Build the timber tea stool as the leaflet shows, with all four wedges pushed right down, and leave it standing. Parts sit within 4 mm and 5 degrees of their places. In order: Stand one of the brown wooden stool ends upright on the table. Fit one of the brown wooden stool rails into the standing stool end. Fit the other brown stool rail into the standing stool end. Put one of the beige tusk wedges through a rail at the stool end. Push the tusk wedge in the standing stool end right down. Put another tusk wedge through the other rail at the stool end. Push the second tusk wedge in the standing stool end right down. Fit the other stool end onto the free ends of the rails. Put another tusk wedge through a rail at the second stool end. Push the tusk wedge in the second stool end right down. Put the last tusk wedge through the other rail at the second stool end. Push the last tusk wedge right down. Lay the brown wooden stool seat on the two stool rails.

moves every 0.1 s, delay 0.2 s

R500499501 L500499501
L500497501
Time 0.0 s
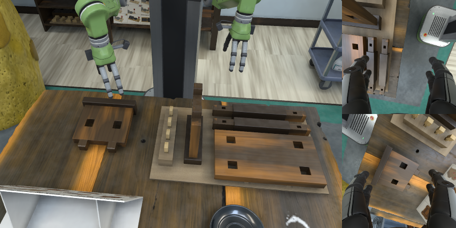C546 R449659446506600498539496408126t518426647i518574647m482574647r482426647e448614522 L562658480492599491499508600126t518574647i518426647m482426647r482574647e549627554

L500492501
L499486501
R499499502 L499487501
hold
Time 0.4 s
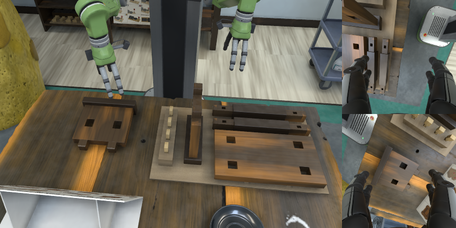C546 R449659445506600498539496408126t518426647i518574647m482574647r482426647e448614522 L562656480492599491499508600126t518574647i518426647m482426647r482574647e549626554

L500498501499500500500
hold
hold
hold
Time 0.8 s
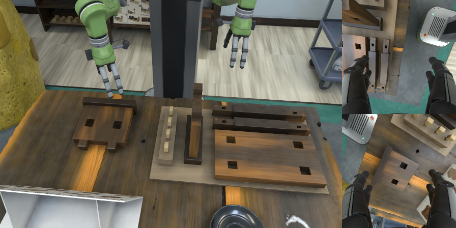C546 R449659446506600498539496408126t518426647i518574647m482574647r482426647e448614522 L562654480492599491499509600126t518574647i518426647m482426647r482574647e549624553

hold
hold
L499499503
hold
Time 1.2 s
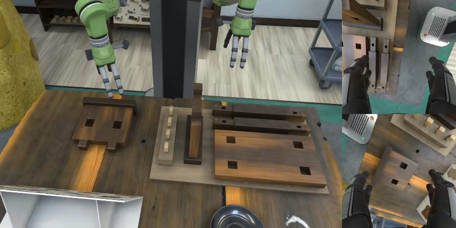C546 R449659446506600498539496408126t518426647i518574647m482574647r482426647e448614522 L562654480492599491499509600126t518574647i518426647m482426647r482574647e549624553

hold
hold
R493500499498498502500t500503500i500497500m500497500r500503500 L507513507503501497500t500497500i500504500m500504500r500496500
R485500497496496506500t500509500i500491500m500491500r500509500 L516524511505502494500t500491500i500509500m500509500r500491500
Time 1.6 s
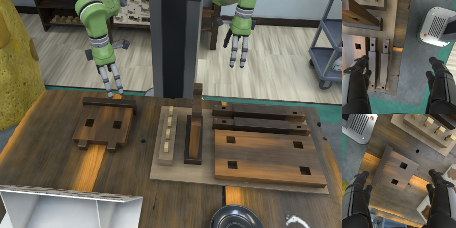C546 R449659446506600498539496408126t518426647i518574647m482574647r482426647e448614522 L562654480492599491499509600126t518574647i518426647m482426647r482574647e549624554

R474499493494494510500t500512500i500488500m500488500r500512500 L528517509502502489500t500488500i500512500m500512500r500488500
R464496490493491515500t500510500i500489500m500489500r500511500 L540500503498503484500t500490500i500511500m500511500r500489500
R452492487491488520500t500507500i500489500m500489500r500511500 L554495503498505478500t500493500i500511500m500511500r500489500
R443488485490486525500t500505500i500489500m500489500r500511500 L565497506499506474500t500494500i500511500m500511500r500489500
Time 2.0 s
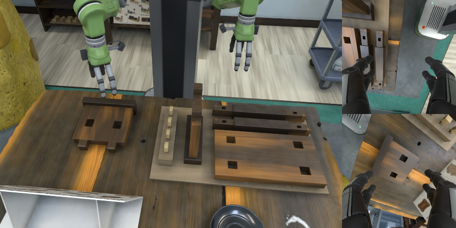C546 R441659443496600492545495411110t518437647i518563647m482563647r482437647e447615523 L570660483502600494502506600111t518563647i518437647m482437647r482563647e549627555

R437482484490484529500t500505500i500489500m500489500r500511500 L572499510501507471500t500495500i500511500m500511500r500489500
R436475484492483531500t500506500i500489500m500489500r500511500 L574496512503508469500t500494500i500511500m500511500r500489500
R439469486493483533500t500507500i500489500m500489500r500511500 L572492513505509468500t500493500i500511500m500511500r500489500
R443464488495484534500t500508500i500489500m500489500r500511500 L568487512506510468500t500492500i500511500m500511500r500489500
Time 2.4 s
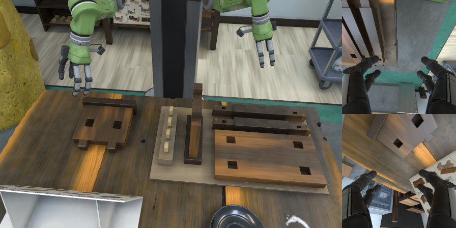C546 R417653436466591475564503423090t518444647i518550647m482550647r482450647e445617525 L598659485536593492513503599090t518556647i518450647m482450647r482550647e550632556

R448460490497485534500t500509500i500489500m500489500r500511500 L563482510507510468500t500491500i500511500m500511500r500489500
R453456491499485535500t500509500i500488500m500488500r500512500 L559478509508510469500t500491500i500505500m500505500r500495500e498510507
R459453493500486535500t500509500i500495500m500495500r500505500 L553475507509511470500t500491500i500504500m500504500r500496500e498507508
R464451495501487535500t500509500i500494500m500494500r500506500e496506509 L547473504510512470500t500491500
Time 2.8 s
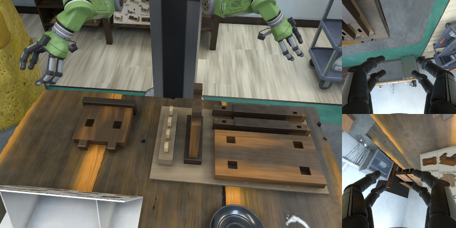C546 R393637430437566460572531438067t518454647i518537647m482537647r482463647e443621527 L627653490571570493525485596067t518545647i518463647m482463647r482537647e550638557

R470450496503488536500t500512500 L541471501511512470500t500497500i500508499m500508499r500492499
R476449497505489536500t500503499i500492498m500492498r500508498 L536469498512512471500t500489498i500519496m500519496r500481496
R483450498506490536500t500512497i500479494m500479494r500521494 L530470495514513472500t500497499i500503499m500503499r500497499
R489452498507491536500t500503500i500500499m500500499r500500499 L525471492515514472500t500499500i500494501m500494501r500506501
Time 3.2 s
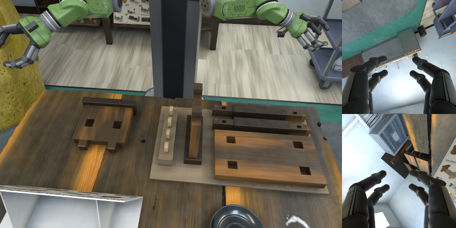C546 R379617427421532448558566452047t518467647i518530647m482530647r482470647e441623530 L646641491591539488529460587053t518537647i518468646m482468646r482532646e549641560

R495454498508492536500t500509499i500494499m500494499r500506499 L519473489515514472500
R499456499509493536500t500498501i500510503m500510503r500490503 L514474485516515473500
R505459499510494536500i500507502m500507502r500493502 L508477482517515474500
R510461498511494535500 L504481479518515474500
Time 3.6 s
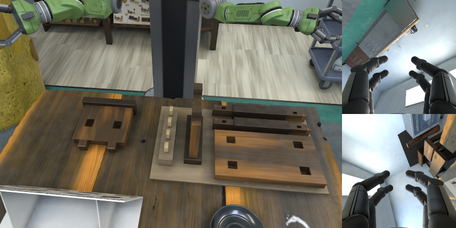C546 R375596425420498440523591467031t518474646i518521645m482521645r482479645e439625533 L657629486597506475523433570051t518534647i518467647m482467647r482533647e549644560

R514466497512495535500 L499485477519515475500
R517469497511496535500 L496490475520516475500
R521475497512497535500 L492494473520516475500
R524479496512497535500 L488500472521517475500
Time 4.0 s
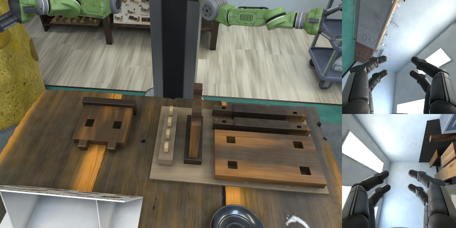C546 R379581423432472432478596483042t518471646i518529647m482529647r482471647e438627535 L658621476587484454507411546052t518534647i518466647m482466647r482534647e550646560

R527484495512498535500 L485504472522517475500
R528489494512498535500 L483509472522517475500
R530495494513499534500 L481514473522517475500
R531499493513499534500 L479519474522517475500
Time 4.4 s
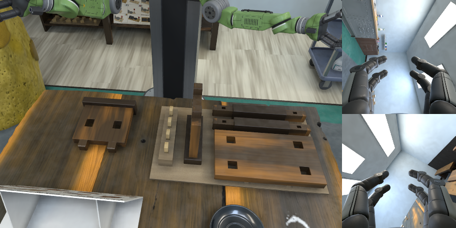C546 R390572421452456424435576497042t518471646i518529647m482529647r482471647e438628538 L652621464566474430481403518052t518534647i518466647m482466647r482534647e553647559

R532504493513499534500 L478524477522518475500
R531508493512499534500 L478527479522518475500
R532514493512499535500 L477529483521518475500
R532518492513499535500 L477532485521518475500
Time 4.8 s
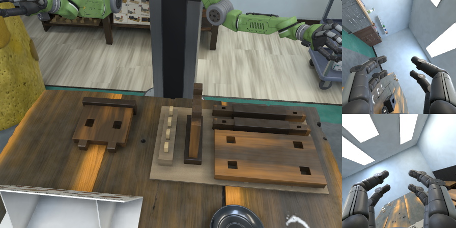C546 R404573417475454415407536507042t518471646i518529647m482529647r482471647e438629540 L643630452539481410450413497052t518534647i518466647m482466647r482534647e557649556

R531523492513498534500 L478534489520519475500
R531526493512498534500 L480535493520520475500
R530530493512498535500 L482536497519520474500
R529533494512497535500 L483536500518521474500
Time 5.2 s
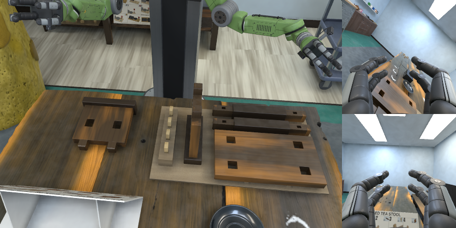C546 R418582413497463407401486508042t518471646i518529647m482529647r482471647e438631541 L634644446511499401422438492052t518534647i518466647m482466647r482534647e563649553

R527538494512497534500 L484536504517522475500
R526540495511496534500 L486533507516522475500
R525543496511495534500 L489532510515523475500
R524544498511494534500 L491530513514524475500
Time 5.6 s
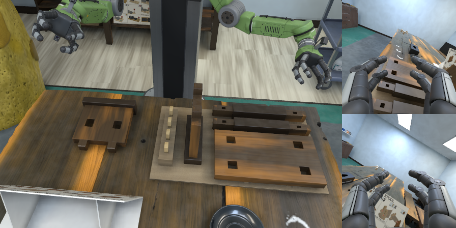C546 R431597410514482403420440500042t518471646i518529647m482529647r482471647e439633542 L626660446487524404404471506052t518534647i518466647m482466647r482534647e569648549

R523547499511494534500 L494528516513525475500
R522548500511493534500 L496526518512526476500
R520550501511492534500 L498522520511527477500
R519550502511491533500 L500519522510528478500
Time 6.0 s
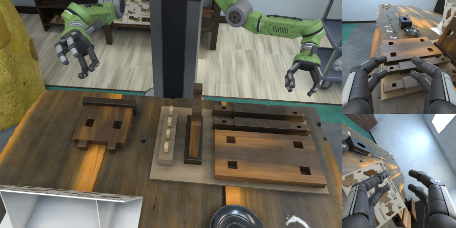C546 R441617408524507403459410483042t518471646i518529647m482529647r482471647e440634542 L623674452469549418407502536052t518534647i518466647m482466647r482534647e576645546

R518551504511489533500 L503516524509528478500
R518550505511488533500 L505513525508529479500
R516549506511487532500 L508511526508530480500
R516548508510486532500 L509508527508531482500
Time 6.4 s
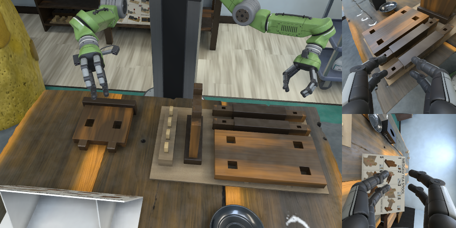C546 R450639409528534410508406467042t518471646i518529647m482529647r482471647e443635540 L623683462461570440432522570053t518534647i518466647m482466647r482534647e582641541

R514547509510485531500 L510504527508530484500
R514547510511483530500 L510502526507527486500
R513544511511482530500 L510500522505523489500
R512543512511482529500 L508499517504518492500
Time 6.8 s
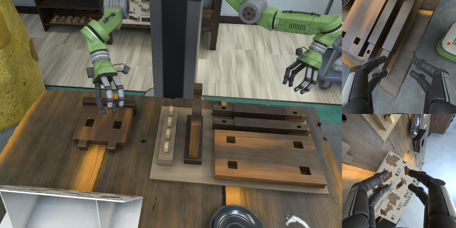C546 R456660412524558422554425462042t518471646i518529647m482529647r482471647e446635538 L628686473460585466474525593053t518534647i518466647m482466647r482534647e588637538

R511540513511481528500 L505498512504513495500
R510538514512480528500 L503498508503508497500
R509533514512480526500 L501498505
R507528513511482522500
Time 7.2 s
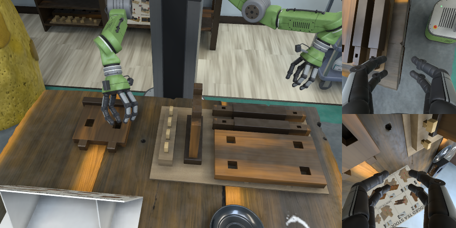C546 R461678417515577438588461473042t518471646i518529647m482529647r482471647e450633534 L631687480462590480499521598053t518534647i518466647m482466647r482534647e590634536

R504521512509485518500
R503515510507488514500 L499499501
R502509508505492509500
R501505505503495506500
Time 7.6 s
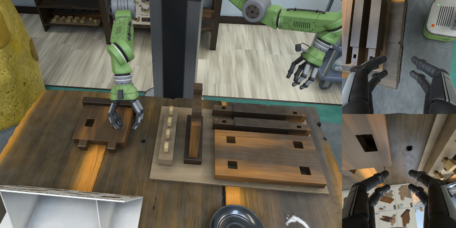C546 R463690422503588452599492493042t518471646i518529647m482529647r482471647e454630530 L631687481462591481501520598053t518534647i518466647m482466647r482534647e590634535

R500502503502498503500
hold
hold
R499500502
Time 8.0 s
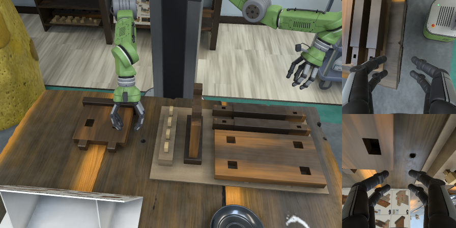C546 R464692424500590456600500499042t518471646i518529647m482529647r482471647e456629528 L631687481462591481501520598053t518534647i518466647m482466647r482534647e590634535

hold
hold
R499498502
hold
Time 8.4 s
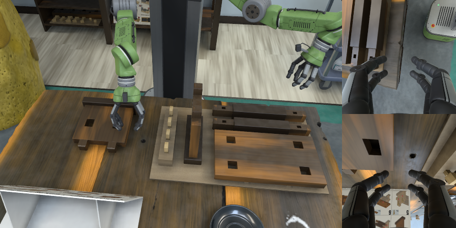C546 R464692424500590456600500499042t518471646i518529647m482529647r482471647e456629528 L631687481462591481501520598053t518534647i518466647m482466647r482534647e590634535

R499499502
hold
hold
B503497498
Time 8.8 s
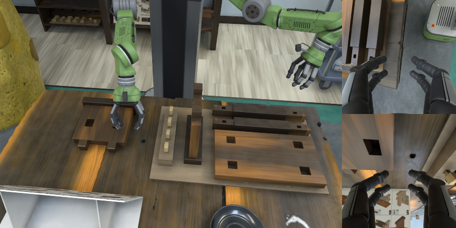C546 R464692424500590456600500499042t518471646i518529647m482529647r482471647e456629528 L631687481462591481501520598053t518534647i518466647m482466647r482534647e590634535

B511489493
B522477487
B532466481
B538460478
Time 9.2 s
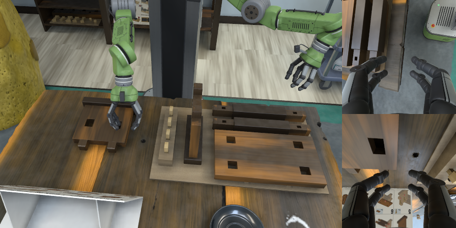C546 R459691423498590456600501498042t518471646i518529647m482529647r482471647e453629527 L628687478462590482502521598053t518534647i518466647m482466647r482534647e588634533

B538460477
B533465480
R504496503 B524475485
L507500506499500501500 B512488493
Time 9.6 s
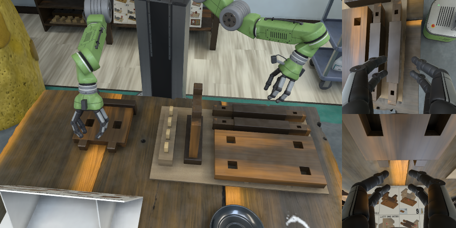C546 R427693414497590457600499491042t518471646i518529647m482529647r482471647e431629520 L598686458462591485508520598053t518534647i518466647m482466647r482534647e566634518

hold
hold
hold
hold
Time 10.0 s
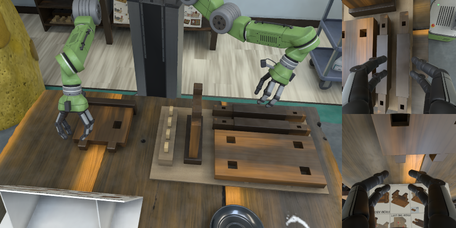C546 R419692413496590456599500490042t518471646i518529647m482529647r482471647e422630518 L592686454461591485510521597053t518534647i518466647m482466647r482534647e556634512

hold
hold
hold
hold
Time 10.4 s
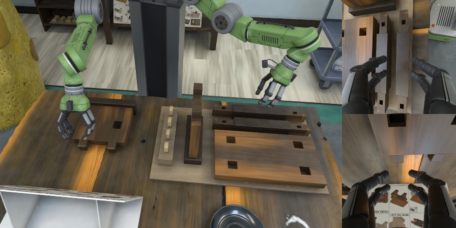C546 R420692413496590457599500490042t518471646i518529647m482529647r482471647e422629518 L592687454461591485510520597053t518534647i518466647m482466647r482534647e556634512

hold
hold
R499501501 L498500501
R498506501e500505498 L498504500e500506499
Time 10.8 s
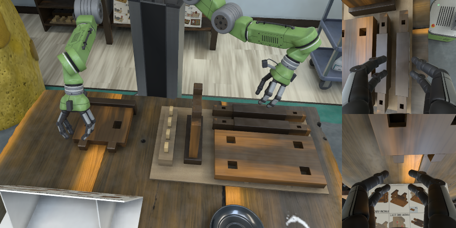C546 R420692413495590456599500490042t518471646i518529647m482529647r482471647e422629518 L592687454461591485510521597053t518534647i518466647m482466647r482534647e556634512

R498511501e500510499 L498509501e501511499
R499511502e500512499 L499511501e501512499
R500504501
hold
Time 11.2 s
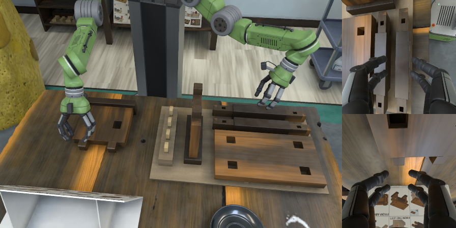C546 R420695413496590457599500490042t518471646i518529647m482529647r482471647e422632518 L592689454461591485510520597053t518534647i518466647m482466647r482534647e556636512

L500498502
hold
hold
R499504501
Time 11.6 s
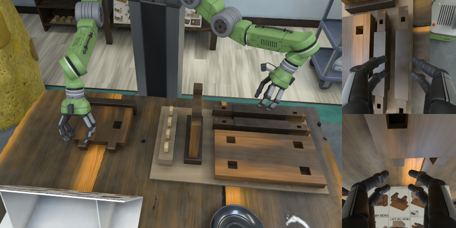C546 R420696413495590457599500490042t518471646i518529647m482529647r482471647e422633518 L592690454461591485510521597053t518534647i518466647m482466647r482534647e556638512

R500509501
R500515501
R499518501
R499519501
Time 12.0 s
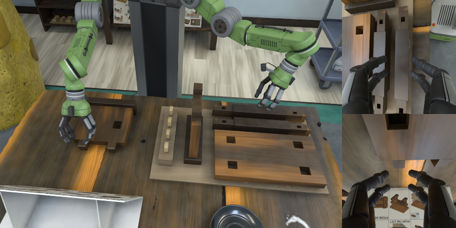C546 R420699413496590457599500490042t518471646i518529647m482529647r482471647e422633517 L592690454461591485510521597053t518534647i518466647m482466647r482534647e556638512

R499518502
R500515501
R500511502
hold
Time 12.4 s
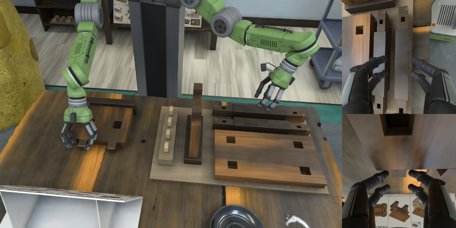C546 R420707413496590457599500490042t518471646i518529647m482529647r482471647e422634516 L592690454461591485510521597053t518534647i518466647m482466647r482534647e556638512

hold
R499501502
hold
hold
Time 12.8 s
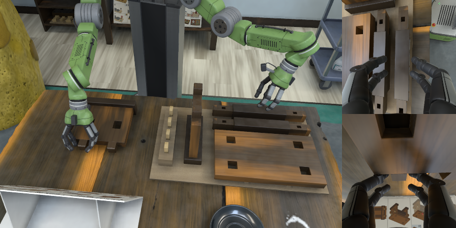C546 R420708413496590456599500490042t518471646i518529647m482529647r482471647e422634515 L592690454461591485510521597053t518534647i518466647m482466647r482534647e556638512

Rt500502500i500497500m500497500r500503500
Rt500504500i500495500m500495500r500505500
Rt500504500i500495500m500495500r500505500
Rt500505500i500495500m500495500r500505500
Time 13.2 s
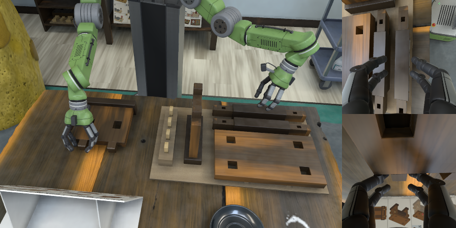C546 R420709413495590457599500490041t518472646i518528647m482528647r482472647e422633515 L592690454461591485510521597053t518534647i518466647m482466647r482534647e556638512

R500500503t500505500i500495500m500495500r500505500
Rt500505500i500494500m500495500r500505500
Rt500505500i500494500m500495500r500505500
Rt500505500i500499500m500495500r500505500
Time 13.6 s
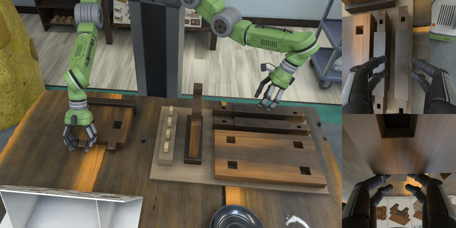C546 R420709413496590457599500490031t518477647i518523647m482522647r482478647e422633515 L592690454461591485510521597053t518534647i518466647m482466647r482534647e556638512

Rt501500500i500499499m500495500r500505500
Rm500495500r500505500
Rm500495500r500505500
Rm500495500r500505500
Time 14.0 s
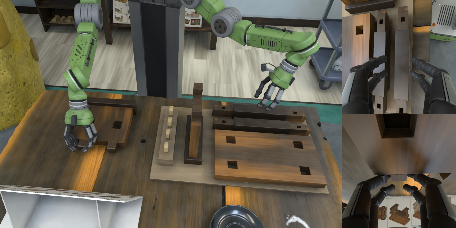C546 R420709413496590457599500490028t518479647i518523647m482516647r482484647e422633515 L592690454461591485510521597053t518534647i518466647m482466647r482534647e556638512

Ri500499500m500495500r500505500
Rm500495500r500505500
Rm500494500r500506500
Rt500501500m500497500r500503500
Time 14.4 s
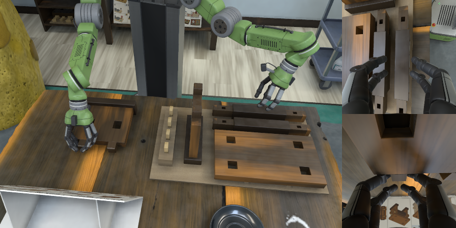C546 R420709413495590457599500490028t519478647i518523647m482510647r482490647e422633515 L592690454461591485510521597053t518534647i518466647m482466647r482534647e556638512

Rt500512496i500482494m500485492r500515492
Rt500523490i500467485m500471481r500529481
Rt500530484i500458475m500463471r500537471
R499495502t500529485i500459476m500464473r500536473
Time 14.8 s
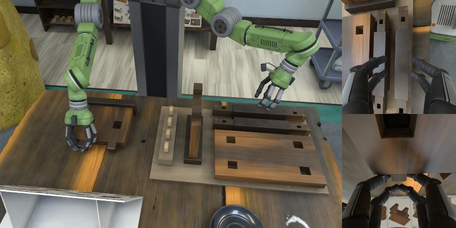C546 R420709413496590457599500490025t519480646i518521647m482506646r482494646e422633515 L592690454461591485510521597053t518534647i518466647m482466647r482534647e556638512

R499489501t500529485i500459476m500464473r500536473
R500477497
R500466494
R499456492
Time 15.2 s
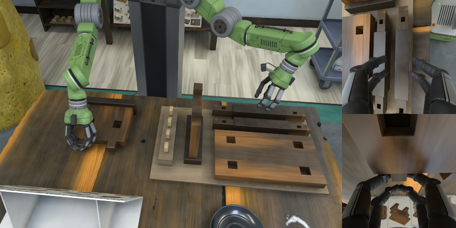C546 R419707413496590457599500490023t519481646i518520646m482505645r482495645e422634516 L592690454461591485510521597053t518534647i518466647m482466647r482534647e556638512

R498450493
R499446497
R499445503
R500447510500500500500
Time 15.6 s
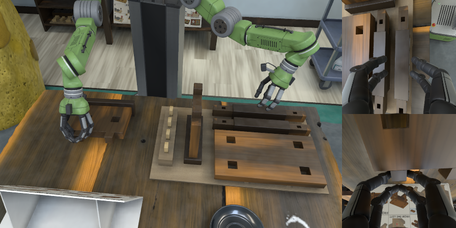C546 R419691411496590457599500490023t518481646i518520646m482505645r482495645e422631515 L592690454461591485510521597053t518534647i518466647m482466647r482534647e556638512

R501448517
R502456527501500500500
R503463535502500500500
R504471541504500499500
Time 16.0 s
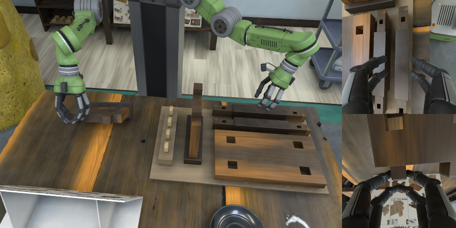C546 R420672416496590456600500490023t518481646i518520646m482505645r482495645e422629519 L592690454461591485510521597053t518534647i518466647m482466647r482534647e556637512

R505477544505500499500
R505484544506500499500
R505489542507501499500
R505494537508501499500
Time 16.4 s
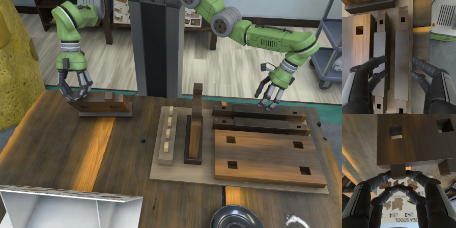C546 R421661432497592460600500491023t518481646i518520646m482505645r482495645e422630529 L592690454461591485510521597053t518534647i518466647m482466647r482534647e556637512

R505498532508500499500
R505501528507500499500
R505503526506500499500
R504503521505500499500i499461478e501502508
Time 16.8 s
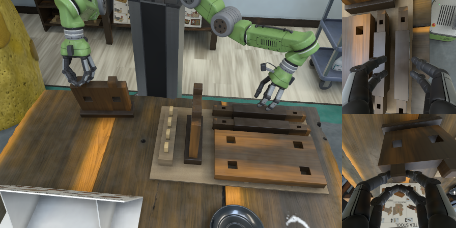C546 R422659447497595468600500491023t518480646i518519645m482505645r482495645e422630537 L592690454461591485510521597053t518534647i518466647m482466647r482534647e556637512

R503503515504501499500
R503503508503501500500
hold
hold
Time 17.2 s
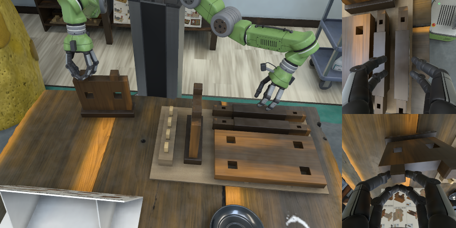C546 R423659454497596473600500490023t518479646i518518645m482505645r482495645e423631541 L592690454461591485510521597053t518534647i518466647m482466647r482534647e557638512

Ri499462479
R500499501500500500500
hold
R500500501
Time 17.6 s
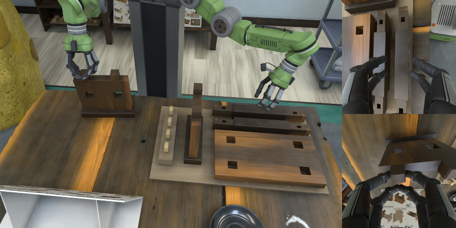C546 R423659455497597474600501491023t518479646i518519645m482505645r482495645e423630541 L592690454461591485510521597053t518534647i518466647m482466647r482534647e557638512

hold
hold
R499499501500500500500
Rm500465473r500535473
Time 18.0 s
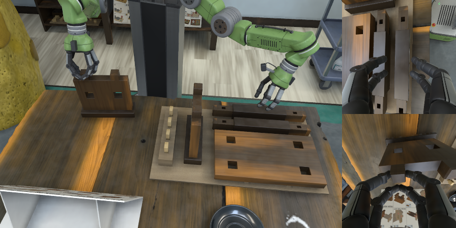C546 R423659455497597474600501491023t518480646i518519645m482505645r482495645e423630541 L592690454461591485510521597053t518534647i518466647m482466647r482534647e557638512

Rt501531485
Rm500466474r500534474
Rt500524490i500470486m500474482r500526482
Rt500508497i500489497m500493495r500507495
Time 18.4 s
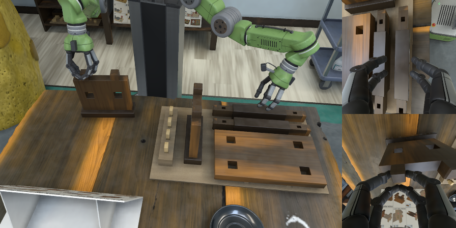C546 R423659455497596474600501491023t518480646i518519645m482505645r482495645e423630541 L592690454461591485510521597053t518534647i518466647m482466647r482534647e557638512

Rt500499500i500500501m500504500r500496500
Rt500499500i500501500m500506501r500494501
Rt500499500i500501500m500506501r500494501
Rt500498499i500501499
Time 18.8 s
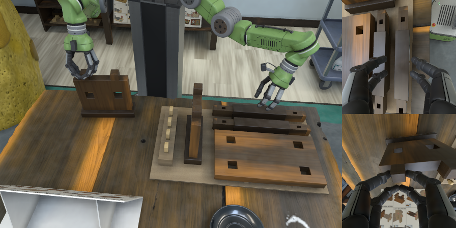C546 R423659455497597474600501491027t518478646i518521646m482507645r482493645e423630541 L592690454461591485510521597053t518534647i518466647m482466647r482534647e556638512

Rt500495499i500505499m500507500r500493500
Rt500489500i500512500m500518501r500482501
Ri500511501m500520501r500480501
Rt500495501i500506501m500515501r500485501
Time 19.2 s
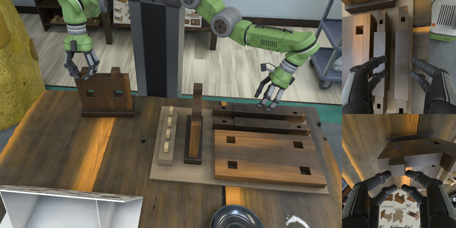C546 R423659455497597474600501491034t518474646i518524645m482514645r482486645e423630541 L592690454461591485510521597053t518534647i518466647m482466647r482534647e556638512

Rt500500501i500501500
Rt500502500i500499500
Rt500502500
R501496501
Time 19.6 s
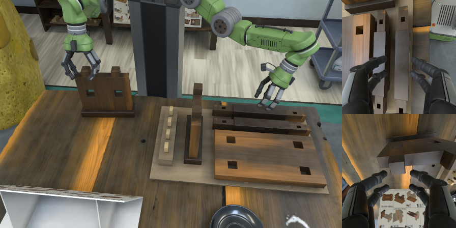C546 R423659455497597474600501491048t518467647i518532646m482531646r482469646e423630541 L592690454461591485510521597053t518534647i518466647m482466647r482534647e556638512

R501491501500501499500
R501482501m500499500r500501500
R501476502500503499500
R504480503500512500500
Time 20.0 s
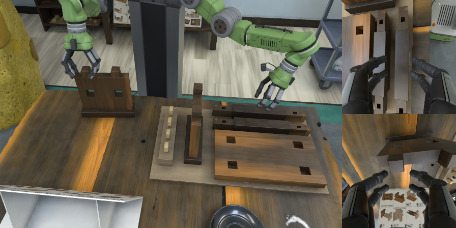C546 R424657455497597474599500490046t518469647i518531646m482532646r482468646e423629541 L592690454461591485510521597053t518534647i518466647m482466647r482534647e556638512

R508490504500522500500
R511498504500528500500
R511501504499530500500
R511502505499531500500
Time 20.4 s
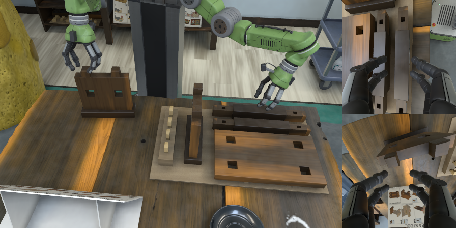C546 R426650455492597475595500469046t518469647i518531646m482531646r482469646e424624540 L592690454461591485510521597053t518534647i518466647m482466647r482534647e556638512

R511502505500531500500
R510501504500530500500
R510502504500530500500
R511502504499531500500
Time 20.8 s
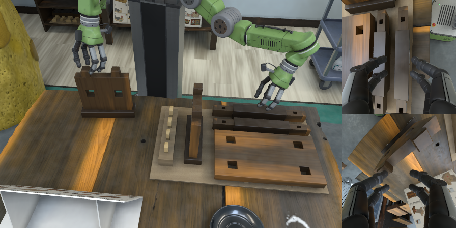C546 R430651457482596481573500432046t518469647i518531646m482531646r482469646e428620540 L592690454461591485510521597053t518534647i518466647m482466647r482534647e556638512

R511502505499531500500
R510501505499530500500
R510501504500529500500e508490488
R509502504500526500500e507494488
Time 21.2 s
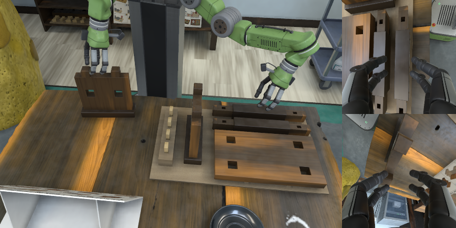C546 R435652458475596490537500407046t518469647i518531646m482531646r482469646e432614537 L592690454461591485510521597053t518534647i518466647m482466647r482534647e556638512

R507502503499522500500
R504500503499515500500
R502500502500509499500
R501499502500504499500
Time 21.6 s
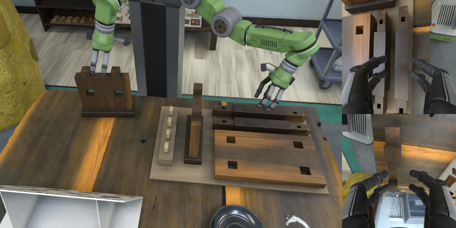C546 R438653459472596498503499400046t518469647i518531646m482531646r482469646e434611533 L592690454461591485510521597053t518534647i518466647m482466647r482534647e556638512

hold
hold
hold
R498503503t500502500i500497500m500497500r500503500 L499502501
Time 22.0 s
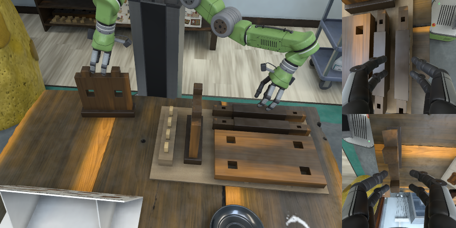C546 R439653460473596500498499400046t518469647i518531646m482531646r482469646e435609532 L592690454461591485510521597053t518534647i518466647m482466647r482534647e556638512

R498507505t500506499i500492499m500492499r500508499 L498507501
R497513509t500502500i500498500m500498500r500503500 L498512502
R496517511500499501500t500499500i500502500m500502500r500498500 L499515502
R496521509i500504501 L499516502
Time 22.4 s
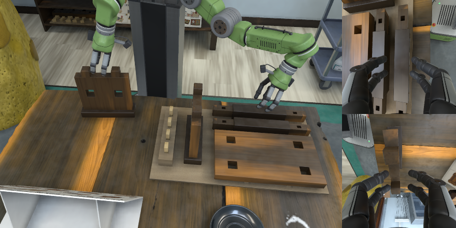C546 R439655461473596500498499400038t518472646i518527646m482527646r482473646e434610533 L592693454461591485510520597053t518534647i518466647m482466647r482534647e556638512

R497521506 L499515502
R498521504 L499515502
R499520502 L499515501
R500516501 L500512501
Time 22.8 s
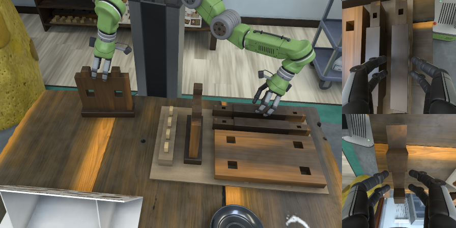C546 R437664464472596500499500400044t518470646i518530647m482530646r482470646e433615537 L591700454460591485510521597053t518534647i518466647m482466647r482534647e556640512

R500511501 L500508501
hold
R499501502
L499499501
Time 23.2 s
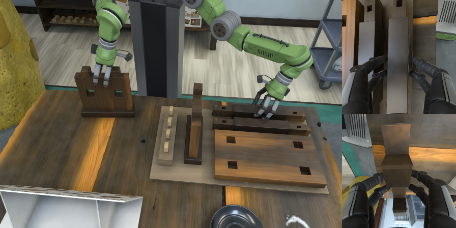C546 R437670463472596500499500400044t518470646i518530647m482530646r482470646e433619537 L592705454461591485510520597053t518534647i518466647m482466647r482534647e556642512

hold
Rt500502500i500497500m500498500r500502500 Lt500497500i500503500m500503500r500497500
Rt500504500i500495500m500496500r500505500 Lt500495500i500505500m500505500r500495500
Rt500504500i500495500m500496500 Lt500495500i500505500m500505500r500495500
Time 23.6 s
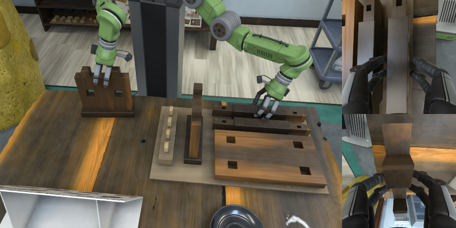C546 R437670464472596500499499400044t518470646i518530647m482530646r482470646e433619537 L591705454461591485510521597052t518534647i518466647m482466647r482534647e556642512

Rt500504500i500495500m500496500r500504500 Lt500495500i500505500m500505500r500495500
Rt500504500i500495500m500496500r500504500 Lt500495500i500500499m500505500r500499500
Rt500504500i500495500m500496500r500504500 Lt500495500m500505500
Rt500504500i500495500m500496500r500504500 Lt500495499i500509498m500508498r500491498
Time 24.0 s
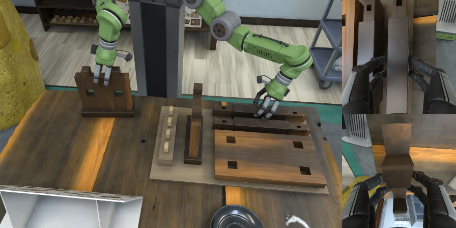C546 R437670464472596500499499400033t518475646i518524647m482525646r482475646e433619537 L592705454461591485510521597043t518528647i518469647m482471647r482531647e556642512

Rt500504500i500499500m500496500r500504500 Lt500484494i500527492m500525491r500473491
Rt500499500m500496500r500504500 Lt500473488i500541483m500539482r500460482
Rt500506498i500490496m500492497r500508497 Lt500470486i500544479m500543478r500456479
Rt500518493i500473489m500476490r500524490 Lm500542479
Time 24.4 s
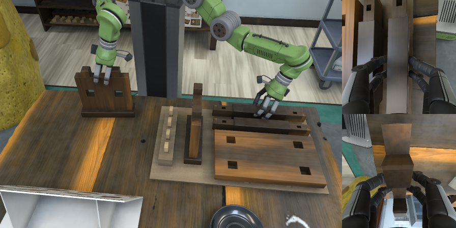C546 R437670464472596500499499400028t518478647i518522647m482522647r482478647e433619537 L591705454461591485510520597040t518526646i518470646m482473646r482529646e556642512

Rt500528487i500460479m500463480r500537480 Lt500471487i500543480r500458480
Rt500529485i500458476m500460477r500540477 L499497501
R499494502500499500500m500461478 L499493501
R499489501t500528486 L500487501
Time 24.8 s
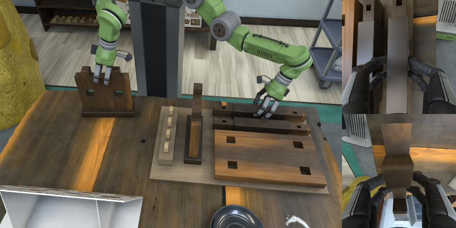C546 R437670464472596500499500400023t518480646i518520646m482520646r482480646e433619537 L591705454461591485510520597038t518525646i518471646m482474646r482528646e556642512

R495484499500495500500 L500477501
R490481497499490500500 L500467501499500500500
R485483496499486500500e495507500 L497459495497500500500
R482489495500483500500e494511500 L494455487496500500500e501490497
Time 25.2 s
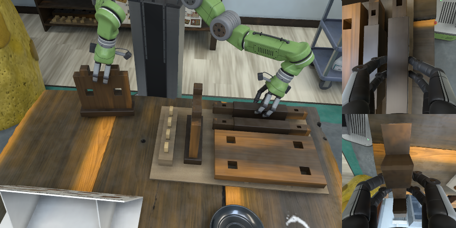C546 R436667463472596499504500400023t518480646i518520646m482520646r482481646e433618538 L591699454461591485510520597038t518525646i518471646m482474646r482528646e556641513

R481495494500481500500e493511500 L491454478494500501500e502486490
R481498494500480500500e493511501 L489453471493501502500
R481496493499481500500e492510501 L488452469492501502500
R481496494499481500500e492510500 L488453470492500501500
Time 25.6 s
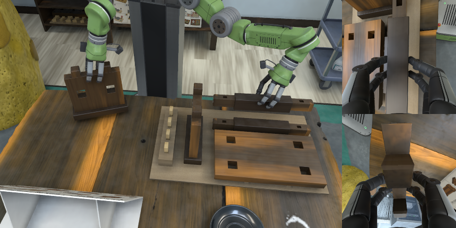C546 R429665460474596493528500404023t518480646i518520646m482520646r482481646e430622538 L589682447461589479509527596038t518525646i518471646m482474646r482528646e555637511

R481496494500481500500e492507501 L488453471491500501500
R481496494500480500500e492506500 L488452471491500501500
R480496494499480501500e492505500 L489452470491500501500
R480497494499481501500 L489454471492500501500
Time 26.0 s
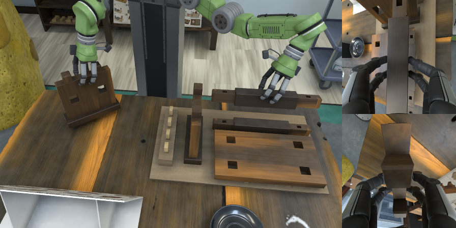C546 R421665456477596486553500415023t518480646i518520646m482520646r482481646e427627539 L584664433459586469510538592038t518525646i518471646m482474646r482528646e556630506

R481496494500481500500 L490459475493500501500
R481496494500481500500 L491465480494500501500
R480496494499481500500 L493475487495500501500
R480497494499480500500 L496483493
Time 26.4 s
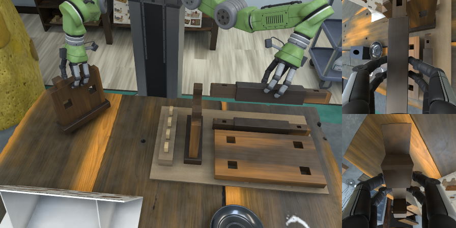C546 R414665452482596480575500434023t518480646i518520646m482520646r482481646e423629539 L580647421458582461509547588038t518525646i518471646m482474646r482528646e557622500

R480496494499480500500 L499491499
R481495494500481500500 L500495502499500500500
R481495494500481500500
R481496494499481500500
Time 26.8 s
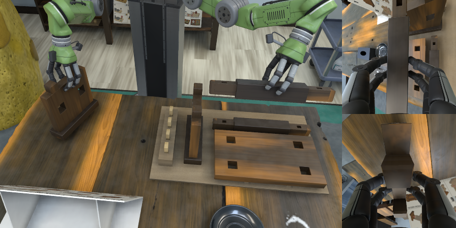C546 R406666449488596475590500457023t518480646i518520646m482520646r482481646e419631538 L578641417458581458509549586038t518525646i518471646m482474646r482528646e557619498

R482497495499483500500
R485498496499485500500
R490502499500490500500
R494506500500494500500
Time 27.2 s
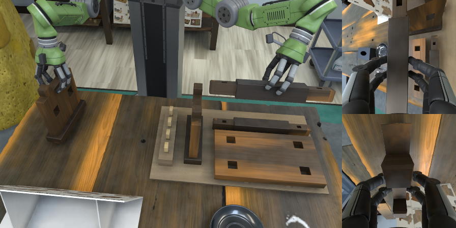C546 R398666445495596473598500481023t518480646i518520646m482520646r482481646e414631535 L578642417458580458509550586038t518525646i518471646m482474646r482528646e557619498

R497507501
R499505502
R499501503499500501500 L499497502
hold
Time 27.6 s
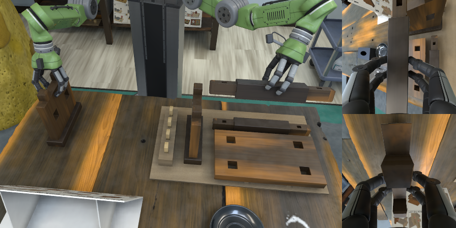C546 R396670444498596473599499490023t518480646i518520646m482520646r482481646e413632534 L578642417458580458509550586038t518525646i518471646m482474646r482528646e557619498

hold
hold
hold
R500498502
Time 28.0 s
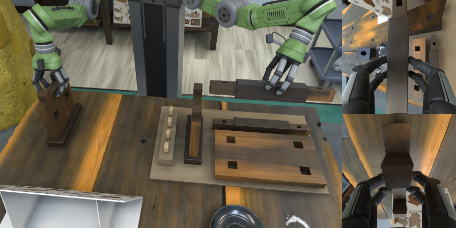C546 R396670444497596472599500490023t518480646i518520646m482520646r482481646e413633535 L578642417458580458509550586038t518525646i518471646m482474646r482528646e557619498

L499496503
hold
hold
hold
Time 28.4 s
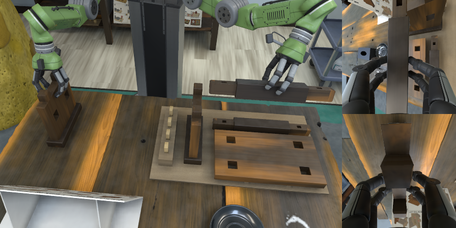C546 R396670444497596472599500490023t518480646i518520646m482520646r482481646e413633534 L578641417458580458509550586038t518525646i518471646m482474646r482528646e557619498

R500496502
Ri500460477
hold
hold
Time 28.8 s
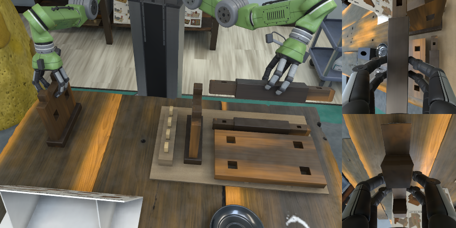C546 R396670444497596473599500490023t518480646i518520646m482520646r482481646e413632534 L578641417458580458509550586038t518525646i518471646m482474646r482528646e557619498

hold
L500497503
hold
hold
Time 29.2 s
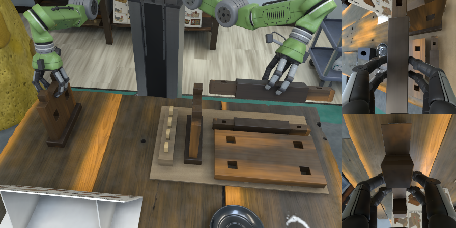C546 R396670444497596473599500490023t518480646i518520646m482520646r482481646e413632534 L578641417458580458509550586038t518525646i518471646m482474646r482528646e557619498

R499499502t500520491i500470486m500471487r500529486
Rt500506498i500491497m500491497r500509497
Rt500499500i500501500m500501500r500499500
R500499502t500499500i500501500m500501500r500499500
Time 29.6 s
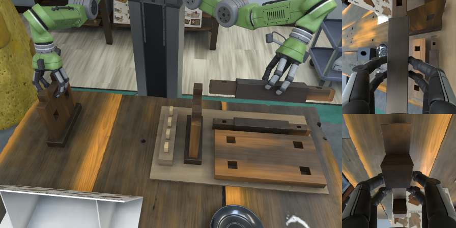C546 R396670444497596472599500490024t518480646i518520646m482520646r482480646e413633534 L578641417458580458509550586038t518525646i518471646m482474646r482528646e557619498

Rt500499500i500501500m500501500r500499500
Rt500498500i500502500m500502500r500499500
Rt500494500i500507500m500506500r500494500 L499497502
Rt500490500i500510500m500509500r500489500
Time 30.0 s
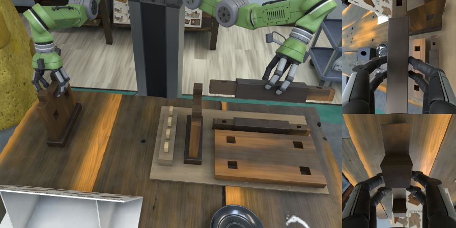C546 R396670444497596472599500490029t518477646i518522646m482522646r482477646e413632534 L578641417458580458509550586038t518525646i518471646m482474646r482528646e557619498

Rt500493500i500508500r500491500
Rr500495500
hold
hold
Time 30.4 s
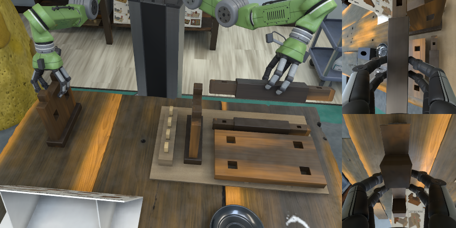C546 R396670444497596472599500490046t518469646i518531647m482530646r482468646e413632534 L578641417458580458509550586038t518525646i518471646m482474646r482528646e557619498

R499499503 L498497502
R499498506498500500500 L494497503
R500497512495500500500 L487497503
R501493522492500500500 L476497504
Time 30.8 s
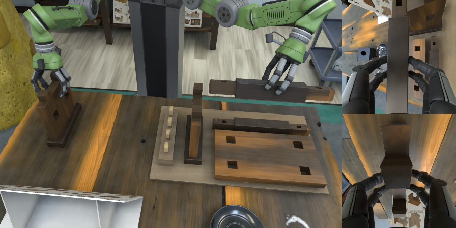C546 R396670445497596472599500490047t518468646i518532647m482531646r482468646e413633535 L578641417458580458509550586038t518525646i518471646m482474646r482528646e557619498

R502488531489500501500 L466497504
R502487538486499501500 L455497505
R503493541484499501500 L448497505
R503506540483500501500 L444498505
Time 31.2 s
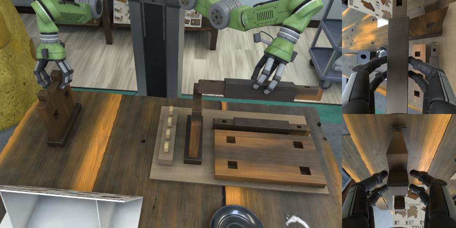C546 R397666453496592460599500490047t518468646i518532647m482531646r482468646e415638546 L567641418458580458509550586038t518525646i518471646m482474646r482528646e552622500

R503519536484500502500 L443498505
R502533530484500502500 L443498504
R501541524485500501500 L444498504
R500544515488500501500e510508532 L444498504e476513506
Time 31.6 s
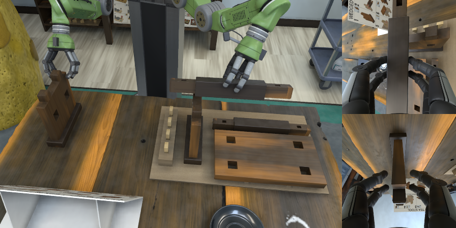C546 R399670468494580440600500490047t518468646i518532647m482531646r482468646e420647572 L545641420459580457509550586038t518525646i518471646m482474646r482528646e539628504

R499541505491500501500e506502518 L444498505e477513506
R499538496494500501500e503499510 L444498505e477510506
R498534490496500501500e501498502 L444498505e478507506
R498532487497500501500 L444499505
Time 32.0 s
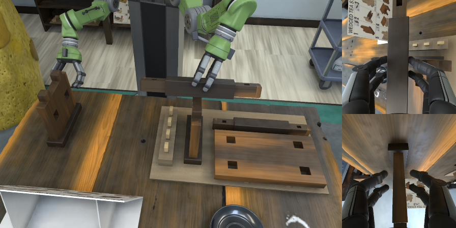C546 R399687472494570429600499491047t518468646i518532647m482531646r482468646e425651589 L522641421459580457509550586038t518525646i518471646m482474646r482528646e529633508

R498529487 L444498505
R499522490 L444497505
R499514494499500500500 L444497505
R500506498 L445498506501500500500
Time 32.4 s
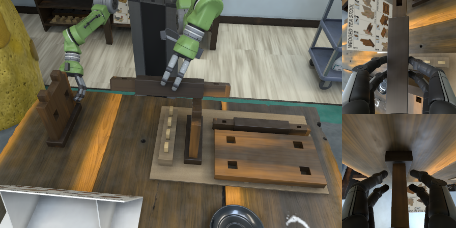C546 R398699466493568427600500491047t518468646i518532647m482531646r482468646e425652587 L499641422458580458509550586038t518525646i518471646m482474646r482528646e520636510

L446500506
L447506505502500501500
Re500499499 L450516505504500501500e482506496
L460530504507500500500
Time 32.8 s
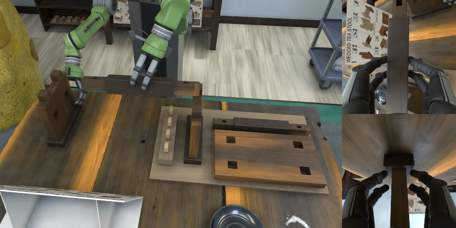C546 R398702465493567426600500491047t518468646i518532647m482531646r482468646e424653585 L476642423459581459509549587038t518525646i518471646m482474646r482528646e511637511

L471541503509501499500i500542481m500542478
L481548503511501499500
L486551503512500499500
L489551503512500499500
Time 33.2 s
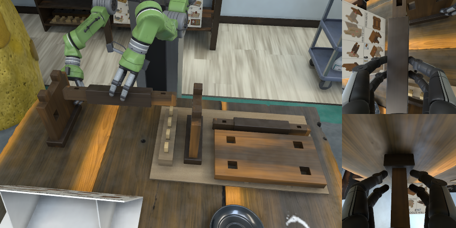C546 R398702465493567426600500491047t518468646i518532647m482531646r482468646e424653585 L460656425459586468509539592038t518525646i518471646m482474646r482528646e505639510

L489548503511500499500
L485537503508500500500
L482525503504500500500
L484513503
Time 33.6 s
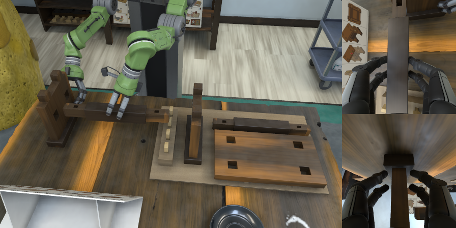C546 R398702465493567426600500491047t518468646i518532647m482531646r482468646e424653585 L454677426461590483510523597038t518525646i518471646m482474646r482528646e503641507

L489506503500500500500
L495500502
hold
hold
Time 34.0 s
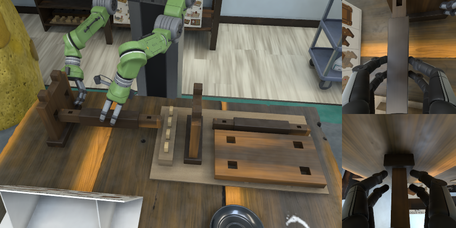C546 R398702465493567426600500491047t518468646i518532647m482531646r482468646e424653585 L448683426461591485510520597038t518525646i518471646m482474646r482528646e500642506

hold
hold
L501499500
R501499500
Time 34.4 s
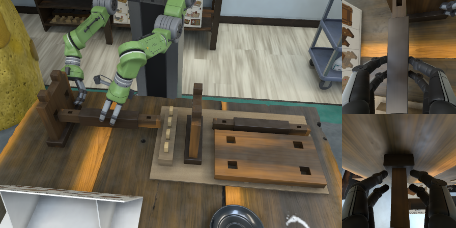C546 R398702465493567426600500491047t518468646i518532647m482531646r482468646e424653585 L448683426461591485510520597038t518525646i518471646m482474646r482528646e500642506

L502498500
hold
L501498501
hold
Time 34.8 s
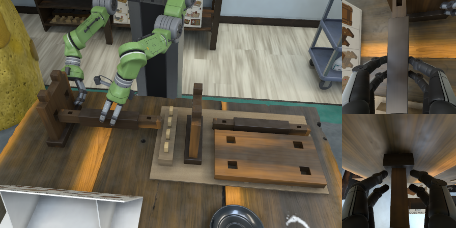C546 R398702465493567426600500491047t518468646i518532647m482531646r482468646e424653585 L448683426461591485510520597038t518525646i518471646m482474646r482528646e500642506

Rt500504500i500495500m500496500r500505500
hold
Rt500504500i500495500m500496500
Rt500504500i500495500m500496500r500505500
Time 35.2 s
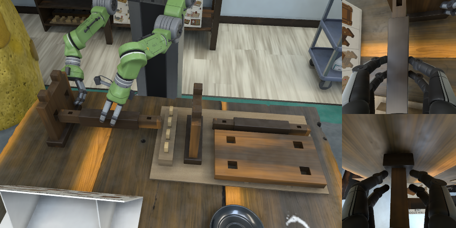C546 R398702465493567426600500491043t518470646i518530647m482530646r482470646e424653585 L448683426461591485510520597038t518525646i518471646m482474646r482528646e500642506

Rt500504500i500495500m500496500r500505500
Rt500504500i500495500m500496500
Rt500504500i500495500m500496500r500504500
Rt500504500i500495500m500496500r500504500
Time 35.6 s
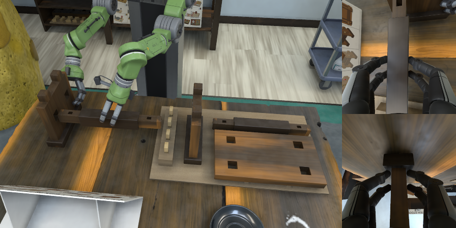C546 R398702465493567426600500491032t518476646i518524647m482525646r482476646e424653585 L448683426461591485510520597038t518525646i518471646m482474646r482528646e500642506

Rt500504500i500499500m500496500r500504500
Rt500499500i500501500m500496500r500499500
Rt500506498i500489497m500492498r500509497
Rt500518493i500472488m500476490r500525489
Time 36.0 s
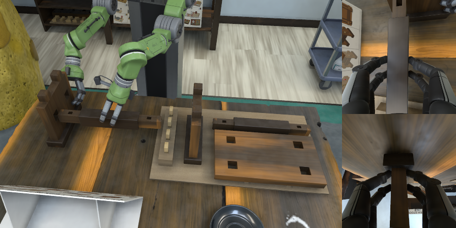C546 R398702465493567426600500491027t518478647i518522647m482522646r482478647e424653585 L448683426461591485510520597038t518525646i518471646m482474646r482528646e500642506

Rt500528487i500460478m500463480r500539479
Rt500529485i500459475m500461477r500541477
Ri500459476
Rt500528486
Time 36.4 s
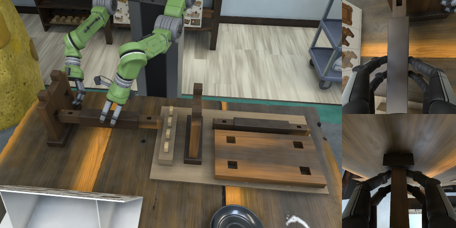C546 R398702465493567426600500491023t518480646i518520646m482520646r482480646e424653585 L448683426461591485510520597038t518525646i518471646m482474646r482528646e500642506

Rr500539478
hold
hold
L499498501501499500500
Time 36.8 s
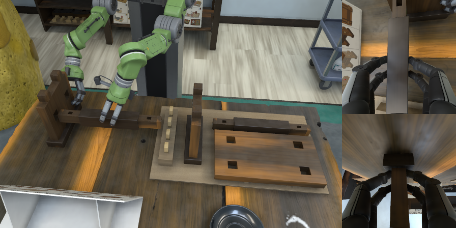C546 R398702465493567426600500491023t518481646i518520646m482520646r482480646e424653585 L448683426461591485510520597038t518525646i518471646m482474646r482528646e500642506

L497498501
L495497501501500501500
L495497501
L495497501
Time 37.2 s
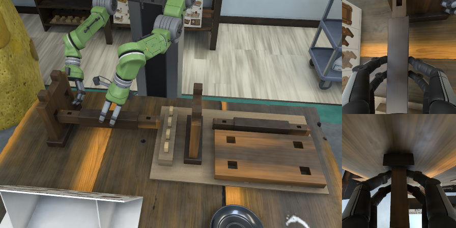C546 R398702465493567426600500491023t518481646i518520646m482520646r482480646e424653585 L447683426461591486509519598038t518525646i518471646m482474646r482528646e500642506

L495498502
L495498502
L496498502
L497497502
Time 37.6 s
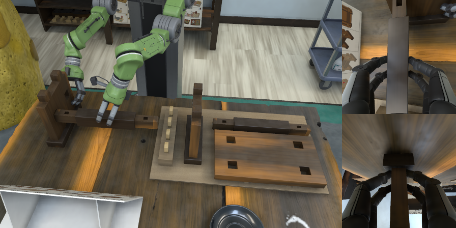C546 R398702465493567426600500491023t518481646i518520646m482520646r482480646e424653585 L445683426460591486509519598038t518525646i518471646m482474646r482528646e499641505

L498497502
L498497501
L498498501
hold
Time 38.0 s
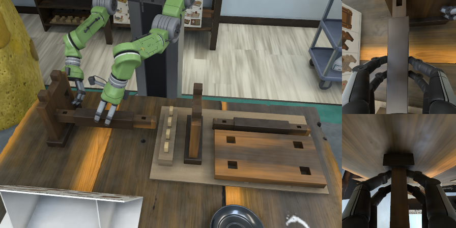C546 R398702465493567426600500491023t518481646i518520646m482520646r482480646e424653585 L443683426460591486509519598038t518525646i518471646m482474646r482528646e498641505

hold
L500497502
hold
hold
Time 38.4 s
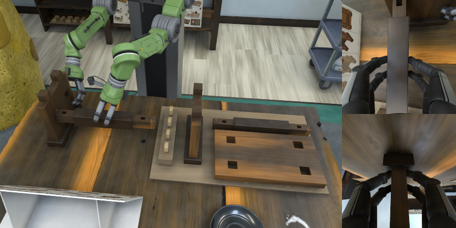C546 R398702465493567426600500491023t518481646i518520646m482520646r482480646e424653585 L443683426460591486509519598038t518525646i518471646m482474646r482528646e498641505

hold
L497498501
L492498502
L486497503
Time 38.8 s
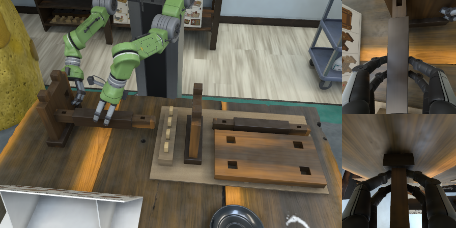C546 R398702465493567426600500491023t518481646i518520646m482520646r482480646e424653585 L442683426460591486509519598038t518525646i518471646m482474646r482528646e498641505

L482497503500500500500
L480497503
L479498503
L481498503
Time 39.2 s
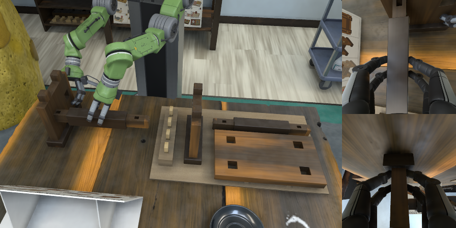C546 R398702465493567426600500491023t518481646i518520646m482520646r482480646e424653585 L436683427460591487510519598038t518525646i518471646m482474646r482528646e495640504

L483498503
L486497503
L490497503
L494497502
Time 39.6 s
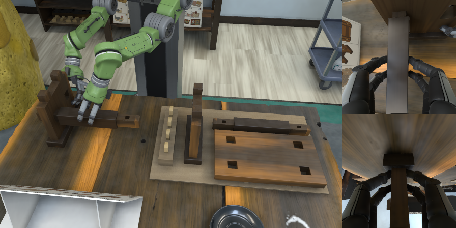C546 R398702465493567426600500491023t518481646i518520646m482520646r482480646e424653585 L428683427460591487510519598038t518525646i518471646m482474646r482528646e491638503

L496497502
L497498502
L497498501
hold
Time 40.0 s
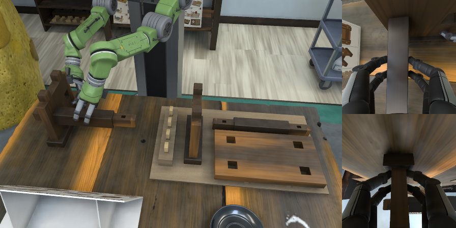C546 R398702465493567426600500491023t518481646i518520646m482520646r482480646e424653585 L425683428460591486509519598038t518525646i518471646m482474646r482528646e489638502

hold
hold
L501498501
hold
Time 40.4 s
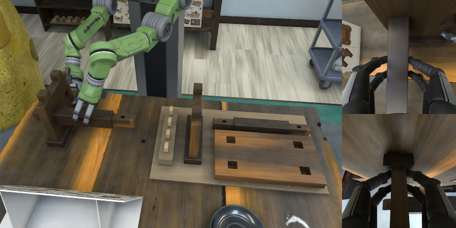C546 R398702465493567426600500491023t518481646i518520646m482520645r482480646e424653585 L425683428460591487510519598038t518525646i518471646m482474646r482528646e489637502

hold
hold
R500499502500500499500 L500499501t500481493i500527492m500528489r500473491
Lt500497499i500505499m500505499r500495499
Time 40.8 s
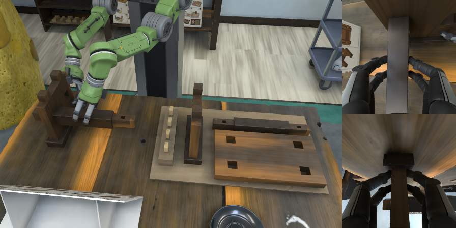C546 R398702465493567426600500491023t518481646i518520646m482520645r482480646e424653585 L425683428460591487510519598038t518525646i518471646m482474646r482528646e489638502

R500499502499500499500 Lt500501500i500499500m500499500r500501500
R500499502499500499500 L500497502t500501500i500499500m500499500r500501500
R500499502500500498500 L499493502t500501500i500499500m500499500r500501500
R500499501500500498500 L499488503t500502500i500498500m500498500r500501500
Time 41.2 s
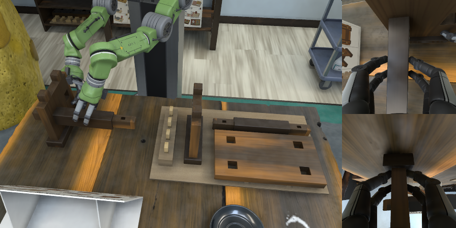C546 R398702465494567426600499491023t518481646i518520646m482520646r482481646e424653585 L425683428460591486509519598042t518528646i518469646m482472647r482530647e489638502

L502479503t500506500i500495500m500495500r500504500
R501499502499500498500 L508471503i500496500m500494500r500504500
L524470504499501500500i500499500r500502500
L539473506497501500500m500498500
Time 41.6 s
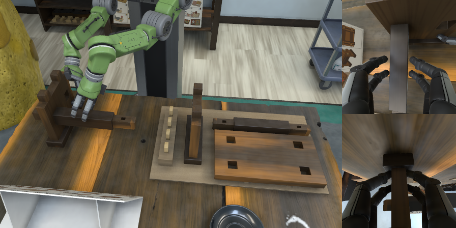C546 R398702465495567426600498491023t518481646i518520646m482520646r482481645e424653585 L425677428460591486509519598050t518532646i518466646m482468647r482532647e489636502

L549477508497500500500
L551477508497500501500m500501500
L552478508497500501500
L552479508497500500500
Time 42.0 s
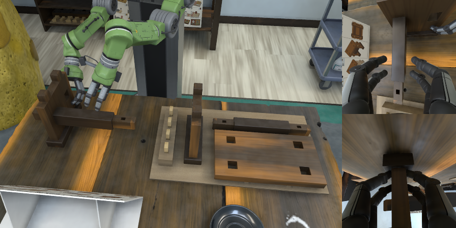C546 R398702465495567426600497491023t518481646i518520646m482520646r482481645e424653585 L440666430459590482510523597052t518534646i518466646m482465647r482534647e496636506

L552479508497500500500
Rm500460476r500538479 L552479508497500500500
L553479508497500500500e518498510
L553480507497500500500e517498506
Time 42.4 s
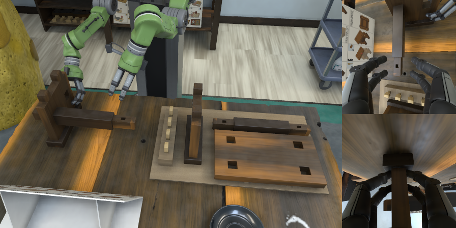C546 R398702465495567426600497491023t518481646i518520646m482520646r482481645e424653585 L461657433458588477509529595052t518534646i518466646m482466647r482534647e505637513

L553482506498500500500
L554484505498500499500
L555487505498500499500
L556489503498500498500
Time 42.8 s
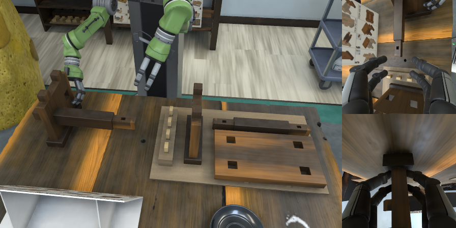C546 R398702465495567426600497491023t518481646i518520646m482520646r482481645e424653585 L483649435457587474509533594052t518534646i518466646m482466647r482534647e513636517

L556492502
L556494500499500498500
L556497499499500497500
L556498498
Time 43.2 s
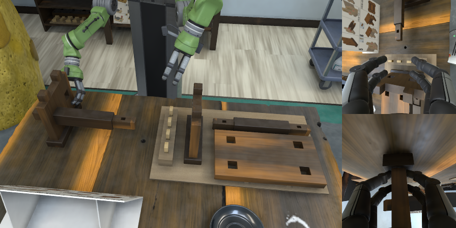C546 R398702465495567426600497491023t518481646i518520646m482520646r482481645e424653585 L505645436459586471509535593052t518534646i518466646m482466647r482534647e519632518

L556499498500500497500
L555500498500500497500
L555503499500499497500
Re500501500 L554508499500499497500e520491492
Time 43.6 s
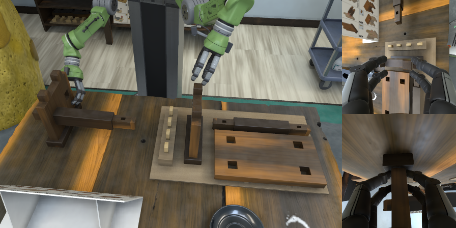C546 R398702465495567426600497491023t518480646i518520646m482520646r482481645e424653585 L528645435462588471511535593052t518534646i518466646m482466647r482534647e526628516

L553514499501499497500e520493491
L551519500502500498500e522496490
L549525501502500499500
L546530502503499500500
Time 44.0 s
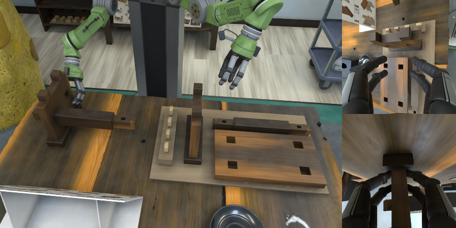C546 R398702465495567426600497491023t518480646i518520646m482520646r482481645e424653585 L551649434464589472511534593052t518534646i518466646m482466647r482534647e535624512

L542536502504499500500
R500499501 L539539503504499500500
R500499501 L537541503504499500500
L535541503504500500500
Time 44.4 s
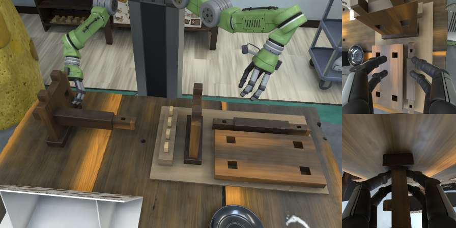C546 R398702465495567426600497491023t518481646i518520646m482520646r482481645e424653585 L569662434463590477511529595052t518534646i518466646m482466647r482534647e545625508

L534542502504500500500
L531541502504499500500
L524538502503499500500
L515534502
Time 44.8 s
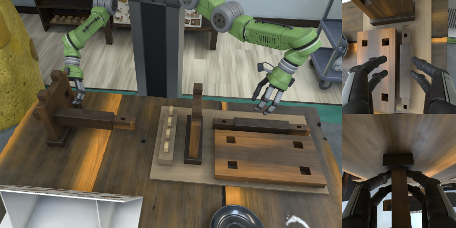C546 R398702465495567426600497491023t518481645i518520646m482520646r482481645e424653585 L584679435460590483511523597052t518534646i518466646m482466647r482534647e555627503

L506526502
L501517501
R499499501500500499500 L499507501
hold
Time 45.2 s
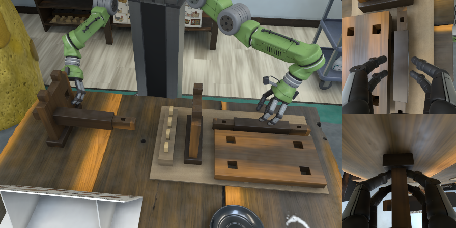C546 R398702465495567426600497491023t518481645i518520646m482520646r482481645e424653585 L590692436460590485510521597052t518534646i518466646m482466647r482534647e560628500

R500499501
hold
hold
hold
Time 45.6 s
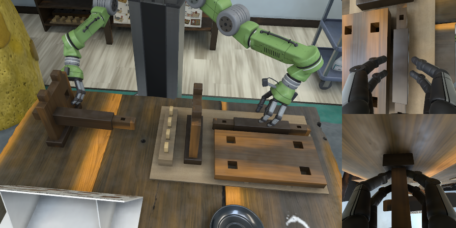C546 R398702465495567426600497491023t518481645i518520646m482520646r482481645e424653585 L590693436461591485510521597052t518534646i518466646m482466647r482534647e560629500

L499499501
hold
Rr500537480
hold
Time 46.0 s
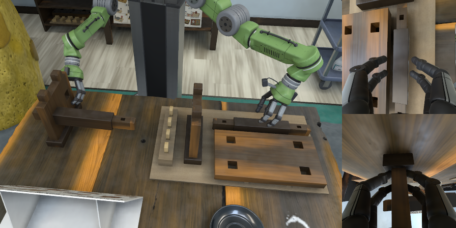C546 R398702465495567426600497491023t518481645i518520646m482520646r482481645e424653585 L590693436461591485510521597052t518534646i518466646m482466647r482534647e560630500

L499499501
hold
L499501501
L500505501
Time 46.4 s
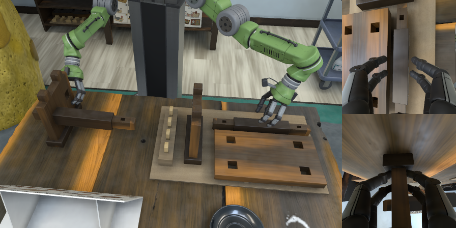C546 R398702465495567426599497490023t518481645i518520646m482520646r482481645e424653585 L589693436461591485510521597052t518534646i518466646m482466647r482534647e560630500

L500509501
L500513501
L500516501
L500517501
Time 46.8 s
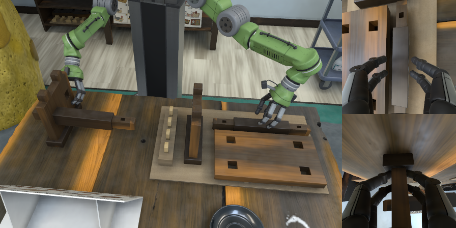C546 R398702465495567426599497490023t518481645i518520646m482520646r482481645e424653585 L590696436461591485510521597052t518534646i518466646m482466647r482534647e560630500

L500514501
L499511502
L499507502
Lm500498500
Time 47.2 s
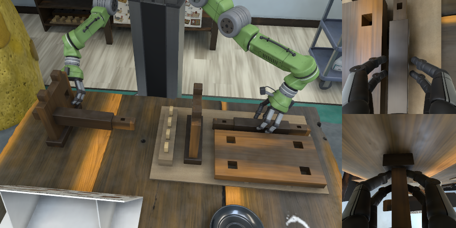C546 R398702465495567426599497490023t518481645i518520646m482520646r482481645e424653585 L590703435461591485510521597052t518534646i518466646m482468646r482534647e561630499

Lm500496500
hold
Lm500495501
Lt500496500i500505500m500503501r500495500
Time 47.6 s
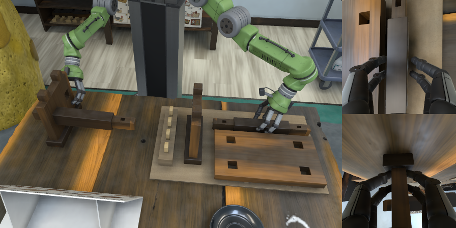C546 R398702465495567426599497490023t518481645i518520646m482520646r482481645e424653585 L590704436461591484510521597052t518534646i518466646m482469646r482534647e561631499

hold
Lt500496500i500499500m500504500r500495500
Lt500496500i500498500m500498500r500495500
Lt500496500r500499500
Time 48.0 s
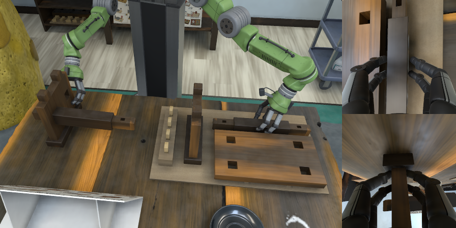C546 R398702465495567426599497490023t518481645i518520646m482520646r482481645e424653585 L590704436461591484510522597047t518531646i518468647m482471646r482530647e561631499

Rm500459475 Lt500496500r500501500
Lt500496500r500501500
Lt500496500
Lt500495499i500508499m500508499r500491498
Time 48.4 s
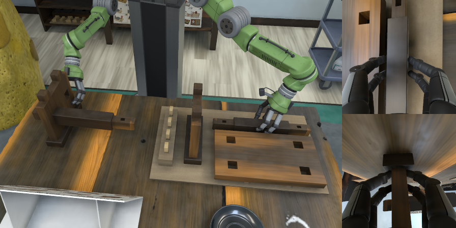C546 R398702465495567426599497490023t518481645i518520646m482520646r482481645e424653585 L590704436461591484510521597045t518526646i518466646m482470646r482530647e561631499

Lt500484494i500526493m500525492r500474491
Lt500474489i500540485m500540483r500461483
Lt500473488i500539484m500540482r500462482
L499496501t500473488i500539484m500540482r500461482
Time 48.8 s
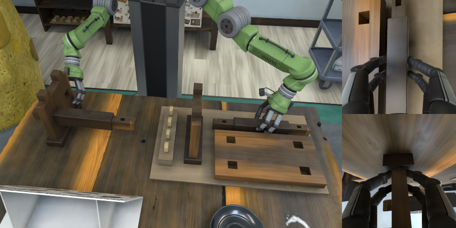C546 R398702465495567426599497490023t518481645i518520646m482520646r482481645e424653585 L590705436461591484510521597040t518524646i518469646m482472646r482527646e561631499

L499491501t500472487i500541482m500541480r500459481
L500482500t500474488i500537485m500538483r500463483
L500472500t500472486i500540482m500541480r500459480e498499501
L498461499499500500500t500472487
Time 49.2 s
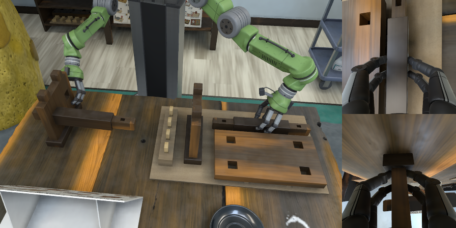C546 R398702465495567426599497490023t518481645i518520646m482520646r482481645e424653585 L589703436461591485510521597038t518524646i518469646m482472646r482527646e561631499

L495455496497500501500
L493450490494500501500
L490448486492500501500
L489445484491500501500
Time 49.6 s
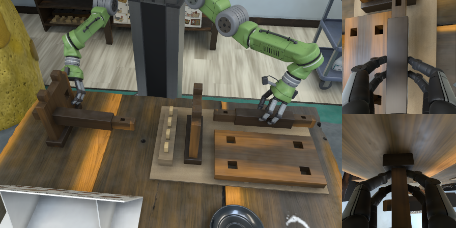C546 R398702465495567426599497490023t518481645i518520646m482520646r482481645e424653585 L588688434461590482510524597038t518524646i518469646m482472646r482527646e559630501

L488444483491500502500
L487444483491500502500
L484445483490501502500
L478448485491501502500
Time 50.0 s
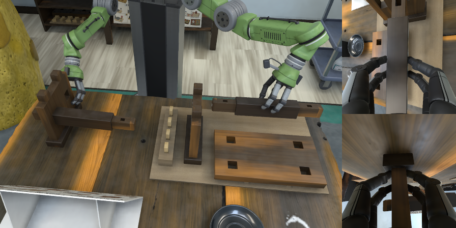C546 R398702465495567426599497490023t518481645i518520646m482520646r482481645e424653585 L584667427460587471509535593038t518524646i518470646m482472646r482527646e557625501

L470453488492500501500e488494501
L460461491493500501500e482501503
L451471495495500501500e476507505
L446481499497500501500
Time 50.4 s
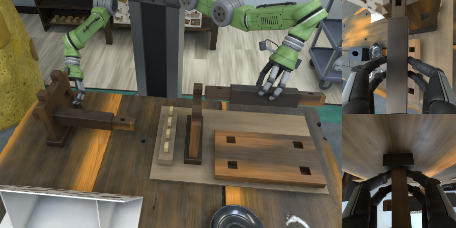C546 R398702465495567426599497490023t518481645i518520646m482520646r482481645e424653585 L574648420459583461509546588038t518524646i518470646m482472646r482527646e554620501

L443490502
L442495504499501501500
L442497505
Ri499459476m499459474r499537481 L442498505
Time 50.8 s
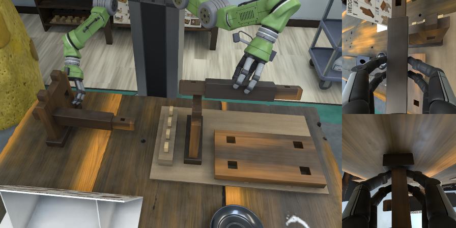C546 R398702465495567426599497490023t518481645i518520646m482520646r482481645e424653585 L552642419459581458508550586038t518524646i518470646m482472646r482527646e542624504

L442498505
L442498505
L442497505
Re500499499 L442497505e479510506
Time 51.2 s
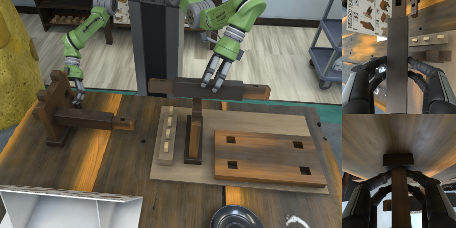C546 R398702465495567426599497490023t518481645i518520646m482520646r482481645e424653585 L528642420459581457509550586038t518524646i518470646m482472646r482527646e531629509

L443497505
L443498505
L443498505
L443498506
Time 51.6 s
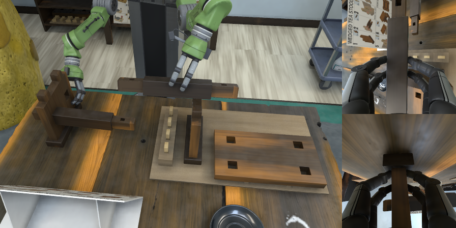C546 R398702465495567426599497490023t518481645i518520646m482520646r482481645e424653585 L505641422459581458509550586038t518524646i518470646m482472646r482527646e521633512

L444497506
L444499506
L444502507501500501500
L450512511503500500500
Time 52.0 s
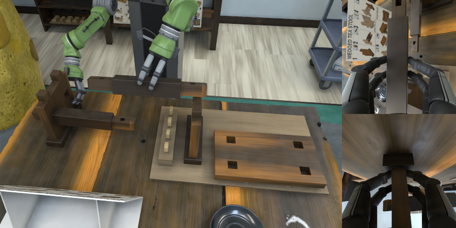C546 R398702465495567426599497490023t518481645i518520646m482520646r482481645e424653585 L481642423459581458509550586038t518524646i518470646m482472646r482527646e513634513

Re500499499 L460525517505500500500e488511506
L472537523508501500500
L482543527510501500500
L489544531511500499500
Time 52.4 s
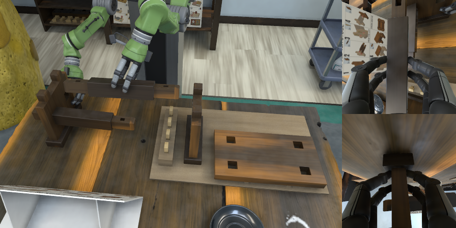C546 R398702465495567426599497490023t518481645i518520646m482520646r482481645e424653585 L462649428459583462509545589038t518524646i518470646m482472646r482527646e507636515

L494542535511500499500
L496537537511500499500
L496535536511501499500
L492530529508500499500
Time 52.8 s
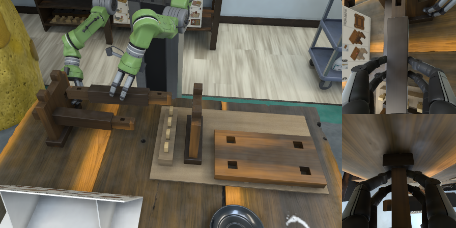C546 R398702465495567426599497490023t518481645i518520646m482520646r482481645e424653585 L457668441460588476509530595038t518524646i518470646m482472646r482527646e507641522

L488524521504500500500r500460481
L487517514
L489510509
L493506505
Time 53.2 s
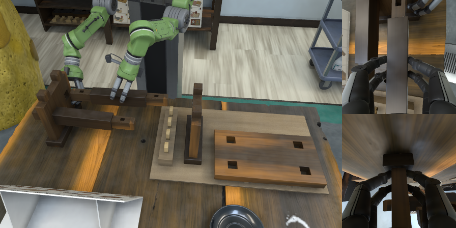C546 R398702465495567426599497490023t518481645i518520646m482520646r482481645e424653585 L453680452461591484510521597038t518524646i518470646m482472646r482527646e508644529

hold
hold
hold
hold
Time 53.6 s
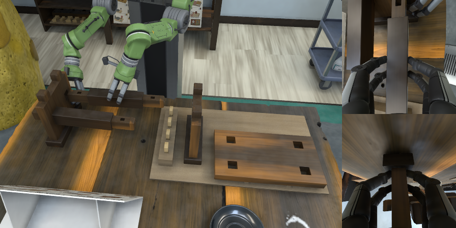C546 R398702465495567426599497490023t518481645i518520646m482520646r482481645e424653585 L450683453461591484510521597038t518524646i518470646m482472646r482527646e508646530

hold
L502498501
hold
hold
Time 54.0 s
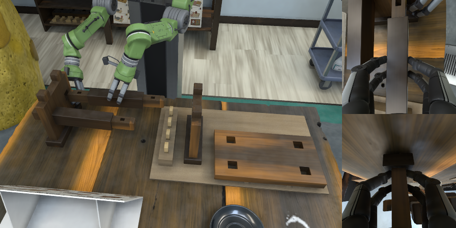C546 R398702465495567426599497490023t518481645i518520646m482520646r482481645e424653585 L450683453461591484510521597038t518524646i518470646m482472646r482527646e508645530

hold
L500498501501501500500
L498498500
L496498499500501500500
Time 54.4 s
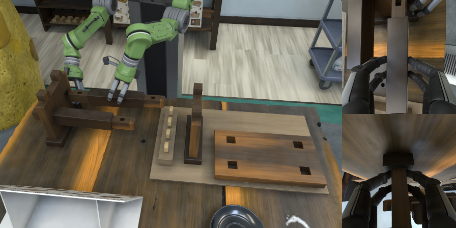C546 R398702465495567426599497490023t518481645i518520646m482520646r482481645e424653585 L451683453461591484510521597038t518524646i518470646m482472646r482527646e508646530

Rt500527487i499459476m499459474r499536482 L495498500500501500500
L495498501500502500500
L495497501500501500500
L495497501
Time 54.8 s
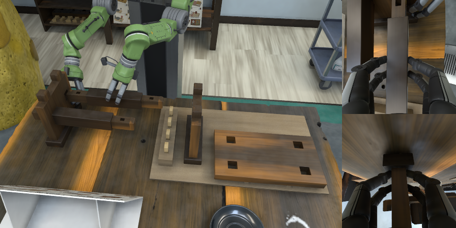C546 R398702465495567426599497490023t518481646i518520646m482520646r482481645e424653585 L449683453461591486512520597038t518524646i518470646m482472646r482527646e507645529

L495498501500500500500
L496498502
L497498502
L498498502
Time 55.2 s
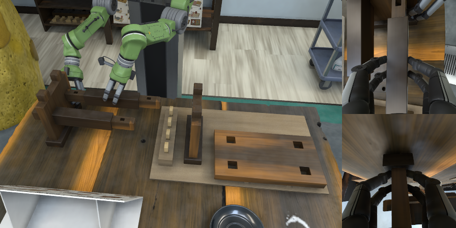C546 R398702465495567426599497490023t518481646i518520646m482520646r482481645e424653585 L446683453461591486512520597038t518524646i518470646m482472646r482527646e506645528

L498498501
L499498501
hold
hold
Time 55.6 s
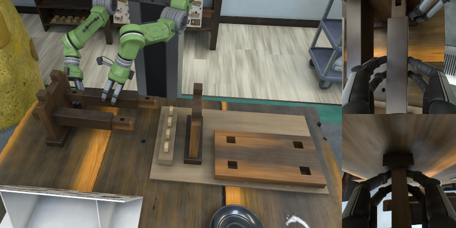C546 R398702465495567426599497490023t518481646i518520646m482520646r482481645e424653585 L445683453461591486512520597038t518524646i518470646m482472646r482527646e505645527

Re500495499 L500498501e500494500
L496498502e499494500
L492498502e497496499
L486499504e494500497
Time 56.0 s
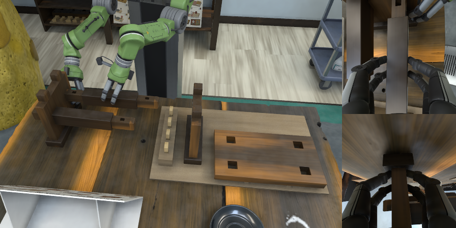C546 R398702465495567426599497490023t518481646i518520646m482520646r482481645e424652585 L445683453461591486512520597038t518524646i518470646m482472646r482527646e505644527

L482497503e492499496
L479497504e491498495
L479497504e491498495
L480498504
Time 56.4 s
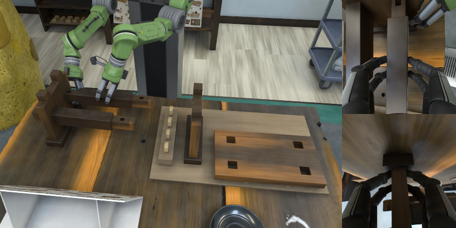C546 R398702465495567426599497490023t518481646i518520646m482520646r482481645e424652585 L439683454461591486512520597038t518524646i518470646m482472646r482527646e504643526

Ri499459476m499459473r499536482 L483498503
L486498503
L491498503
L494498502
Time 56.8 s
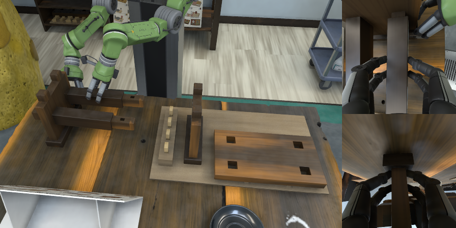C546 R398702465495567426599497490023t518481646i518520646m482520646r482481645e424652585 L430683455461591486512520597038t518524646i518470646m482472646r482527646e500642524

L496498502
L497498502
L497498502
hold
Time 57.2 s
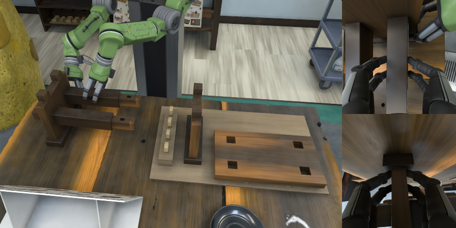C546 R398702465495567426599497490023t518481646i518520646m482520646r482481645e424652585 L428683455461591486512520597038t518524646i518470646m482472646r482527646e498642524

hold
L501498501
hold
hold
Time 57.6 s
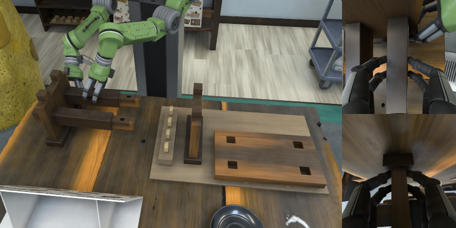C546 R398702465495567426599497490023t518480646i518520646m482520645r482481646e424652585 L428683455461591486512520597038t518524646i518470646m482472646r482527646e498642524

hold
L501498501
hold
hold
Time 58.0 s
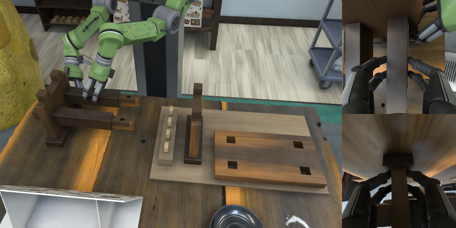C546 R398702465495567426599497490023t518480646i518520646m482520645r482481646e424652585 L428683455461591486512520597038t518524646i518470646m482472646r482527646e498642524

hold
R501499501499500498500 L501499501t500479492i500530490m500531488r500471489
Lt500494498i500509498m500510498r500491498
R501499501500500497500 Lt500501500i500499500m500499500r500501500
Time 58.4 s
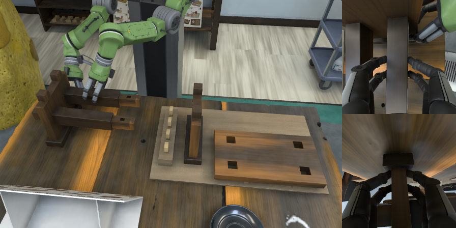C546 R398702465495567426599497490023t518480646i518520646m482520645r482481646e424652585 L428683455461591486512520597038t518524646i518470646m482472646r482527646e498642524

L500498501t500501500i500499500r500501500
R501499501499500497500 L498493502t500501500i500499500m500499500r500501500
R501499501499500497500 L498487502t500502500i500499500m500499500r500501500
R501499501499500496500 L501478499500500499500t500506500i500496500m500496500r500504500
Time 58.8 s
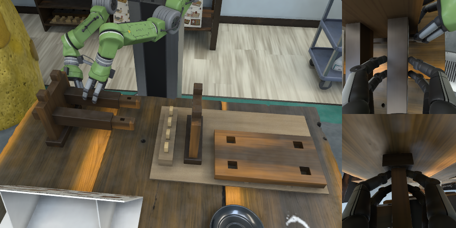C546 R398702465496567426599495490023t518480646i518519646m482520646r482481645e424652584 L428683455461591486512520597043t518526646i518467646m482470646r482529646e498642524

Rt501528487i499460477m499459473r499536483 L508472495500500498500t500507500i500497500m500495500
Ri499460477m499458473r499536483 L521474485501499496500i500499500m500496500
Ri499460476m499458473r499535483 L534481475502499493500i500501500m500499500
Ri499460476m499458473r499535483 L542486469503498491500
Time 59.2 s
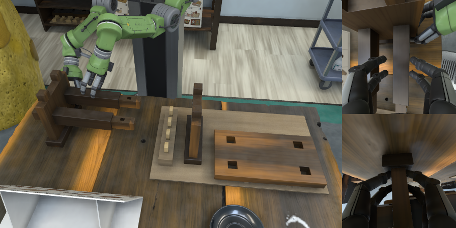C546 R398702465497567426599494490023t518480646i518519646m482520646r482481646e424652584 L429674454462591486513520597052t518532646i518465646m482466646r482533646e497639522

Ri499460476m499458473r499535483 L544488468503498490500
Ri499460476m499458473r499535483 L544491467503499490500
Ri499460476m499458473r499535483 L544493467502499490500
Ri499460476m499458473r499535483 L544497467502498489500
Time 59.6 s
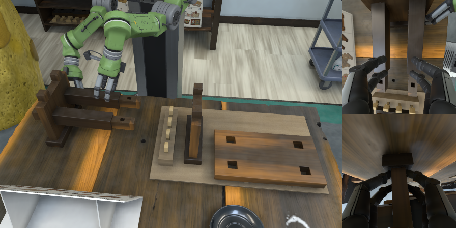C546 R398702465497567426599494490023t518480646i518519646m482520646r482481646e424652584 L446668441474596489512514598052t518534646i518465646m482466646r482533646e497632514

Ri499460476m499458473r499535483 L543502466502498489500
Ri499460476m499458473r499535483e500499499 L542507466502499490500e502493470
Ri499460476m499458473r499535483 L541512466502499490500e503496470
Ri499460476m499458473r499535483 L540516467502498490500
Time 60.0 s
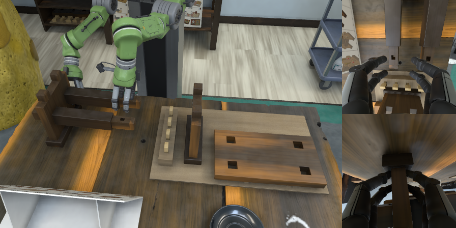C546 R398702465497567426599494490023t518480646i518519646m482520646r482481646e424652584 L464668427488599493512509599052t518534646i518465646m482466646r482533646e498626503

Ri499460476m499458473r499535483 L540518467502498490500
Ri499460476m499458473r499535483 L539519468501499491500
Ri499460476m499458473r499535483 L536521470501499492500
Ri499460476m499458473r499535483 L528525477500499493500
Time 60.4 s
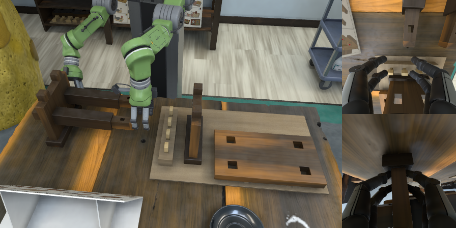C546 R398702465497567426599494490023t518480646i518519646m482520646r482481646e424652585 L481675413501600498511502599052t518534646i518465646m482466646r482533646e500623490

Ri499460476m499458473r498535483 L519526485499499495500
Ri499460476m499458473r498535483 L509523493499500497500
Ri499460476m499458472r498535483 L503516498
Ri499460476m499458472r498535483 L500508501
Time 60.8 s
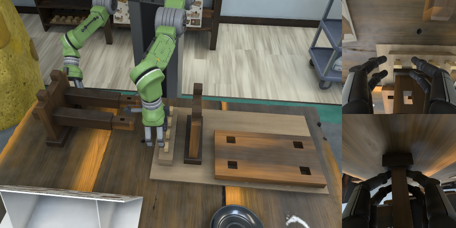C546 R398702465497567426599494490023t518480646i518519646m482520646r482481646e424652585 L492685404510600500510499600052t518534646i518465646m482466646r482533646e502621481

Ri499460476m499458472r498535483
Ri499460476m499458472r498535483
Ri499460476m499458472r498535483
Ri498460476m499458472r498535483
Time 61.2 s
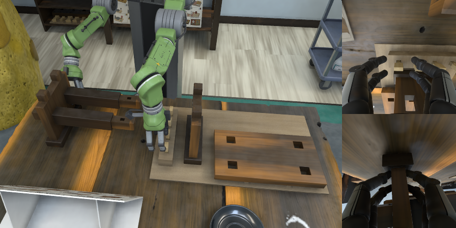C546 R398702465497567426599494490023t518480646i518519646m482520646r482481646e424652585 L492688404510599499510500599052t518534646i518465646m482466646r482533646e502623480

Ri498460476m499458472r498535483
Ri498460476m499458472r498535483 L500499501
Ri498460476m499458472r498535483
Ri498460476m499458472r498535483
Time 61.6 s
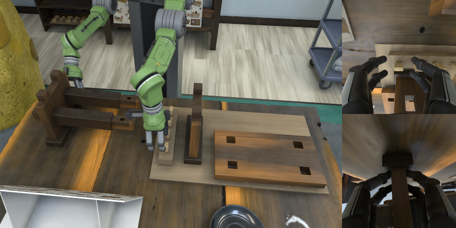C546 R398702465497567426599494490023t518480646i518519646m482520646r482481646e424652585 L492688404510599499510500599052t518534646i518465646m482466646r482533646e502623480

Ri498460476m499458472r498535483 L500499501
Ri498460476m498458472r498535483
Ri498460476m498458472r498535483
R502499500i498460476m498458472r498535483 L502499501
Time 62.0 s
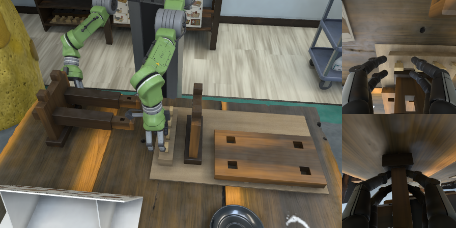C546 R398702465497567426599494490023t518480646i518519646m482520646r482481646e424652585 L492688404510599499510500599052t518534646i518465646m482466646r482533646e502623480

R505499499499499497500i498460476m498458472r498535483 L505499501 B500498498
R508499497i498460476m498458472r498535483 L510499501500499500500 B500497496
R512499494499498497500i498460476m498458472r498535483 L514499501500498500500 B500495493
R515499493i498460476m498458472r498535483 L518499500499498500500 B500493491
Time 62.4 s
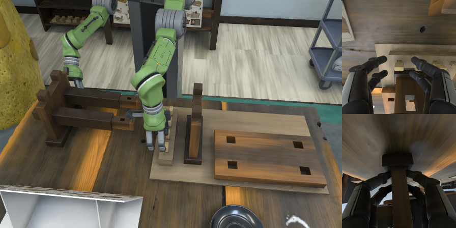C546 R398702465497567426599494490023t518480646i518519646m482520646r482481646e424652585 L492688403510599499510500599052t518534646i518465646m482466646r482533646e501623480

R519499491499497497500i498460476m498458472r498535483 L522499500500498500500 B500491489
R522499489499497497500i498460476m498458472r498535483 L526499500500497500500 B500490487
R525499488499496497500i498460476m498458472r498535483 L529499499500497500500 B499488485
R528499486499496497500i498460476m498458472r498535483 L533500499500496500500 B499487483
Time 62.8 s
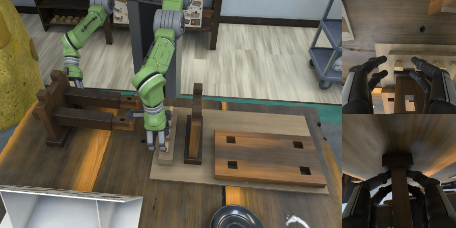C546 R398702465497567426599494490023t518480646i518519646m482520646r482481646e421652586 L493688404510599499510500600052t518534646i518465646m482466646r482533646e500623481

R530499485499496497500i498460476m498458472r498535483 L537499499500496500500 B499486482
R532499485499495497500i498460476m498458472r498535483 L539498499500496500500 B500485481
R534499484499495497500i498460476m498458472r498535483 L541499499500496499500 B500483480
R535499483499495497500i498460476m498458472r498535483 L542499499500496499500 B500483479
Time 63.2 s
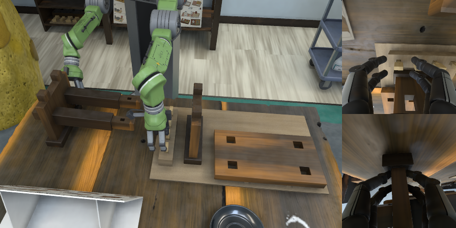C546 R398702465497567426599494490023t518480646i518519646m482520646r482481646e415652587 L493688404510600499509500600052t518534646i518465646m482466646r482533646e497624481

R536499482499495497500i498460476m498458472r498535483 L543500499500495500500 B499483478
R536499482499495497500i498459476m498458472r498535483 L544499499499495500500 B499483478
R537499482499494497500i498460476m498458472r498535483 L544499499499496500500 B499483478
R536499482499494497500i498460476m498458472r498535483 L543499500500496499500 B499483478
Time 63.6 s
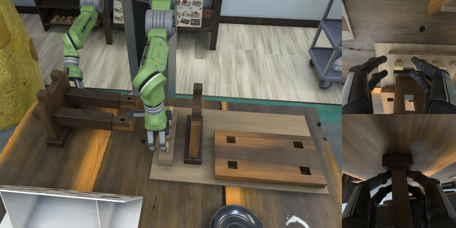C546 R398702465497567426599494490023t518480646i518519646m482520646r482481646e408653588 L493688404510600499509500600052t518534646i518465646m482466646r482533646e492624481

R535499483499495497500i498460476m498458472r498535483 L542500499500496499500 B499483478
R534499483499495497500i498459476m498458472r498535483 L541499499500495500500 B500484479
R532499484499495497500i498459476m498458472r498535483 L539499499500496500500 B500485480
R530499485499495497500i498459476m498458472r498535483 L536499499500496500500 B499485482
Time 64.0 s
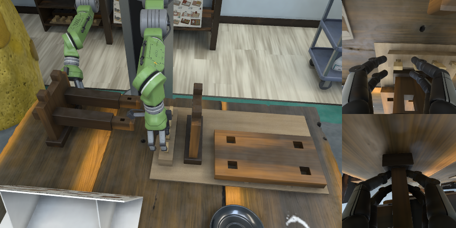C546 R398702465497567426599494490023t518480646i518519646m482520646r482481646e402653588 L493689404510599499509500600052t518534646i518465646m482466646r482533646e487624482

R528499486499496497500t501527487i498459475m498458472r498535483 L533500499500497500500 B499486483
R525499488499496497500i498459476m498458472r498535483 L530498500499497499500 B500488485
R523499490499496497500i498459476m498458472r498535483 L527499500499497499500 B500490486
R519499491499497497500i498459475m498458471r498535483 L523499500500497500500 B500491488
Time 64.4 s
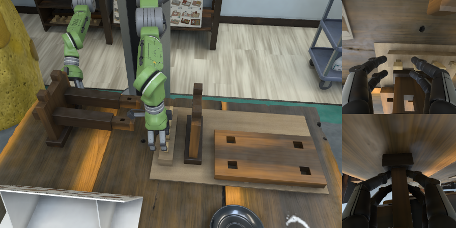C546 R398702465497567426599494491023t518480645i518519646m482520646r482481646e398652588 L493689404510600499509500600052t518534646i518465646m482466646r482533646e484622482

R516499492499498497500i498459475m498458471r498535483 L519499500 B500493490
R512499494499498497500i498459475m498458471r498535483 L514499501500499500500 B500494493
R508499496i498459475m498458471r498535483 L509499501 B499496495
R505499498i498459475m498458471r498535483 L504499501
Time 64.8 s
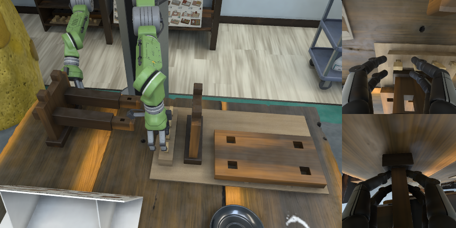C546 R398702465497567426599494491023t518480645i518519646m482520646r482481646e396652588 L493688404510600499509500600052t518534646i518465646m482466646r482533646e481621482

Ri498459475m498458471r498535483
Ri498459475m498458471r498535483
Ri498460475m498458471r498535483
Ri498460475m498458471r498535483
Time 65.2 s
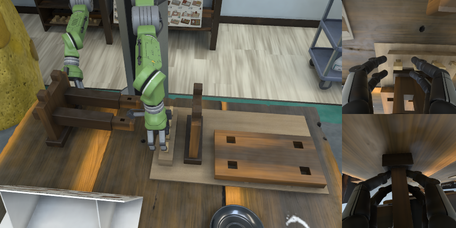C546 R398702465497567426599494491023t518480645i518519646m482520646r482481646e395651588 L493688404510599499509500600052t518534646i518465646m482466646r482533646e480621482

Ri498460475m498458471r498535483
Ri498460475m498458471r498535483
Ri498460475m498458471r498535483
Ri498460475m498458471r498535483
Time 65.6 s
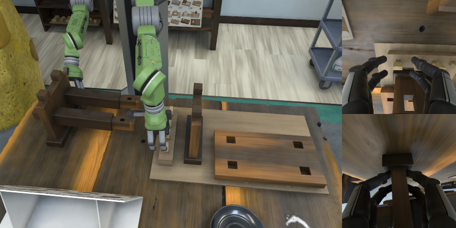C546 R398702465497567426599494491023t518480645i518519646m482520646r482481646e395651588 L493688404510599499509500600052t518534646i518465646m482466646r482533646e480621482

Ri498460475m498458471r498535483
Ri498460475m498458471r498535483
R500499501500500500500i498460475m498458471r498535483e500494498 Lt500498500i500503500m500503500r500497500e500494498
Ri498460475m498458471r498535483 L500502501t500496500i500504500m500505500r500495500
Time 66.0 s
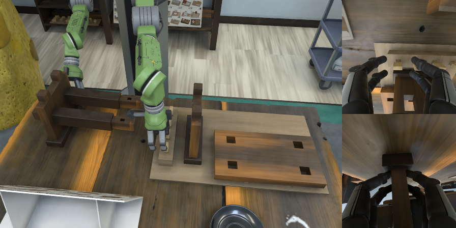C546 R398702465497567426599494491023t518480645i518519646m482520646r482481646e395651588 L493688404510599499509500600052t518534646i518465646m482466646r482533646e480621482

Ri498459475m498458471r498535483 L500504501i500504500
Ri498459476m498458472r498535484 L499509502t500496500i500504500m500505500r500496500
Ri498459475m498458471r498535483 L499508500t500499500i500501500m500502500r500498500
Ri498459475m498458471r498535483 L499510500t500493499i500511498m500511498r500489498
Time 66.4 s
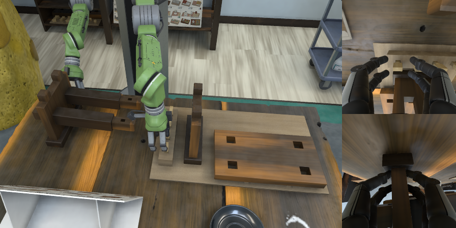C546 R399702465496567426599496490023t519480645i518519646m482520645r482481646e396650588 L494690404510600499509500600045t518530646i518469646m482470646r482529646e481619482

Ri498459475m498458472r498535483 L499509500t500499500i500502500m500501500r500499500
Ri498459475m498458472r498535483 L499508501t500496500i500507499m500507499r500493499
Ri498459475m498458472r498535483 L499505501500501499500t500502501i500497501m500496501r500505501
Ri498459475m498458472r498535483 L499502501r500504501
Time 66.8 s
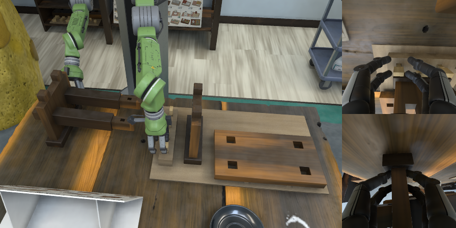C546 R398702465496567426599495490023t519480645i518519646m482520645r482481646e396650588 L493695404510599499509500600035t518526646i518475646m482476646r482524646e480620481

Ri498459475m498458472r498535483 L499501502500500500500
Rt501527488i498459475m498458472r498535483 L500498502
Ri498459475m498458472r498535483
Ri498459475m498458472r498535483
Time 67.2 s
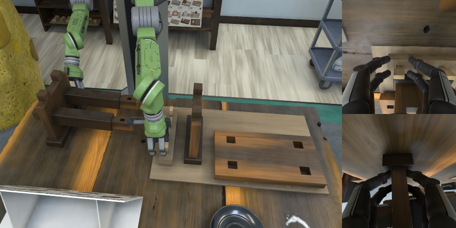C546 R398702465496567426599495490023t519480645i518519646m482520645r482481646e396650588 L493696403510599499510500600039t518527646i518473646m482473646r482527647e480620480

Ri498459475m498458472r498535483
Ri498459475m498458472r498535483
Ri498459475m498458472r498535483 L499499502
Ri498459475m498458472r498535483
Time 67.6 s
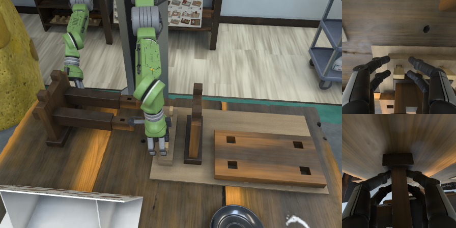C546 R398702465496567426599495490023t519480645i518519646m482520645r482481646e396650588 L493696404510599499510500600039t518527646i518473646m482473646r482527647e480620480

Ri498459475m498458472r498535483
Ri498459475m498458472r498535483
Ri498459475m498458472r498535483
Ri498459475m498458472r498535483 Lm500501500r500499500
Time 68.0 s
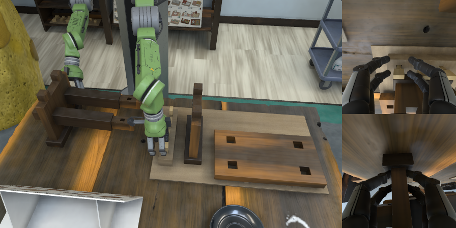C546 R398702465496567426599495490023t519480645i518519646m482520645r482481646e396650588 L493696404510599499510500600039t518527646i518473646m482473646r482527647e480620480

Ri498459475m498458472r498535483 Lm500508501r500491501
Ri498459475m498458472r498535483 Lm500516495r500484495
Ri498459475m498458471r498535483 Lm500516495r500484495
Ri498459475m498458471r498535483 Lm500516494r500484494
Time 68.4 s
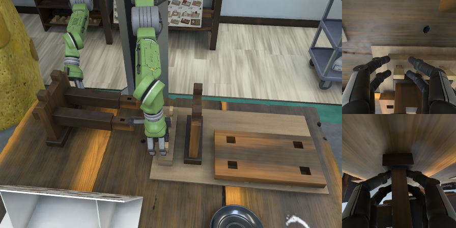C546 R398702465496567426599495490023t519480645i518519646m482520645r482481646e396650588 L493696404510599499510500600039t518527646i518473646m482477647r482523647e480620480

Ri498459475m498458471r498535483 Lm500515494r500485494
Ri498459475m498458472r498535483
Ri498459475m498458471r498535483 Lm500515494r500485494
Ri498459475m498458471r498535483
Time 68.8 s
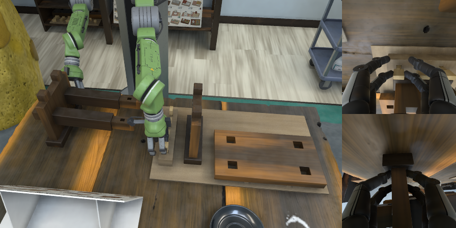C546 R398702465496567426599495490023t519480645i518519646m482520645r482481646e396650588 L493696404510599499510500600039t518527647i518473646m482482645r482518645e480620480

Ri498459475m498458471r498535483
Ri498459475m498458471r498535483
Ri498459475m498458471r498535483
Ri498459475m498458471r498535483
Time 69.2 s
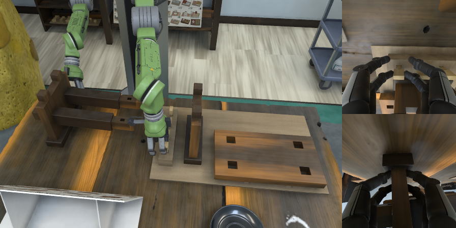C546 R398702465496567426599495490023t519480645i518519646m482520645r482481646e396650588 L493696404510599499510500600039t518527647i518473646m482482645r482518645e480620480

Ri498459475m498458471r498535483
Ri498459475m498458471r498535483 L500495502
Ri498459475m498458471r498535483 L500490502
Ri498459475m498458471r498535483 L499483502
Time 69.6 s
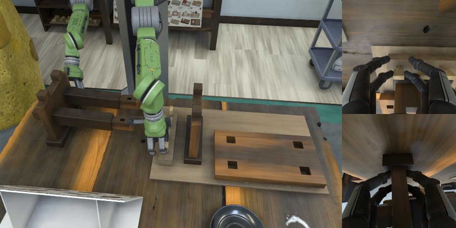C546 R398702465496567426599495490023t519480645i518519646m482520645r482481646e396650588 L493696404510599499510500600039t518527647i518473646m482482645r482518645e480620480

Ri498459475m498458471r498535483 L499474502
Ri498459475m498458471r498535483 L500466502
Ri498459475m498458471r498535483 L500459502
Ri498459475m498458471r498535483 L498453502
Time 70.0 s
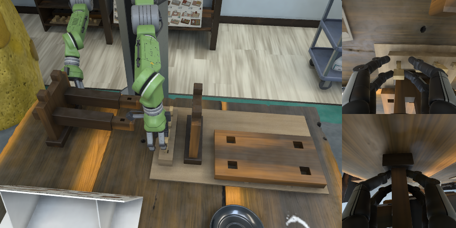C546 R398702465496567426599495490023t519480645i518519646m482520645r482481646e396650588 L493688404510599499510500600039t518527647i518473646m482482645r482518645e480619481

Ri498459475m498458471r498535483 L495447503500500500500
Ri498459475m498458471r498535483 L486450508499500501500
Ri498459475m498458471r498535483 L474457514498500501500e489493510
Ri498459475m498458471r498535483 L462469519498500502500
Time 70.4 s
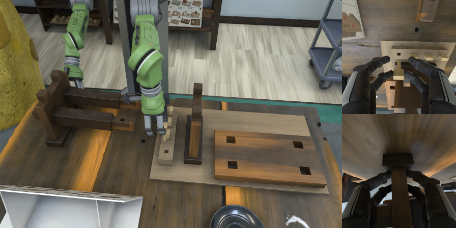C546 R398702465496567426599495490023t519480645i518519646m482520645r482481646e396650588 L492669404510599498510501599039t518527647i518473646m482482645r482518645e480613482

Ri498459475m498458471r498535483 L454480522498501502500
Ri498459474m498458471r498535483 L450488524498501502500
Ri498459474m498458471r498535483 L449490525497500502500
Ri498459474m498458471r498535483 L450490525497500503500
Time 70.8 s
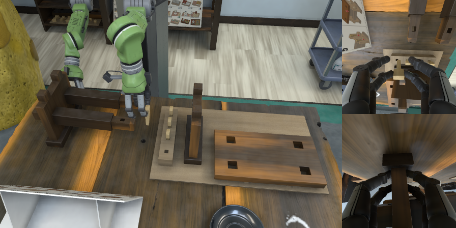C546 R398702465496567426599495490023t519480645i518519646m482520645r482481646e396650588 L476657411508599493511506599039t518528647i518473646m482482645r482518645e474612490

Ri498459474m498458471r498535483 L450490525497500503500
Ri498459474m498458471r498535483 L449490524497501503500
Ri498459474m498458471r498535483 L449491524497501503500
Ri498459474m498458471r498535483 L449491525497500503500e484502518
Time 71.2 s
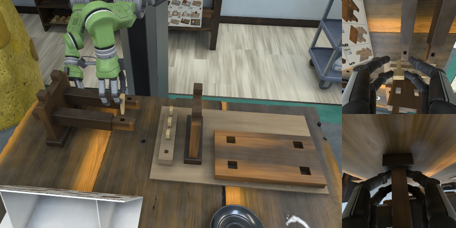C546 R398702465496567426599495490023t519480645i518519646m482520645r482481646e396650588 L455653421505599488511512599039t518527647i518473646m482482645r482518645e466614500

Ri498459474m498458471r498535483 L449490525497500503500e484502517
Ri498459474m498458471r498535483 L450490525497501503500e484501516
Ri498459474m498458471r498535483 L450490524496501502500e484499515
Ri498459474m499458471r498535483 L449491523497500502500e483499511
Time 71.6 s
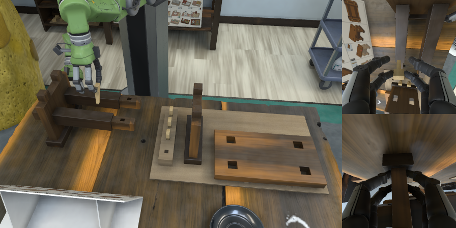C546 R398702465496567426599495490023t519480645i518519646m482520645r482481646e396650588 L434650430501598482511517598039t518527647i518473646m482482645r482518645e460615508

Ri498459474m499458471r498535483 L449491522497500503500
Ri498459474m499458471r498535483 L448493519498501503500
Ri498459474m499458471r498535483 L447495516499501503500
Ri498459474m499458471r498535483 L446497513
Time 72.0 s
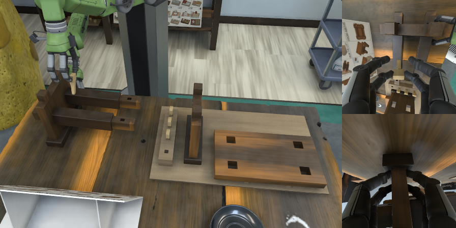C546 R398702465496567426599495490023t519480645i518519646m482520645r482481646e396650588 L413646439498597477511523597039t518528647i518473646m482482645r482518645e453614513

Ri498459474m499458471r498535483 L446498510501500503500
Ri498459474m499458471r498535483 L450504503504500501500
Ri498459474m499458471r498535483 L459512494507500498500
Ri498459474m499458471r498535483 L472520485509501494500
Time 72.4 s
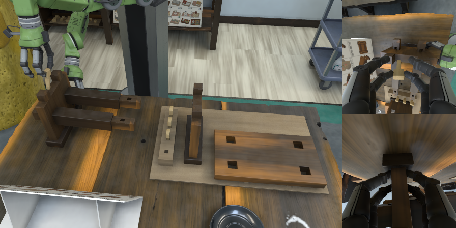C546 R398702465496567426599495490023t519480645i518519646m482520645r482481646e396650588 L391646443495598478511522597039t518528647i518473646m482482645r482518645e443610513

Rt500526488i498459474m499458471r498535483e499499500 L485524478510501492500e471484463
Ri498459474m499458471r498535483e499498500 L496525478510500492500e477491464
Ri498459474m499458471r498535483 L503524482508500494500
Ri498459474m499458471r498535483 L507519489505500496500
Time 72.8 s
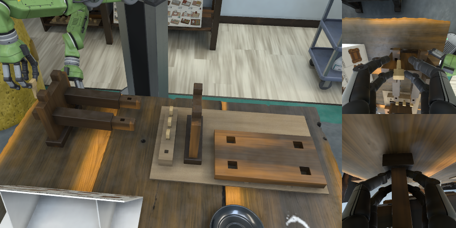C546 R398702465496567426599495490023t518480645i518519646m482520645r482481646e396650588 L381654436506600492512507599039t518527647i518473646m482482645r482518645e429602501

Ri498459474m499458471r498535483 L508514495
Ri498459474m499458471r498535483 L506508499
Ri498459474m499458471r498535483 L504503501
Ri498459474m499458471r498535483
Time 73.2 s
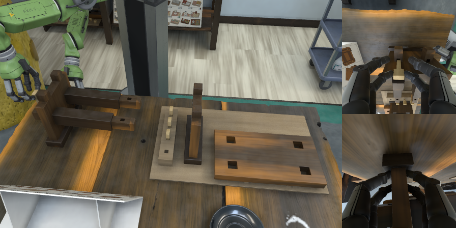C546 R398702465496567426599495490023t518480645i518519646m482520645r482481646e396650588 L383662432511599499512499599039t518527647i518473646m482482645r482518645e425600492

Ri498459474m499458471r498535483
Ri498459474m499458471r498535483
Ri498459474m499458471r498535483
Ri498459474m499458471r498535483 L501499501
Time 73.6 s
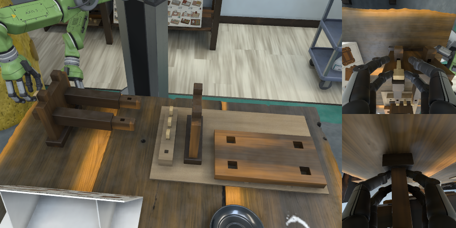C546 R398702465496567426599495490023t518480645i518519646m482520645r482481646e396650588 L383662432511599499512500599039t518527647i518473646m482482645r482518645e426601493

Ri498459474m499458471r498535483
Ri498459474m499458471r498535483 L501499501
Ri498459474m499458471r498535483
Ri498459474m499458471r498535483
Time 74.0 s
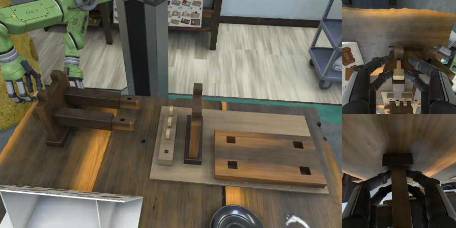C546 R398702465496567426599495490023t518480645i518519646m482520645r482481646e396650588 L383662432511599499512500599039t518527647i518473646m482482645r482518645e426601493

Ri498459474m499458471r498535483
Ri498459474m499458471r498535483
Ri498459474m499458471r498535483 L501500502
Ri498459474m499458471r498535483e499499499 L501502502499500499500e498505499
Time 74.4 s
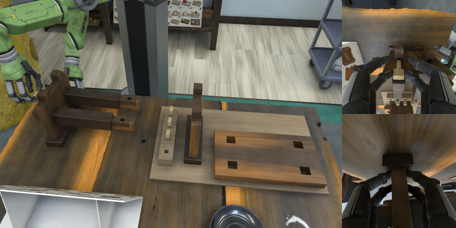C546 R398702465496567426599495490023t518480645i518519646m482520645r482481646e396650588 L383662432511599499512500599039t518527647i518473646m482482645r482518645e426601493

Ri498459474m499458471r498535483e499498499 L501503501499500498500e496504498
Ri498459474m499458471r498535483 L500504501
Ri498459474m499458471r498535483 L500504501500499499500
Ri498459474m499458471r498535483 L501505502500499499500
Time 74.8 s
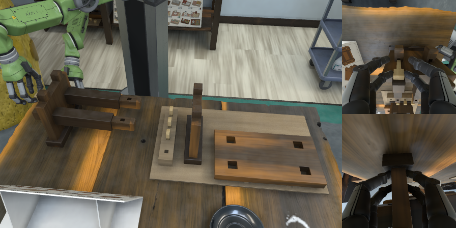C546 R398702465496567426599495490023t518480645i518519646m482520645r482481646e396649588 L384664432512599498512500599039t518527647i518473646m482482645r482518645e426603493

Ri498459474m499458471r498535483 L500504502
Ri498459474m499458471r498535483 L500503502
Ri498459474m499458471r498535483 L501502502
Ri498459474m499458471r498535483 L501502502
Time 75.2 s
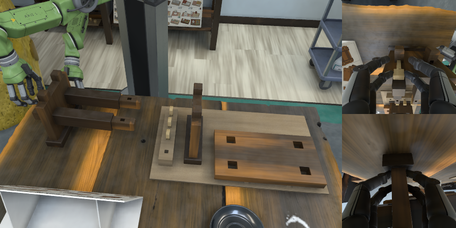C546 R398702465496567426599495490023t518480645i518519646m482520645r482481646e396649588 L383666432513599499511500599039t518527647i518473646m482482645r482518645e425603492

Ri498459474m499458471r498535483 L501502502
Ri498459474m499458471r498535483 L500501502
Ri498459474m499458471r498535483
Ri498459474m499458471r498535483
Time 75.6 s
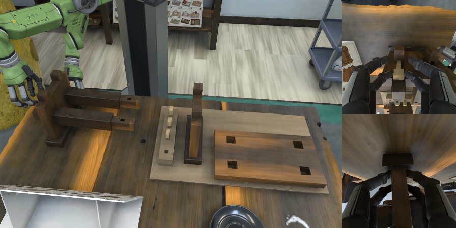C546 R398702465496567426599495490023t518480645i518519646m482520645r482481646e396649588 L384667432513599498512500599039t518527647i518473646m482482645r482518645e425604492

Rt501526489i498459474m499458471r498535484
Ri498459474m499458471r498535484
Ri498459474m499458471r498535483 L501500502
Ri498459474m499458471r498535483 L501503501
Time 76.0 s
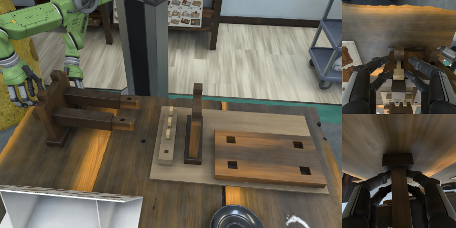C546 R398702465496567426599495490023t519480645i518519646m482520645r482481646e396649588 L383667432513599498512500599039t518527647i518473646m482482645r482518645e425604492

Ri498459474m499458471r498535483 L501507501
Ri498459474m499458471r498535483 L501511502
Ri498459474m499458471r498535483 L501513502500500501500
Ri498459474m499458471r498535483 L501514502
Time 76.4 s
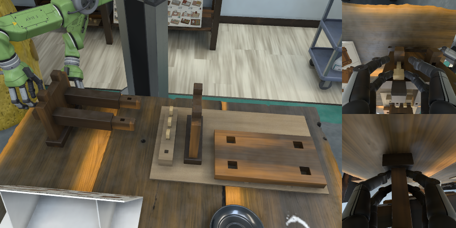C546 R398702465496567426599495490023t519480645i518519646m482520645r482481646e396649588 L384669432513599498512500599039t518527647i518473646m482482645r482518645e425604492

Ri498459474m499458471r498535483 L501514501
Ri498459474m499458471r498535483 L501512501500500501500
Ri498459474m499458471r498535483 L501508502
Ri498459474m499458471r498535483 L501505502
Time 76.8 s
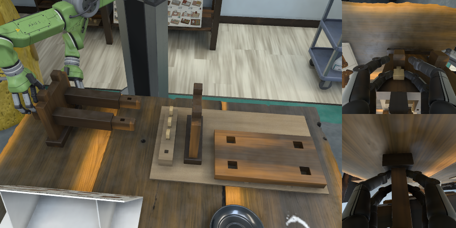C546 R398702465496567426599495490023t519480645i518519646m482520645r482481646e396649588 L384676432512599499512500599039t518527647i518473646m482482645r482518645e425607492

Ri498459474m499458471r498535483
Ri498459474m499458471r498536483
Ri498459474m499458471r498536483
Ri498459474m499458471r498535483 Lm500510496r500489496
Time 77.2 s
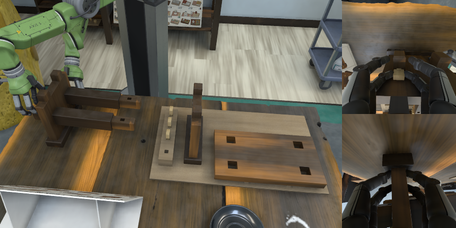C546 R398702465496567426599495490023t519480646i518519646m482520645r482481646e396649588 L383677432512599499512500599039t518527647i518473646m482482644r482518645e425608492

Ri498459474m499458471r498535483 Lm500503499r500497499
Ri498459474m499458471r498535483 Lt500501500m500499500r500501500
Ri498459474m499458471r498535483 Lt500502500i500498500r500501500
Ri498459474m499458471r498535483 Lt500503500i500497500m500499500r500502500
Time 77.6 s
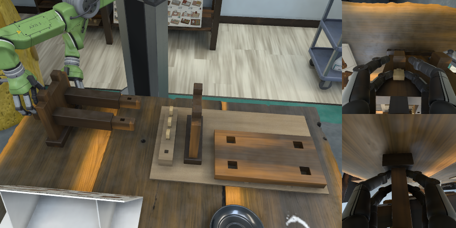C546 R398702465496567426599495490023t519480645i518519646m482520645r482481646e396649588 L383677432512599499512500599039t518528647i518473646m482481644r482519645e425608492

Ri498459474m499458471r498535483 Lt500503500i500496500m500498500r500502500
Ri499459474m499458471r498536483 Lm500497500r500503500
Ri499459474m499458471r498536483 Li500499500
Ri499459474m499458471r498536483 L501498502m500493501r500507501
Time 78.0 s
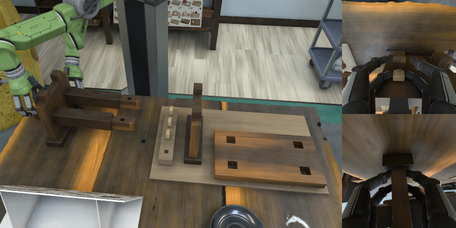C546 R398702465496567426599495490023t519480645i518519646m482520645r482481646e396649588 L384678432512599499512500599045t518531647i518470646m482479644r482522645e426608492

Ri499459474m499458471r498535483 L501494502m500493501r500507501
Ri499459474m499458471r498535483 L500489502m500494502r500506501
Ri499459474m499458471r498535483 L500482502m500496501
Ri499459474m499458471r498536483 L500479504r500502501
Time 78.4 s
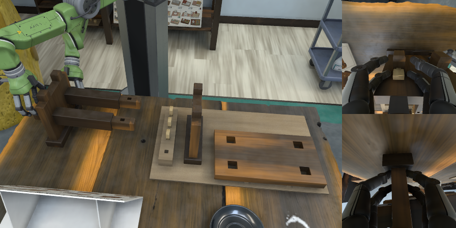C546 R398702465496567426599495490023t519480645i518519646m482520645r482481646e396649588 L384676432512599499512500599046t518531647i518469646m482472645r482528646e426608492

Ri499459474m499458471r498536483 L501483510
Ri499459474m499458471r498536483 L503492518e505511512
Ri499459474m499458471r498535483 L504499521
Ri499459474m499458471r498535483 L503502518
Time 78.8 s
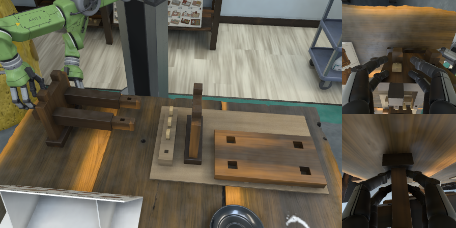C546 R398702465496567426599495490023t519480645i518519646m482520645r482481646e396649588 L384670434511599499512500599046t518531647i518469646m482470646r482531647e426606494

Ri499459474m499458471r498536483 L501505511
Ri499459474m499458471r498536483 L501508505
Ri499459474m499458471r498536483 L500508502500500500500
Ri499459474m499458471r498536483 L501508502m500499501
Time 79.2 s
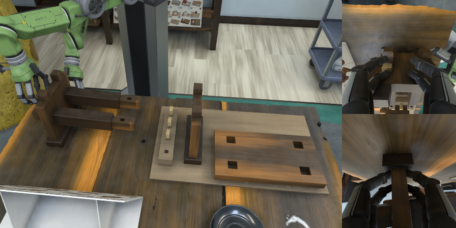C546 R398702465496567426599495490023t519480646i518519646m482520645r482481646e396649588 L385671440511599499512500599046t518531647i518469646m482470646r482531647e429612499

Ri499459474m499458471r498536483 L501508502
Ri499459474m499458471r498536483 L501508502
Ri499459474m499458471r498536483 L501509502m500497502
Ri499459474m499458471r498536483 L501509502
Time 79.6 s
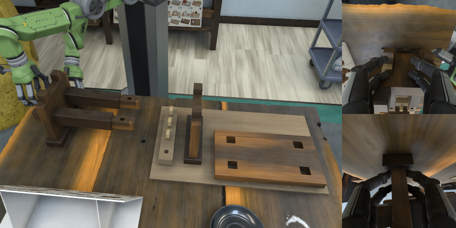C546 R398702465496567426599495490023t519480646i518519646m482520645r482481646e396649588 L384673439511599497512501599046t518531647i518469646m482471645r482531647e429613499

Ri499459474m499458471r498536483 Lm500496503
Ri499459474m499458471r498536483 Lm500495503
Ri499459474m499458471r498536483 Lm500494503
Ri499459474m499458471r498536483 Lm500493503
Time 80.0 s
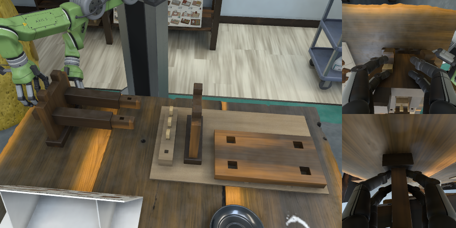C546 R398702465496567426599495490023t519480646i518519646m482520645r482481646e396649587 L384673439511599497512502599046t518531647i518469646m482472645r482531647e428613499

Ri499459474m499458471r498536483 Lt500497500i500503500m500499503r500497500
Ri499459474m499458471r498536483 L501503503i500504500m500502501r500495499
Ri499459474m499458471r498536483 L500496503t500489498i500515497m500514498r500484496
Ri499459474m499458471r498536483 L499484503500500502500t500482494i500526492m500525492r500474491
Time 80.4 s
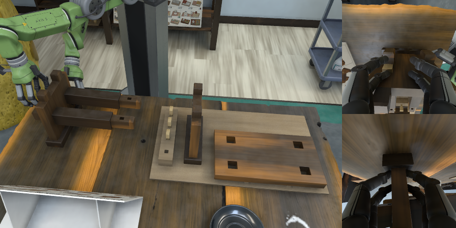C546 R398702465496567426599495490023t519480646i518519646m482520645r482481646e396649587 L384673439511599496512502599044t518530647i518470646m482472645r482530647e428613499

Ri499459474m499458471r498536483 L498471502496500505500t500483494m500523492
Ri499459474m499458471r498536483 L498461503491500508500t500507502i500490503m500489503r500511503
Ri499459474m499458471r498536483 L503459503488500510500t500514505r500520507
Ri499459474m499458471r498536483 L519465499489500509500
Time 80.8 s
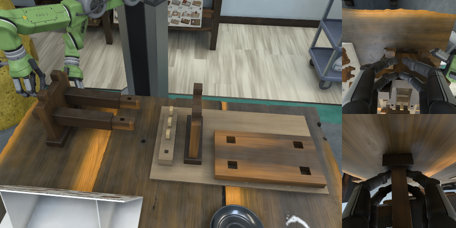C546 R398702465496567426599495490023t519480646i518519646m482520645r482481646e396649588 L383665440507600493511506599003t518512641i518493640m482493640r482507640e430612501

Ri499459474m499458471r499536483 L536475495491500506500
Ri499459474m499458471r499536483 L549487491
Ri499459474m499458471r499536483 L554496489499499499500
Ri499459474m499458471r499536483 L556502489500499497500
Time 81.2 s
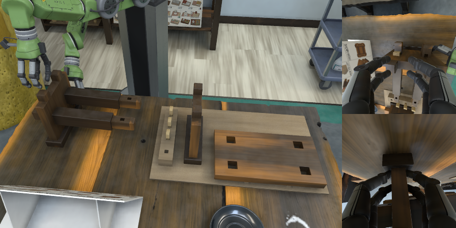C546 R398702465496567426599495490023t519480646i518519646m482520645r482481646e396649588 L393652438496597478510522597038t518527647i518474646m482473646r482527647e439617508

Ri499459474m499458471r499536483 L556505489501499497500
Ri499459474m499458471r499536483 L556508490502499497500
Ri499459474m499458471r499536483 L556510490502499497500
Ri499459474m499458471r499536483 L554514490503499497500
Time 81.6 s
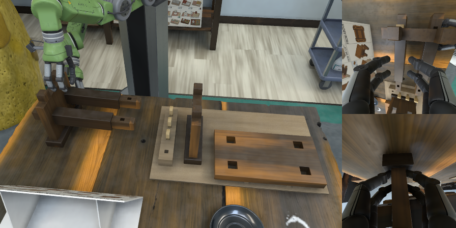C546 R398702465496567426599495490023t519480646i518519646m482520645r482481646e396649588 L415653433498598478510522597038t518527647i518473647m482473646r482527647e450620510

Ri499459474m499458471r499536483 L553517491504500497500
Ri499459474m499458471r499536483 L552519491504500497500
Ri499459474m499458471r499536483 L552521492504500497500
Ri499459474m499458471r499536483 L552521491505500497500
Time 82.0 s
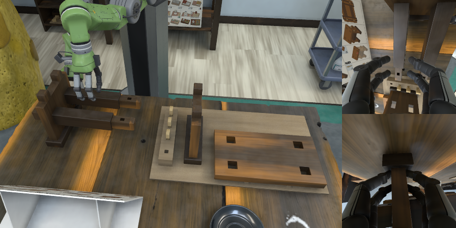C546 R398702465496567426599495490023t519480646i518519646m482520645r482481646e396649588 L438659429501599483510517598038t518527647i518473647m482473646r482527647e459623509

Ri499459474m499458471r499536483 L551521491505500497500
Ri499459474m499458471r499536483 L551520491504500497500
Ri499459474m499458471r499536483 L551520492504500497500
Ri499459474m499458471r499536483 L551520492504500497500
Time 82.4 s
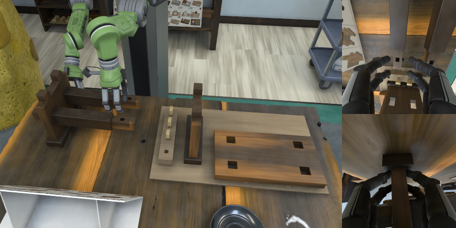C546 R398702465496567426599495490023t519480646i518519646m482520645r482481646e396649588 L459668425505599490510509599038t518527647i518473647m482473646r482527647e467625506

Ri499459474m499458471r499536483 L551521492504499497500
Ri499459474m499458471r499536483 L550521491504500497500
Ri499459474m499458471r499536483 L547521492503500497500
Ri499459474m499458471r499536483 L536524494502500498500
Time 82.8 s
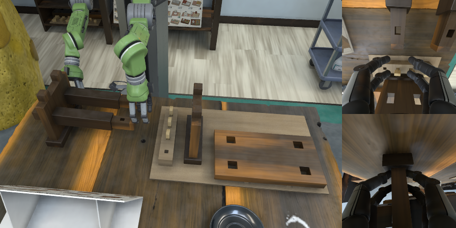C546 R398702465496567426599495490023t519480646i518519646m482520645r482481646e396649588 L481678421508600497510502599038t518527647i518473647m482473646r482527647e474627501

Ri499459474m499458471r499536483 L524526497501500499500
Ri499459474m499458471r499536483 L511521499500500499500
Ri499459474m499458471r499536483 L503514501
Ri499459474m499458471r499536483 L499506501
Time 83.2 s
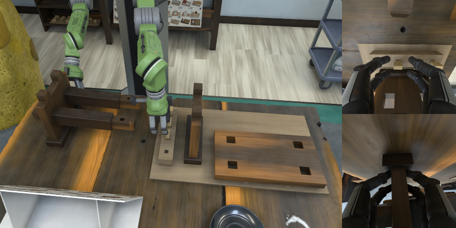C546 R398702465496567426599495490023t519480646i518519646m482520645r482481646e396649588 L495688419510600501510498599038t518527647i518473647m482473646r482527647e480628495

Ri499459474m499458471r499536483
Ri499459474m499458471r499536483
Ri499459474m499458471r499536483
Ri499459474m499458471r499536483
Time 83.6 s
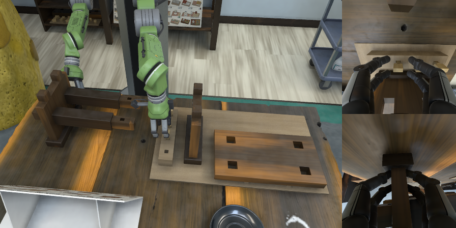C546 R398702465496567426599495490023t519480646i518519646m482520645r482481646e396649588 L495691419510599501510498599038t518527647i518473647m482473646r482527647e480629495

Ri499459474m499458471r499536483
Ri499459474m499458471r499536483
Ri499459474m499458471r499536483 L499499501
Ri499459474m499458471r499536483
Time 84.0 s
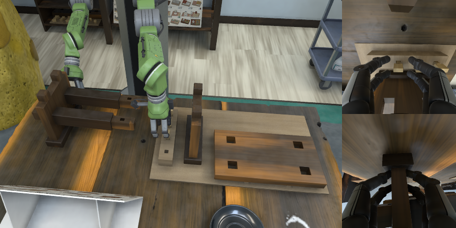C546 R398702465496567426599495490023t519480646i518519646m482520645r482481646e396649588 L495691419510599501510498599038t518527647i518473647m482473646r482527647e480630495

Ri499459474m499458471r499536483
Rt500526489i499459474m499458471r499536483
Ri499459474m499458471r499536483
Ri499459474m499458471r499536483 L499500502
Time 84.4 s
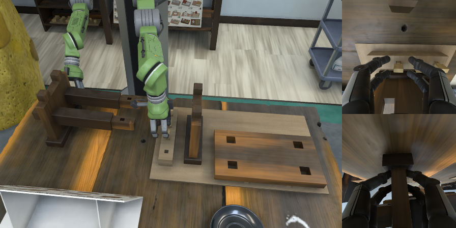C546 R398702465496567426599495490023t519480646i518519646m482520645r482481646e396649588 L495691419510599501510498599038t518527647i518473647m482473646r482527647e480630495

Ri499459474m499458471r499536483 L499502502
Ri499459474m499458471r499536483 L499506501
Ri499459474m499458471r499536483 L499509501499500500500
Ri499459474m499458471r499536483 L499509501
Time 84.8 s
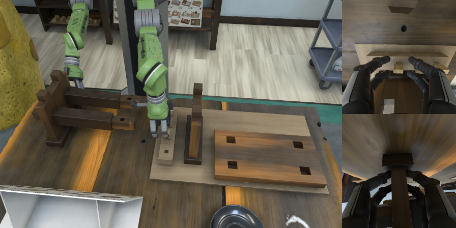C546 R398702465496567426599495490023t518480646i518519646m482520645r482481646e396649588 L494692419510599501510498599038t518527647i518473647m482473646r482527647e480630495

Ri499459474m499458471r499536483 L499507501499500500500
Ri499459474m499458471r499536483 L500503501
Ri499459474m499458471r499536483
Ri499459474m499458471r499536483
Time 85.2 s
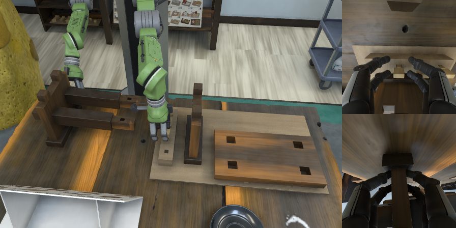C546 R398702465496567426599495490023t518480646i518519646m482520645r482481646e396649588 L494695418510599500510499599038t518527647i518473647m482473646r482527647e480631496

Ri499459474m499458471r499536483
Ri499459474m499458471r499536483 Lm500501500r500499500
Ri499459474m499458471r499536483 Lm500508502r500491501
Ri499459474m499458471r499536483 Lm500516495r500484495
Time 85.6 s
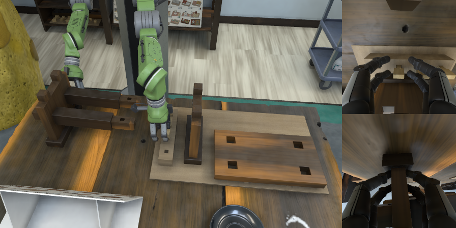C546 R398702465496567426599495490023t518480646i518519646m482520645r482481646e396649588 L494696419510599500510499599038t518527647i518473647m482473646r482527647e480632496

Ri499459474m499458471r499536483 Lm500516495r500484495
Ri499459474m499458471r499536483 Lm500516494r500484494
Ri499459474m499458471r499536483 Lm500515494r500484494
Ri499459474m499458471r499536483
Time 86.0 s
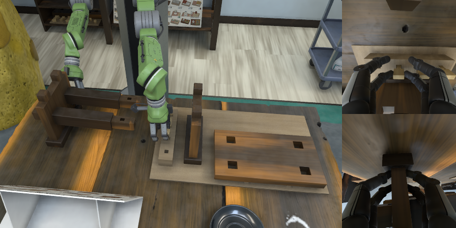C546 R398702465496567426599495490023t518480646i518519646m482520645r482481646e396649588 L494696419510599500510499599038t518527647i518473647m482481645r482519645e480632496

Ri499459474m499458471r499536483 Lm500515494r500485494
Ri499459474m499458471r499536483
Ri499459474m499458471r499536483
Ri499459474m499458471r499536483
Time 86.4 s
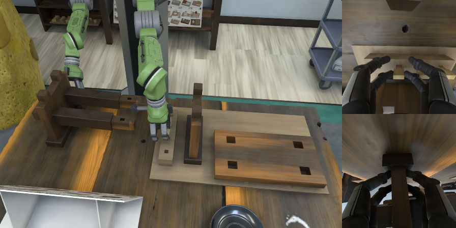C546 R398702465496567426599495490023t518480646i518519646m482520645r482481646e396649588 L494696419510599500510499599038t518527647i518473647m482482645r482518645e480632496

Ri499459474m499458471r499536483
Ri499459474m499458471r499536483
Ri499459474m499458471r499536483
Ri499459474m499458471r499536483 L500496501
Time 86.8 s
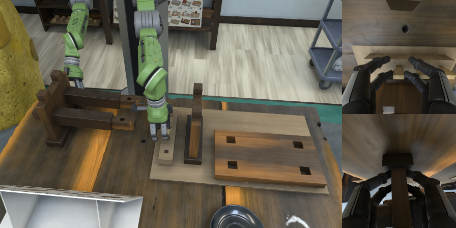C546 R398702465496567426599495490023t518480646i518519646m482520645r482481646e396649588 L494696419510599500510499599038t518527647i518473647m482482645r482518645e480632496

Ri499459474m499458471r499536483 L500490501
Ri499459474m499458471r499536483 L499481501
Ri499459474m499458471r499536483 L499473501
Ri499459474m499458471r499536483 L499464501
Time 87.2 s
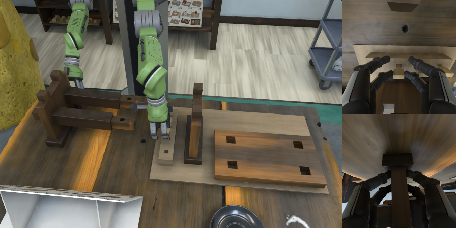C546 R398702465496567426599495490023t518480646i518519646m482520645r482481646e396649588 L494693418510599500510499599038t518527647i518473647m482482645r482518645e480631496

Ri499459474m499458471r499536483 L500456502
Ri499459474m499458471r499536483 L498449503
Ri499459474m499458471r498536483 L493446504499500500500
Ri499459474m499458471r498536483 L481450507499500501500
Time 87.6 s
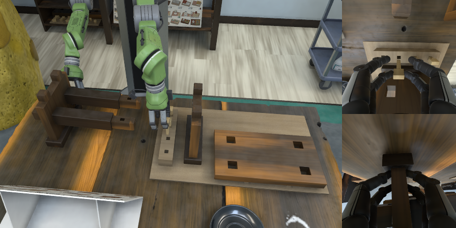C546 R398702465496567426599495490023t518480646i518519646m482520645r482481646e396649588 L494678419510599499510500599038t518527647i518473647m482481645r482518645e480626496

Ri499459474m499458471r498536483 L466460512498500502500
Ri499459474m499458471r498536483 L454472516497500502500
Ri499459474m499458471r498536483 L448483518497500502500e481499518
Ri499459474m499458471r498536483 L445488519497501503500e481502518
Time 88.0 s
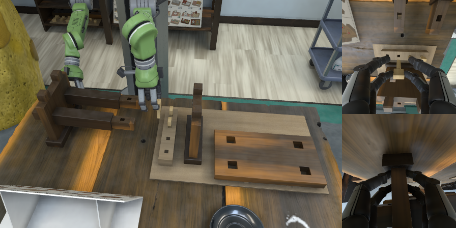C546 R398702465496567426599495490023t518480646i518519646m482520645r482481646e396649588 L485660422509599496510503599038t518527647i518473647m482482645r482518645e477617498

Ri499459474m499458471r498536483 L445490519497501503500
Rt501526489i499459474m499458471r498536483 L445490519497500503500
Ri499459474m499458471r498536483 L445490520496500503500
Ri499459474m499458471r498536483 L444490520496500503500
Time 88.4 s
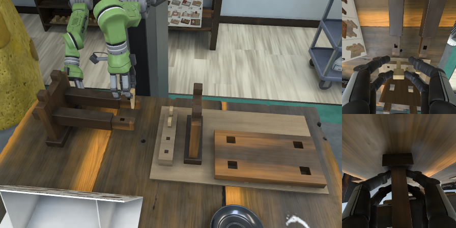C546 R398702465496567426599495490023t518480646i518519646m482520645r482481646e396649588 L462655428506599490511509599038t518527647i518473647m482482645r482518645e469617506

Ri499459474m499458471r498536483e499499500 L445490519496501503500e483504510
Ri499459474m499458471r498536483 L445490519497501503500e482504508
Ri499459474m499458471r498536483 L445489519496501503500e482501508
Ri499459474m499458471r498536483 L445489519496500503500e482497508
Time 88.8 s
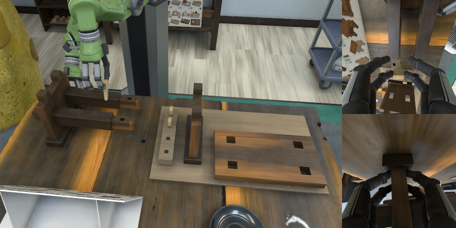C546 R398702465496567426599495490023t519480646i518519646m482520645r482481646e396649587 L440651436503599484511516598038t518527647i518473647m482482645r482518645e462617513

Ri499459473m499458471r498536482 L445490518497500503500e481497505
Ri499459473m499458471r498536482 L445492516498501503500
Ri499459474m499458471r498536483 L444494514498501503500
Ri499459474m499458471r498536483 L444496513499501503500
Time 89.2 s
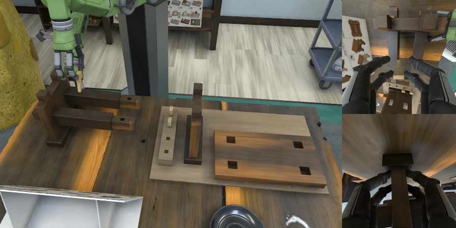C546 R398702465496567426599495490023t519480646i518519646m482520645r482481646e396649587 L417647442499598479511521597038t518527647i518473647m482482645r482518645e455617516

Ri499459474m499458471r498536483 L444496511500500503500
Ri499459474m499458471r498536483 L447502513503500502500
Ri499459474m499458471r498536483 L454510516506501499500
Ri499459474m499458471r498536483 L470518521509501495500
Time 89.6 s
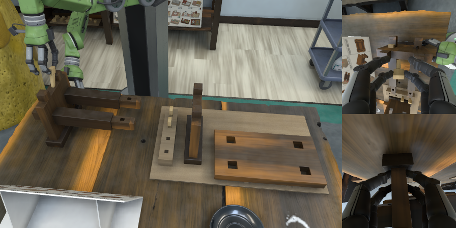C546 R398702465496567426599495490023t519480646i518519646m482520645r482481646e396649587 L394646447496598479510522597038t518527647i518473647m482482645r482518645e445614515

Ri499459474m499458471r498536483 L488523524511500492500
Ri499459474m499458471r498536483 L501526523510500492500e491499498
Ri499459474m499458471r498536483 L506526519509500493500e495504499
Ri499459474m499458471r498536483 L508522512506500495500e498506499
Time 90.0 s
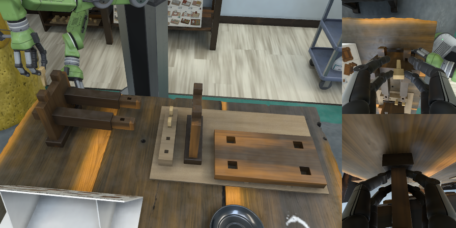C546 R398702465496567426599495490023t519480646i518519646m482520645r482481646e396649588 L383654455505600492512508599038t518527647i518473647m482482645r482518645e435609513

Ri499459473m499458471r498536482 L508515505503500497500e501506499
Ri499459473m499458471r498536482 L506508502
Ri499459474m499458471r498536483 L503503501
Ri499459474m499458471r498536483
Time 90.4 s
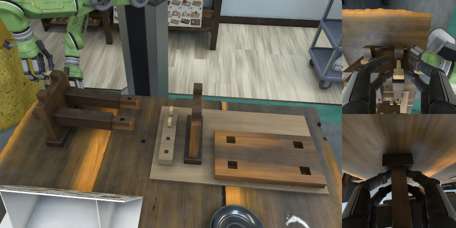C546 R398702465496567426599495490023t518480646i518519646m482520645r482481646e396649588 L386662459511599499512500599038t518527647i518473647m482482645r482518645e435611513

Ri499459474m499458471r498536483
Ri499459473m499458471r498536482
Ri499459473m499458471r498536482
Ri499459474m499458471r498536483 L501501501
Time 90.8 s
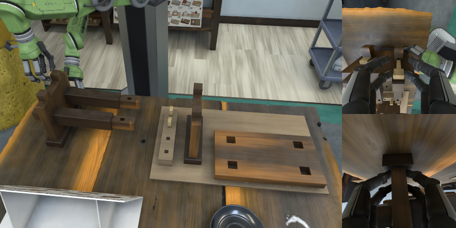C546 R398702465496567426599495490023t519480646i518519646m482520645r482481646e396649588 L387663459511599499512500599038t518527647i518473647m482482645r482518645e435612513

Ri499459474m499458471r498536483 L501503500500500499500
Ri499459473m499458471r498536482 L501504500500499498500
Ri499459473m499458471r498536482 L500504501
Ri499459473m499458471r498536482 L500505502
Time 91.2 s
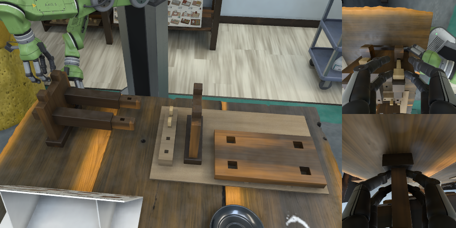C546 R398702465496567426599495490023t519480646i518519646m482520645r482481646e396649588 L387663459512599499512499599038t518527647i518473647m482482645r482518645e435612513

Ri499459474m499458471r498536483 L500504502
Ri499459474m499458471r498536483 L500503501
Ri499459473m499458471r498536482 L501503501
Ri499459473m499458471r498536482 L501502501
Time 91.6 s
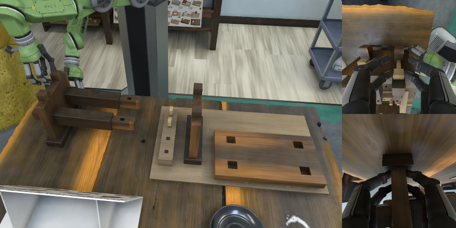C546 R398702465496567426599495490023t519480646i518519646m482520645r482481646e396649588 L387665459513599499512499599038t518527647i518473647m482481645r482518645e434612513

Ri499459473m499458471r498536482 L501502501
Ri499459474m499458471r498536483 L500502501
Ri499459473m499458471r498536482
Ri499459473m499458471r499536482
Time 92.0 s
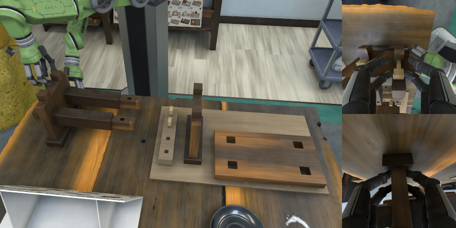C546 R398702465496567426599495490023t518480646i518519646m482520645r482481646e396649588 L387667459513599499512499599038t518527647i518473647m482481645r482518645e435613513

Ri499459473m499458471r499536482
Ri499459473m499458471r499536482
Ri499459473m499458471r499536482
Ri499459473m499458471r499536482
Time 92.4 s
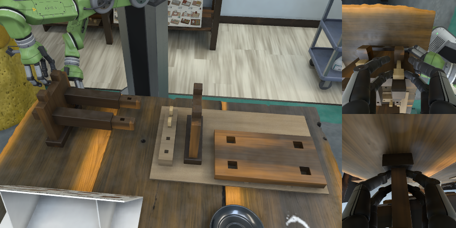C546 R398702465496567426599495490023t519480646i518519646m482520645r482481646e396649588 L387667459513599499512499599038t518527647i518473647m482481645r482518645e434614513

Ri499459473m499458471r499536482
Ri499459473m499458471r499536482 L501500502
Ri499459473m499458471r499536482
Ri499459473m499458471r499536482
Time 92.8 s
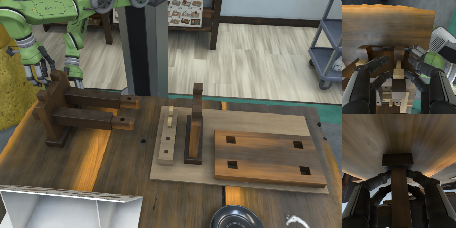C546 R398702465496567426599495490023t519480646i518519646m482520645r482481646e396649588 L387667459513599499512499599038t518527647i518473647m482481645r482518645e435614513

Ri499459473m499458471r499536482
Ri499459473m499458471r499536482
Ri499459473m499458471r499536482 L501500501
Ri499459473m499458471r499536482 L501503501
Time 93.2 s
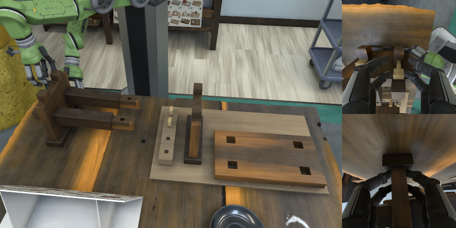C546 R398702465496567426599495490023t518480646i518519646m482520645r482481646e396649588 L387667459513599499512499599038t518527647i518473647m482481645r482518645e435614513

Ri499459473m499458471r499536482 L501507501
Ri499459473m499458471r499536482 L500511501
Ri499459473m499458471r499536482 L500513501
Ri499459473m499458471r499536482 L500514501499500501500
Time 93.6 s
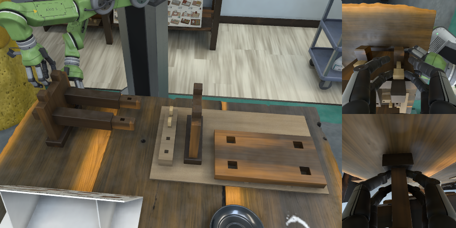C546 R398702465496567426599495490023t518480646i518519646m482520645r482481646e396649588 L387669459513599499511499599038t518527647i518473647m482481645r482518645e435615513

Ri499459473m499458471r499536482 L501514501
Ri499459473m499458471r499536482 L501512501
Ri499459473m499458471r499536482 L500508501
Ri499459473m499458471r499536482 L500505502
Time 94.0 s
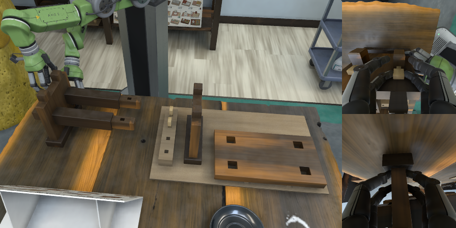C546 R398702465496567426599495490023t518480646i518519646m482520645r482481646e396649588 L387675459512599499511500599038t518527647i518473647m482481645r482518645e435618513

Ri499459473m499458471r499536482
Ri499459473m499458471r499536482
Ri499459473m499458471r499536482 L501501501
Ri499459473m499458471r499536482 Lm500511496r500490496
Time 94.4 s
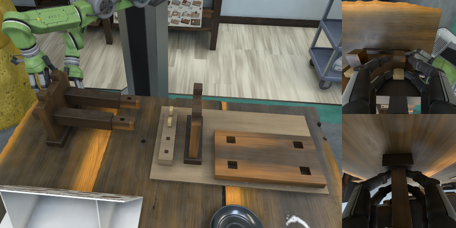C546 R398702465496567426599495490023t519480646i518519646m482520645r482481646e396649587 L387677459512599498511500599038t518527647i518473647m482481645r482518645e435619513

Ri499459473m499458471r499536482 Lm500503499r500497499
Ri499459473m499458471r499536482 Lt500501500m500499500r500501500
Ri499459473m499458471r499536482 Lt500502500i500498500m500499500
Ri499459473m499458471r499536482 Lt500503500i500497500m500498500r500501500
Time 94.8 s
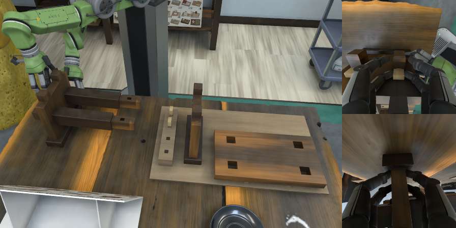C546 R398702465496567426599495490023t519480646i518519646m482520645r482481646e396649587 L387677459512599498511500599039t518527647i518473647m482481645r482519645e435619513

Ri499459473m499458471r499536482 Lt500503500i500496500m500498500r500502500
Ri499459473m499458471r499536482 Lt500503500m500496500r500504500
Ri499459473m499458471r499536482 Lt500501500m500497500r500503500
Ri499459473m499458471r499536482 Lm500493501r500507501
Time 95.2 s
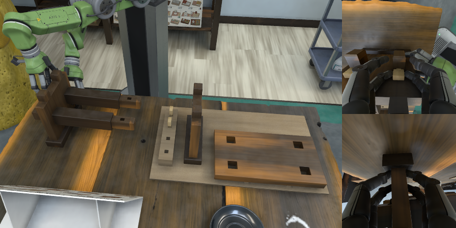C546 R398702465496567426599495490023t519480646i518519646m482520645r482481646e396649588 L387677459512599499511500599045t518531647i518470647m482478645r482521645e435619514

Ri499459473m499458471r499536482 Lm500494501r500507501
Ri499459473m499458471r499536482 L500498501m500494501r500506501
Ri499459473m499458471r499536482 L500494501r500504501
Ri499459473m499458471r499536482 L500489501
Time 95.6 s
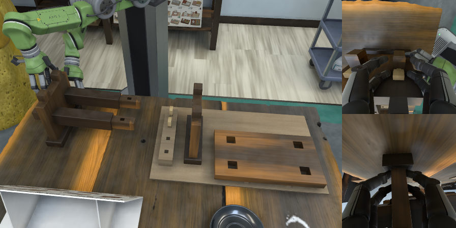C546 R398702465496567426599495490023t519480646i518519646m482520645r482481646e396649588 L387677459512599499511500599047t518531647i518469647m482472646r482528646e435619514

Ri499459473m499458471r499536482 L500483501
Ri499459473m499458471r499536482 L499480500
Ri499459473m499458471r499536482 L499484492
Ri499459473m499458471r499536482 L499492486
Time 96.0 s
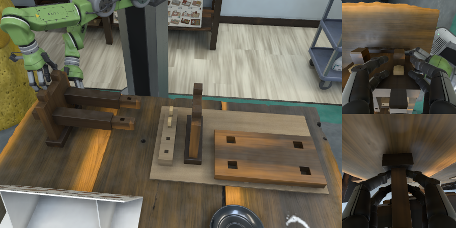C546 R398702465496567426599495490023t519480646i518519646m482520645r482481646e396649588 L387672459512599498511500599047t518531647i518469647m482470646r482530646e435617513

Ri499459473m499458471r499536482 L499499483
Ri499459473m499458471r499536482 L498502485
Ri499459473m499458471r499536482 L499505491
Ri499459473m499458471r499536482 L500507498
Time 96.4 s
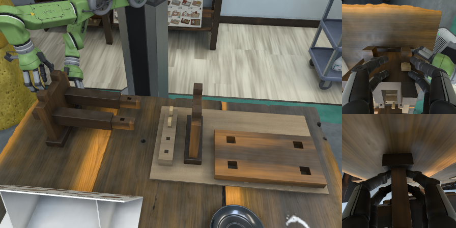C546 R398702465496567426599495490023t519480646i518519646m482520645r482481646e396649588 L386670453512599499511500599047t518531647i518469647m482469646r482530646e433614509

Ri499459473m499458471r499536482e499499499 L501508501e501510500
Ri499459473m499458471r499536482 L501507502
Ri499459474m499458471r499536482 L501508502
Ri499459474m499458471r499536482 L500508502r500501501
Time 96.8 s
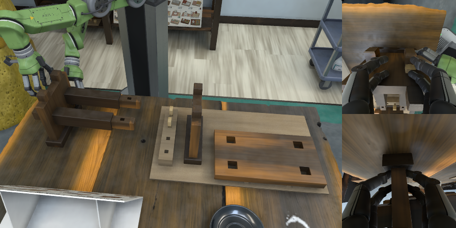C546 R398702465496567426599495490023t518480646i518519646m482520645r482481646e396649588 L386672451512599499511500599047t518531647i518469647m482469646r482530646e432615508

Ri499459474m499458471r499536482 L500508501r500502502
Ri499459474m499458471r499536482 L501509501
Ri499459474m499458471r499536482
Ri499459474m499458471r499536482 Lr500502503
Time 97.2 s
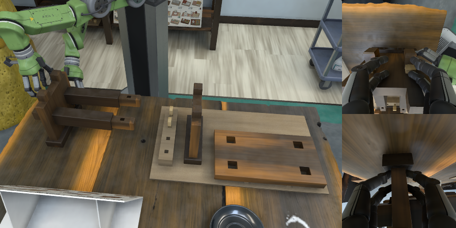C546 R398702465496567426599495490023t519480646i518519646m482520645r482480646e396649587 L386673451512599499511500599047t518531647i518469647m482469646r482530645e432615507

Ri499459474m499458471r499536482 L501509502
Ri499459474m499458471r499536482
Ri499459474m499458471r499536482 L501508502
Ri499459474m499458471r499536482 L500503502r500503504
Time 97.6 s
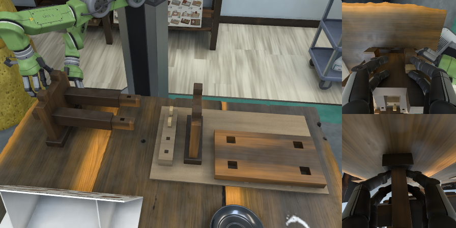C546 R398702465496567426599495490023t519480646i518519646m482520645r482480646e396649587 L386673451512599499511499599047t518531647i518469647m482469646r482530645e432615507

Ri499459474m499458471r499536482 L500496502499500502500
Ri499459474m499458471r499536482 L498484503497500504500
Ri499459473m499458471r499536482 L498472503494500506500
Ri499459473m499458471r499536482 L498461503490501509500r500499499
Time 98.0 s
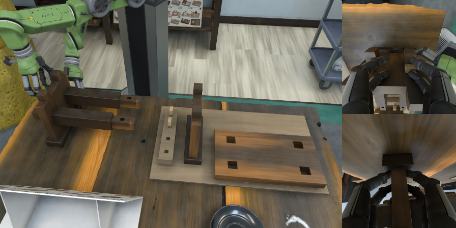C546 R398702465496567426599495490023t518480646i518519646m482520645r482481646e396649587 L386672451511599499511499599047t518531647i518469647m482469646r482532648e432615507

Ri499459473m499458471r499536482 L503459502487502510500r500498498
Ri499459474m499458471r499536482 L518464499488506508500
Ri499459474m499458471r499536482 L535472494491511504500
Ri499459473m499458471r499536482 L549484490495514499500
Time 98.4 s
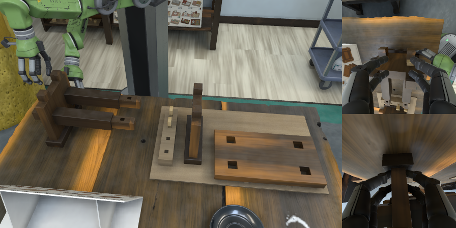C546 R398702465496567426599495490023t518480646i518519646m482520645r482481646e396649588 L386656451499599484513516598047t518531647i518469647m482469646r482531648e438615513

R499501501499500496500i499458474m499457471r499534484 L555493488498516496500
Ri499459474m499458471r499535483 L556497488499517495500
R500500501499500496500i499459473m499458471r499535482 L556497489498517494500
R501500501499500496500i499459474m499458471r499536482 L557497489498516494500
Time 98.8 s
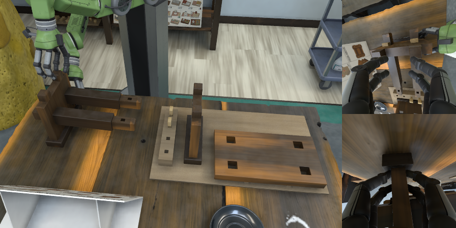C546 R398702465497567426599494490023t518480646i518519646m482520645r482481646e396649588 L405650447495597478532523592047t518531647i518469647m482469646r482531647e449619518

R500500501499499495500i499459474m499458471r499536482 L557497489498516494500
R500500501499499495500i499459474m499458471r499535482 L557496488498516494500
R500500501499500494500i499459474m499458472r499535483 L556497488499517494500
R501500501499500494500i499459474m499458472r499535483 L556497489499517494500
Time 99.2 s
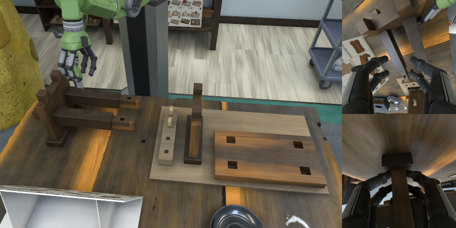C546 R398702465499567426599491491023t518480646i518519646m482521645r482481646e395649588 L428649442496597476554523581047t518531647i518469647m482469646r482531647e459622520

R501500501499500493500i499459474m499457472r499535483 L556498490498517494500
R501500501498500493500i499460474m499457471r499535483 L556498490497516494500
R500500501498500493500i499460474m499457471r499535483 L556498490497516494500
R501500501498500492500i499460474m499457471r498534483 L556498490498517495500
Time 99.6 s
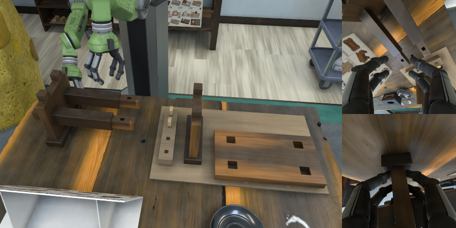C546 R398702465501567426599488490023t518479646i518518646m482521645r482482646e395649588 L452648437497597474574520564047t518531647i518469647m482469646r482531647e467624520

R501501501499500492500i499460474m499457471r498534483 L556500490498518494500
R501501501498500492500i499460475m499457471r498534483 L556501491498518494500
R500501501498500492500i499461475m499457471r498534484 L555500491497518494500
R501501500498500492500i499461475m499456471r498533484 L556500491497518494500
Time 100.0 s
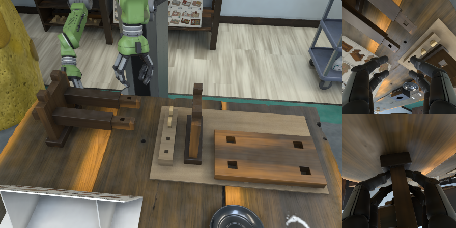C546 R398701465504567426598484490023t517478646i518518646m482522646r482482646e395649588 L475648433497596472589515543047t518531647i518469647m482469646r482531647e474627517

R501501500498500492500i498461475m499456471r498533484 L555501491497518494500
R501501501498500492500i498461475m499456471r498533484 L556501491497518494500
R501501500498500492500i498461475m498456471r498533484 L555501491497517494500
R501501500499500492500i498461475m498456471r498532484 L554502491497517494500
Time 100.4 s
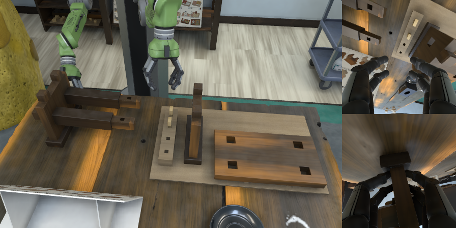C546 R398701465506566425598481491024t517478646i518518646m482522646r482482646e394649588 L498648429496595470598510518047t518531647i518469647m482469646r482531647e483628512

Ri498461475m498456471r498532484 L550505492497516494500
R501501500498501492500i498461475m498456471r498532484 L537513494498512495500
Ri498461475m498456471r498532484 L523520496498508497500
Ri498461475m498456470r498532484 L510520499
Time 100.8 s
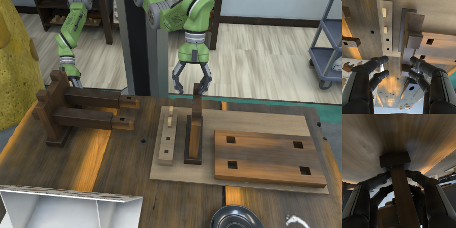C546 R398701465507566425597480491024t517478646i518518646m482522646r482483646e394649588 L520650425496595468600503494047t518531647i518469647m482469646r482531647e494628507

Ri498461475m498456470r498532484 L503514500
Ri498461475m498455470r498532484 L499507501
Ri498461475m498455470r498532484
Ri498461475m498455470r498532484
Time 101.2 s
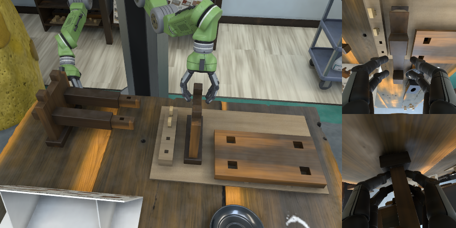C546 R398701465507566425597479491024t517478646i518518646m482522646r482483646e394649588 L525658424496594467599501489047t518531647i518469647m482469646r482531647e496632507

Ri498461475m498455470r497532484
Ri498461475m498455470r497532484
Ri498461475m498455470r497532484
Ri498461475m498455470r497532484 L499499501
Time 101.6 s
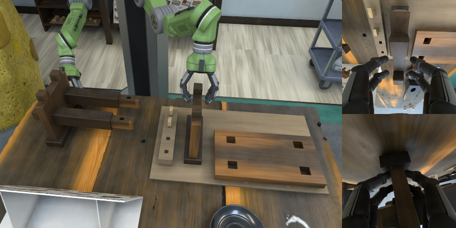C546 R398701465507566425597479491024t517478646i518518646m482522646r482483646e394649588 L524658424496594467599501490047t518531647i518469647m482469646r482531647e496632507

Ri497461475m498455470r497532484
Ri497461475m498455470r497532484 L499499500
Ri497461475m498455470r497532484
Ri497461475m498455470r497532484 L499499501
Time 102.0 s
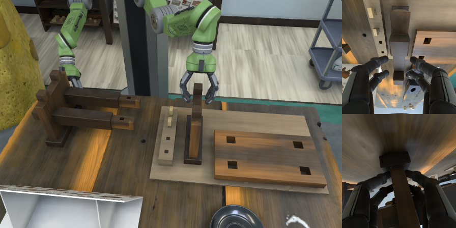C546 R398701465507566425597479491024t517478646i518518646m482522646r482483646e394649588 L524658424496594467599501490047t518531647i518469647m482469646r482531647e496633507

Ri497461475m497455470r497532484e499495500 Lt500499500i500501500r500499500
Ri497461475m497455470r497532484 L499501501t500497499i500503499m500502500r500496499
R501502500498500492500i497461475m497455470r497532484 L499504500t500493498i500510498m500509498r500489497
Ri497461475m497455470r497532484 L499510500t500498500i500503500m500503500r500496499
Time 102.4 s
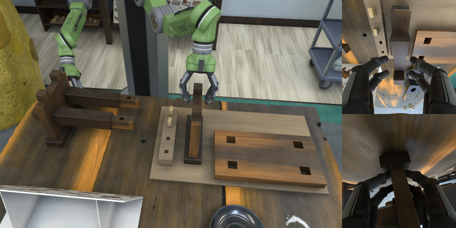C546 R398701465507566425597479491024t517478646i518518646m482522646r482483646e394648588 L524658424496594467599501490046t518531647i518469647m482469646r482531647e496632507

Ri497461475m497455470r497532484 L499513500499500499500t500494500i500508499m500508499r500492499
R502502500499501492500t503528489i497461475m497455470r497532484 L499515501t500503501i500496501m500496501r500505501
R502502500498501491500i497461475m497455470r496532484 L499515501m500496501r500505501
R502502500498500491500i497461475m497455469r496532484 L500512501
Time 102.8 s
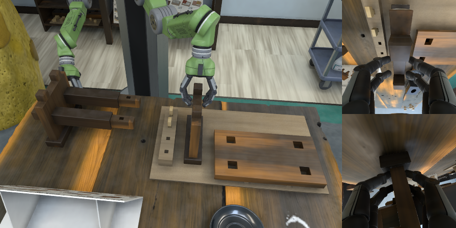C546 R398701465508565425597478491024t517478646i518518646m482523646r482483646e394647588 L524662423496594466599500490033t518525646i518476646m482476645r482523645e495634508

R502502500498500491500i497461475m497455469r496532484 L500510501
Ri497461476m497455470r496532484 L500506501
Ri497461475m497455469r496532484
Ri497461475m497455469r496532484
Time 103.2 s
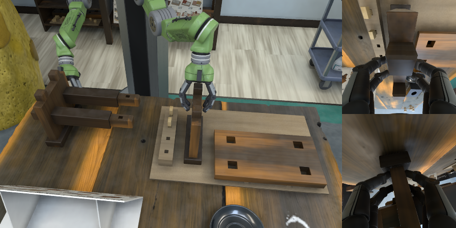C546 R398701465510565425597476491024t517478646i518518646m482522646r482483646e394647588 L524667424496594466599500490042t518529646i518472646m482471646r482528646e495636509

Ri496461475m497455469r496532484
Ri496461475m497455469r496532484
Ri496461475m497455469r496532484 Lt500495500i500504500m500505500r500496500
Ri496461475m497455469r496532484
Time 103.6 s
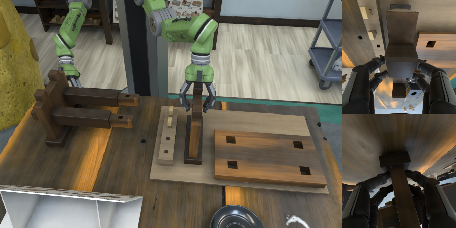C546 R398701465510565425597476491024t517478646i518518646m482522646r482483646e394647588 L524668424497594466599500490042t518529646i518471646m482471646r482529646e494637510

Ri496461475m497455469r496532484 Lt500495500i500504500r500496500
Ri496461475m497455469r496532484 Lt500495500i500504500m500505500r500496500
Ri496461475m496455469r496532484 Lt500495500i500504500m500505500r500496500
Ri496461475m496455469r496532484 Lt501500500i500504500r500496500
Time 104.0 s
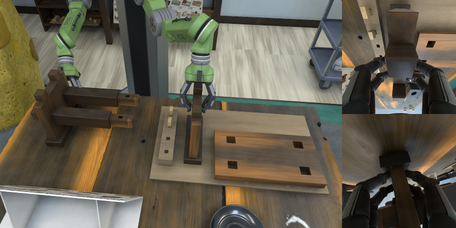C546 R398701465510565425597476491024t517478646i518518646m482522646r482483646e394647588 L524668424497594466599500490033t518524646i518475646m482476646r482525646e494637510

Ri496461475m496455469r496532484 Lt500501500i500504500m500505500r500499500
Ri496461475m496455469r495532484 Li500504500m500499500r500501500
Ri496461475m496455469r495532484 Lt500491498i500509497m500510497r500490497
Ri496461475m496455469r495532484 Lt500480492i500525489m500526488r500473489
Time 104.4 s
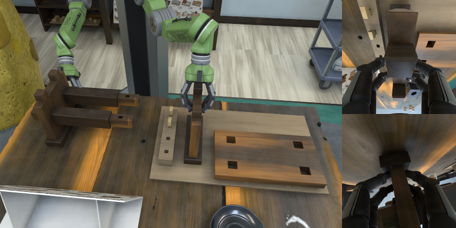C546 R398701465510565425597476491024t517478646i518518646m482522646r482483646e394647588 L524668424497594466599500490029t519524647i518479647m482479647r482523647e494637510

Ri496461475m496455469r495532484 Lt500470486i500537479m500539478r500460478
Ri496461475m496455469r495532484 Lt500470485i500539477m500540476r500459477
Ri496461475m496455469r495532484 L499496501
R503503500498501491500i496461476m496455470r495532485 L499490501
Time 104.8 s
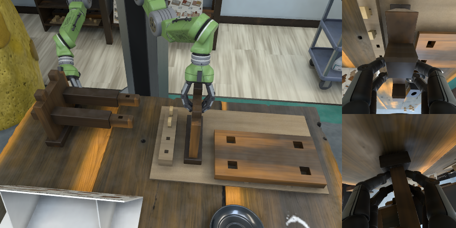C546 R398701465510565425597476491024t517478646i518518646m482522646r482483646e394647588 L524668423497594466599500490024t518520646i518481646m482481646r482521646e494637510

Ri496461476m496455470r495532485 L500479501
Ri495462476m496455469r495532484 L500465500
Ri495462476m496455469r495532484 L499455501
R503503500499500492500i495462476m496455469r495532484 L498447502
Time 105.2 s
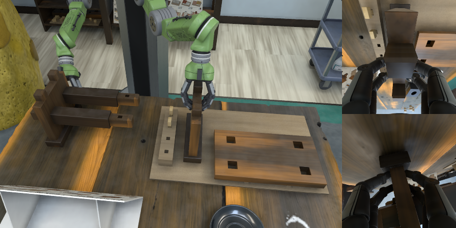C546 R398701465510565424596475491024t517478646i518518646m482522646r482482646e394647589 L524664423496594466599500490023t519520646i518481646m482481646r482520646e495636509

Ri495462476m496455469r495532484 L487450504
Ri495462476m496455469r495532484 L472460508
Ri495462476m496455469r495532484 L457476512
Ri495462476m496455469r495532484 L448487513500501500500
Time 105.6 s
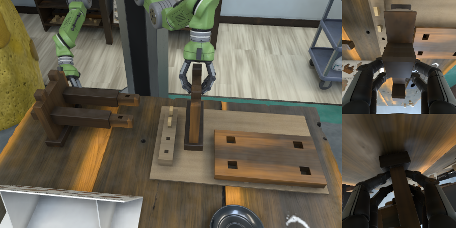C546 R398701465510565425596475491024t517478646i518518646m482522646r482482646e393647588 L521646424497594466599500490023t519520646i518481646m482481646r482520645e495627506

Ri495462476m496455469r494532484 L444494514
Ri495462476m496455469r494532484 L444497515501501500500
Ri495462476m496455469r494532484 L447500514
Ri495462476m496455469r494532484e499501499 L451505513500501500500e480512513
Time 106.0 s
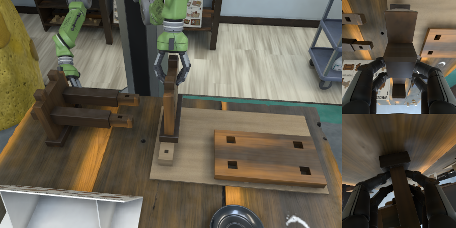C546 R398701465510565425596475491024t517478646i518518646m482522646r482482646e393647588 L500643429497594466599499489023t519520646i518481646m482481646r482520646e486627512

Ri495462476m496455469r494532484 L461515510
Ri495462476m496455469r494532484 L475525507500501500500
Ri495462476m496455469r494532484 L487532504
Rt503528488i495462476m496455469r494532484 L493533503500501499500
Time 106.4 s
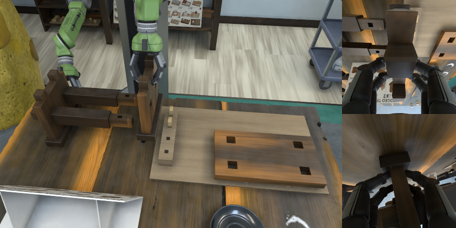C546 R398701465510565425596475491024t517478646i518518646m482522646r482482646e394647588 L482648433498594466599498489023t519520646i518481646m482481646r482520646e478631518

Ri495462476m495455469r494532484 L494529503
Ri494462476m495455469r494532484 L492523503
Ri494462476m495455469r494532484 L492516503
Ri494462476m495455469r494532484 L492510503
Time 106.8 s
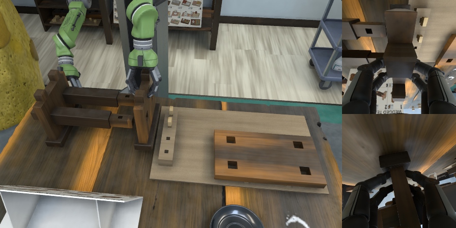C546 R398701465510565425596475491024t517478645i518518646m482522646r482482646e394647588 L479662434498594466599497487023t519520646i518481646m482481646r482520646e476640522

Ri494462476m495455469r494532484 L494504503
Ri494462476m495455469r494532484
Ri494462476m495455469r494532484
Ri494462476m495455469r493532484
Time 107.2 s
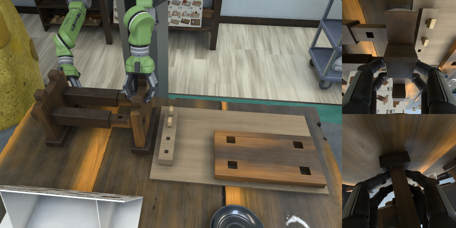C546 R398701465510565425596475491024t517478645i518518646m482522646r482482646e394647588 L476667434498594466599498487023t519520646i518481646m482481646r482520646e475643524

Ri494462476m495455469r493532484 L500496501
Ri494462476m495455469r493532484 L499497501
Ri494462476m495455469r493532484 L497499501500501501500
Ri494462476m495455469r493532484 L495499501
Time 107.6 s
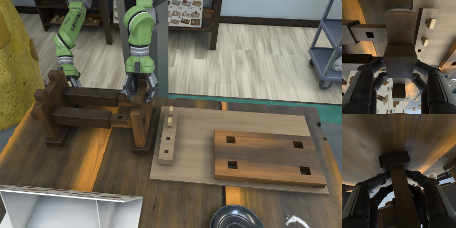C546 R398701465510565425596475491024t517478645i518518646m482522646r482482646e394647588 L476667434498594466599498487023t519520646i518481646m482481646r482520646e475643525

Ri494462476m495455469r493532484 L495498502
Ri494462476m495455469r493532484 L495496502
Ri494462476m495455469r493532484 L495496503
Ri494462476m495455469r493532484 L495496502
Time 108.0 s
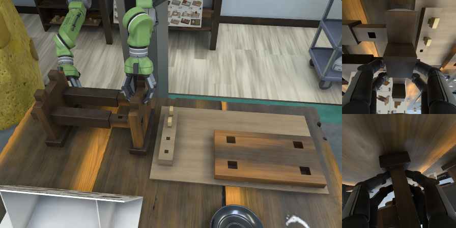C546 R398701465510565425596475491024t517478645i518518646m482522646r482482646e394647588 L474668434497594466599498487023t519520646i518481646m482481646r482520646e475643525

Ri494462476m495455469r493532484 L496496502
Ri493462476m495455469r493532484 L497496502
Ri493462476m495455469r493532484 L497496502
Ri493462476m495455469r493532484 L497496502
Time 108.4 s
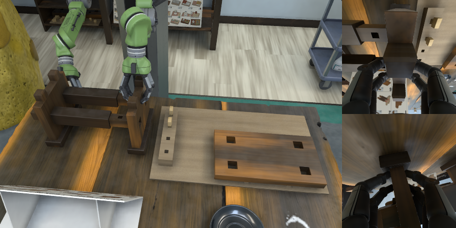C546 R398701465510565425596475491024t517478645i518518646m482522646r482482646e394647588 L473668434497594466599498487023t519520646i518481646m482481646r482520646e475643525

Ri493462476m495455469r493532484 L497496502
Ri493462476m495455469r493532484 L498496502
Ri493462476m495455469r492532484
Ri493462476m495455469r492532484
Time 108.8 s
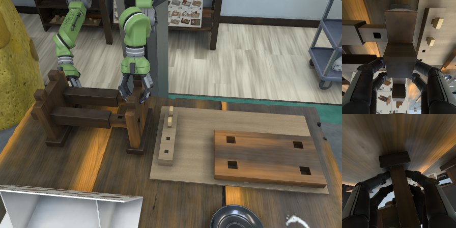C546 R398701465510565425596475491024t517478645i518518646m482522646r482482646e394647588 L472668435497594466599499487023t519520646i518481646m482481646r482520646e474643525

Ri493462476m495455469r492532484
Ri493462476m495455469r492532484
Ri493462476m495455469r492532484 L497496502
Ri493462476m495455469r492532484 L492496502
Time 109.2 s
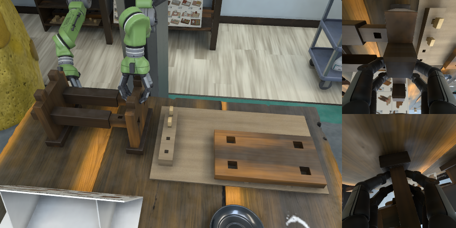C546 R398701465510565425596475491024t517478645i518518646m482522646r482482646e394647588 L472668435497594466599499487023t519520646i518481646m482481646r482520646e474643525

Ri493462477m495455470r492532484 L486496503
Ri493462477m495455470r492532484 L482496504
Ri493462476m495455469r492532484 L480496504
Ri493462476m495455469r492532484 L479496504
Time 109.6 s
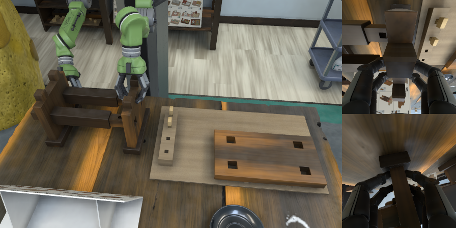C546 R398701465510565425596475491024t517478645i518518646m482522646r482482646e394647588 L468668435497594466599498487023t519520646i518481646m482481646r482520646e473643525

Ri493462476m495455469r492532484 L479497504
Ri493462477m495455470r492532484 L481497504
Ri492462477m495455470r492532484 L485497504
Ri492462476m495455469r492532484 L489496503
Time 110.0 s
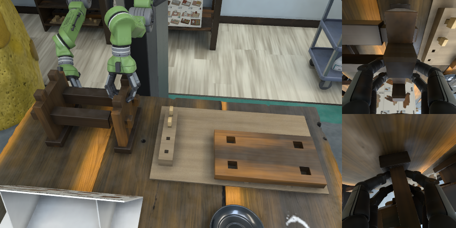C546 R398701465510565425596474491024t517478645i518518646m482522646r482482646e394647588 L459669436497594466599498487023t519520646i518481646m482481646r482520646e471643526

Ri492462476m494455469r492532484 L491496503499500499500
R503503501499501494500i492462476m494455469r492532484 L492496503
R503503501499501496500i492462477m494455470r491532484 L493497503
R503502501499500497500i492462477m494455470r491532484 L496497502
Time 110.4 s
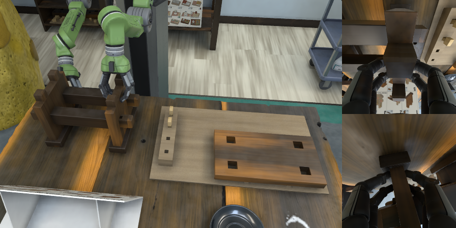C546 R398701465510565425596475491024t517478645i518518646m482522646r482482646e394647588 L455669437498594466599497487023t519520646i518481646m482481646r482520646e470643526

R503502501500500498500i492462477m494456470r491532484 L498497502500500501500
R503502501500501499500i492462477m494456470r491533484 L500498502500500502500
R503502501500501500500i492462477m494456470r491533484 L500498501500500503500
R502502501500500501500i492462477m494456470r491533483 L500497501
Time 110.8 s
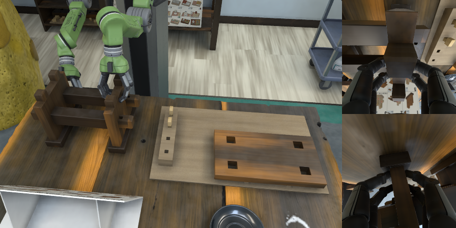C546 R398701465508565425597479491023t518478645i518518646m482522646r482482646e394647588 L454669437498594466599498487023t519520646i518481646m482481646r482520646e469643527

R502502501500500502500i492462477m494456470r491534483 L500496502500500502500
R502502501500500502500i492462477m494457471r491534483 L501497502
R501502501501500502500i492462477m494457471r491535483
R501501501501500501500i492462477m494457470r491535482
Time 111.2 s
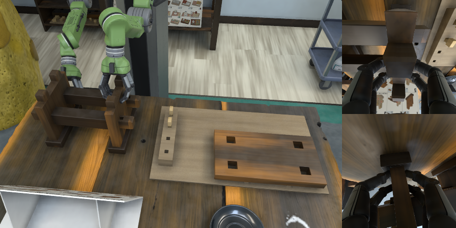C546 R398701465503566425598485491023t519478645i518518646m482521645r482481646e394647588 L455670437496594466599500487023t519520646i518481646m482481646r482520646e470643527

R500501502500500500500i492462477m494457471r491535482 L498497502500500501500
Ri492462477m495458471r491535482
Ri492462477m495458471r492536482
Ri492462477m495458471r492536482
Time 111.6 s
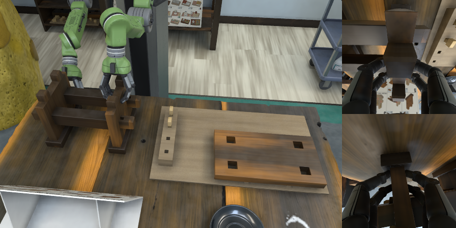C546 R398701465501567425599488491023t519478646i518518646m482520645r482481646e395647588 L455670437495594466599500487023t519520646i518481646m482481646r482520646e470643527

Ri492462477m495458471r492536482 L499495502500500500500
Ri492462478m495458472r492536482
Ri492462478m495458472r492536482
Ri492462478m495458472r492536482
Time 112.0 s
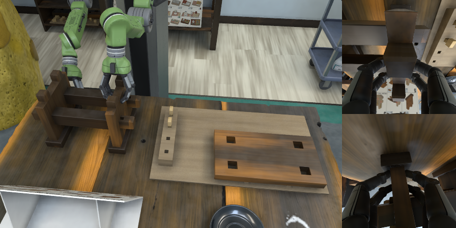C546 R398701465501567425599487491023t519478646i518518646m482520645r482481646e395647588 L455670437495594466599500487023t519520646i518481646m482481646r482520646e470643527

Ri492462478m495458472r492536482
Ri492462478m495458472r492536482 L500495502
Ri492462478m495458472r492536482
Ri492462478m495458472r492536482
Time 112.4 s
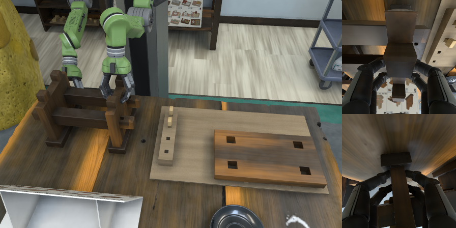C546 R398701465501567425599487491023t519478646i518518646m482520645r482481646e395647588 L455670437495594466599500487023t519520646i518481646m482481646r482520646e470643527

Ri492462478m495458472r492536482
Rt501519493i497474487m497470484r497525490 L499498502t500480492i500528487m500528487r500473488
Rt500505499i499493498m499492498r499506499 Lt500495498i500507498m500507498r500493498
Rt500499500i500501500m500501500r500499500 Lt500501500i500499500m500499500r500501500
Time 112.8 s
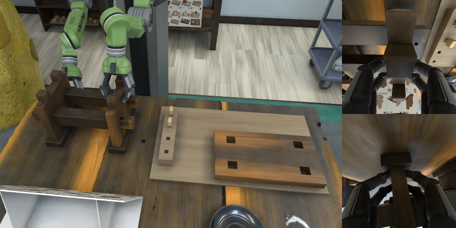C546 R398701465501567425599487491023t519478646i518518646m482520645r482481646e395647588 L455670437495594466599500487023t519520646i518481646m482481646r482520646e470643527

Rt500499500i500501500m500501500r500499500 Lt500501500i500499500m500499500r500501500
Rt500498500i500501500m500501500r500499500 Lt500501500i500498500m500498500r500501500
Rt500497500i500501500m500501500r500498500 Lt500501500i500498500m500498500r500501500
Rt500496500i500502500m500502500r500497500 Lt500503500i500496500m500496500r500503500
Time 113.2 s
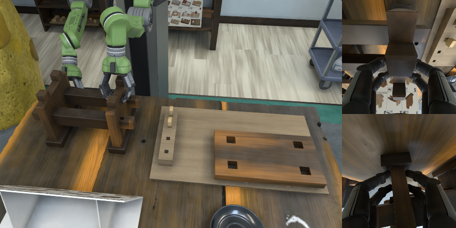C546 R398701465502566425599487491028t519477646i518520646m482523645r482479647e395647588 L455669437495594466599500487028t519523646i518479646m482479646r482524646e470643527

Rt501496500m500502499 Lt500503499r500503499
Rr500499500 Lr500502500
Rt501496501 Lt500501500i500498500m500497500
R500501503 L499499501i500498500
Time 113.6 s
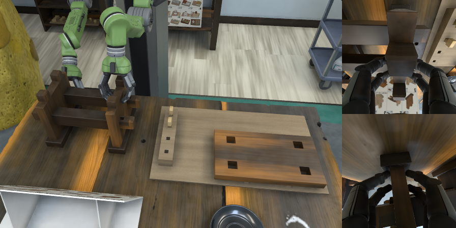C546 R399701465502566425599486491031t519475645i518522646m482525645r482476647e395647588 L455669437495594466599501487035t519526646i518476646m482476646r482526646e470643527

R500498507 L499495501i500498500m500498500
R501494512 L499488501
R501488517m500499501 L499478501m500499500
R501482521t500501500i500504500m500500501r500497500 L502471501500502500500
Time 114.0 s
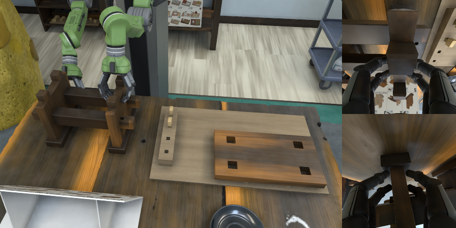C546 R399701466502566425599486491034t519472646i518522646m482525645r482476647e395647589 L455668437495594466599501487038t519527646i518474646m482473646r482527646e470643527

R499477522500500501500t499502500i500505500m500501501 L507473501500508500500
R494473520 L513480500501514499500r500501500
R484466513502500502500m500501501 L517488498501517499500
R476461507503500502500 L518494498501518499500
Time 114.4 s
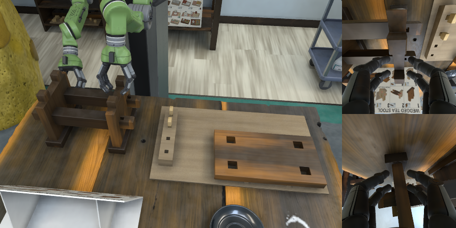C546 R399693474502567425599487491037t519473646i518526646m482526646r482474647e395646597 L456658437493594467598500480038t519527646i518473646m482473646r482527646e470639524

R471457502503500503500 L518496498501519498500
R469457501503500503500t500499501 L517496498501519498500
R469456497502500503500 L518496499501519498500
R471456493503500503500 L518496499501519499500
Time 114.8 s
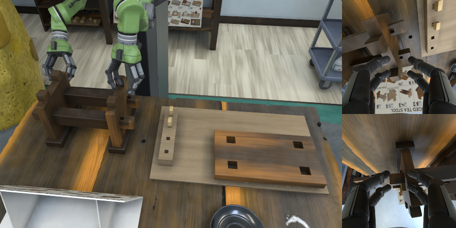C546 R389678477500569428599490491038t518473646i518527646m482527647r482473647e394642599 L464656435487595471589499454038t519527646i518473646m482473646r482528646e473636520

R472456487503500503500 L518497499501519498500
R474458481503501503500 L518498498501519498500
R477461475503501503500 L519500498501519498500
R480463473e494488476 L520503499501518499500e509490492
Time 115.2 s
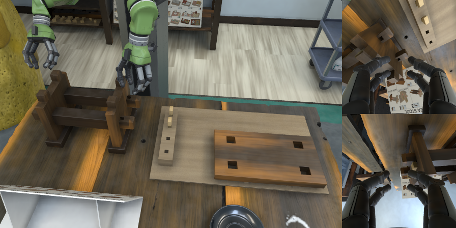C546 R377660473497572430599494490039t518472647i518527646m482527647r482473647e392636592 L471655435482596477573498432038t519527646i518473646m482473646r482528646e477633516

R483467474502500502500e495493480 L521507499501518499500e509490494
R486474477502500502500e495495480 L523511500501519498500e509492493
R490482483e495496481 L524516500501519498500e510496493
R494488490502500501500 L526520499501518498500e510499492
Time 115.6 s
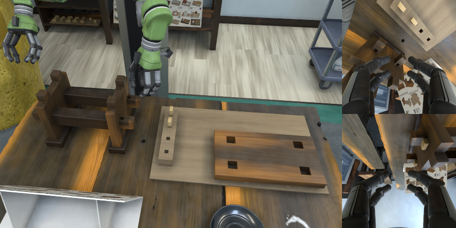C546 R369646462495573432599498490039t518472647i518527646m482527647r482473647e388629577 L479657434478596485553499415038t519527646i518473646m482473646r482528646e481629513

L527523499500518498500e511504491
L527524500500519498500
R500500502 L527525500500519498500
L527524499500519498500
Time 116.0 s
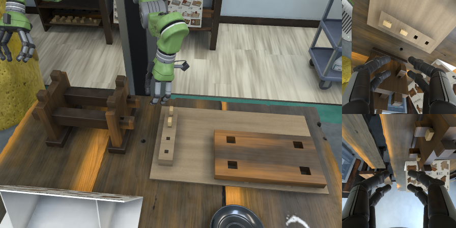C546 R367643457494574433599499490039t518472647i518527646m482527647r482473647e386626569 L490667433477597492528499404038t519527646i518473646m482473646r482528646e485628510

L526526500501518498500
L524527500501516498500
L518529500500513498500
L512528500499509498500
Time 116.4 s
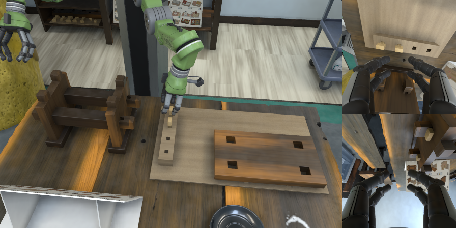C546 R367642457494574433599499490039t518472647i518527646m482527647r482473647e386627569 L501678433478597501501501400038t519527646i518473646m482473646r482528646e490632505

L506522501
L502513502499501499500
Re501487504 L500505502e499505501
hold
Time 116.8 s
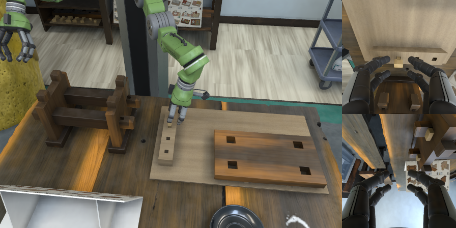C546 R367643457494574433599499490039t518472647i518527646m482527647r482473647e386627569 L506688432479598503490501400038t519527646i518473646m482473646r482528646e492636502

hold
hold
hold
hold
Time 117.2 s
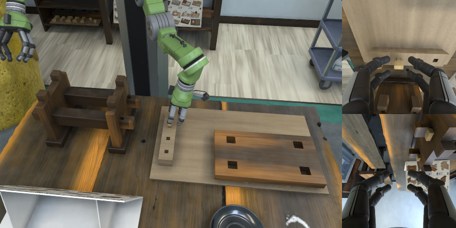C546 R367643458494574433599499490039t518472647i518527646m482527647r482473647e386623570 L506689432479598503490501400038t519527646i518473646m482473646r482528646e492638503

hold
R499499502
hold
hold
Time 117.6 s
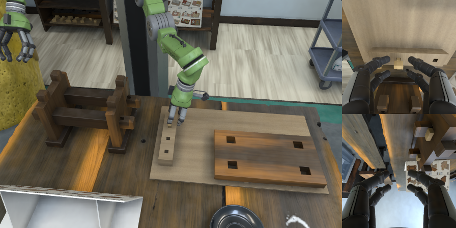C546 R367643457494574433599499490039t518472647i518527646m482527647r482473647e386623570 L506689432479598503490501400038t519527646i518473646m482473646r482528646e492638503

L500503501
L500507501
L500511501
L500513501
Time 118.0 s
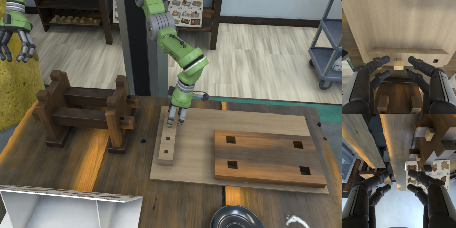C546 R367643457494574433599499490039t518472647i518527646m482527647r482473647e386623570 L506690432479598503490501400038t519527646i518473646m482473646r482528646e492638503

L500513502499500501500
L500509502
L500504502
hold
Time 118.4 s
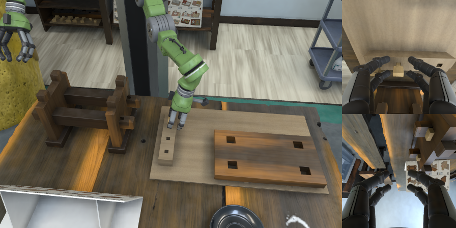C546 R367643457494574433599499490039t518472647i518527646m482527647r482473647e386623570 L506696432478598502490500400038t519527646i518473646m482473646r482528646e492640503

hold
hold
hold
Lm500509500r500490500
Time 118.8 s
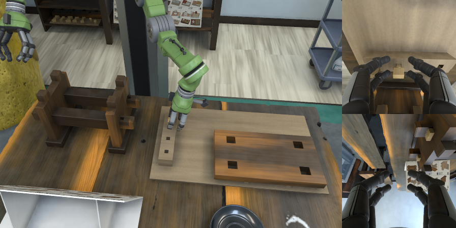C546 R367643457494574433599499490039t518472647i518527646m482527647r482473647e386623570 L506696432478598502490500400038t519527646i518473646m482473646r482528646e492640503

Lm500514497r500486497
Lm500516495r500484495
Lm500516494r500484494
Lm500515494r500485494
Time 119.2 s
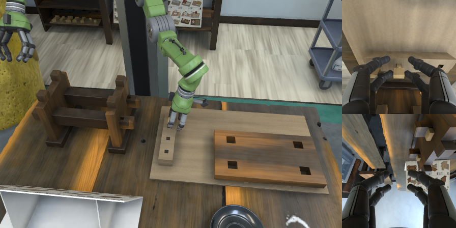C546 R367643457494574433599499490039t518472647i518527646m482527647r482473647e386623570 L506696432478598502490500400038t519527646i518473646m482481645r482519645e492640503

Lm500515494r500485494
hold
hold
hold
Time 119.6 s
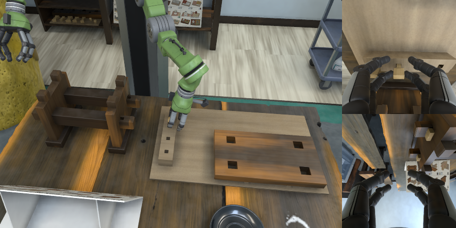C546 R367643457494574433599499490039t518472647i518527646m482527647r482473647e386623570 L506696432478598502490500400038t519527646i518473646m482482645r482518645e492640503

hold
hold
L500498502
hold
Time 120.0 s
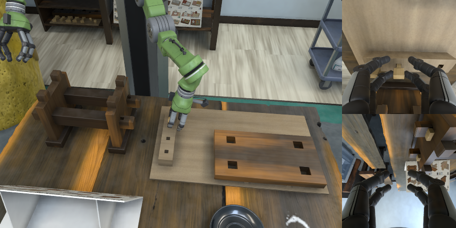C546 R367643457494574433599499490039t518472647i518527646m482527647r482473647e386623570 L506696432478598502490500400038t519527646i518473646m482482645r482518645e492640503

hold
hold
L500494501
L500488501
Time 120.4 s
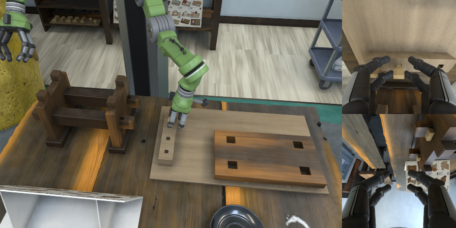C546 R367643457494574433599499490039t518472647i518527646m482527647r482473647e386623570 L506696432479598502490500400038t519527646i518473646m482482645r482518645e492640504

L500480501
L499472501
L499464501
L497459501
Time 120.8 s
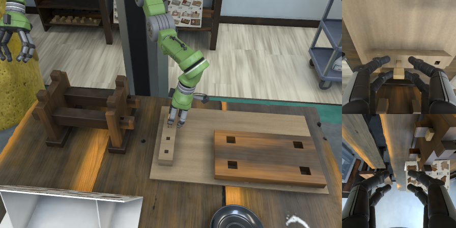C546 R367643457494574433599499490039t518472647i518527646m482527647r482473647e386623570 L506691432479598502490500400038t519527646i518473646m482482645r482518645e492639503

L486459497501501500500
L473461492
L461469488
L455475485500501500500
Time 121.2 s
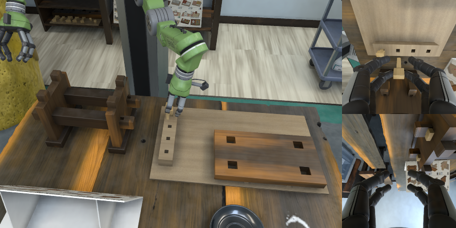C546 R367642458494574433599499490039t518472647i518527646m482527647r482473647e386623570 L502675431479598502490500401038t519527646i518473646m482482645r482518645e492632502

L452479485
L452481485500501501500
L455485488500501501500
L460489492
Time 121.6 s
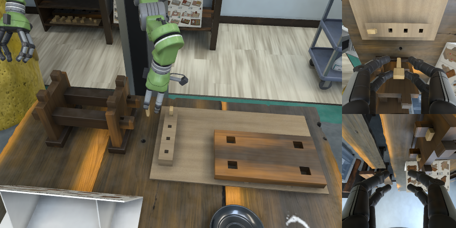C546 R367643457494574433599499490039t518472647i518527646m482527647r482473647e386623570 L484665425480598502489500401038t519527646i518473646m482482645r482518645e485624498

L467495497
L474500500
L481502502
L487502502
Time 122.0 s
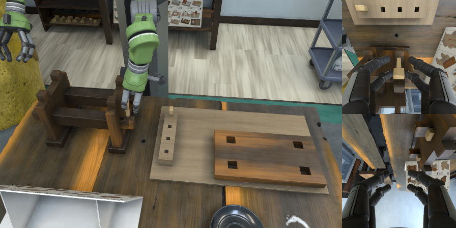C546 R367643457494574433599499490039t518472647i518527646m482527647r482473647e386623570 L469662421479598503488500401038t519527646i518473646m482482645r482518645e478621494

L494501502
hold
hold
hold
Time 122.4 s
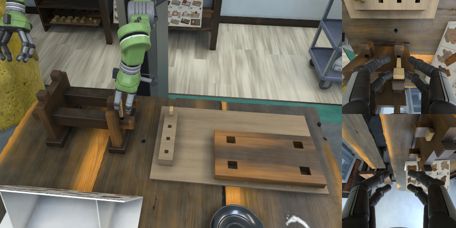C546 R367643457494574433599499490039t518472647i518527646m482527647r482473647e386623570 L464663421479598503488500401038t519527646i518473646m482482645r482518645e476622494

L499500502500501501500
L499502502
L500504502500500502500
L500504501
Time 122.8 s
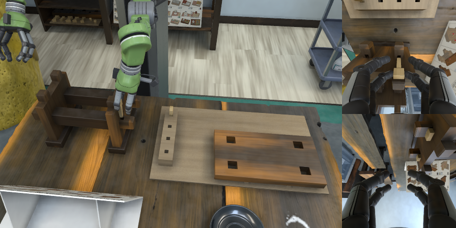C546 R367643457494574433599499490039t518472647i518527646m482527647r482473647e386623570 L464664421478598503487500401038t519527646i518473646m482482645r482518645e476622495

L500504501
L500504502
L500504502
L499503502
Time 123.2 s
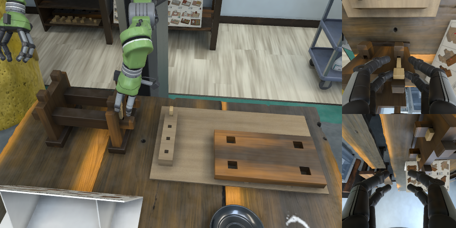C546 R367643457494574433599499490039t518472647i518527646m482527647r482473647e386623570 L464666421477597503487500401038t519527646i518473646m482482645r482518645e476623495

L499502502
L499502502
L500502501
hold
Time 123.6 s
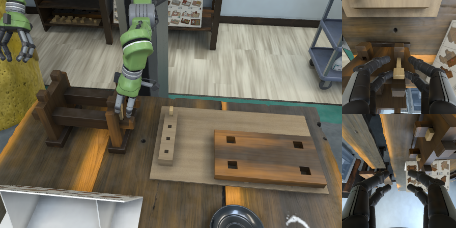C546 R367643457494574433599499490039t518472647i518527646m482527647r482473647e386623570 L464667421477597503487500401038t519527646i518473646m482482645r482518645e476624495

hold
hold
L500502502
L500506502
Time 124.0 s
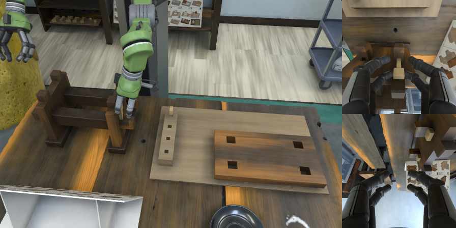C546 R367643457494574433599499490039t518472647i518527646m482527647r482473647e386623570 L464668421477597503487500401038t519527646i518473646m482482645r482518645e476625495

L500510502500500499500
L500513502
L499514502499500498500
L500514502
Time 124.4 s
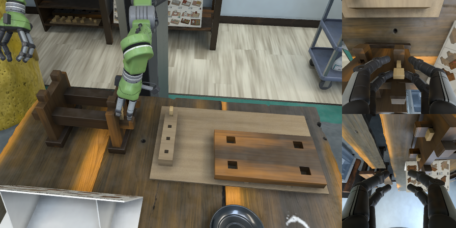C546 R367642457494574433599499490039t518472647i518527646m482527647r482473647e386623570 L464671421477597503487500401038t519527646i518473646m482482645r482518645e476626495

L500511502
L500508503500500499500
L500504502
hold
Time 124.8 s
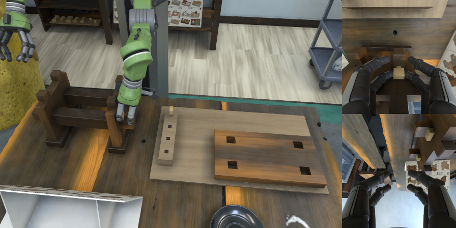C546 R367643457494574433599499490039t518472647i518527646m482527647r482473647e386623570 L464677422479598502487500401038t519527646i518473646m482482645r482518645e476630496

hold
hold
Lm500508497r500492497
Lm500501500r500499500
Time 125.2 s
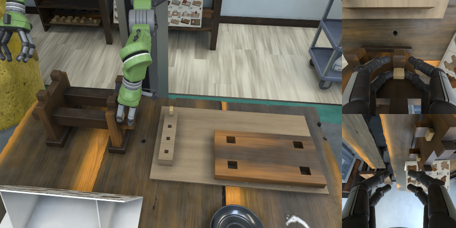C546 R367643457494574433599499490039t518472647i518527646m482527647r482473647e386623570 L464678422479598503487500401038t519527646i518473646m482482645r482518645e476630496

Lt500501500i500499500m500499500r500501500
Lt500502500i500498500m500498500r500501500
Lt500503500i500497500m500498500r500502500
Lt500504500i500496500m500497500r500502500
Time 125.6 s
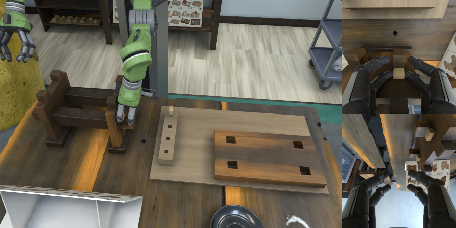C546 R367643457494574433599499490039t518472647i518527646m482527647r482473647e386623570 L464678422479598503487500401039t519527646i518473646m482480645r482520645e476630496

Lt500502500i500498500r500503500
Lm500494500r500506500
Lm500493501r500507501
Lm500493501r500506501
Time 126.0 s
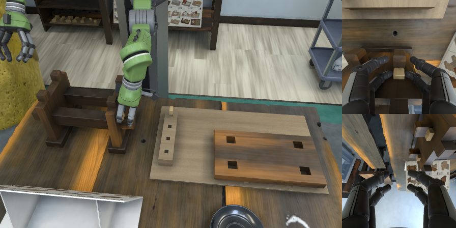C546 R367643457494574433599499490039t518472647i518527646m482527647r482473647e386623570 L464678422479598503487500401046t519531646i518469646m482477645r482523645e476630496

L500496501r500504501
L500492501r500503501
L500486501
L500480502
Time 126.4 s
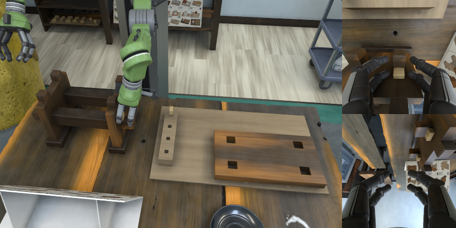C546 R367643457494574433599499490039t518472647i518527646m482527647r482473647e386623570 L464677422480598503487500401046t519531646i518469646m482470646r482529646e476630496

L501479506
L501485513
L502493518
L502498519
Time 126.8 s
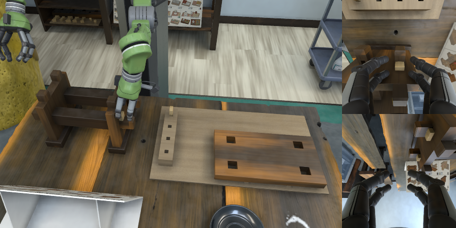C546 R367643457494574433599499490039t518472647i518527646m482527647r482473647e386623570 L465670423480598502487500401046t519531646i518469646m482470646r482531647e476627496

L502503515
L501507508
L500508503
R500500501 L500507501
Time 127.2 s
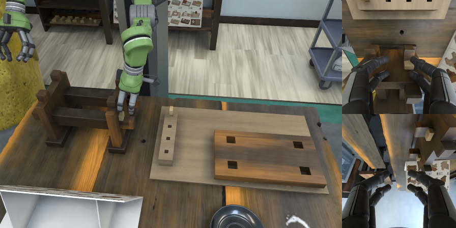C546 R367642458494574433599499490039t518472647i518527646m482527647r482473647e386623570 L465671429480598502487499401046t519531646i518469646m482470646r482531647e476629502

L500506501
L500505502
L500506503
L500507502
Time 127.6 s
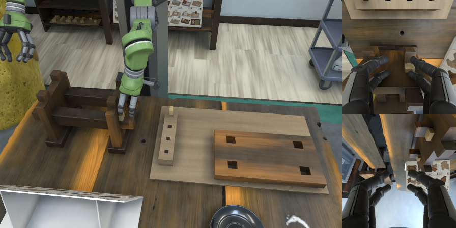C546 R367643458494574433599499490039t518472647i518527646m482527647r482473647e386623570 L465673429479598502487499401046t519531646i518469646m482470646r482530646e476630503

L500508502r500501501
hold
Lr500502502
Lr500503502
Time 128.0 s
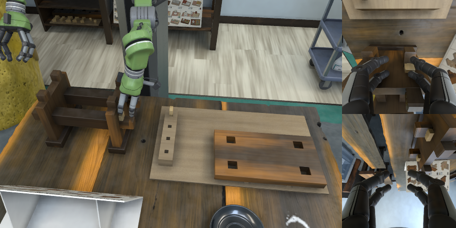C546 R367643458494574433599499490039t518472647i518527646m482527647r482473647e386623570 L465673429479598501487498401046t519531646i518469646m482470646r482530645e476631503

Lr500503503
L500505503r500502502
L501501503t500494499i500509499m500509499r500493500
L504496504t500485496i500522494m500522494r500480495
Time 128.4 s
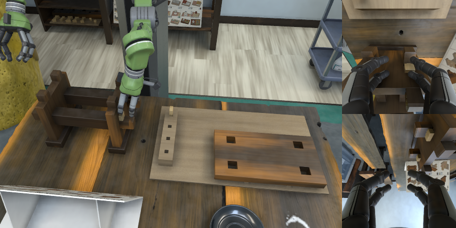C546 R367643458494574433599499490039t518472647i518527646m482527647r482473647e386623570 L465673429479598501487498401046t519531646i518469646m482470646r482530645e476631503

L510490505t500476492i500533487m500533487r500467488
L520491509t500503502i500495502m500494502r500504502
L532501516501500500500t500511504
L540510521501499500500m500480507
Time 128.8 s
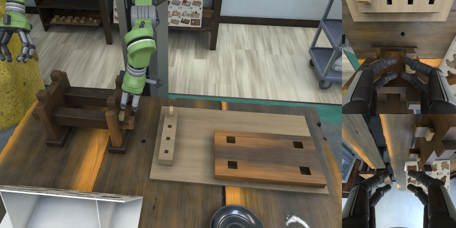C546 R367643457494574433599499490039t518472647i518527646m482527647r482473647e386623570 L468671430479598502487499401003t519513641i518494639m482494639r482508639e477630503

L544514521501499500500
L545515521i500497500
L545515521501499499500
L544515521
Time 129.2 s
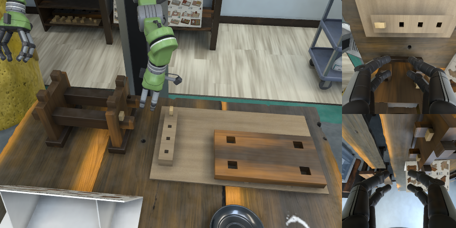C546 R367642458494574433599499490039t518472647i518527646m482527647r482473647e386623570 L485675437479598503488500401037t519527646i518474647m482473646r482527647e482632509

L542516520
L535518517501500500500
L524522512
L513521507
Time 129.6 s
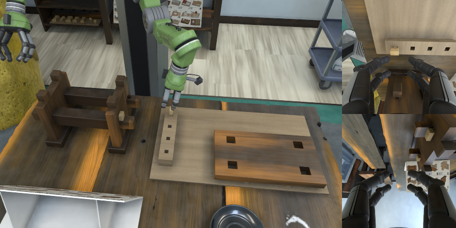C546 R367643457494574433599499490039t518472647i518527646m482527647r482473647e386623570 L503682445479598504489501401038t519527647i518473647m482473646r482527647e488636514

L505516504
L501509502
hold
hold
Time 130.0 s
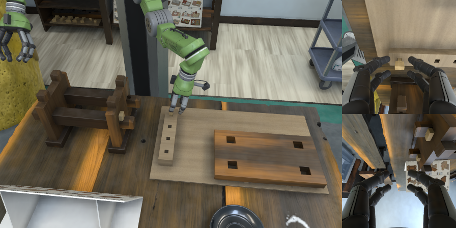C546 R367643457494574433599499490039t518472647i518527646m482527647r482473647e386623570 L508690448479598505489502401038t519527646i518473647m482473646r482527647e490640515

hold
L500502501
L500505501499499500500
L499508500
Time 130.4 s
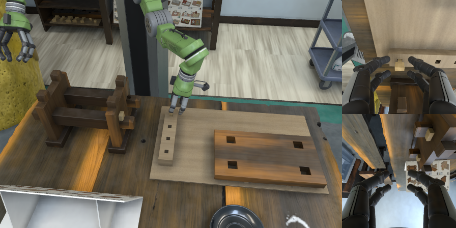C546 R367643458494574433599499490039t518472647i518527646m482527647r482473647e386623570 L508691448479598504489502401038t519527646i518473647m482473646r482527647e490641515

L499511501498499500500
L499509500
L500507501
hold
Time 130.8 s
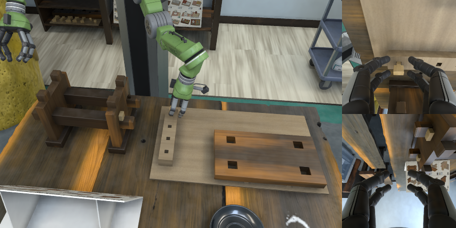C546 R367643457494574433599499490039t518472647i518527646m482527647r482473647e386623570 L507695447479598502490500400038t519527646i518473647m482473646r482527647e490643516

hold
hold
Lm500507502r500493502
Lm500516495r500484495
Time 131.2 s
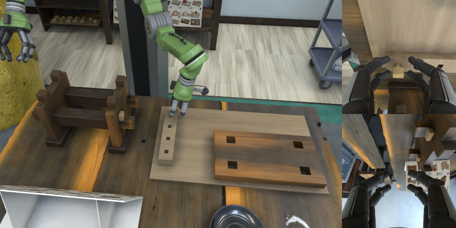C546 R367643457494574433599499490039t518472647i518527646m482527647r482473647e386623570 L508696447479598502491500400038t519527646i518473647m482473646r482527647e490644516

Lm500516495r500484495
Lm500516494r500484494
Lm500515494r500484494
hold
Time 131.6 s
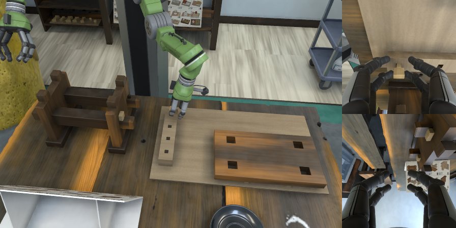C546 R367643457494574433599499490039t518472647i518527646m482527647r482473647e386623570 L508696447479598502491500400038t519527647i518473647m482481645r482519645e490644516

Lm500515494r500485494
hold
hold
L500495502
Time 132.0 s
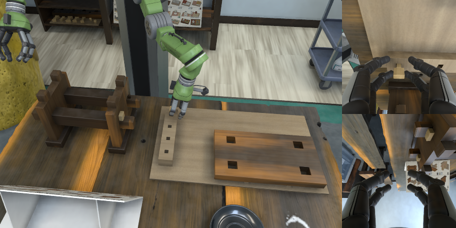C546 R367643457494574433599499490039t518472647i518527646m482527647r482473647e386623570 L508696447479598502491500400038t519527647i518473647m482482645r482519645e490644516

L500489502
L500481501
L499474501
L499466501
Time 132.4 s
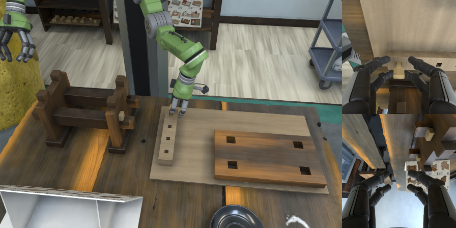C546 R367643457494574433599499490039t518472647i518527646m482527647r482473647e386623570 L508694447479598502491500400038t519527647i518473647m482482645r482519645e490643516

L497462501
L489459501
L477460502500501500500
L464466502
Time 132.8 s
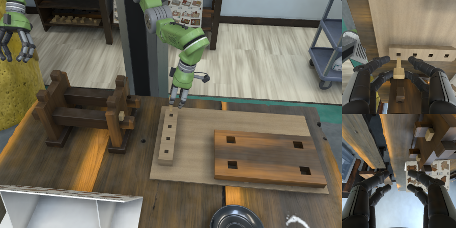C546 R367643457494574433599499490039t518472647i518527646m482527647r482473647e386623570 L507680447479598502491500400038t519527647i518473647m482482645r482519645e490637515

L455474502
L451479502501501501500
L452480502501502501500
L456485502
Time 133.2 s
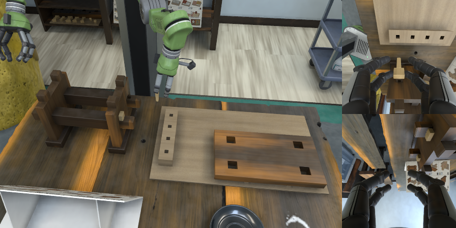C546 R367643458494574433599499490039t518472647i518527646m482527647r482473647e386623570 L492667447480598501490499401038t519527647i518473647m482482645r482519645e485628518

L461490502
Re500501499 L468497503e490494504
L475500504
L482503504
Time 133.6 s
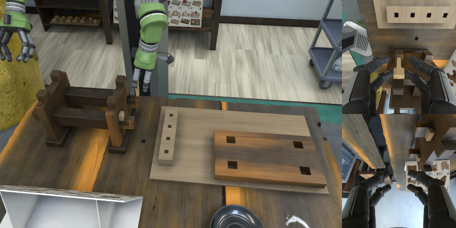C546 R367643457494574433599499490039t518472647i518527646m482527647r482473647e386623570 L474662448480598502488500401038t519527647i518473647m482482645r482519645e479624519

L488503503
L493502502
hold
hold
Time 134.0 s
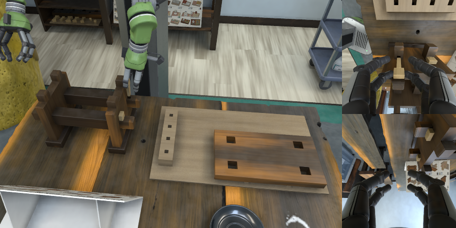C546 R367643458494574433599499490039t518472647i518527646m482527647r482473647e386624570 L468663449479598502488500401038t519527647i518473647m482482645r482519645e476624521

hold
L500500502
L500502502500501501500
L500504502
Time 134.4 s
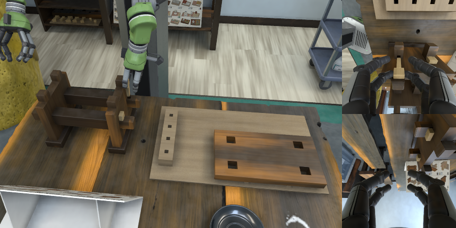C546 R367643457494574433599499490039t518472647i518527646m482527647r482473647e386624570 L467663449479598502488500401038t519527647i518473647m482482645r482519645e476624521

L500505501500500501500
L500505501
L500504501
L500503502499500500500
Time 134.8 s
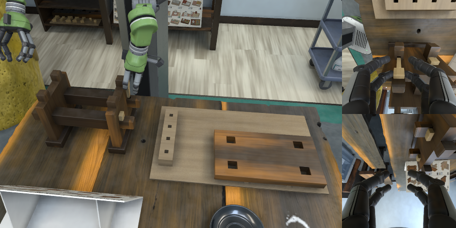C546 R367643457494574433599499490039t518472647i518527646m482527647r482473647e386624570 L467665449478597503488500401038t519527647i518473647m482482645r482519645e476625521

L499502502
L499502502
L500501501
L500501501
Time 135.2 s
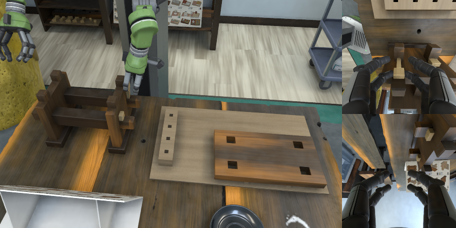C546 R367643457494574433599499490039t518472647i518527646m482527647r482473647e386624570 L467667449478597502488499401038t519527647i518473647m482482645r482519645e476627522

hold
hold
hold
L500503502
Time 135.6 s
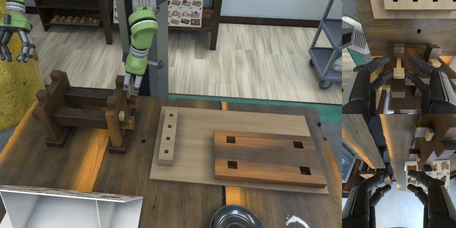C546 R367643457494574433599499490039t518472647i518527646m482527647r482473647e386624570 L467668449478597502488499401038t519527647i518473647m482482645r482519645e476627522

L500507502
L500511502500500499500
L499513501
L499514501500500499500
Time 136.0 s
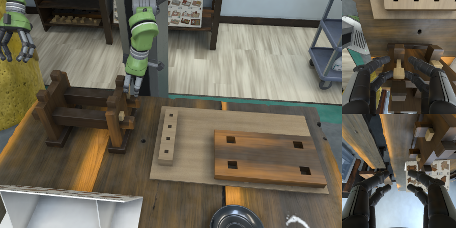C546 R367643458494574433599499490039t518472647i518527646m482527647r482473647e386624570 L468670449478597502488500401038t519527647i518473647m482482645r482519645e476628522

L500514502500500499500
L500512502
L500509502500500499500
L500504502
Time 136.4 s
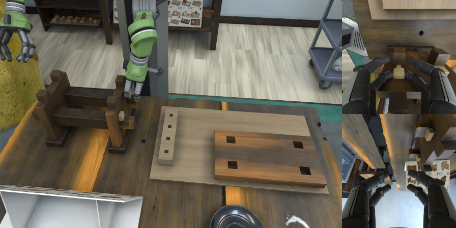C546 R367643457494574433599499490039t518472647i518527646m482527647r482473647e386624570 L468676449479598503488500401038t519527647i518473647m482482645r482519645e476632522

hold
hold
Lm500508497r500492497
Lm500501500r500499500
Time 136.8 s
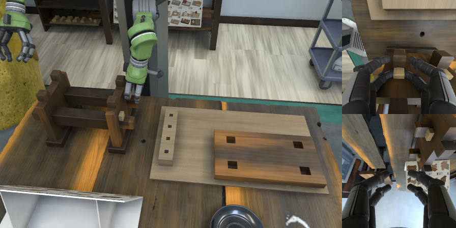C546 R367643457494574433599499490039t518472647i518527646m482527647r482473647e386624570 L468678449480598503488500401038t519527647i518473647m482482645r482519645e476633523

Lt500501500i500499500m500499500r500501500
Lt500502500i500498500m500498500r500501500
Lt500503500i500497500m500498500r500502500
Lt500504500i500496500m500497500r500502500
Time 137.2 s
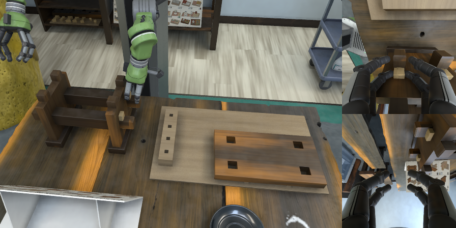C546 R367643458494574433599499490039t518472647i518527646m482527647r482473647e386624570 L468678449480598503488500401039t519528647i518472647m482480645r482520645e476633523

Lt500502500m500497500r500503500
Li500499500
hold
hold
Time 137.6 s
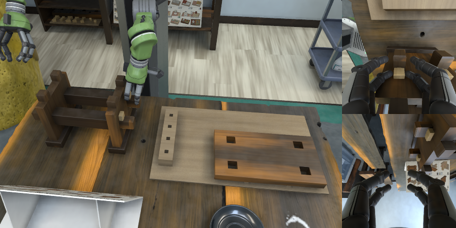C546 R367643457494574433599499490039t518472647i518527646m482527647r482473647e386624570 L468678449480598503488500401047t519531647i518469647m482478645r482523645e476633523

L500497501
L500493501
L500486501m500498500r500501500
L500480501m500494501r500505501
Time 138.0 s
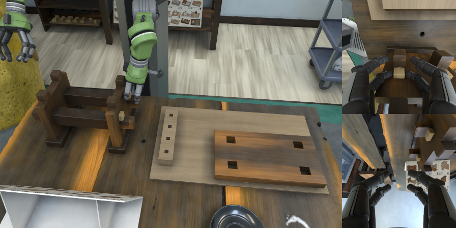C546 R367643457494574433599499490039t518472647i518527646m482527647r482473647e386624570 L468677449480598503488500401046t519531647i518469647m482477645r482524645e476633523

L500480497m500494501r500506501
L499487490m500495501
L498495484r500503500
L497499482m500498500r500502500
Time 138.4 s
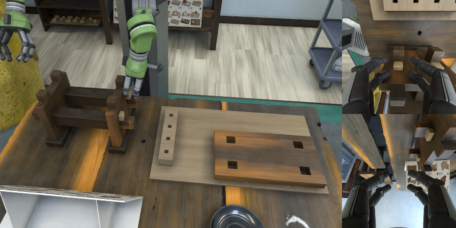C546 R367643458494574433599499490039t518472647i518527646m482527647r482473647e386624570 L468670448480598503488500401046t519531647i518469647m482472646r482528646e476629521

L498503487
L499506495m500499500
L500508500
L500507502
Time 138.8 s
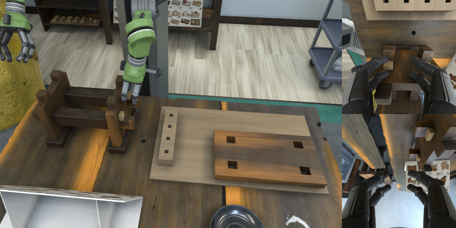C546 R367643457494574433599499490039t518472647i518527646m482527647r482473647e386624570 L467671441480598503488501401046t519531647i518469647m482470646r482531646e476627515

L500506502
L500506502
L500507501
L500508501m500498502
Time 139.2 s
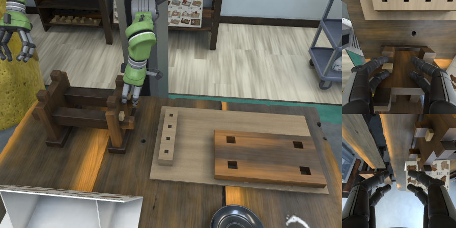C546 R367642458494574433599499490039t518472647i518527646m482527647r482473647e386624570 L467673441480598503488500401046t519531647i518469647m482470645r482531646e476629514

L500509501
Lm500499503
hold
Lm500499504
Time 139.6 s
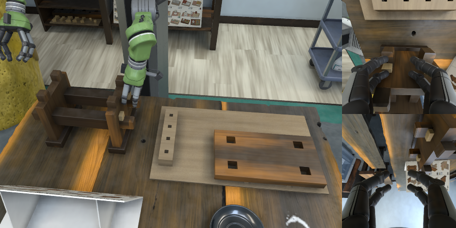C546 R367642458494574433599499490039t518472647i518527646m482527647r482473647e386624570 L467673441479598503488501401046t519531647i518469647m482469645r482531646e476629514

hold
L500506502t500502500i500498500m500496504r500502500
L501502502m500495504
L504493501
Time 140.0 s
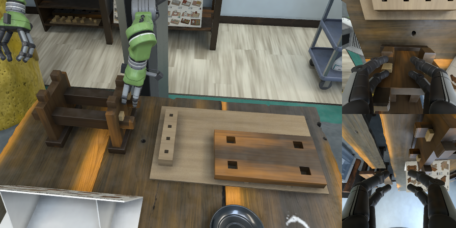C546 R367643458494574433599499490039t518472647i518527646m482527647r482473647e386624570 L467673441479598504488501401046t519531647i518469647m482469646r482531646e476629514

L509482501m500494502
L516471498498498500500m500497500
L523466495498494501500m500501498
L520472491498490503500m500502498
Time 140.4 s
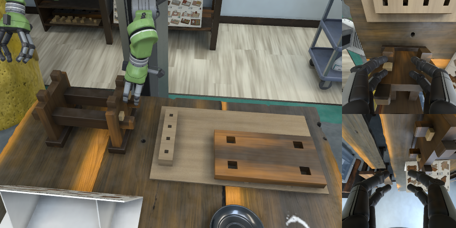C546 R367643457494574433599499490039t518472647i518527646m482527647r482473647e386624570 L469669440480598503488501401050t519533647i518467647m482465649r482532646e477627514

L510486487497486504500m500502498
L500497485497483505500
L496502485497481505500
L495502486496481506500
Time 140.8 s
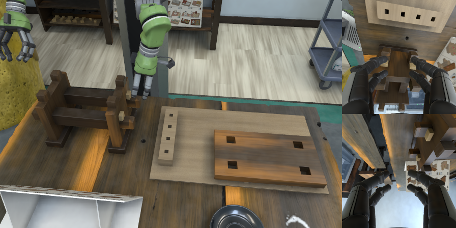C546 R367642458494574433599499490039t518472647i518527646m482527647r482473647e386624570 L476660436475597496504497400050t519533647i518467647m482467647r482532646e480621511

L495502486496482506500
L496501487496482505500
L496501486496482505500
L495502486496481506500
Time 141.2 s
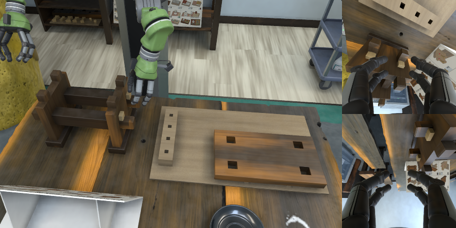C546 R367643457494574433599499490039t518472647i518527646m482527647r482473647e386624570 L474661429470594485530495405050t519533647i518467647m482467646r482532646e481624511

L494502485496481506500
L494502486496482505500
L495502486496482505500
L495502487496482506500
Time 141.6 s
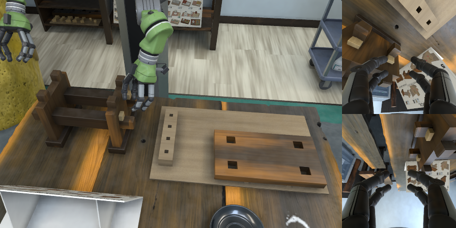C546 R367643457494574433599499490039t518472647i518527646m482527647r482473647e386624570 L472662422468591472555494417050t519533647i518467647m482467646r482532646e480627512

L495502487496482506500
L494502486497482505500
L494501486497481505500
L494501486496483505500
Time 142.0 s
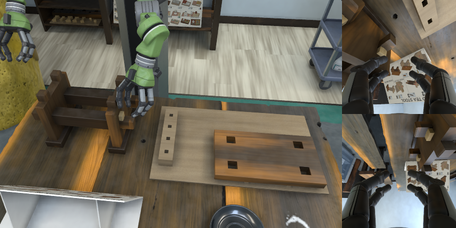C546 R367643458494574433599499490039t518472647i518527646m482527647r482473647e386624570 L470663415470587460575495434050t519533647i518467647m482468646r482532646e479630514

L494502489496485504500m500497501
L496500492497489503500m500499500
L498500496498492502500
L499499498499496502500
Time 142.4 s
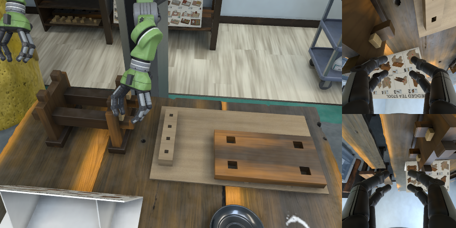C546 R367643457494574433599499490039t518472647i518527646m482527647r482473647e386624570 L468664409475583450588498453050t519533647i518467647m482467647r482532646e478632514

hold
hold
hold
hold
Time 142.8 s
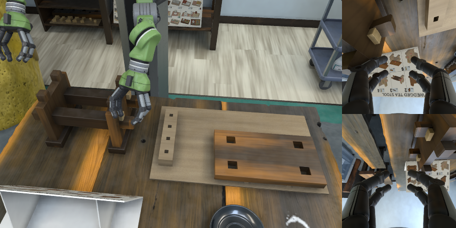C546 R367643458494574433599499490039t518472647i518527646m482527647r482473647e386624570 L468664408476582448590500457050t519533647i518467647m482467646r482532646e477633514

B500502501
B498507503
B496515505
B494523508
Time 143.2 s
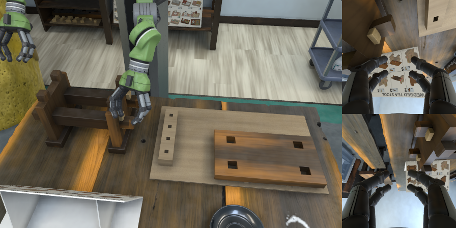C546 R367643457494574433599499490039t518472647i518527646m482527647r482473647e386624570 L468664408476582448590500457050t519533647i518467647m482467646r482532646e477633514

B492531512
B490538515
L503501500500500500500 B488545517
B487550519
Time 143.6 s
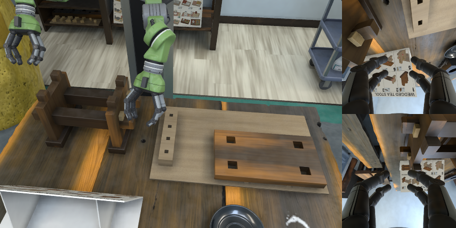C546 R381643452496574433600499493039t518472647i518527646m482527647r482473647e395624566 L483664405478582448591499460050t519533647i518467647m482467646r482532646e487633512

B485554521
B484558522
B483561523
B483562524
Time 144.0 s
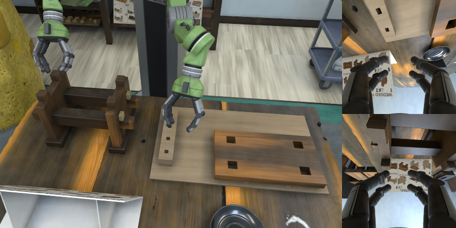C546 R410643441499574433600499498039t518472647i518527646m482527647r482473647e416624556 L514664399481582447594499465050t519533647i518467647m482467646r482532646e511633507

B483562524
B483562524
B484560523
B485557522
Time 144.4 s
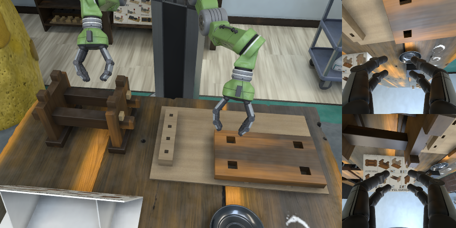C546 R446643430504574433600499505039t518472647i518527646m482527647r482473647e444624545 L553664396484582445596499471050t519533647i518467647m482467646r482532646e542633503

B486553520
B487548519
B488543517
B490536514
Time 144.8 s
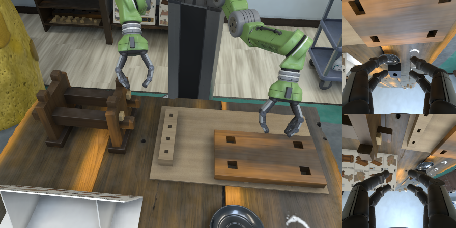C546 R478643422508574434599499511039t518472647i518527646m482527647r482473647e470624537 L587664394487582444597499477050t519533647i518467647m482467646r482532646e570633501

B493529511
B495521508
B497513505
hold
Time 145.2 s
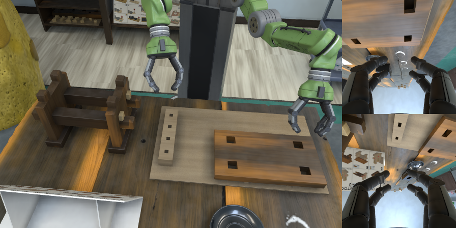C546 R499642418510574434599500515039t518472647i518527646m482527647r482473647e487624532 L609664395489582444598500481050t519533647i518467647m482467646r482532646e589633501

hold
Rm500501500 B500500500
R503502501t500495500i500506500m500506500r500494500
R510506500500501500500
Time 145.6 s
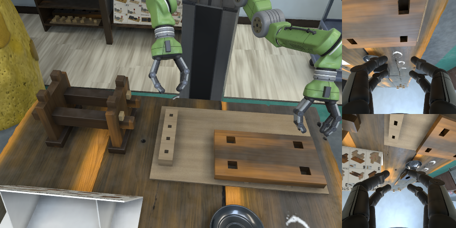C546 R501643417511574434599499515039t518472647i518527646m482527647r482473647e491624531 L611664395490582444598499481050t519533647i518467647m482467646r482532646e593633501

R517513500501503500500
R521518500502504500500
R527525499502504500500
R531530498502505500500 L498499501
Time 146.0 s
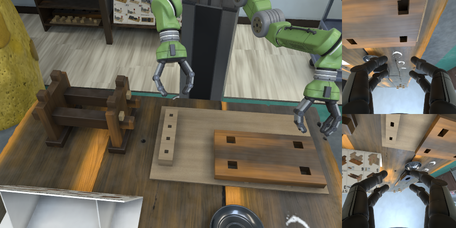C546 R506647417509575435599499513049t518468647i518533646m482532647r482468647e493624531 L612664395490582444598499482050t519533647i518467647m482467646r482532646e594633501

R535534499502506500500 L500502499
R537534499502506500500 L503506496500499500500
R538535498503506500500 L507512491500498500500
R538535498503506500500 L510519486500498500500
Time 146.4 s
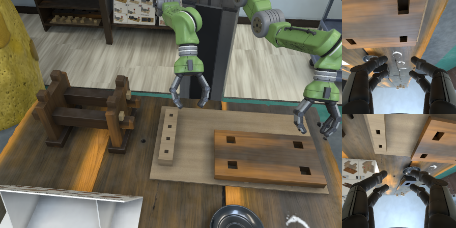C546 R519660416504577437600499505050t518467647i518533646m482533647r482467647e498627530 L612665394490582444598499482050t519533647i518467647m482467646r482532646e594633501

R537535498503506500500 L514526480499497500500
R537535498502505500500 L517531477499496500500
R535534498502505500500 L517534477499496500500
R531534499502505500500 L515534479499496500500
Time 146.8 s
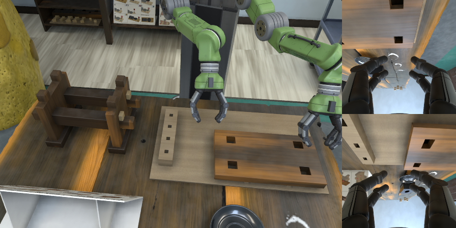C546 R535675415498580440600499496050t518467647i518533646m482533647r482467647e506627525 L617674387492582444599500485050t519533647i518467647m482467646r482532646e596633496

R522531500 L511532486
R512528501501502500500 L507528493499498499500
R504521502 L503520498
R500513502 L500512500
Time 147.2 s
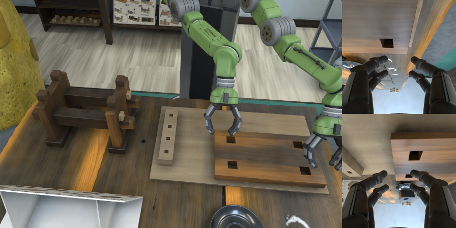C546 R546689414495582443600500491050t518467647i518533646m482533647r482467647e515626519 L623689379493582443599500489050t519533647i518467647m482467646r482532646e599634488

R499506502 L499505502
L499501502
hold
hold
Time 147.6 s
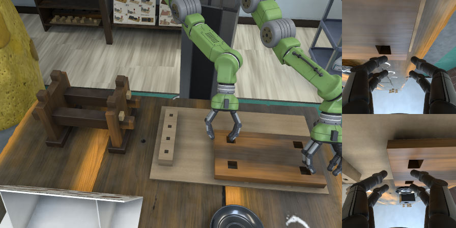C546 R547694414494582443599500490050t518467647i518533646m482533647r482467647e516627517 L623694379495582443599499490050t519533647i518467647m482467646r482532646e600635487

R500502501 L500502501
R500506501 L500505500
R500509501 L500509500500499501500
R500510501 L500510500
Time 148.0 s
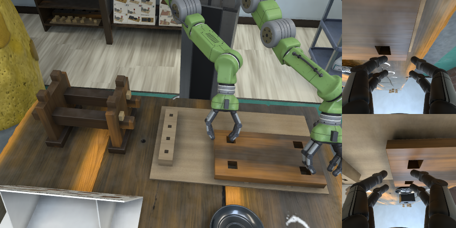C546 R547695414494582443599500490050t518467647i518533646m482533647r482467647e516627517 L623695378495582443599499490050t519533647i518467647m482467646r482532646e600635487

R500510501 L500511502
R500509502 L500508501
R499507502 L499507502
R499504501 L499504501
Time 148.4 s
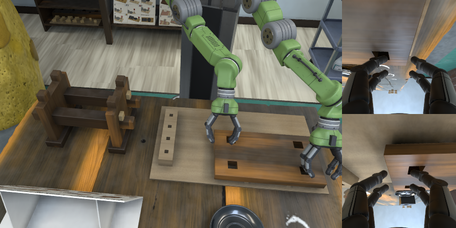C546 R547699413494582443599500490050t518467647i518533646m482533647r482467647e517628516 L623699378494582443600500491050t519533647i518467647m482467646r482532646e600635486

R499502501 L499503502
hold
hold
hold
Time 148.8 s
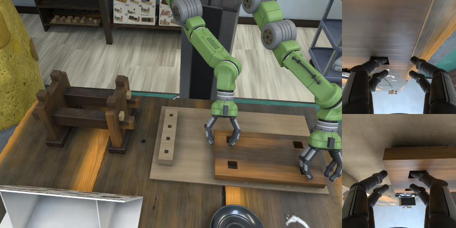C546 R547701413494582443599500490050t518467647i518533646m482533647r482467647e517628516 L623702378494582443600500491050t519533647i518467647m482467646r482532646e600636486

hold
R499499502
hold
hold
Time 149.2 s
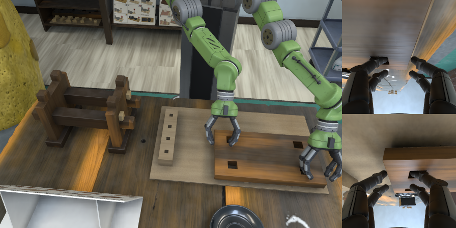C546 R548701413494582443600500490050t518467647i518533646m482533647r482467647e517628516 L623701378494582443600500491050t519533647i518467647m482467646r482532646e600636486

hold
Rt500506500i500495500m500495500r500505500 Lt500495500i500505500m500505500r500495500
hold
Rt500506500m500495500r500505500 Lt500495500i500505500
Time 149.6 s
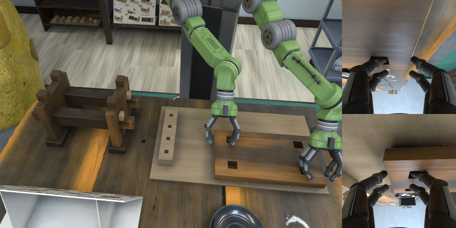C546 R547701413494582443600500490049t518467647i518533646m482533647r482467647e517628516 L623701378494582443600500491050t519533647i518467647m482467646r482532646e600636486

Rt500500499i500495500m500495500r500505500 Lt500495500i500505500m500505500r500496500
Ri500500501m500495500r500505500 Lt499500500i500499500m500505500r500496500
Rm500495500r500505500 Li500499500r500496500
Ri500501500m500495500r500505500 Lm500504500r500496500
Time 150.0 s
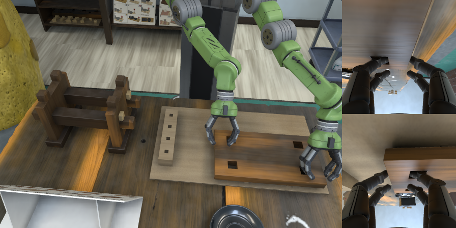C546 R547701414494582443600500490042t518471647i518529647m482526647r482473647e517628516 L623701378494582443600500491041t519528647i518471647m482473646r482527646e600636486

Rm500495500r500505500 Lm500504500r500496500
Rt500500501m500495500r500505500 Lt501500500i500501500m500504500r500496500
Rm500495500r500505500 Lm500504500r500496500
Rm500495500r500505500 Lm500504500r500496500
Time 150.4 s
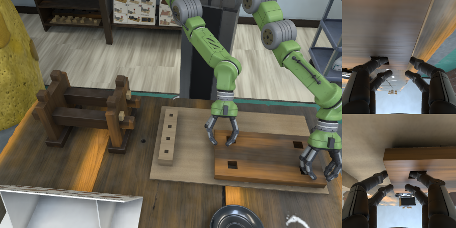C546 R547701413494582443600500490043t518470646i518529647m482521647r482479647e517628516 L623701378494582443600500491043t518529647i518470647m482478646r482522646e600636486

Rm500495500r500505500 Lm500504500r500496500
Rt500500499m500495500r500505500 Lm500504500r500496500
Rm500495500r500506500 Lm500504500r500496500
Rm500495500r500506500 Lm500504500r500496500
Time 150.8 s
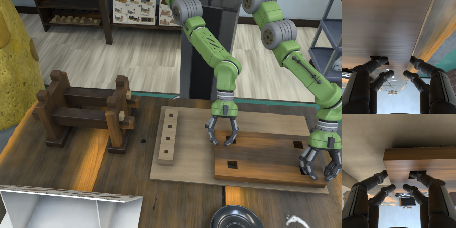C546 R547701413494582443600500490044t518470647i518529647m482515647r482485647e517628516 L623701378494582443600500491043t519529647i518470647m482482646r482518646e600636486

Rm500495500r500506500 Lm500504500r500496500
Rm500495500r500506500 Lm500504500r500496500
Rm500495500r500505500 Lm500504500r500496500
Rt500506499i500491498m500492497r500508496 Lm500505500r500496500
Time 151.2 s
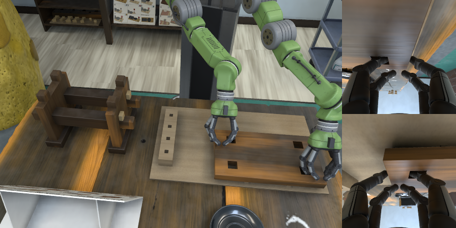C546 R547701413494582443600500490044t518470646i518529647m482509647r482492647e517628516 L623701378494582443600500491043t519529647i518470647m482487646r482513646e600636486

Rt500518495i500473491m500477487r500523486 Lm500505500r500496500
Rt500501500i500498500m500497499r500503499 Lm500505500r500495500
Rt500511497i500482495m500482491r500518491 Lm500504500r500495500
Rt500523492i500467486m500468480r500532480 Lt500494499i500509498m500507497r500493497
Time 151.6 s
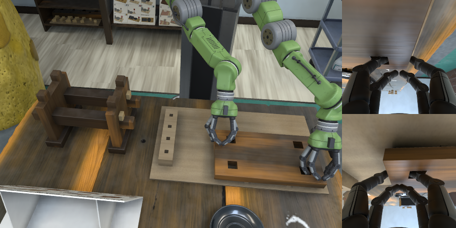C546 R547702413494582443600500490039t518472646i518527646m482506646r482495646e517628516 L623701378494582443600500491043t519529647i518470647m482492647r482509646e600636486

Rt500531487i500458478m500460470r500540469 Lt500482494i500526491m500522487r500478487
Rr500539470 Lt500472489i500540482m500535475r500466475
Rt500530487i500458479m500460470r500539470 Lt500470487i500543479m500537472r500464472
R499496502 L500496502t500469487m500537472r500464473
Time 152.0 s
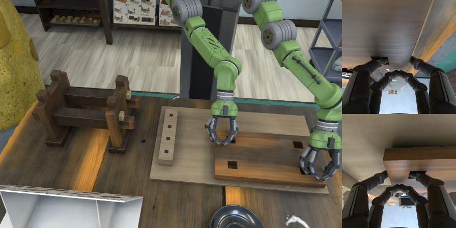C546 R547702413494582443599500490037t518473646i518526646m482505646r482496646e517628516 L623702378494582443600500491038t519527646i518472646m482495646r482505646e600636486

R500493502 L500493502
R500487502 L500487502
R500480502 L500480501
R499477502 L499477501
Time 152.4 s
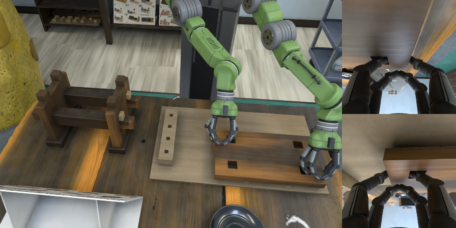C546 R547701414494582443600500490037t519473646i518526646m482505646r482496646e517628516 L623701378494582443600500491037t519526646i518473646m482495645r482504645e600636486

R499480503 L499479503
R499486503 L499485503
hold
hold
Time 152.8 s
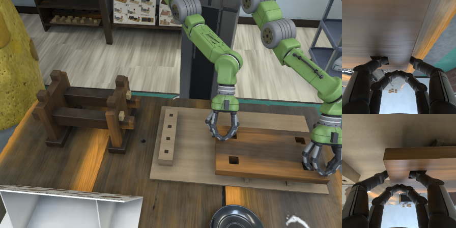C546 R547695414494582443600500490037t519473646i518526646m482505646r482496646e516628518 L623695378494582443600500491037t519526646i518473646m482495645r482504645e600635487

hold
hold
hold
L499494503
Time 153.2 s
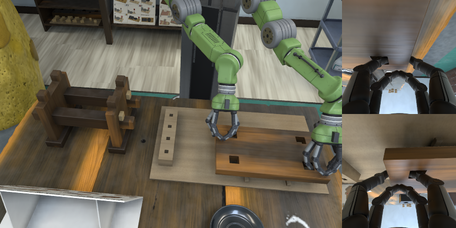C546 R548694413494582443600500490037t519473646i518526646m482505646r482496646e516627518 L624694378494582443600501491037t519526646i518473646m482495645r482504645e600635487

R499495504 L499494504
hold
L499496503
hold
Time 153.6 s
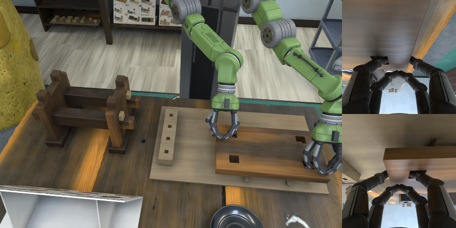C546 R547694414494582443600500490037t519473646i518526646m482505646r482496646e516627518 L623694378494582443600500491037t519526646i518473646m482495645r482504645e600635487

hold
R497492503 L497492503
R493487504 L493486504
R487478506 L487477506
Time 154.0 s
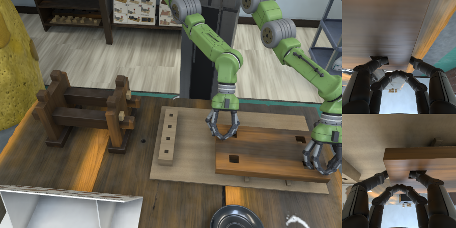C546 R547694414494582443600500490037t519473646i518526646m482505646r482496646e516627518 L623694378494582443600500491037t519526646i518473646m482495645r482504645e600635487

R482469508 L482469508501500500500
R476459509 L476459508
R471453510 L471452509
R469450510 L468449510
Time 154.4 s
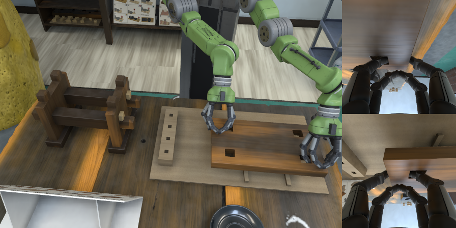C546 R542685415494582443600500490037t519473646i518526646m482505646r482496646e513628521 L618685380494582443600500491037t519526646i518473646m482495645r482504645e597635489

R468449510 L468448509
R467450510501501500500 L466449509500501500500
R465451510 L464451509
R461454510 L461454510
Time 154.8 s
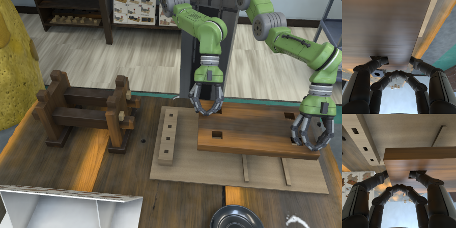C546 R530666419495582443600500490037t519473646i518526646m482505646r482496646e506625527 L605666383495582443600500491037t519526646i518473646m482495645r482504645e592631492

R457458511 L457457511
R452464512 L452463511501500500500
R449469512 L448468510
R446476511501501500500 L445476510501501500500
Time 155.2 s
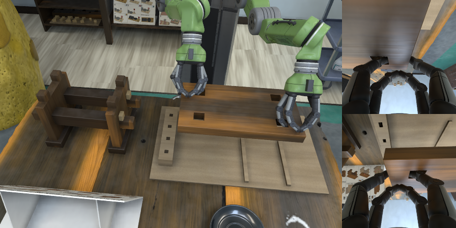C546 R514649422494582443599500490037t519473646i518526646m482505646r482496646e500621530 L589649386494582443600500490037t519526646i518473646m482495645r482504645e587626494

R444482511 L444482510
R443488511 L442488510
R442492510 L442492510
R442495510 L442494510
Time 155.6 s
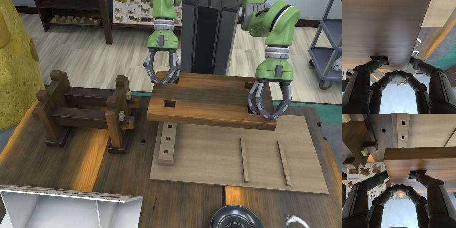C546 R491641426494582443599500489037t519473646i518526646m482505646r482496646e492619532 L567641389494582444599500489037t519526646i518473646m482495645r482504645e579623494

R442497511 L442495510
R443497511500501500500 L442496510501501500500
R443497511 L443497510
R443496511 L443497510
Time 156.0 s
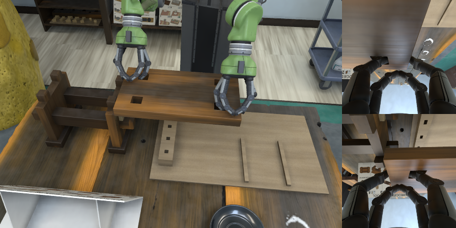C546 R467640429494582444599499489037t519473646i518526646m482505646r482496646e484619534 L543640392494582444599500489037t519526646i518473646m482495645r482504645e570621494

R443497511501501500500 L443497510
R443496510 L443496510
R444496510 L443496509
R444496511 L443496509500501501500
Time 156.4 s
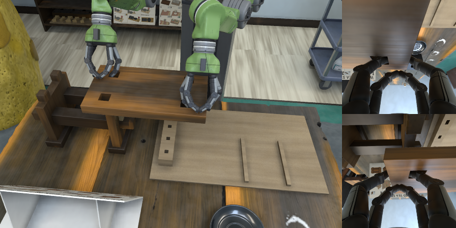C546 R444640432494583444599499488037t519473646i518526646m482505646r482496646e476619534 L519640395494583444599500489037t519526646i518473646m482495645r482504645e559618493

R445497511 L444496510
R446497513 L446497513
R449497517500501500500 L449497516
R453497522 L453498522
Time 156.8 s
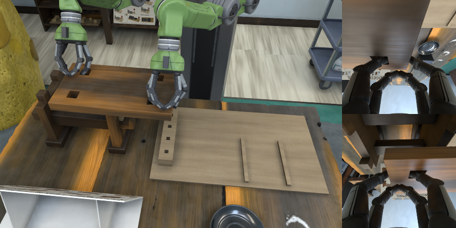C546 R420641435494583444599499488037t519473646i518526646m482505646r482496646e465616531 L495640397493583444599500488037t519526646i518473646m482495645r482504645e547613490

R458498527 L457498527
R463499531 L462499532
R467500533 L467500533i501542479
R472501531 L472502531i501542479
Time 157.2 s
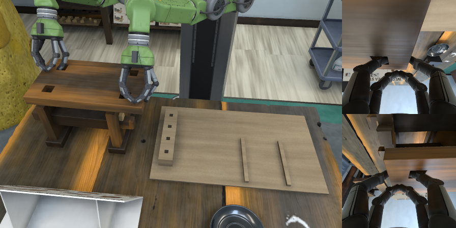C546 R400641444494583444599498488037t519473646i518526646m482505646r482496646e455614532 L475641406493583444599500488037t519526646i518473646m482495645r482504645e536608492

R478504526 L477505526i501543479
R488507516 L487507516i501543479
R496507507 L496507508i501543479
R502503502 L502503503i501543479
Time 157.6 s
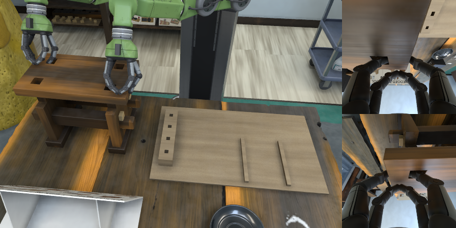C546 R388644455494583444599499488037t519473646i518526646m482505646r482496646e450614537 L462644417493583444599500488037t519526646i518473646m482495645r482504645e529607497

Re498508498 Li501543479
L503496502i501543479
Li501542479
Li501542479
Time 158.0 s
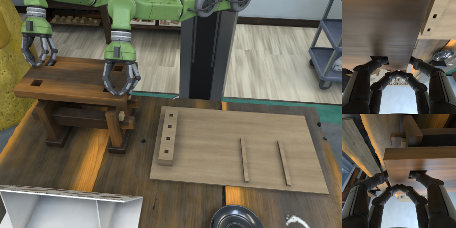C546 R387647455494583444599499488037t519473646i518526646m482505646r482496646e449616538 L462646417493583444599500488037t519526646i518473646m482495645r482504645e529608497

Li501542479
L503497502i501542479
R505497501 L505497501i502542479
Rt500529488i501457478 L505497501i502543479
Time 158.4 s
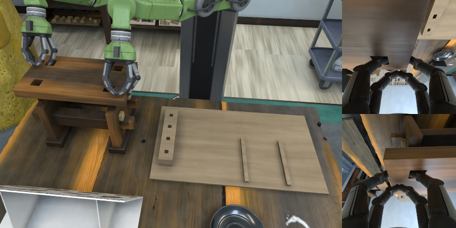C546 R387646456494583444599499488037t519473646i518526646m482505646r482496646e449616538 L462646418493583444599500488037t519526646i518473646m482495645r482504645e529608497

L504497502500500500500i502543479
R503495502 Li502543479
Li502543479
R502496502 Li502542479
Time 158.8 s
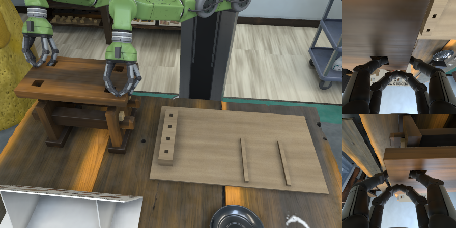C546 R388647455494583444599499488037t519473646i518526646m482505646r482496646e450617538 L463646417493583444599500488037t519526646i518473646m482495645r482504645e529609497

R502498502 L502498502501500500500i502542479
R503499502501500500500 L502501502i502542479
R503501502 L503502503i502543479
R502501502 L503502503i502542479
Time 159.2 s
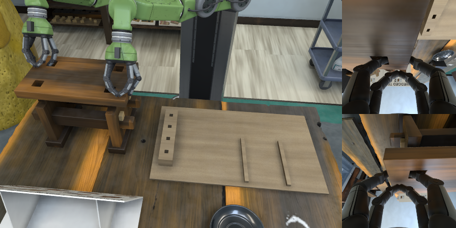C546 R388647455494583444599499488037t519473646i518526646m482505646r482496646e450617538 L463647418493583445599500488037t519526646i518473646m482495645r482504645e529609497

R502502502 L502501503i502542479
R502501502 L502502502i502542479
R503500502 L502501502i502542479
R503498502 L502500502i502542479
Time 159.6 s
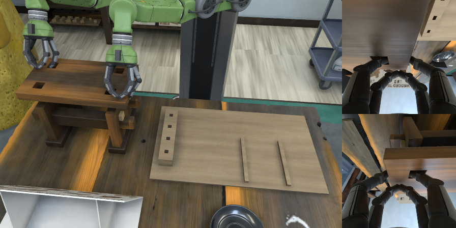C546 R388649455494583445599499488037t519473646i518526646m482505646r482496646e450618538 L463649418493583445599500488037t519526646i518473646m482495645r482504645e529610498

R503498502 Li502542479
R502498502 L502499503i502542479
R502499502i501458478 L502499503i502542479
R502499502 L502499502i502542479
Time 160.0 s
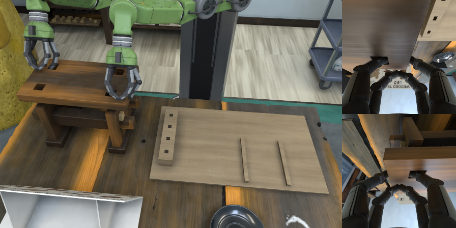C546 R388651455494583445599499488037t519473646i518526646m482505646r482496646e450618538 L463651418493583445599500488037t519526646i518473646m482495645r482504645e530610498

Ri501458478 L502498502i502542479
Ri501458478 Li502542479
Ri501458478 Li502542479
Ri501458478 Li502542479
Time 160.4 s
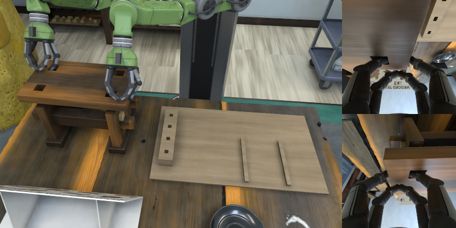C546 R388651455494583445599499488037t519473646i518526646m482505646r482496646e450619538 L463651418493583445599500488037t519526646i518473646m482495645r482504645e530611498

Rt500527489i501460480m500462473r500537473 Lt499472488i502540481m500535475r500466476
R502496502500500499500t500524492i502465484m500466478r500533478 L503497502501500501500t499475491i502535486m500531480r500471481
R502496502500500497500t499521493i502468487m500469481r500530481 L503497502501500503500t499478492i502532488m500528483r500474484
R502497502499500495500t499519494i502471488m500472483r500528483 L503498502501500505500t500480493i502529490m500526485r500476486
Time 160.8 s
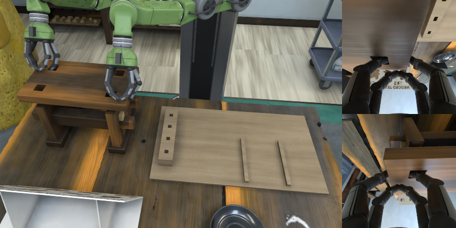C546 R388651455494583445599499488037t519473646i518526646m482505646r482496646e450619538 L463651418493583445599500488037t519526646i518473646m482495645r482505645e530611498

R501498502499500493500t500518494i502473489m500473484r500527484 L504498502501500507500t500481494i502528490m500524486r500477487
R501499502499500491500t500517495i502474490m500474485r500525485 L504499502501500509500t500482494i502526491m500523487r500478488
R501498502499500490500t500516495i502475491m500475486r500525486 L503499502501500510500t500483495i502526491m500522488r500479489
R501499502499500490500i502476491m500476487r500524487 L503499502502500510500t500483495i502525491m500521488r500480489
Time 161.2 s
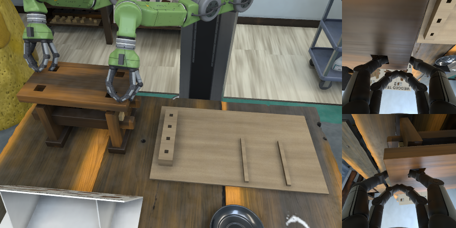C546 R388652455501583444599491488038t518472646i518526647m482506646r482496646e448617538 L463652418487583446599507487038t518526646i518472647m482495646r482505645e532613498

R501499502499500491500i502477492 L503499502502500510500t500483495i502524492m500521489
R501506501499500491500t500507499i500492498r500523487 L504504501501500509500t500488496i500513495m500523488r500478489
R500506501499500491500i500497501 L503508500501500509500t500495499i500505500r500477489
R499503501499500494500t500494505i500509508m500498500r500501500 L502505499501500506500t500507505i500489507m500501501r500499501
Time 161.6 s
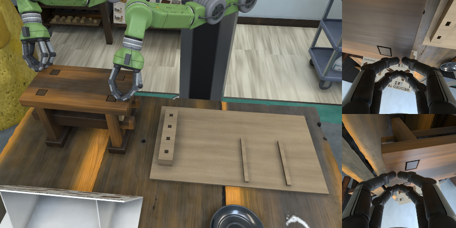C546 R388652456511581443597478488000t518488641i518504639m482506647r482496647e443614536 L463652418476581447597521488001t518511642i518495639m482495646r482505646e537617499

R501501501t500495505i500508507 Lt500506505i500492507
Rt500496505i500505505r500501500 Lt500504505i500495505
Rt500498504i500498502r500502499 Lt500502503i500501502
Rt501500503 Lt500501503i500504501
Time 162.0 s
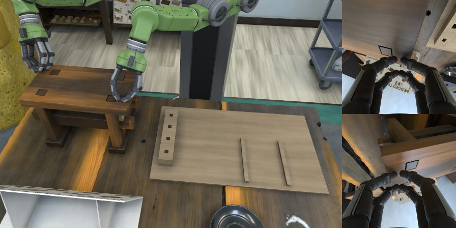C546 R387652456517579441595471489005t518489644i518510646m482507648r482494648e440612536 L463652418470580448595528488006t518510644i518488646m482493648r482506647e540620500

R501500499t501502502i500495500 L501500499500500500500t500500502i500505500
Rt501503501i500495500 Lt500499502i500505500
Rt500504501 L501501500t500498501i500505500
Rt500503499i500493497m500491496r500508496 Lt500497501
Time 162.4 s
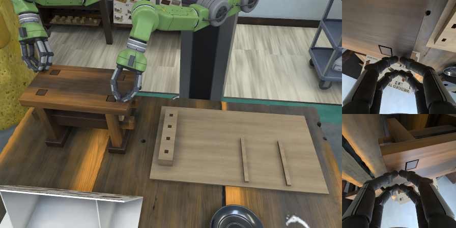C546 R387652456517579442595471488000t518492646i518507647m482507648r482494648e440612536 L463652418469580448595529488001t518508646i518492647m482493648r482506647e540619499

Rt500509496i500484492m500483492r500517492 Lt501497499i500507497m500509496r500492497
Rt500513493i500477488m500477488r500522488 Lt501491496i500516492m500517492r500484492
Rt500511494i500481490m500481490r500519490 Lt501486492i500523487m500523487r500477487
R501497501t500506496i500487493m500487493r500513493 L502499501t500491495i500517491m500517491r500483491
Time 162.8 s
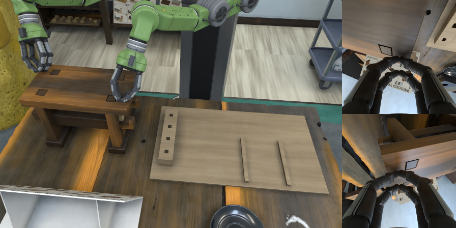C546 R387652456517579442595471489000t518494646i518505647m482506647r482495647e440612536 L463652418469579448595529488000t518506646i518494647m482494647r482506647e540620500

R499493501t500491499i500506498m500505498r500495498 L503495501t500508499i500497497m500497497r500503497
R496485502499500502500t500478501i500524501m500524500r500476500 L506487500t500522501i500477500m500477500r500523500
R493478504499500503500t500473501i500530501m500529500r500471500 L509479500499500499500t500527501i500471501m500471500r500529500
R490475506498501507500t500480501m500524501r500476501 L515474502497500497500m500476501
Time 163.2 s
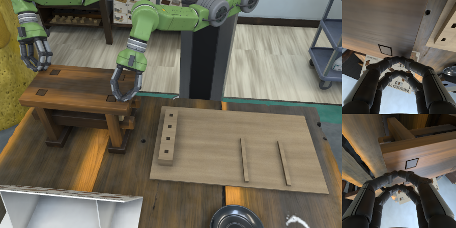C546 R386651456517579442595471489000t518490645i518506645m482507646r482493646e440611536 L464651418470580448595528488000t518509645i518494645m482493646r482507645e540619500

R487477508498501510500t500491500m500512500r500488500 L522473505494499495500r500512500
R486479509497501513500t500498500i500504500m500504500r500496500 L527474506493499494500
R485480509497501513500i500501500m500501500r500499500 L528474506492499493500
R484481509497501513500t500501500 L527476505492498493500
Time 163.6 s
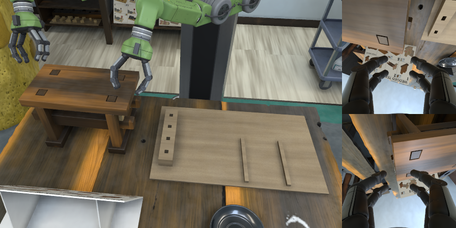C546 R381642458508579440598481488052t518466647i518534647m482534647r482466647e439609537 L470641419474578443596523487051t518534647i518467647m482467647r482533646e542618501

R484482508497501513500m500499500 L524479505493498493500t500499500i500501500m500501500
R485482508497501513500i500499500r500501500 L519483504495499494500
R487483508497501512500 L514488502496500496500
R490486506498501510500 L508493501498499498500
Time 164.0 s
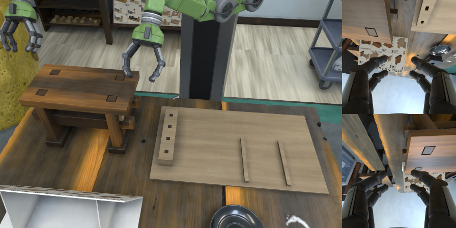C546 R374634461493576436599499488051t518466647i518534647m482534647r482466647e440611540 L481632420482574435598513487051t518534647i518467647m482466647r482533646e546619505

R494491504498500507500 L504498501
R497495502499500504500
hold
R501498501
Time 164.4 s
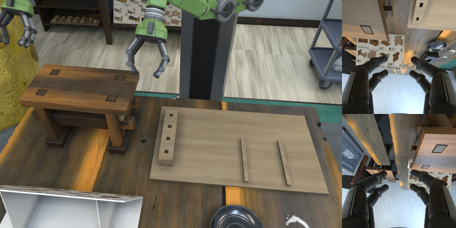C546 R369630463483573434599511487051t518466647i518533647m482533647r482467647e441613541 L483629421484573433599510487050t518533647i518467647m482467647r482533646e547619507

hold
L502499501
hold
hold
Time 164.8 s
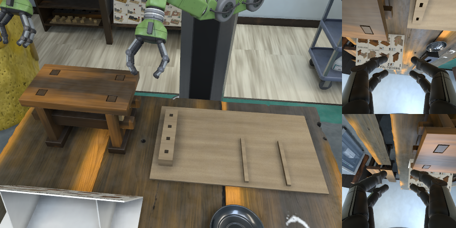C546 R369630463483573434598512487051t518466647i518533647m482533647r482467647e441613541 L483630421484573433599510487050t518533647i518467647m482467647r482533646e547619507

L502500500
hold
hold
hold
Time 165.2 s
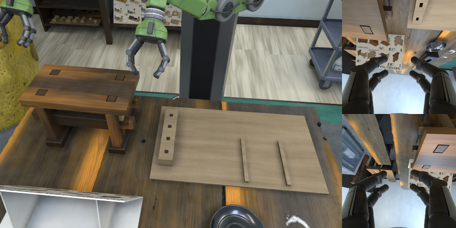C546 R369629463483573434598512487051t518466647i518533647m482533647r482467647e441613541 L483630421484573433599510487050t518533647i518467647m482467647r482533646e547619507

hold
hold
hold
hold
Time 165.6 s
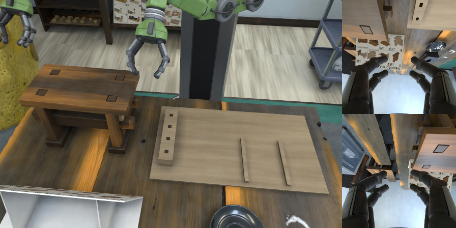C546 R369629463483573434598512487051t518466647i518533647m482533647r482467647e441613541 L483630421484573433599510487050t518533647i518467647m482467647r482533646e547619507

hold
hold
hold
hold
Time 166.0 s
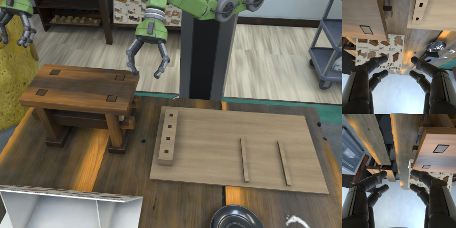C546 R369629463483573434598512487051t518466647i518533647m482533647r482467647e441613541 L483630421484573433599510487050t518533647i518467647m482467647r482533646e547619507

hold
hold
hold
hold
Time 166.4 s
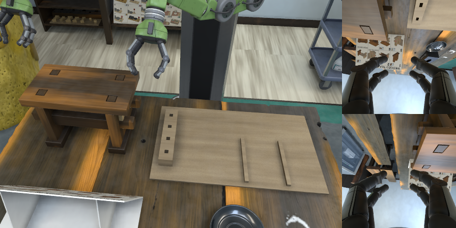C546 R369629463483573434598512487051t518466647i518533647m482533647r482467647e441613541 L483630421484573433599510487050t518533647i518467647m482467647r482533646e547619507

hold
hold
hold
hold
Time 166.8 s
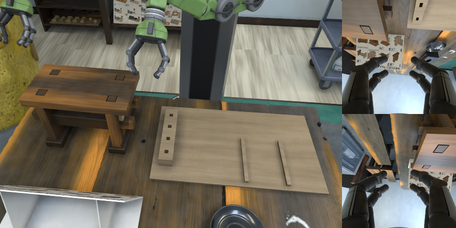C546 R369629463483573434598512487051t518466647i518533647m482533647r482467647e441613541 L483630421484573433599510487050t518533647i518467647m482467647r482533646e547619507

done
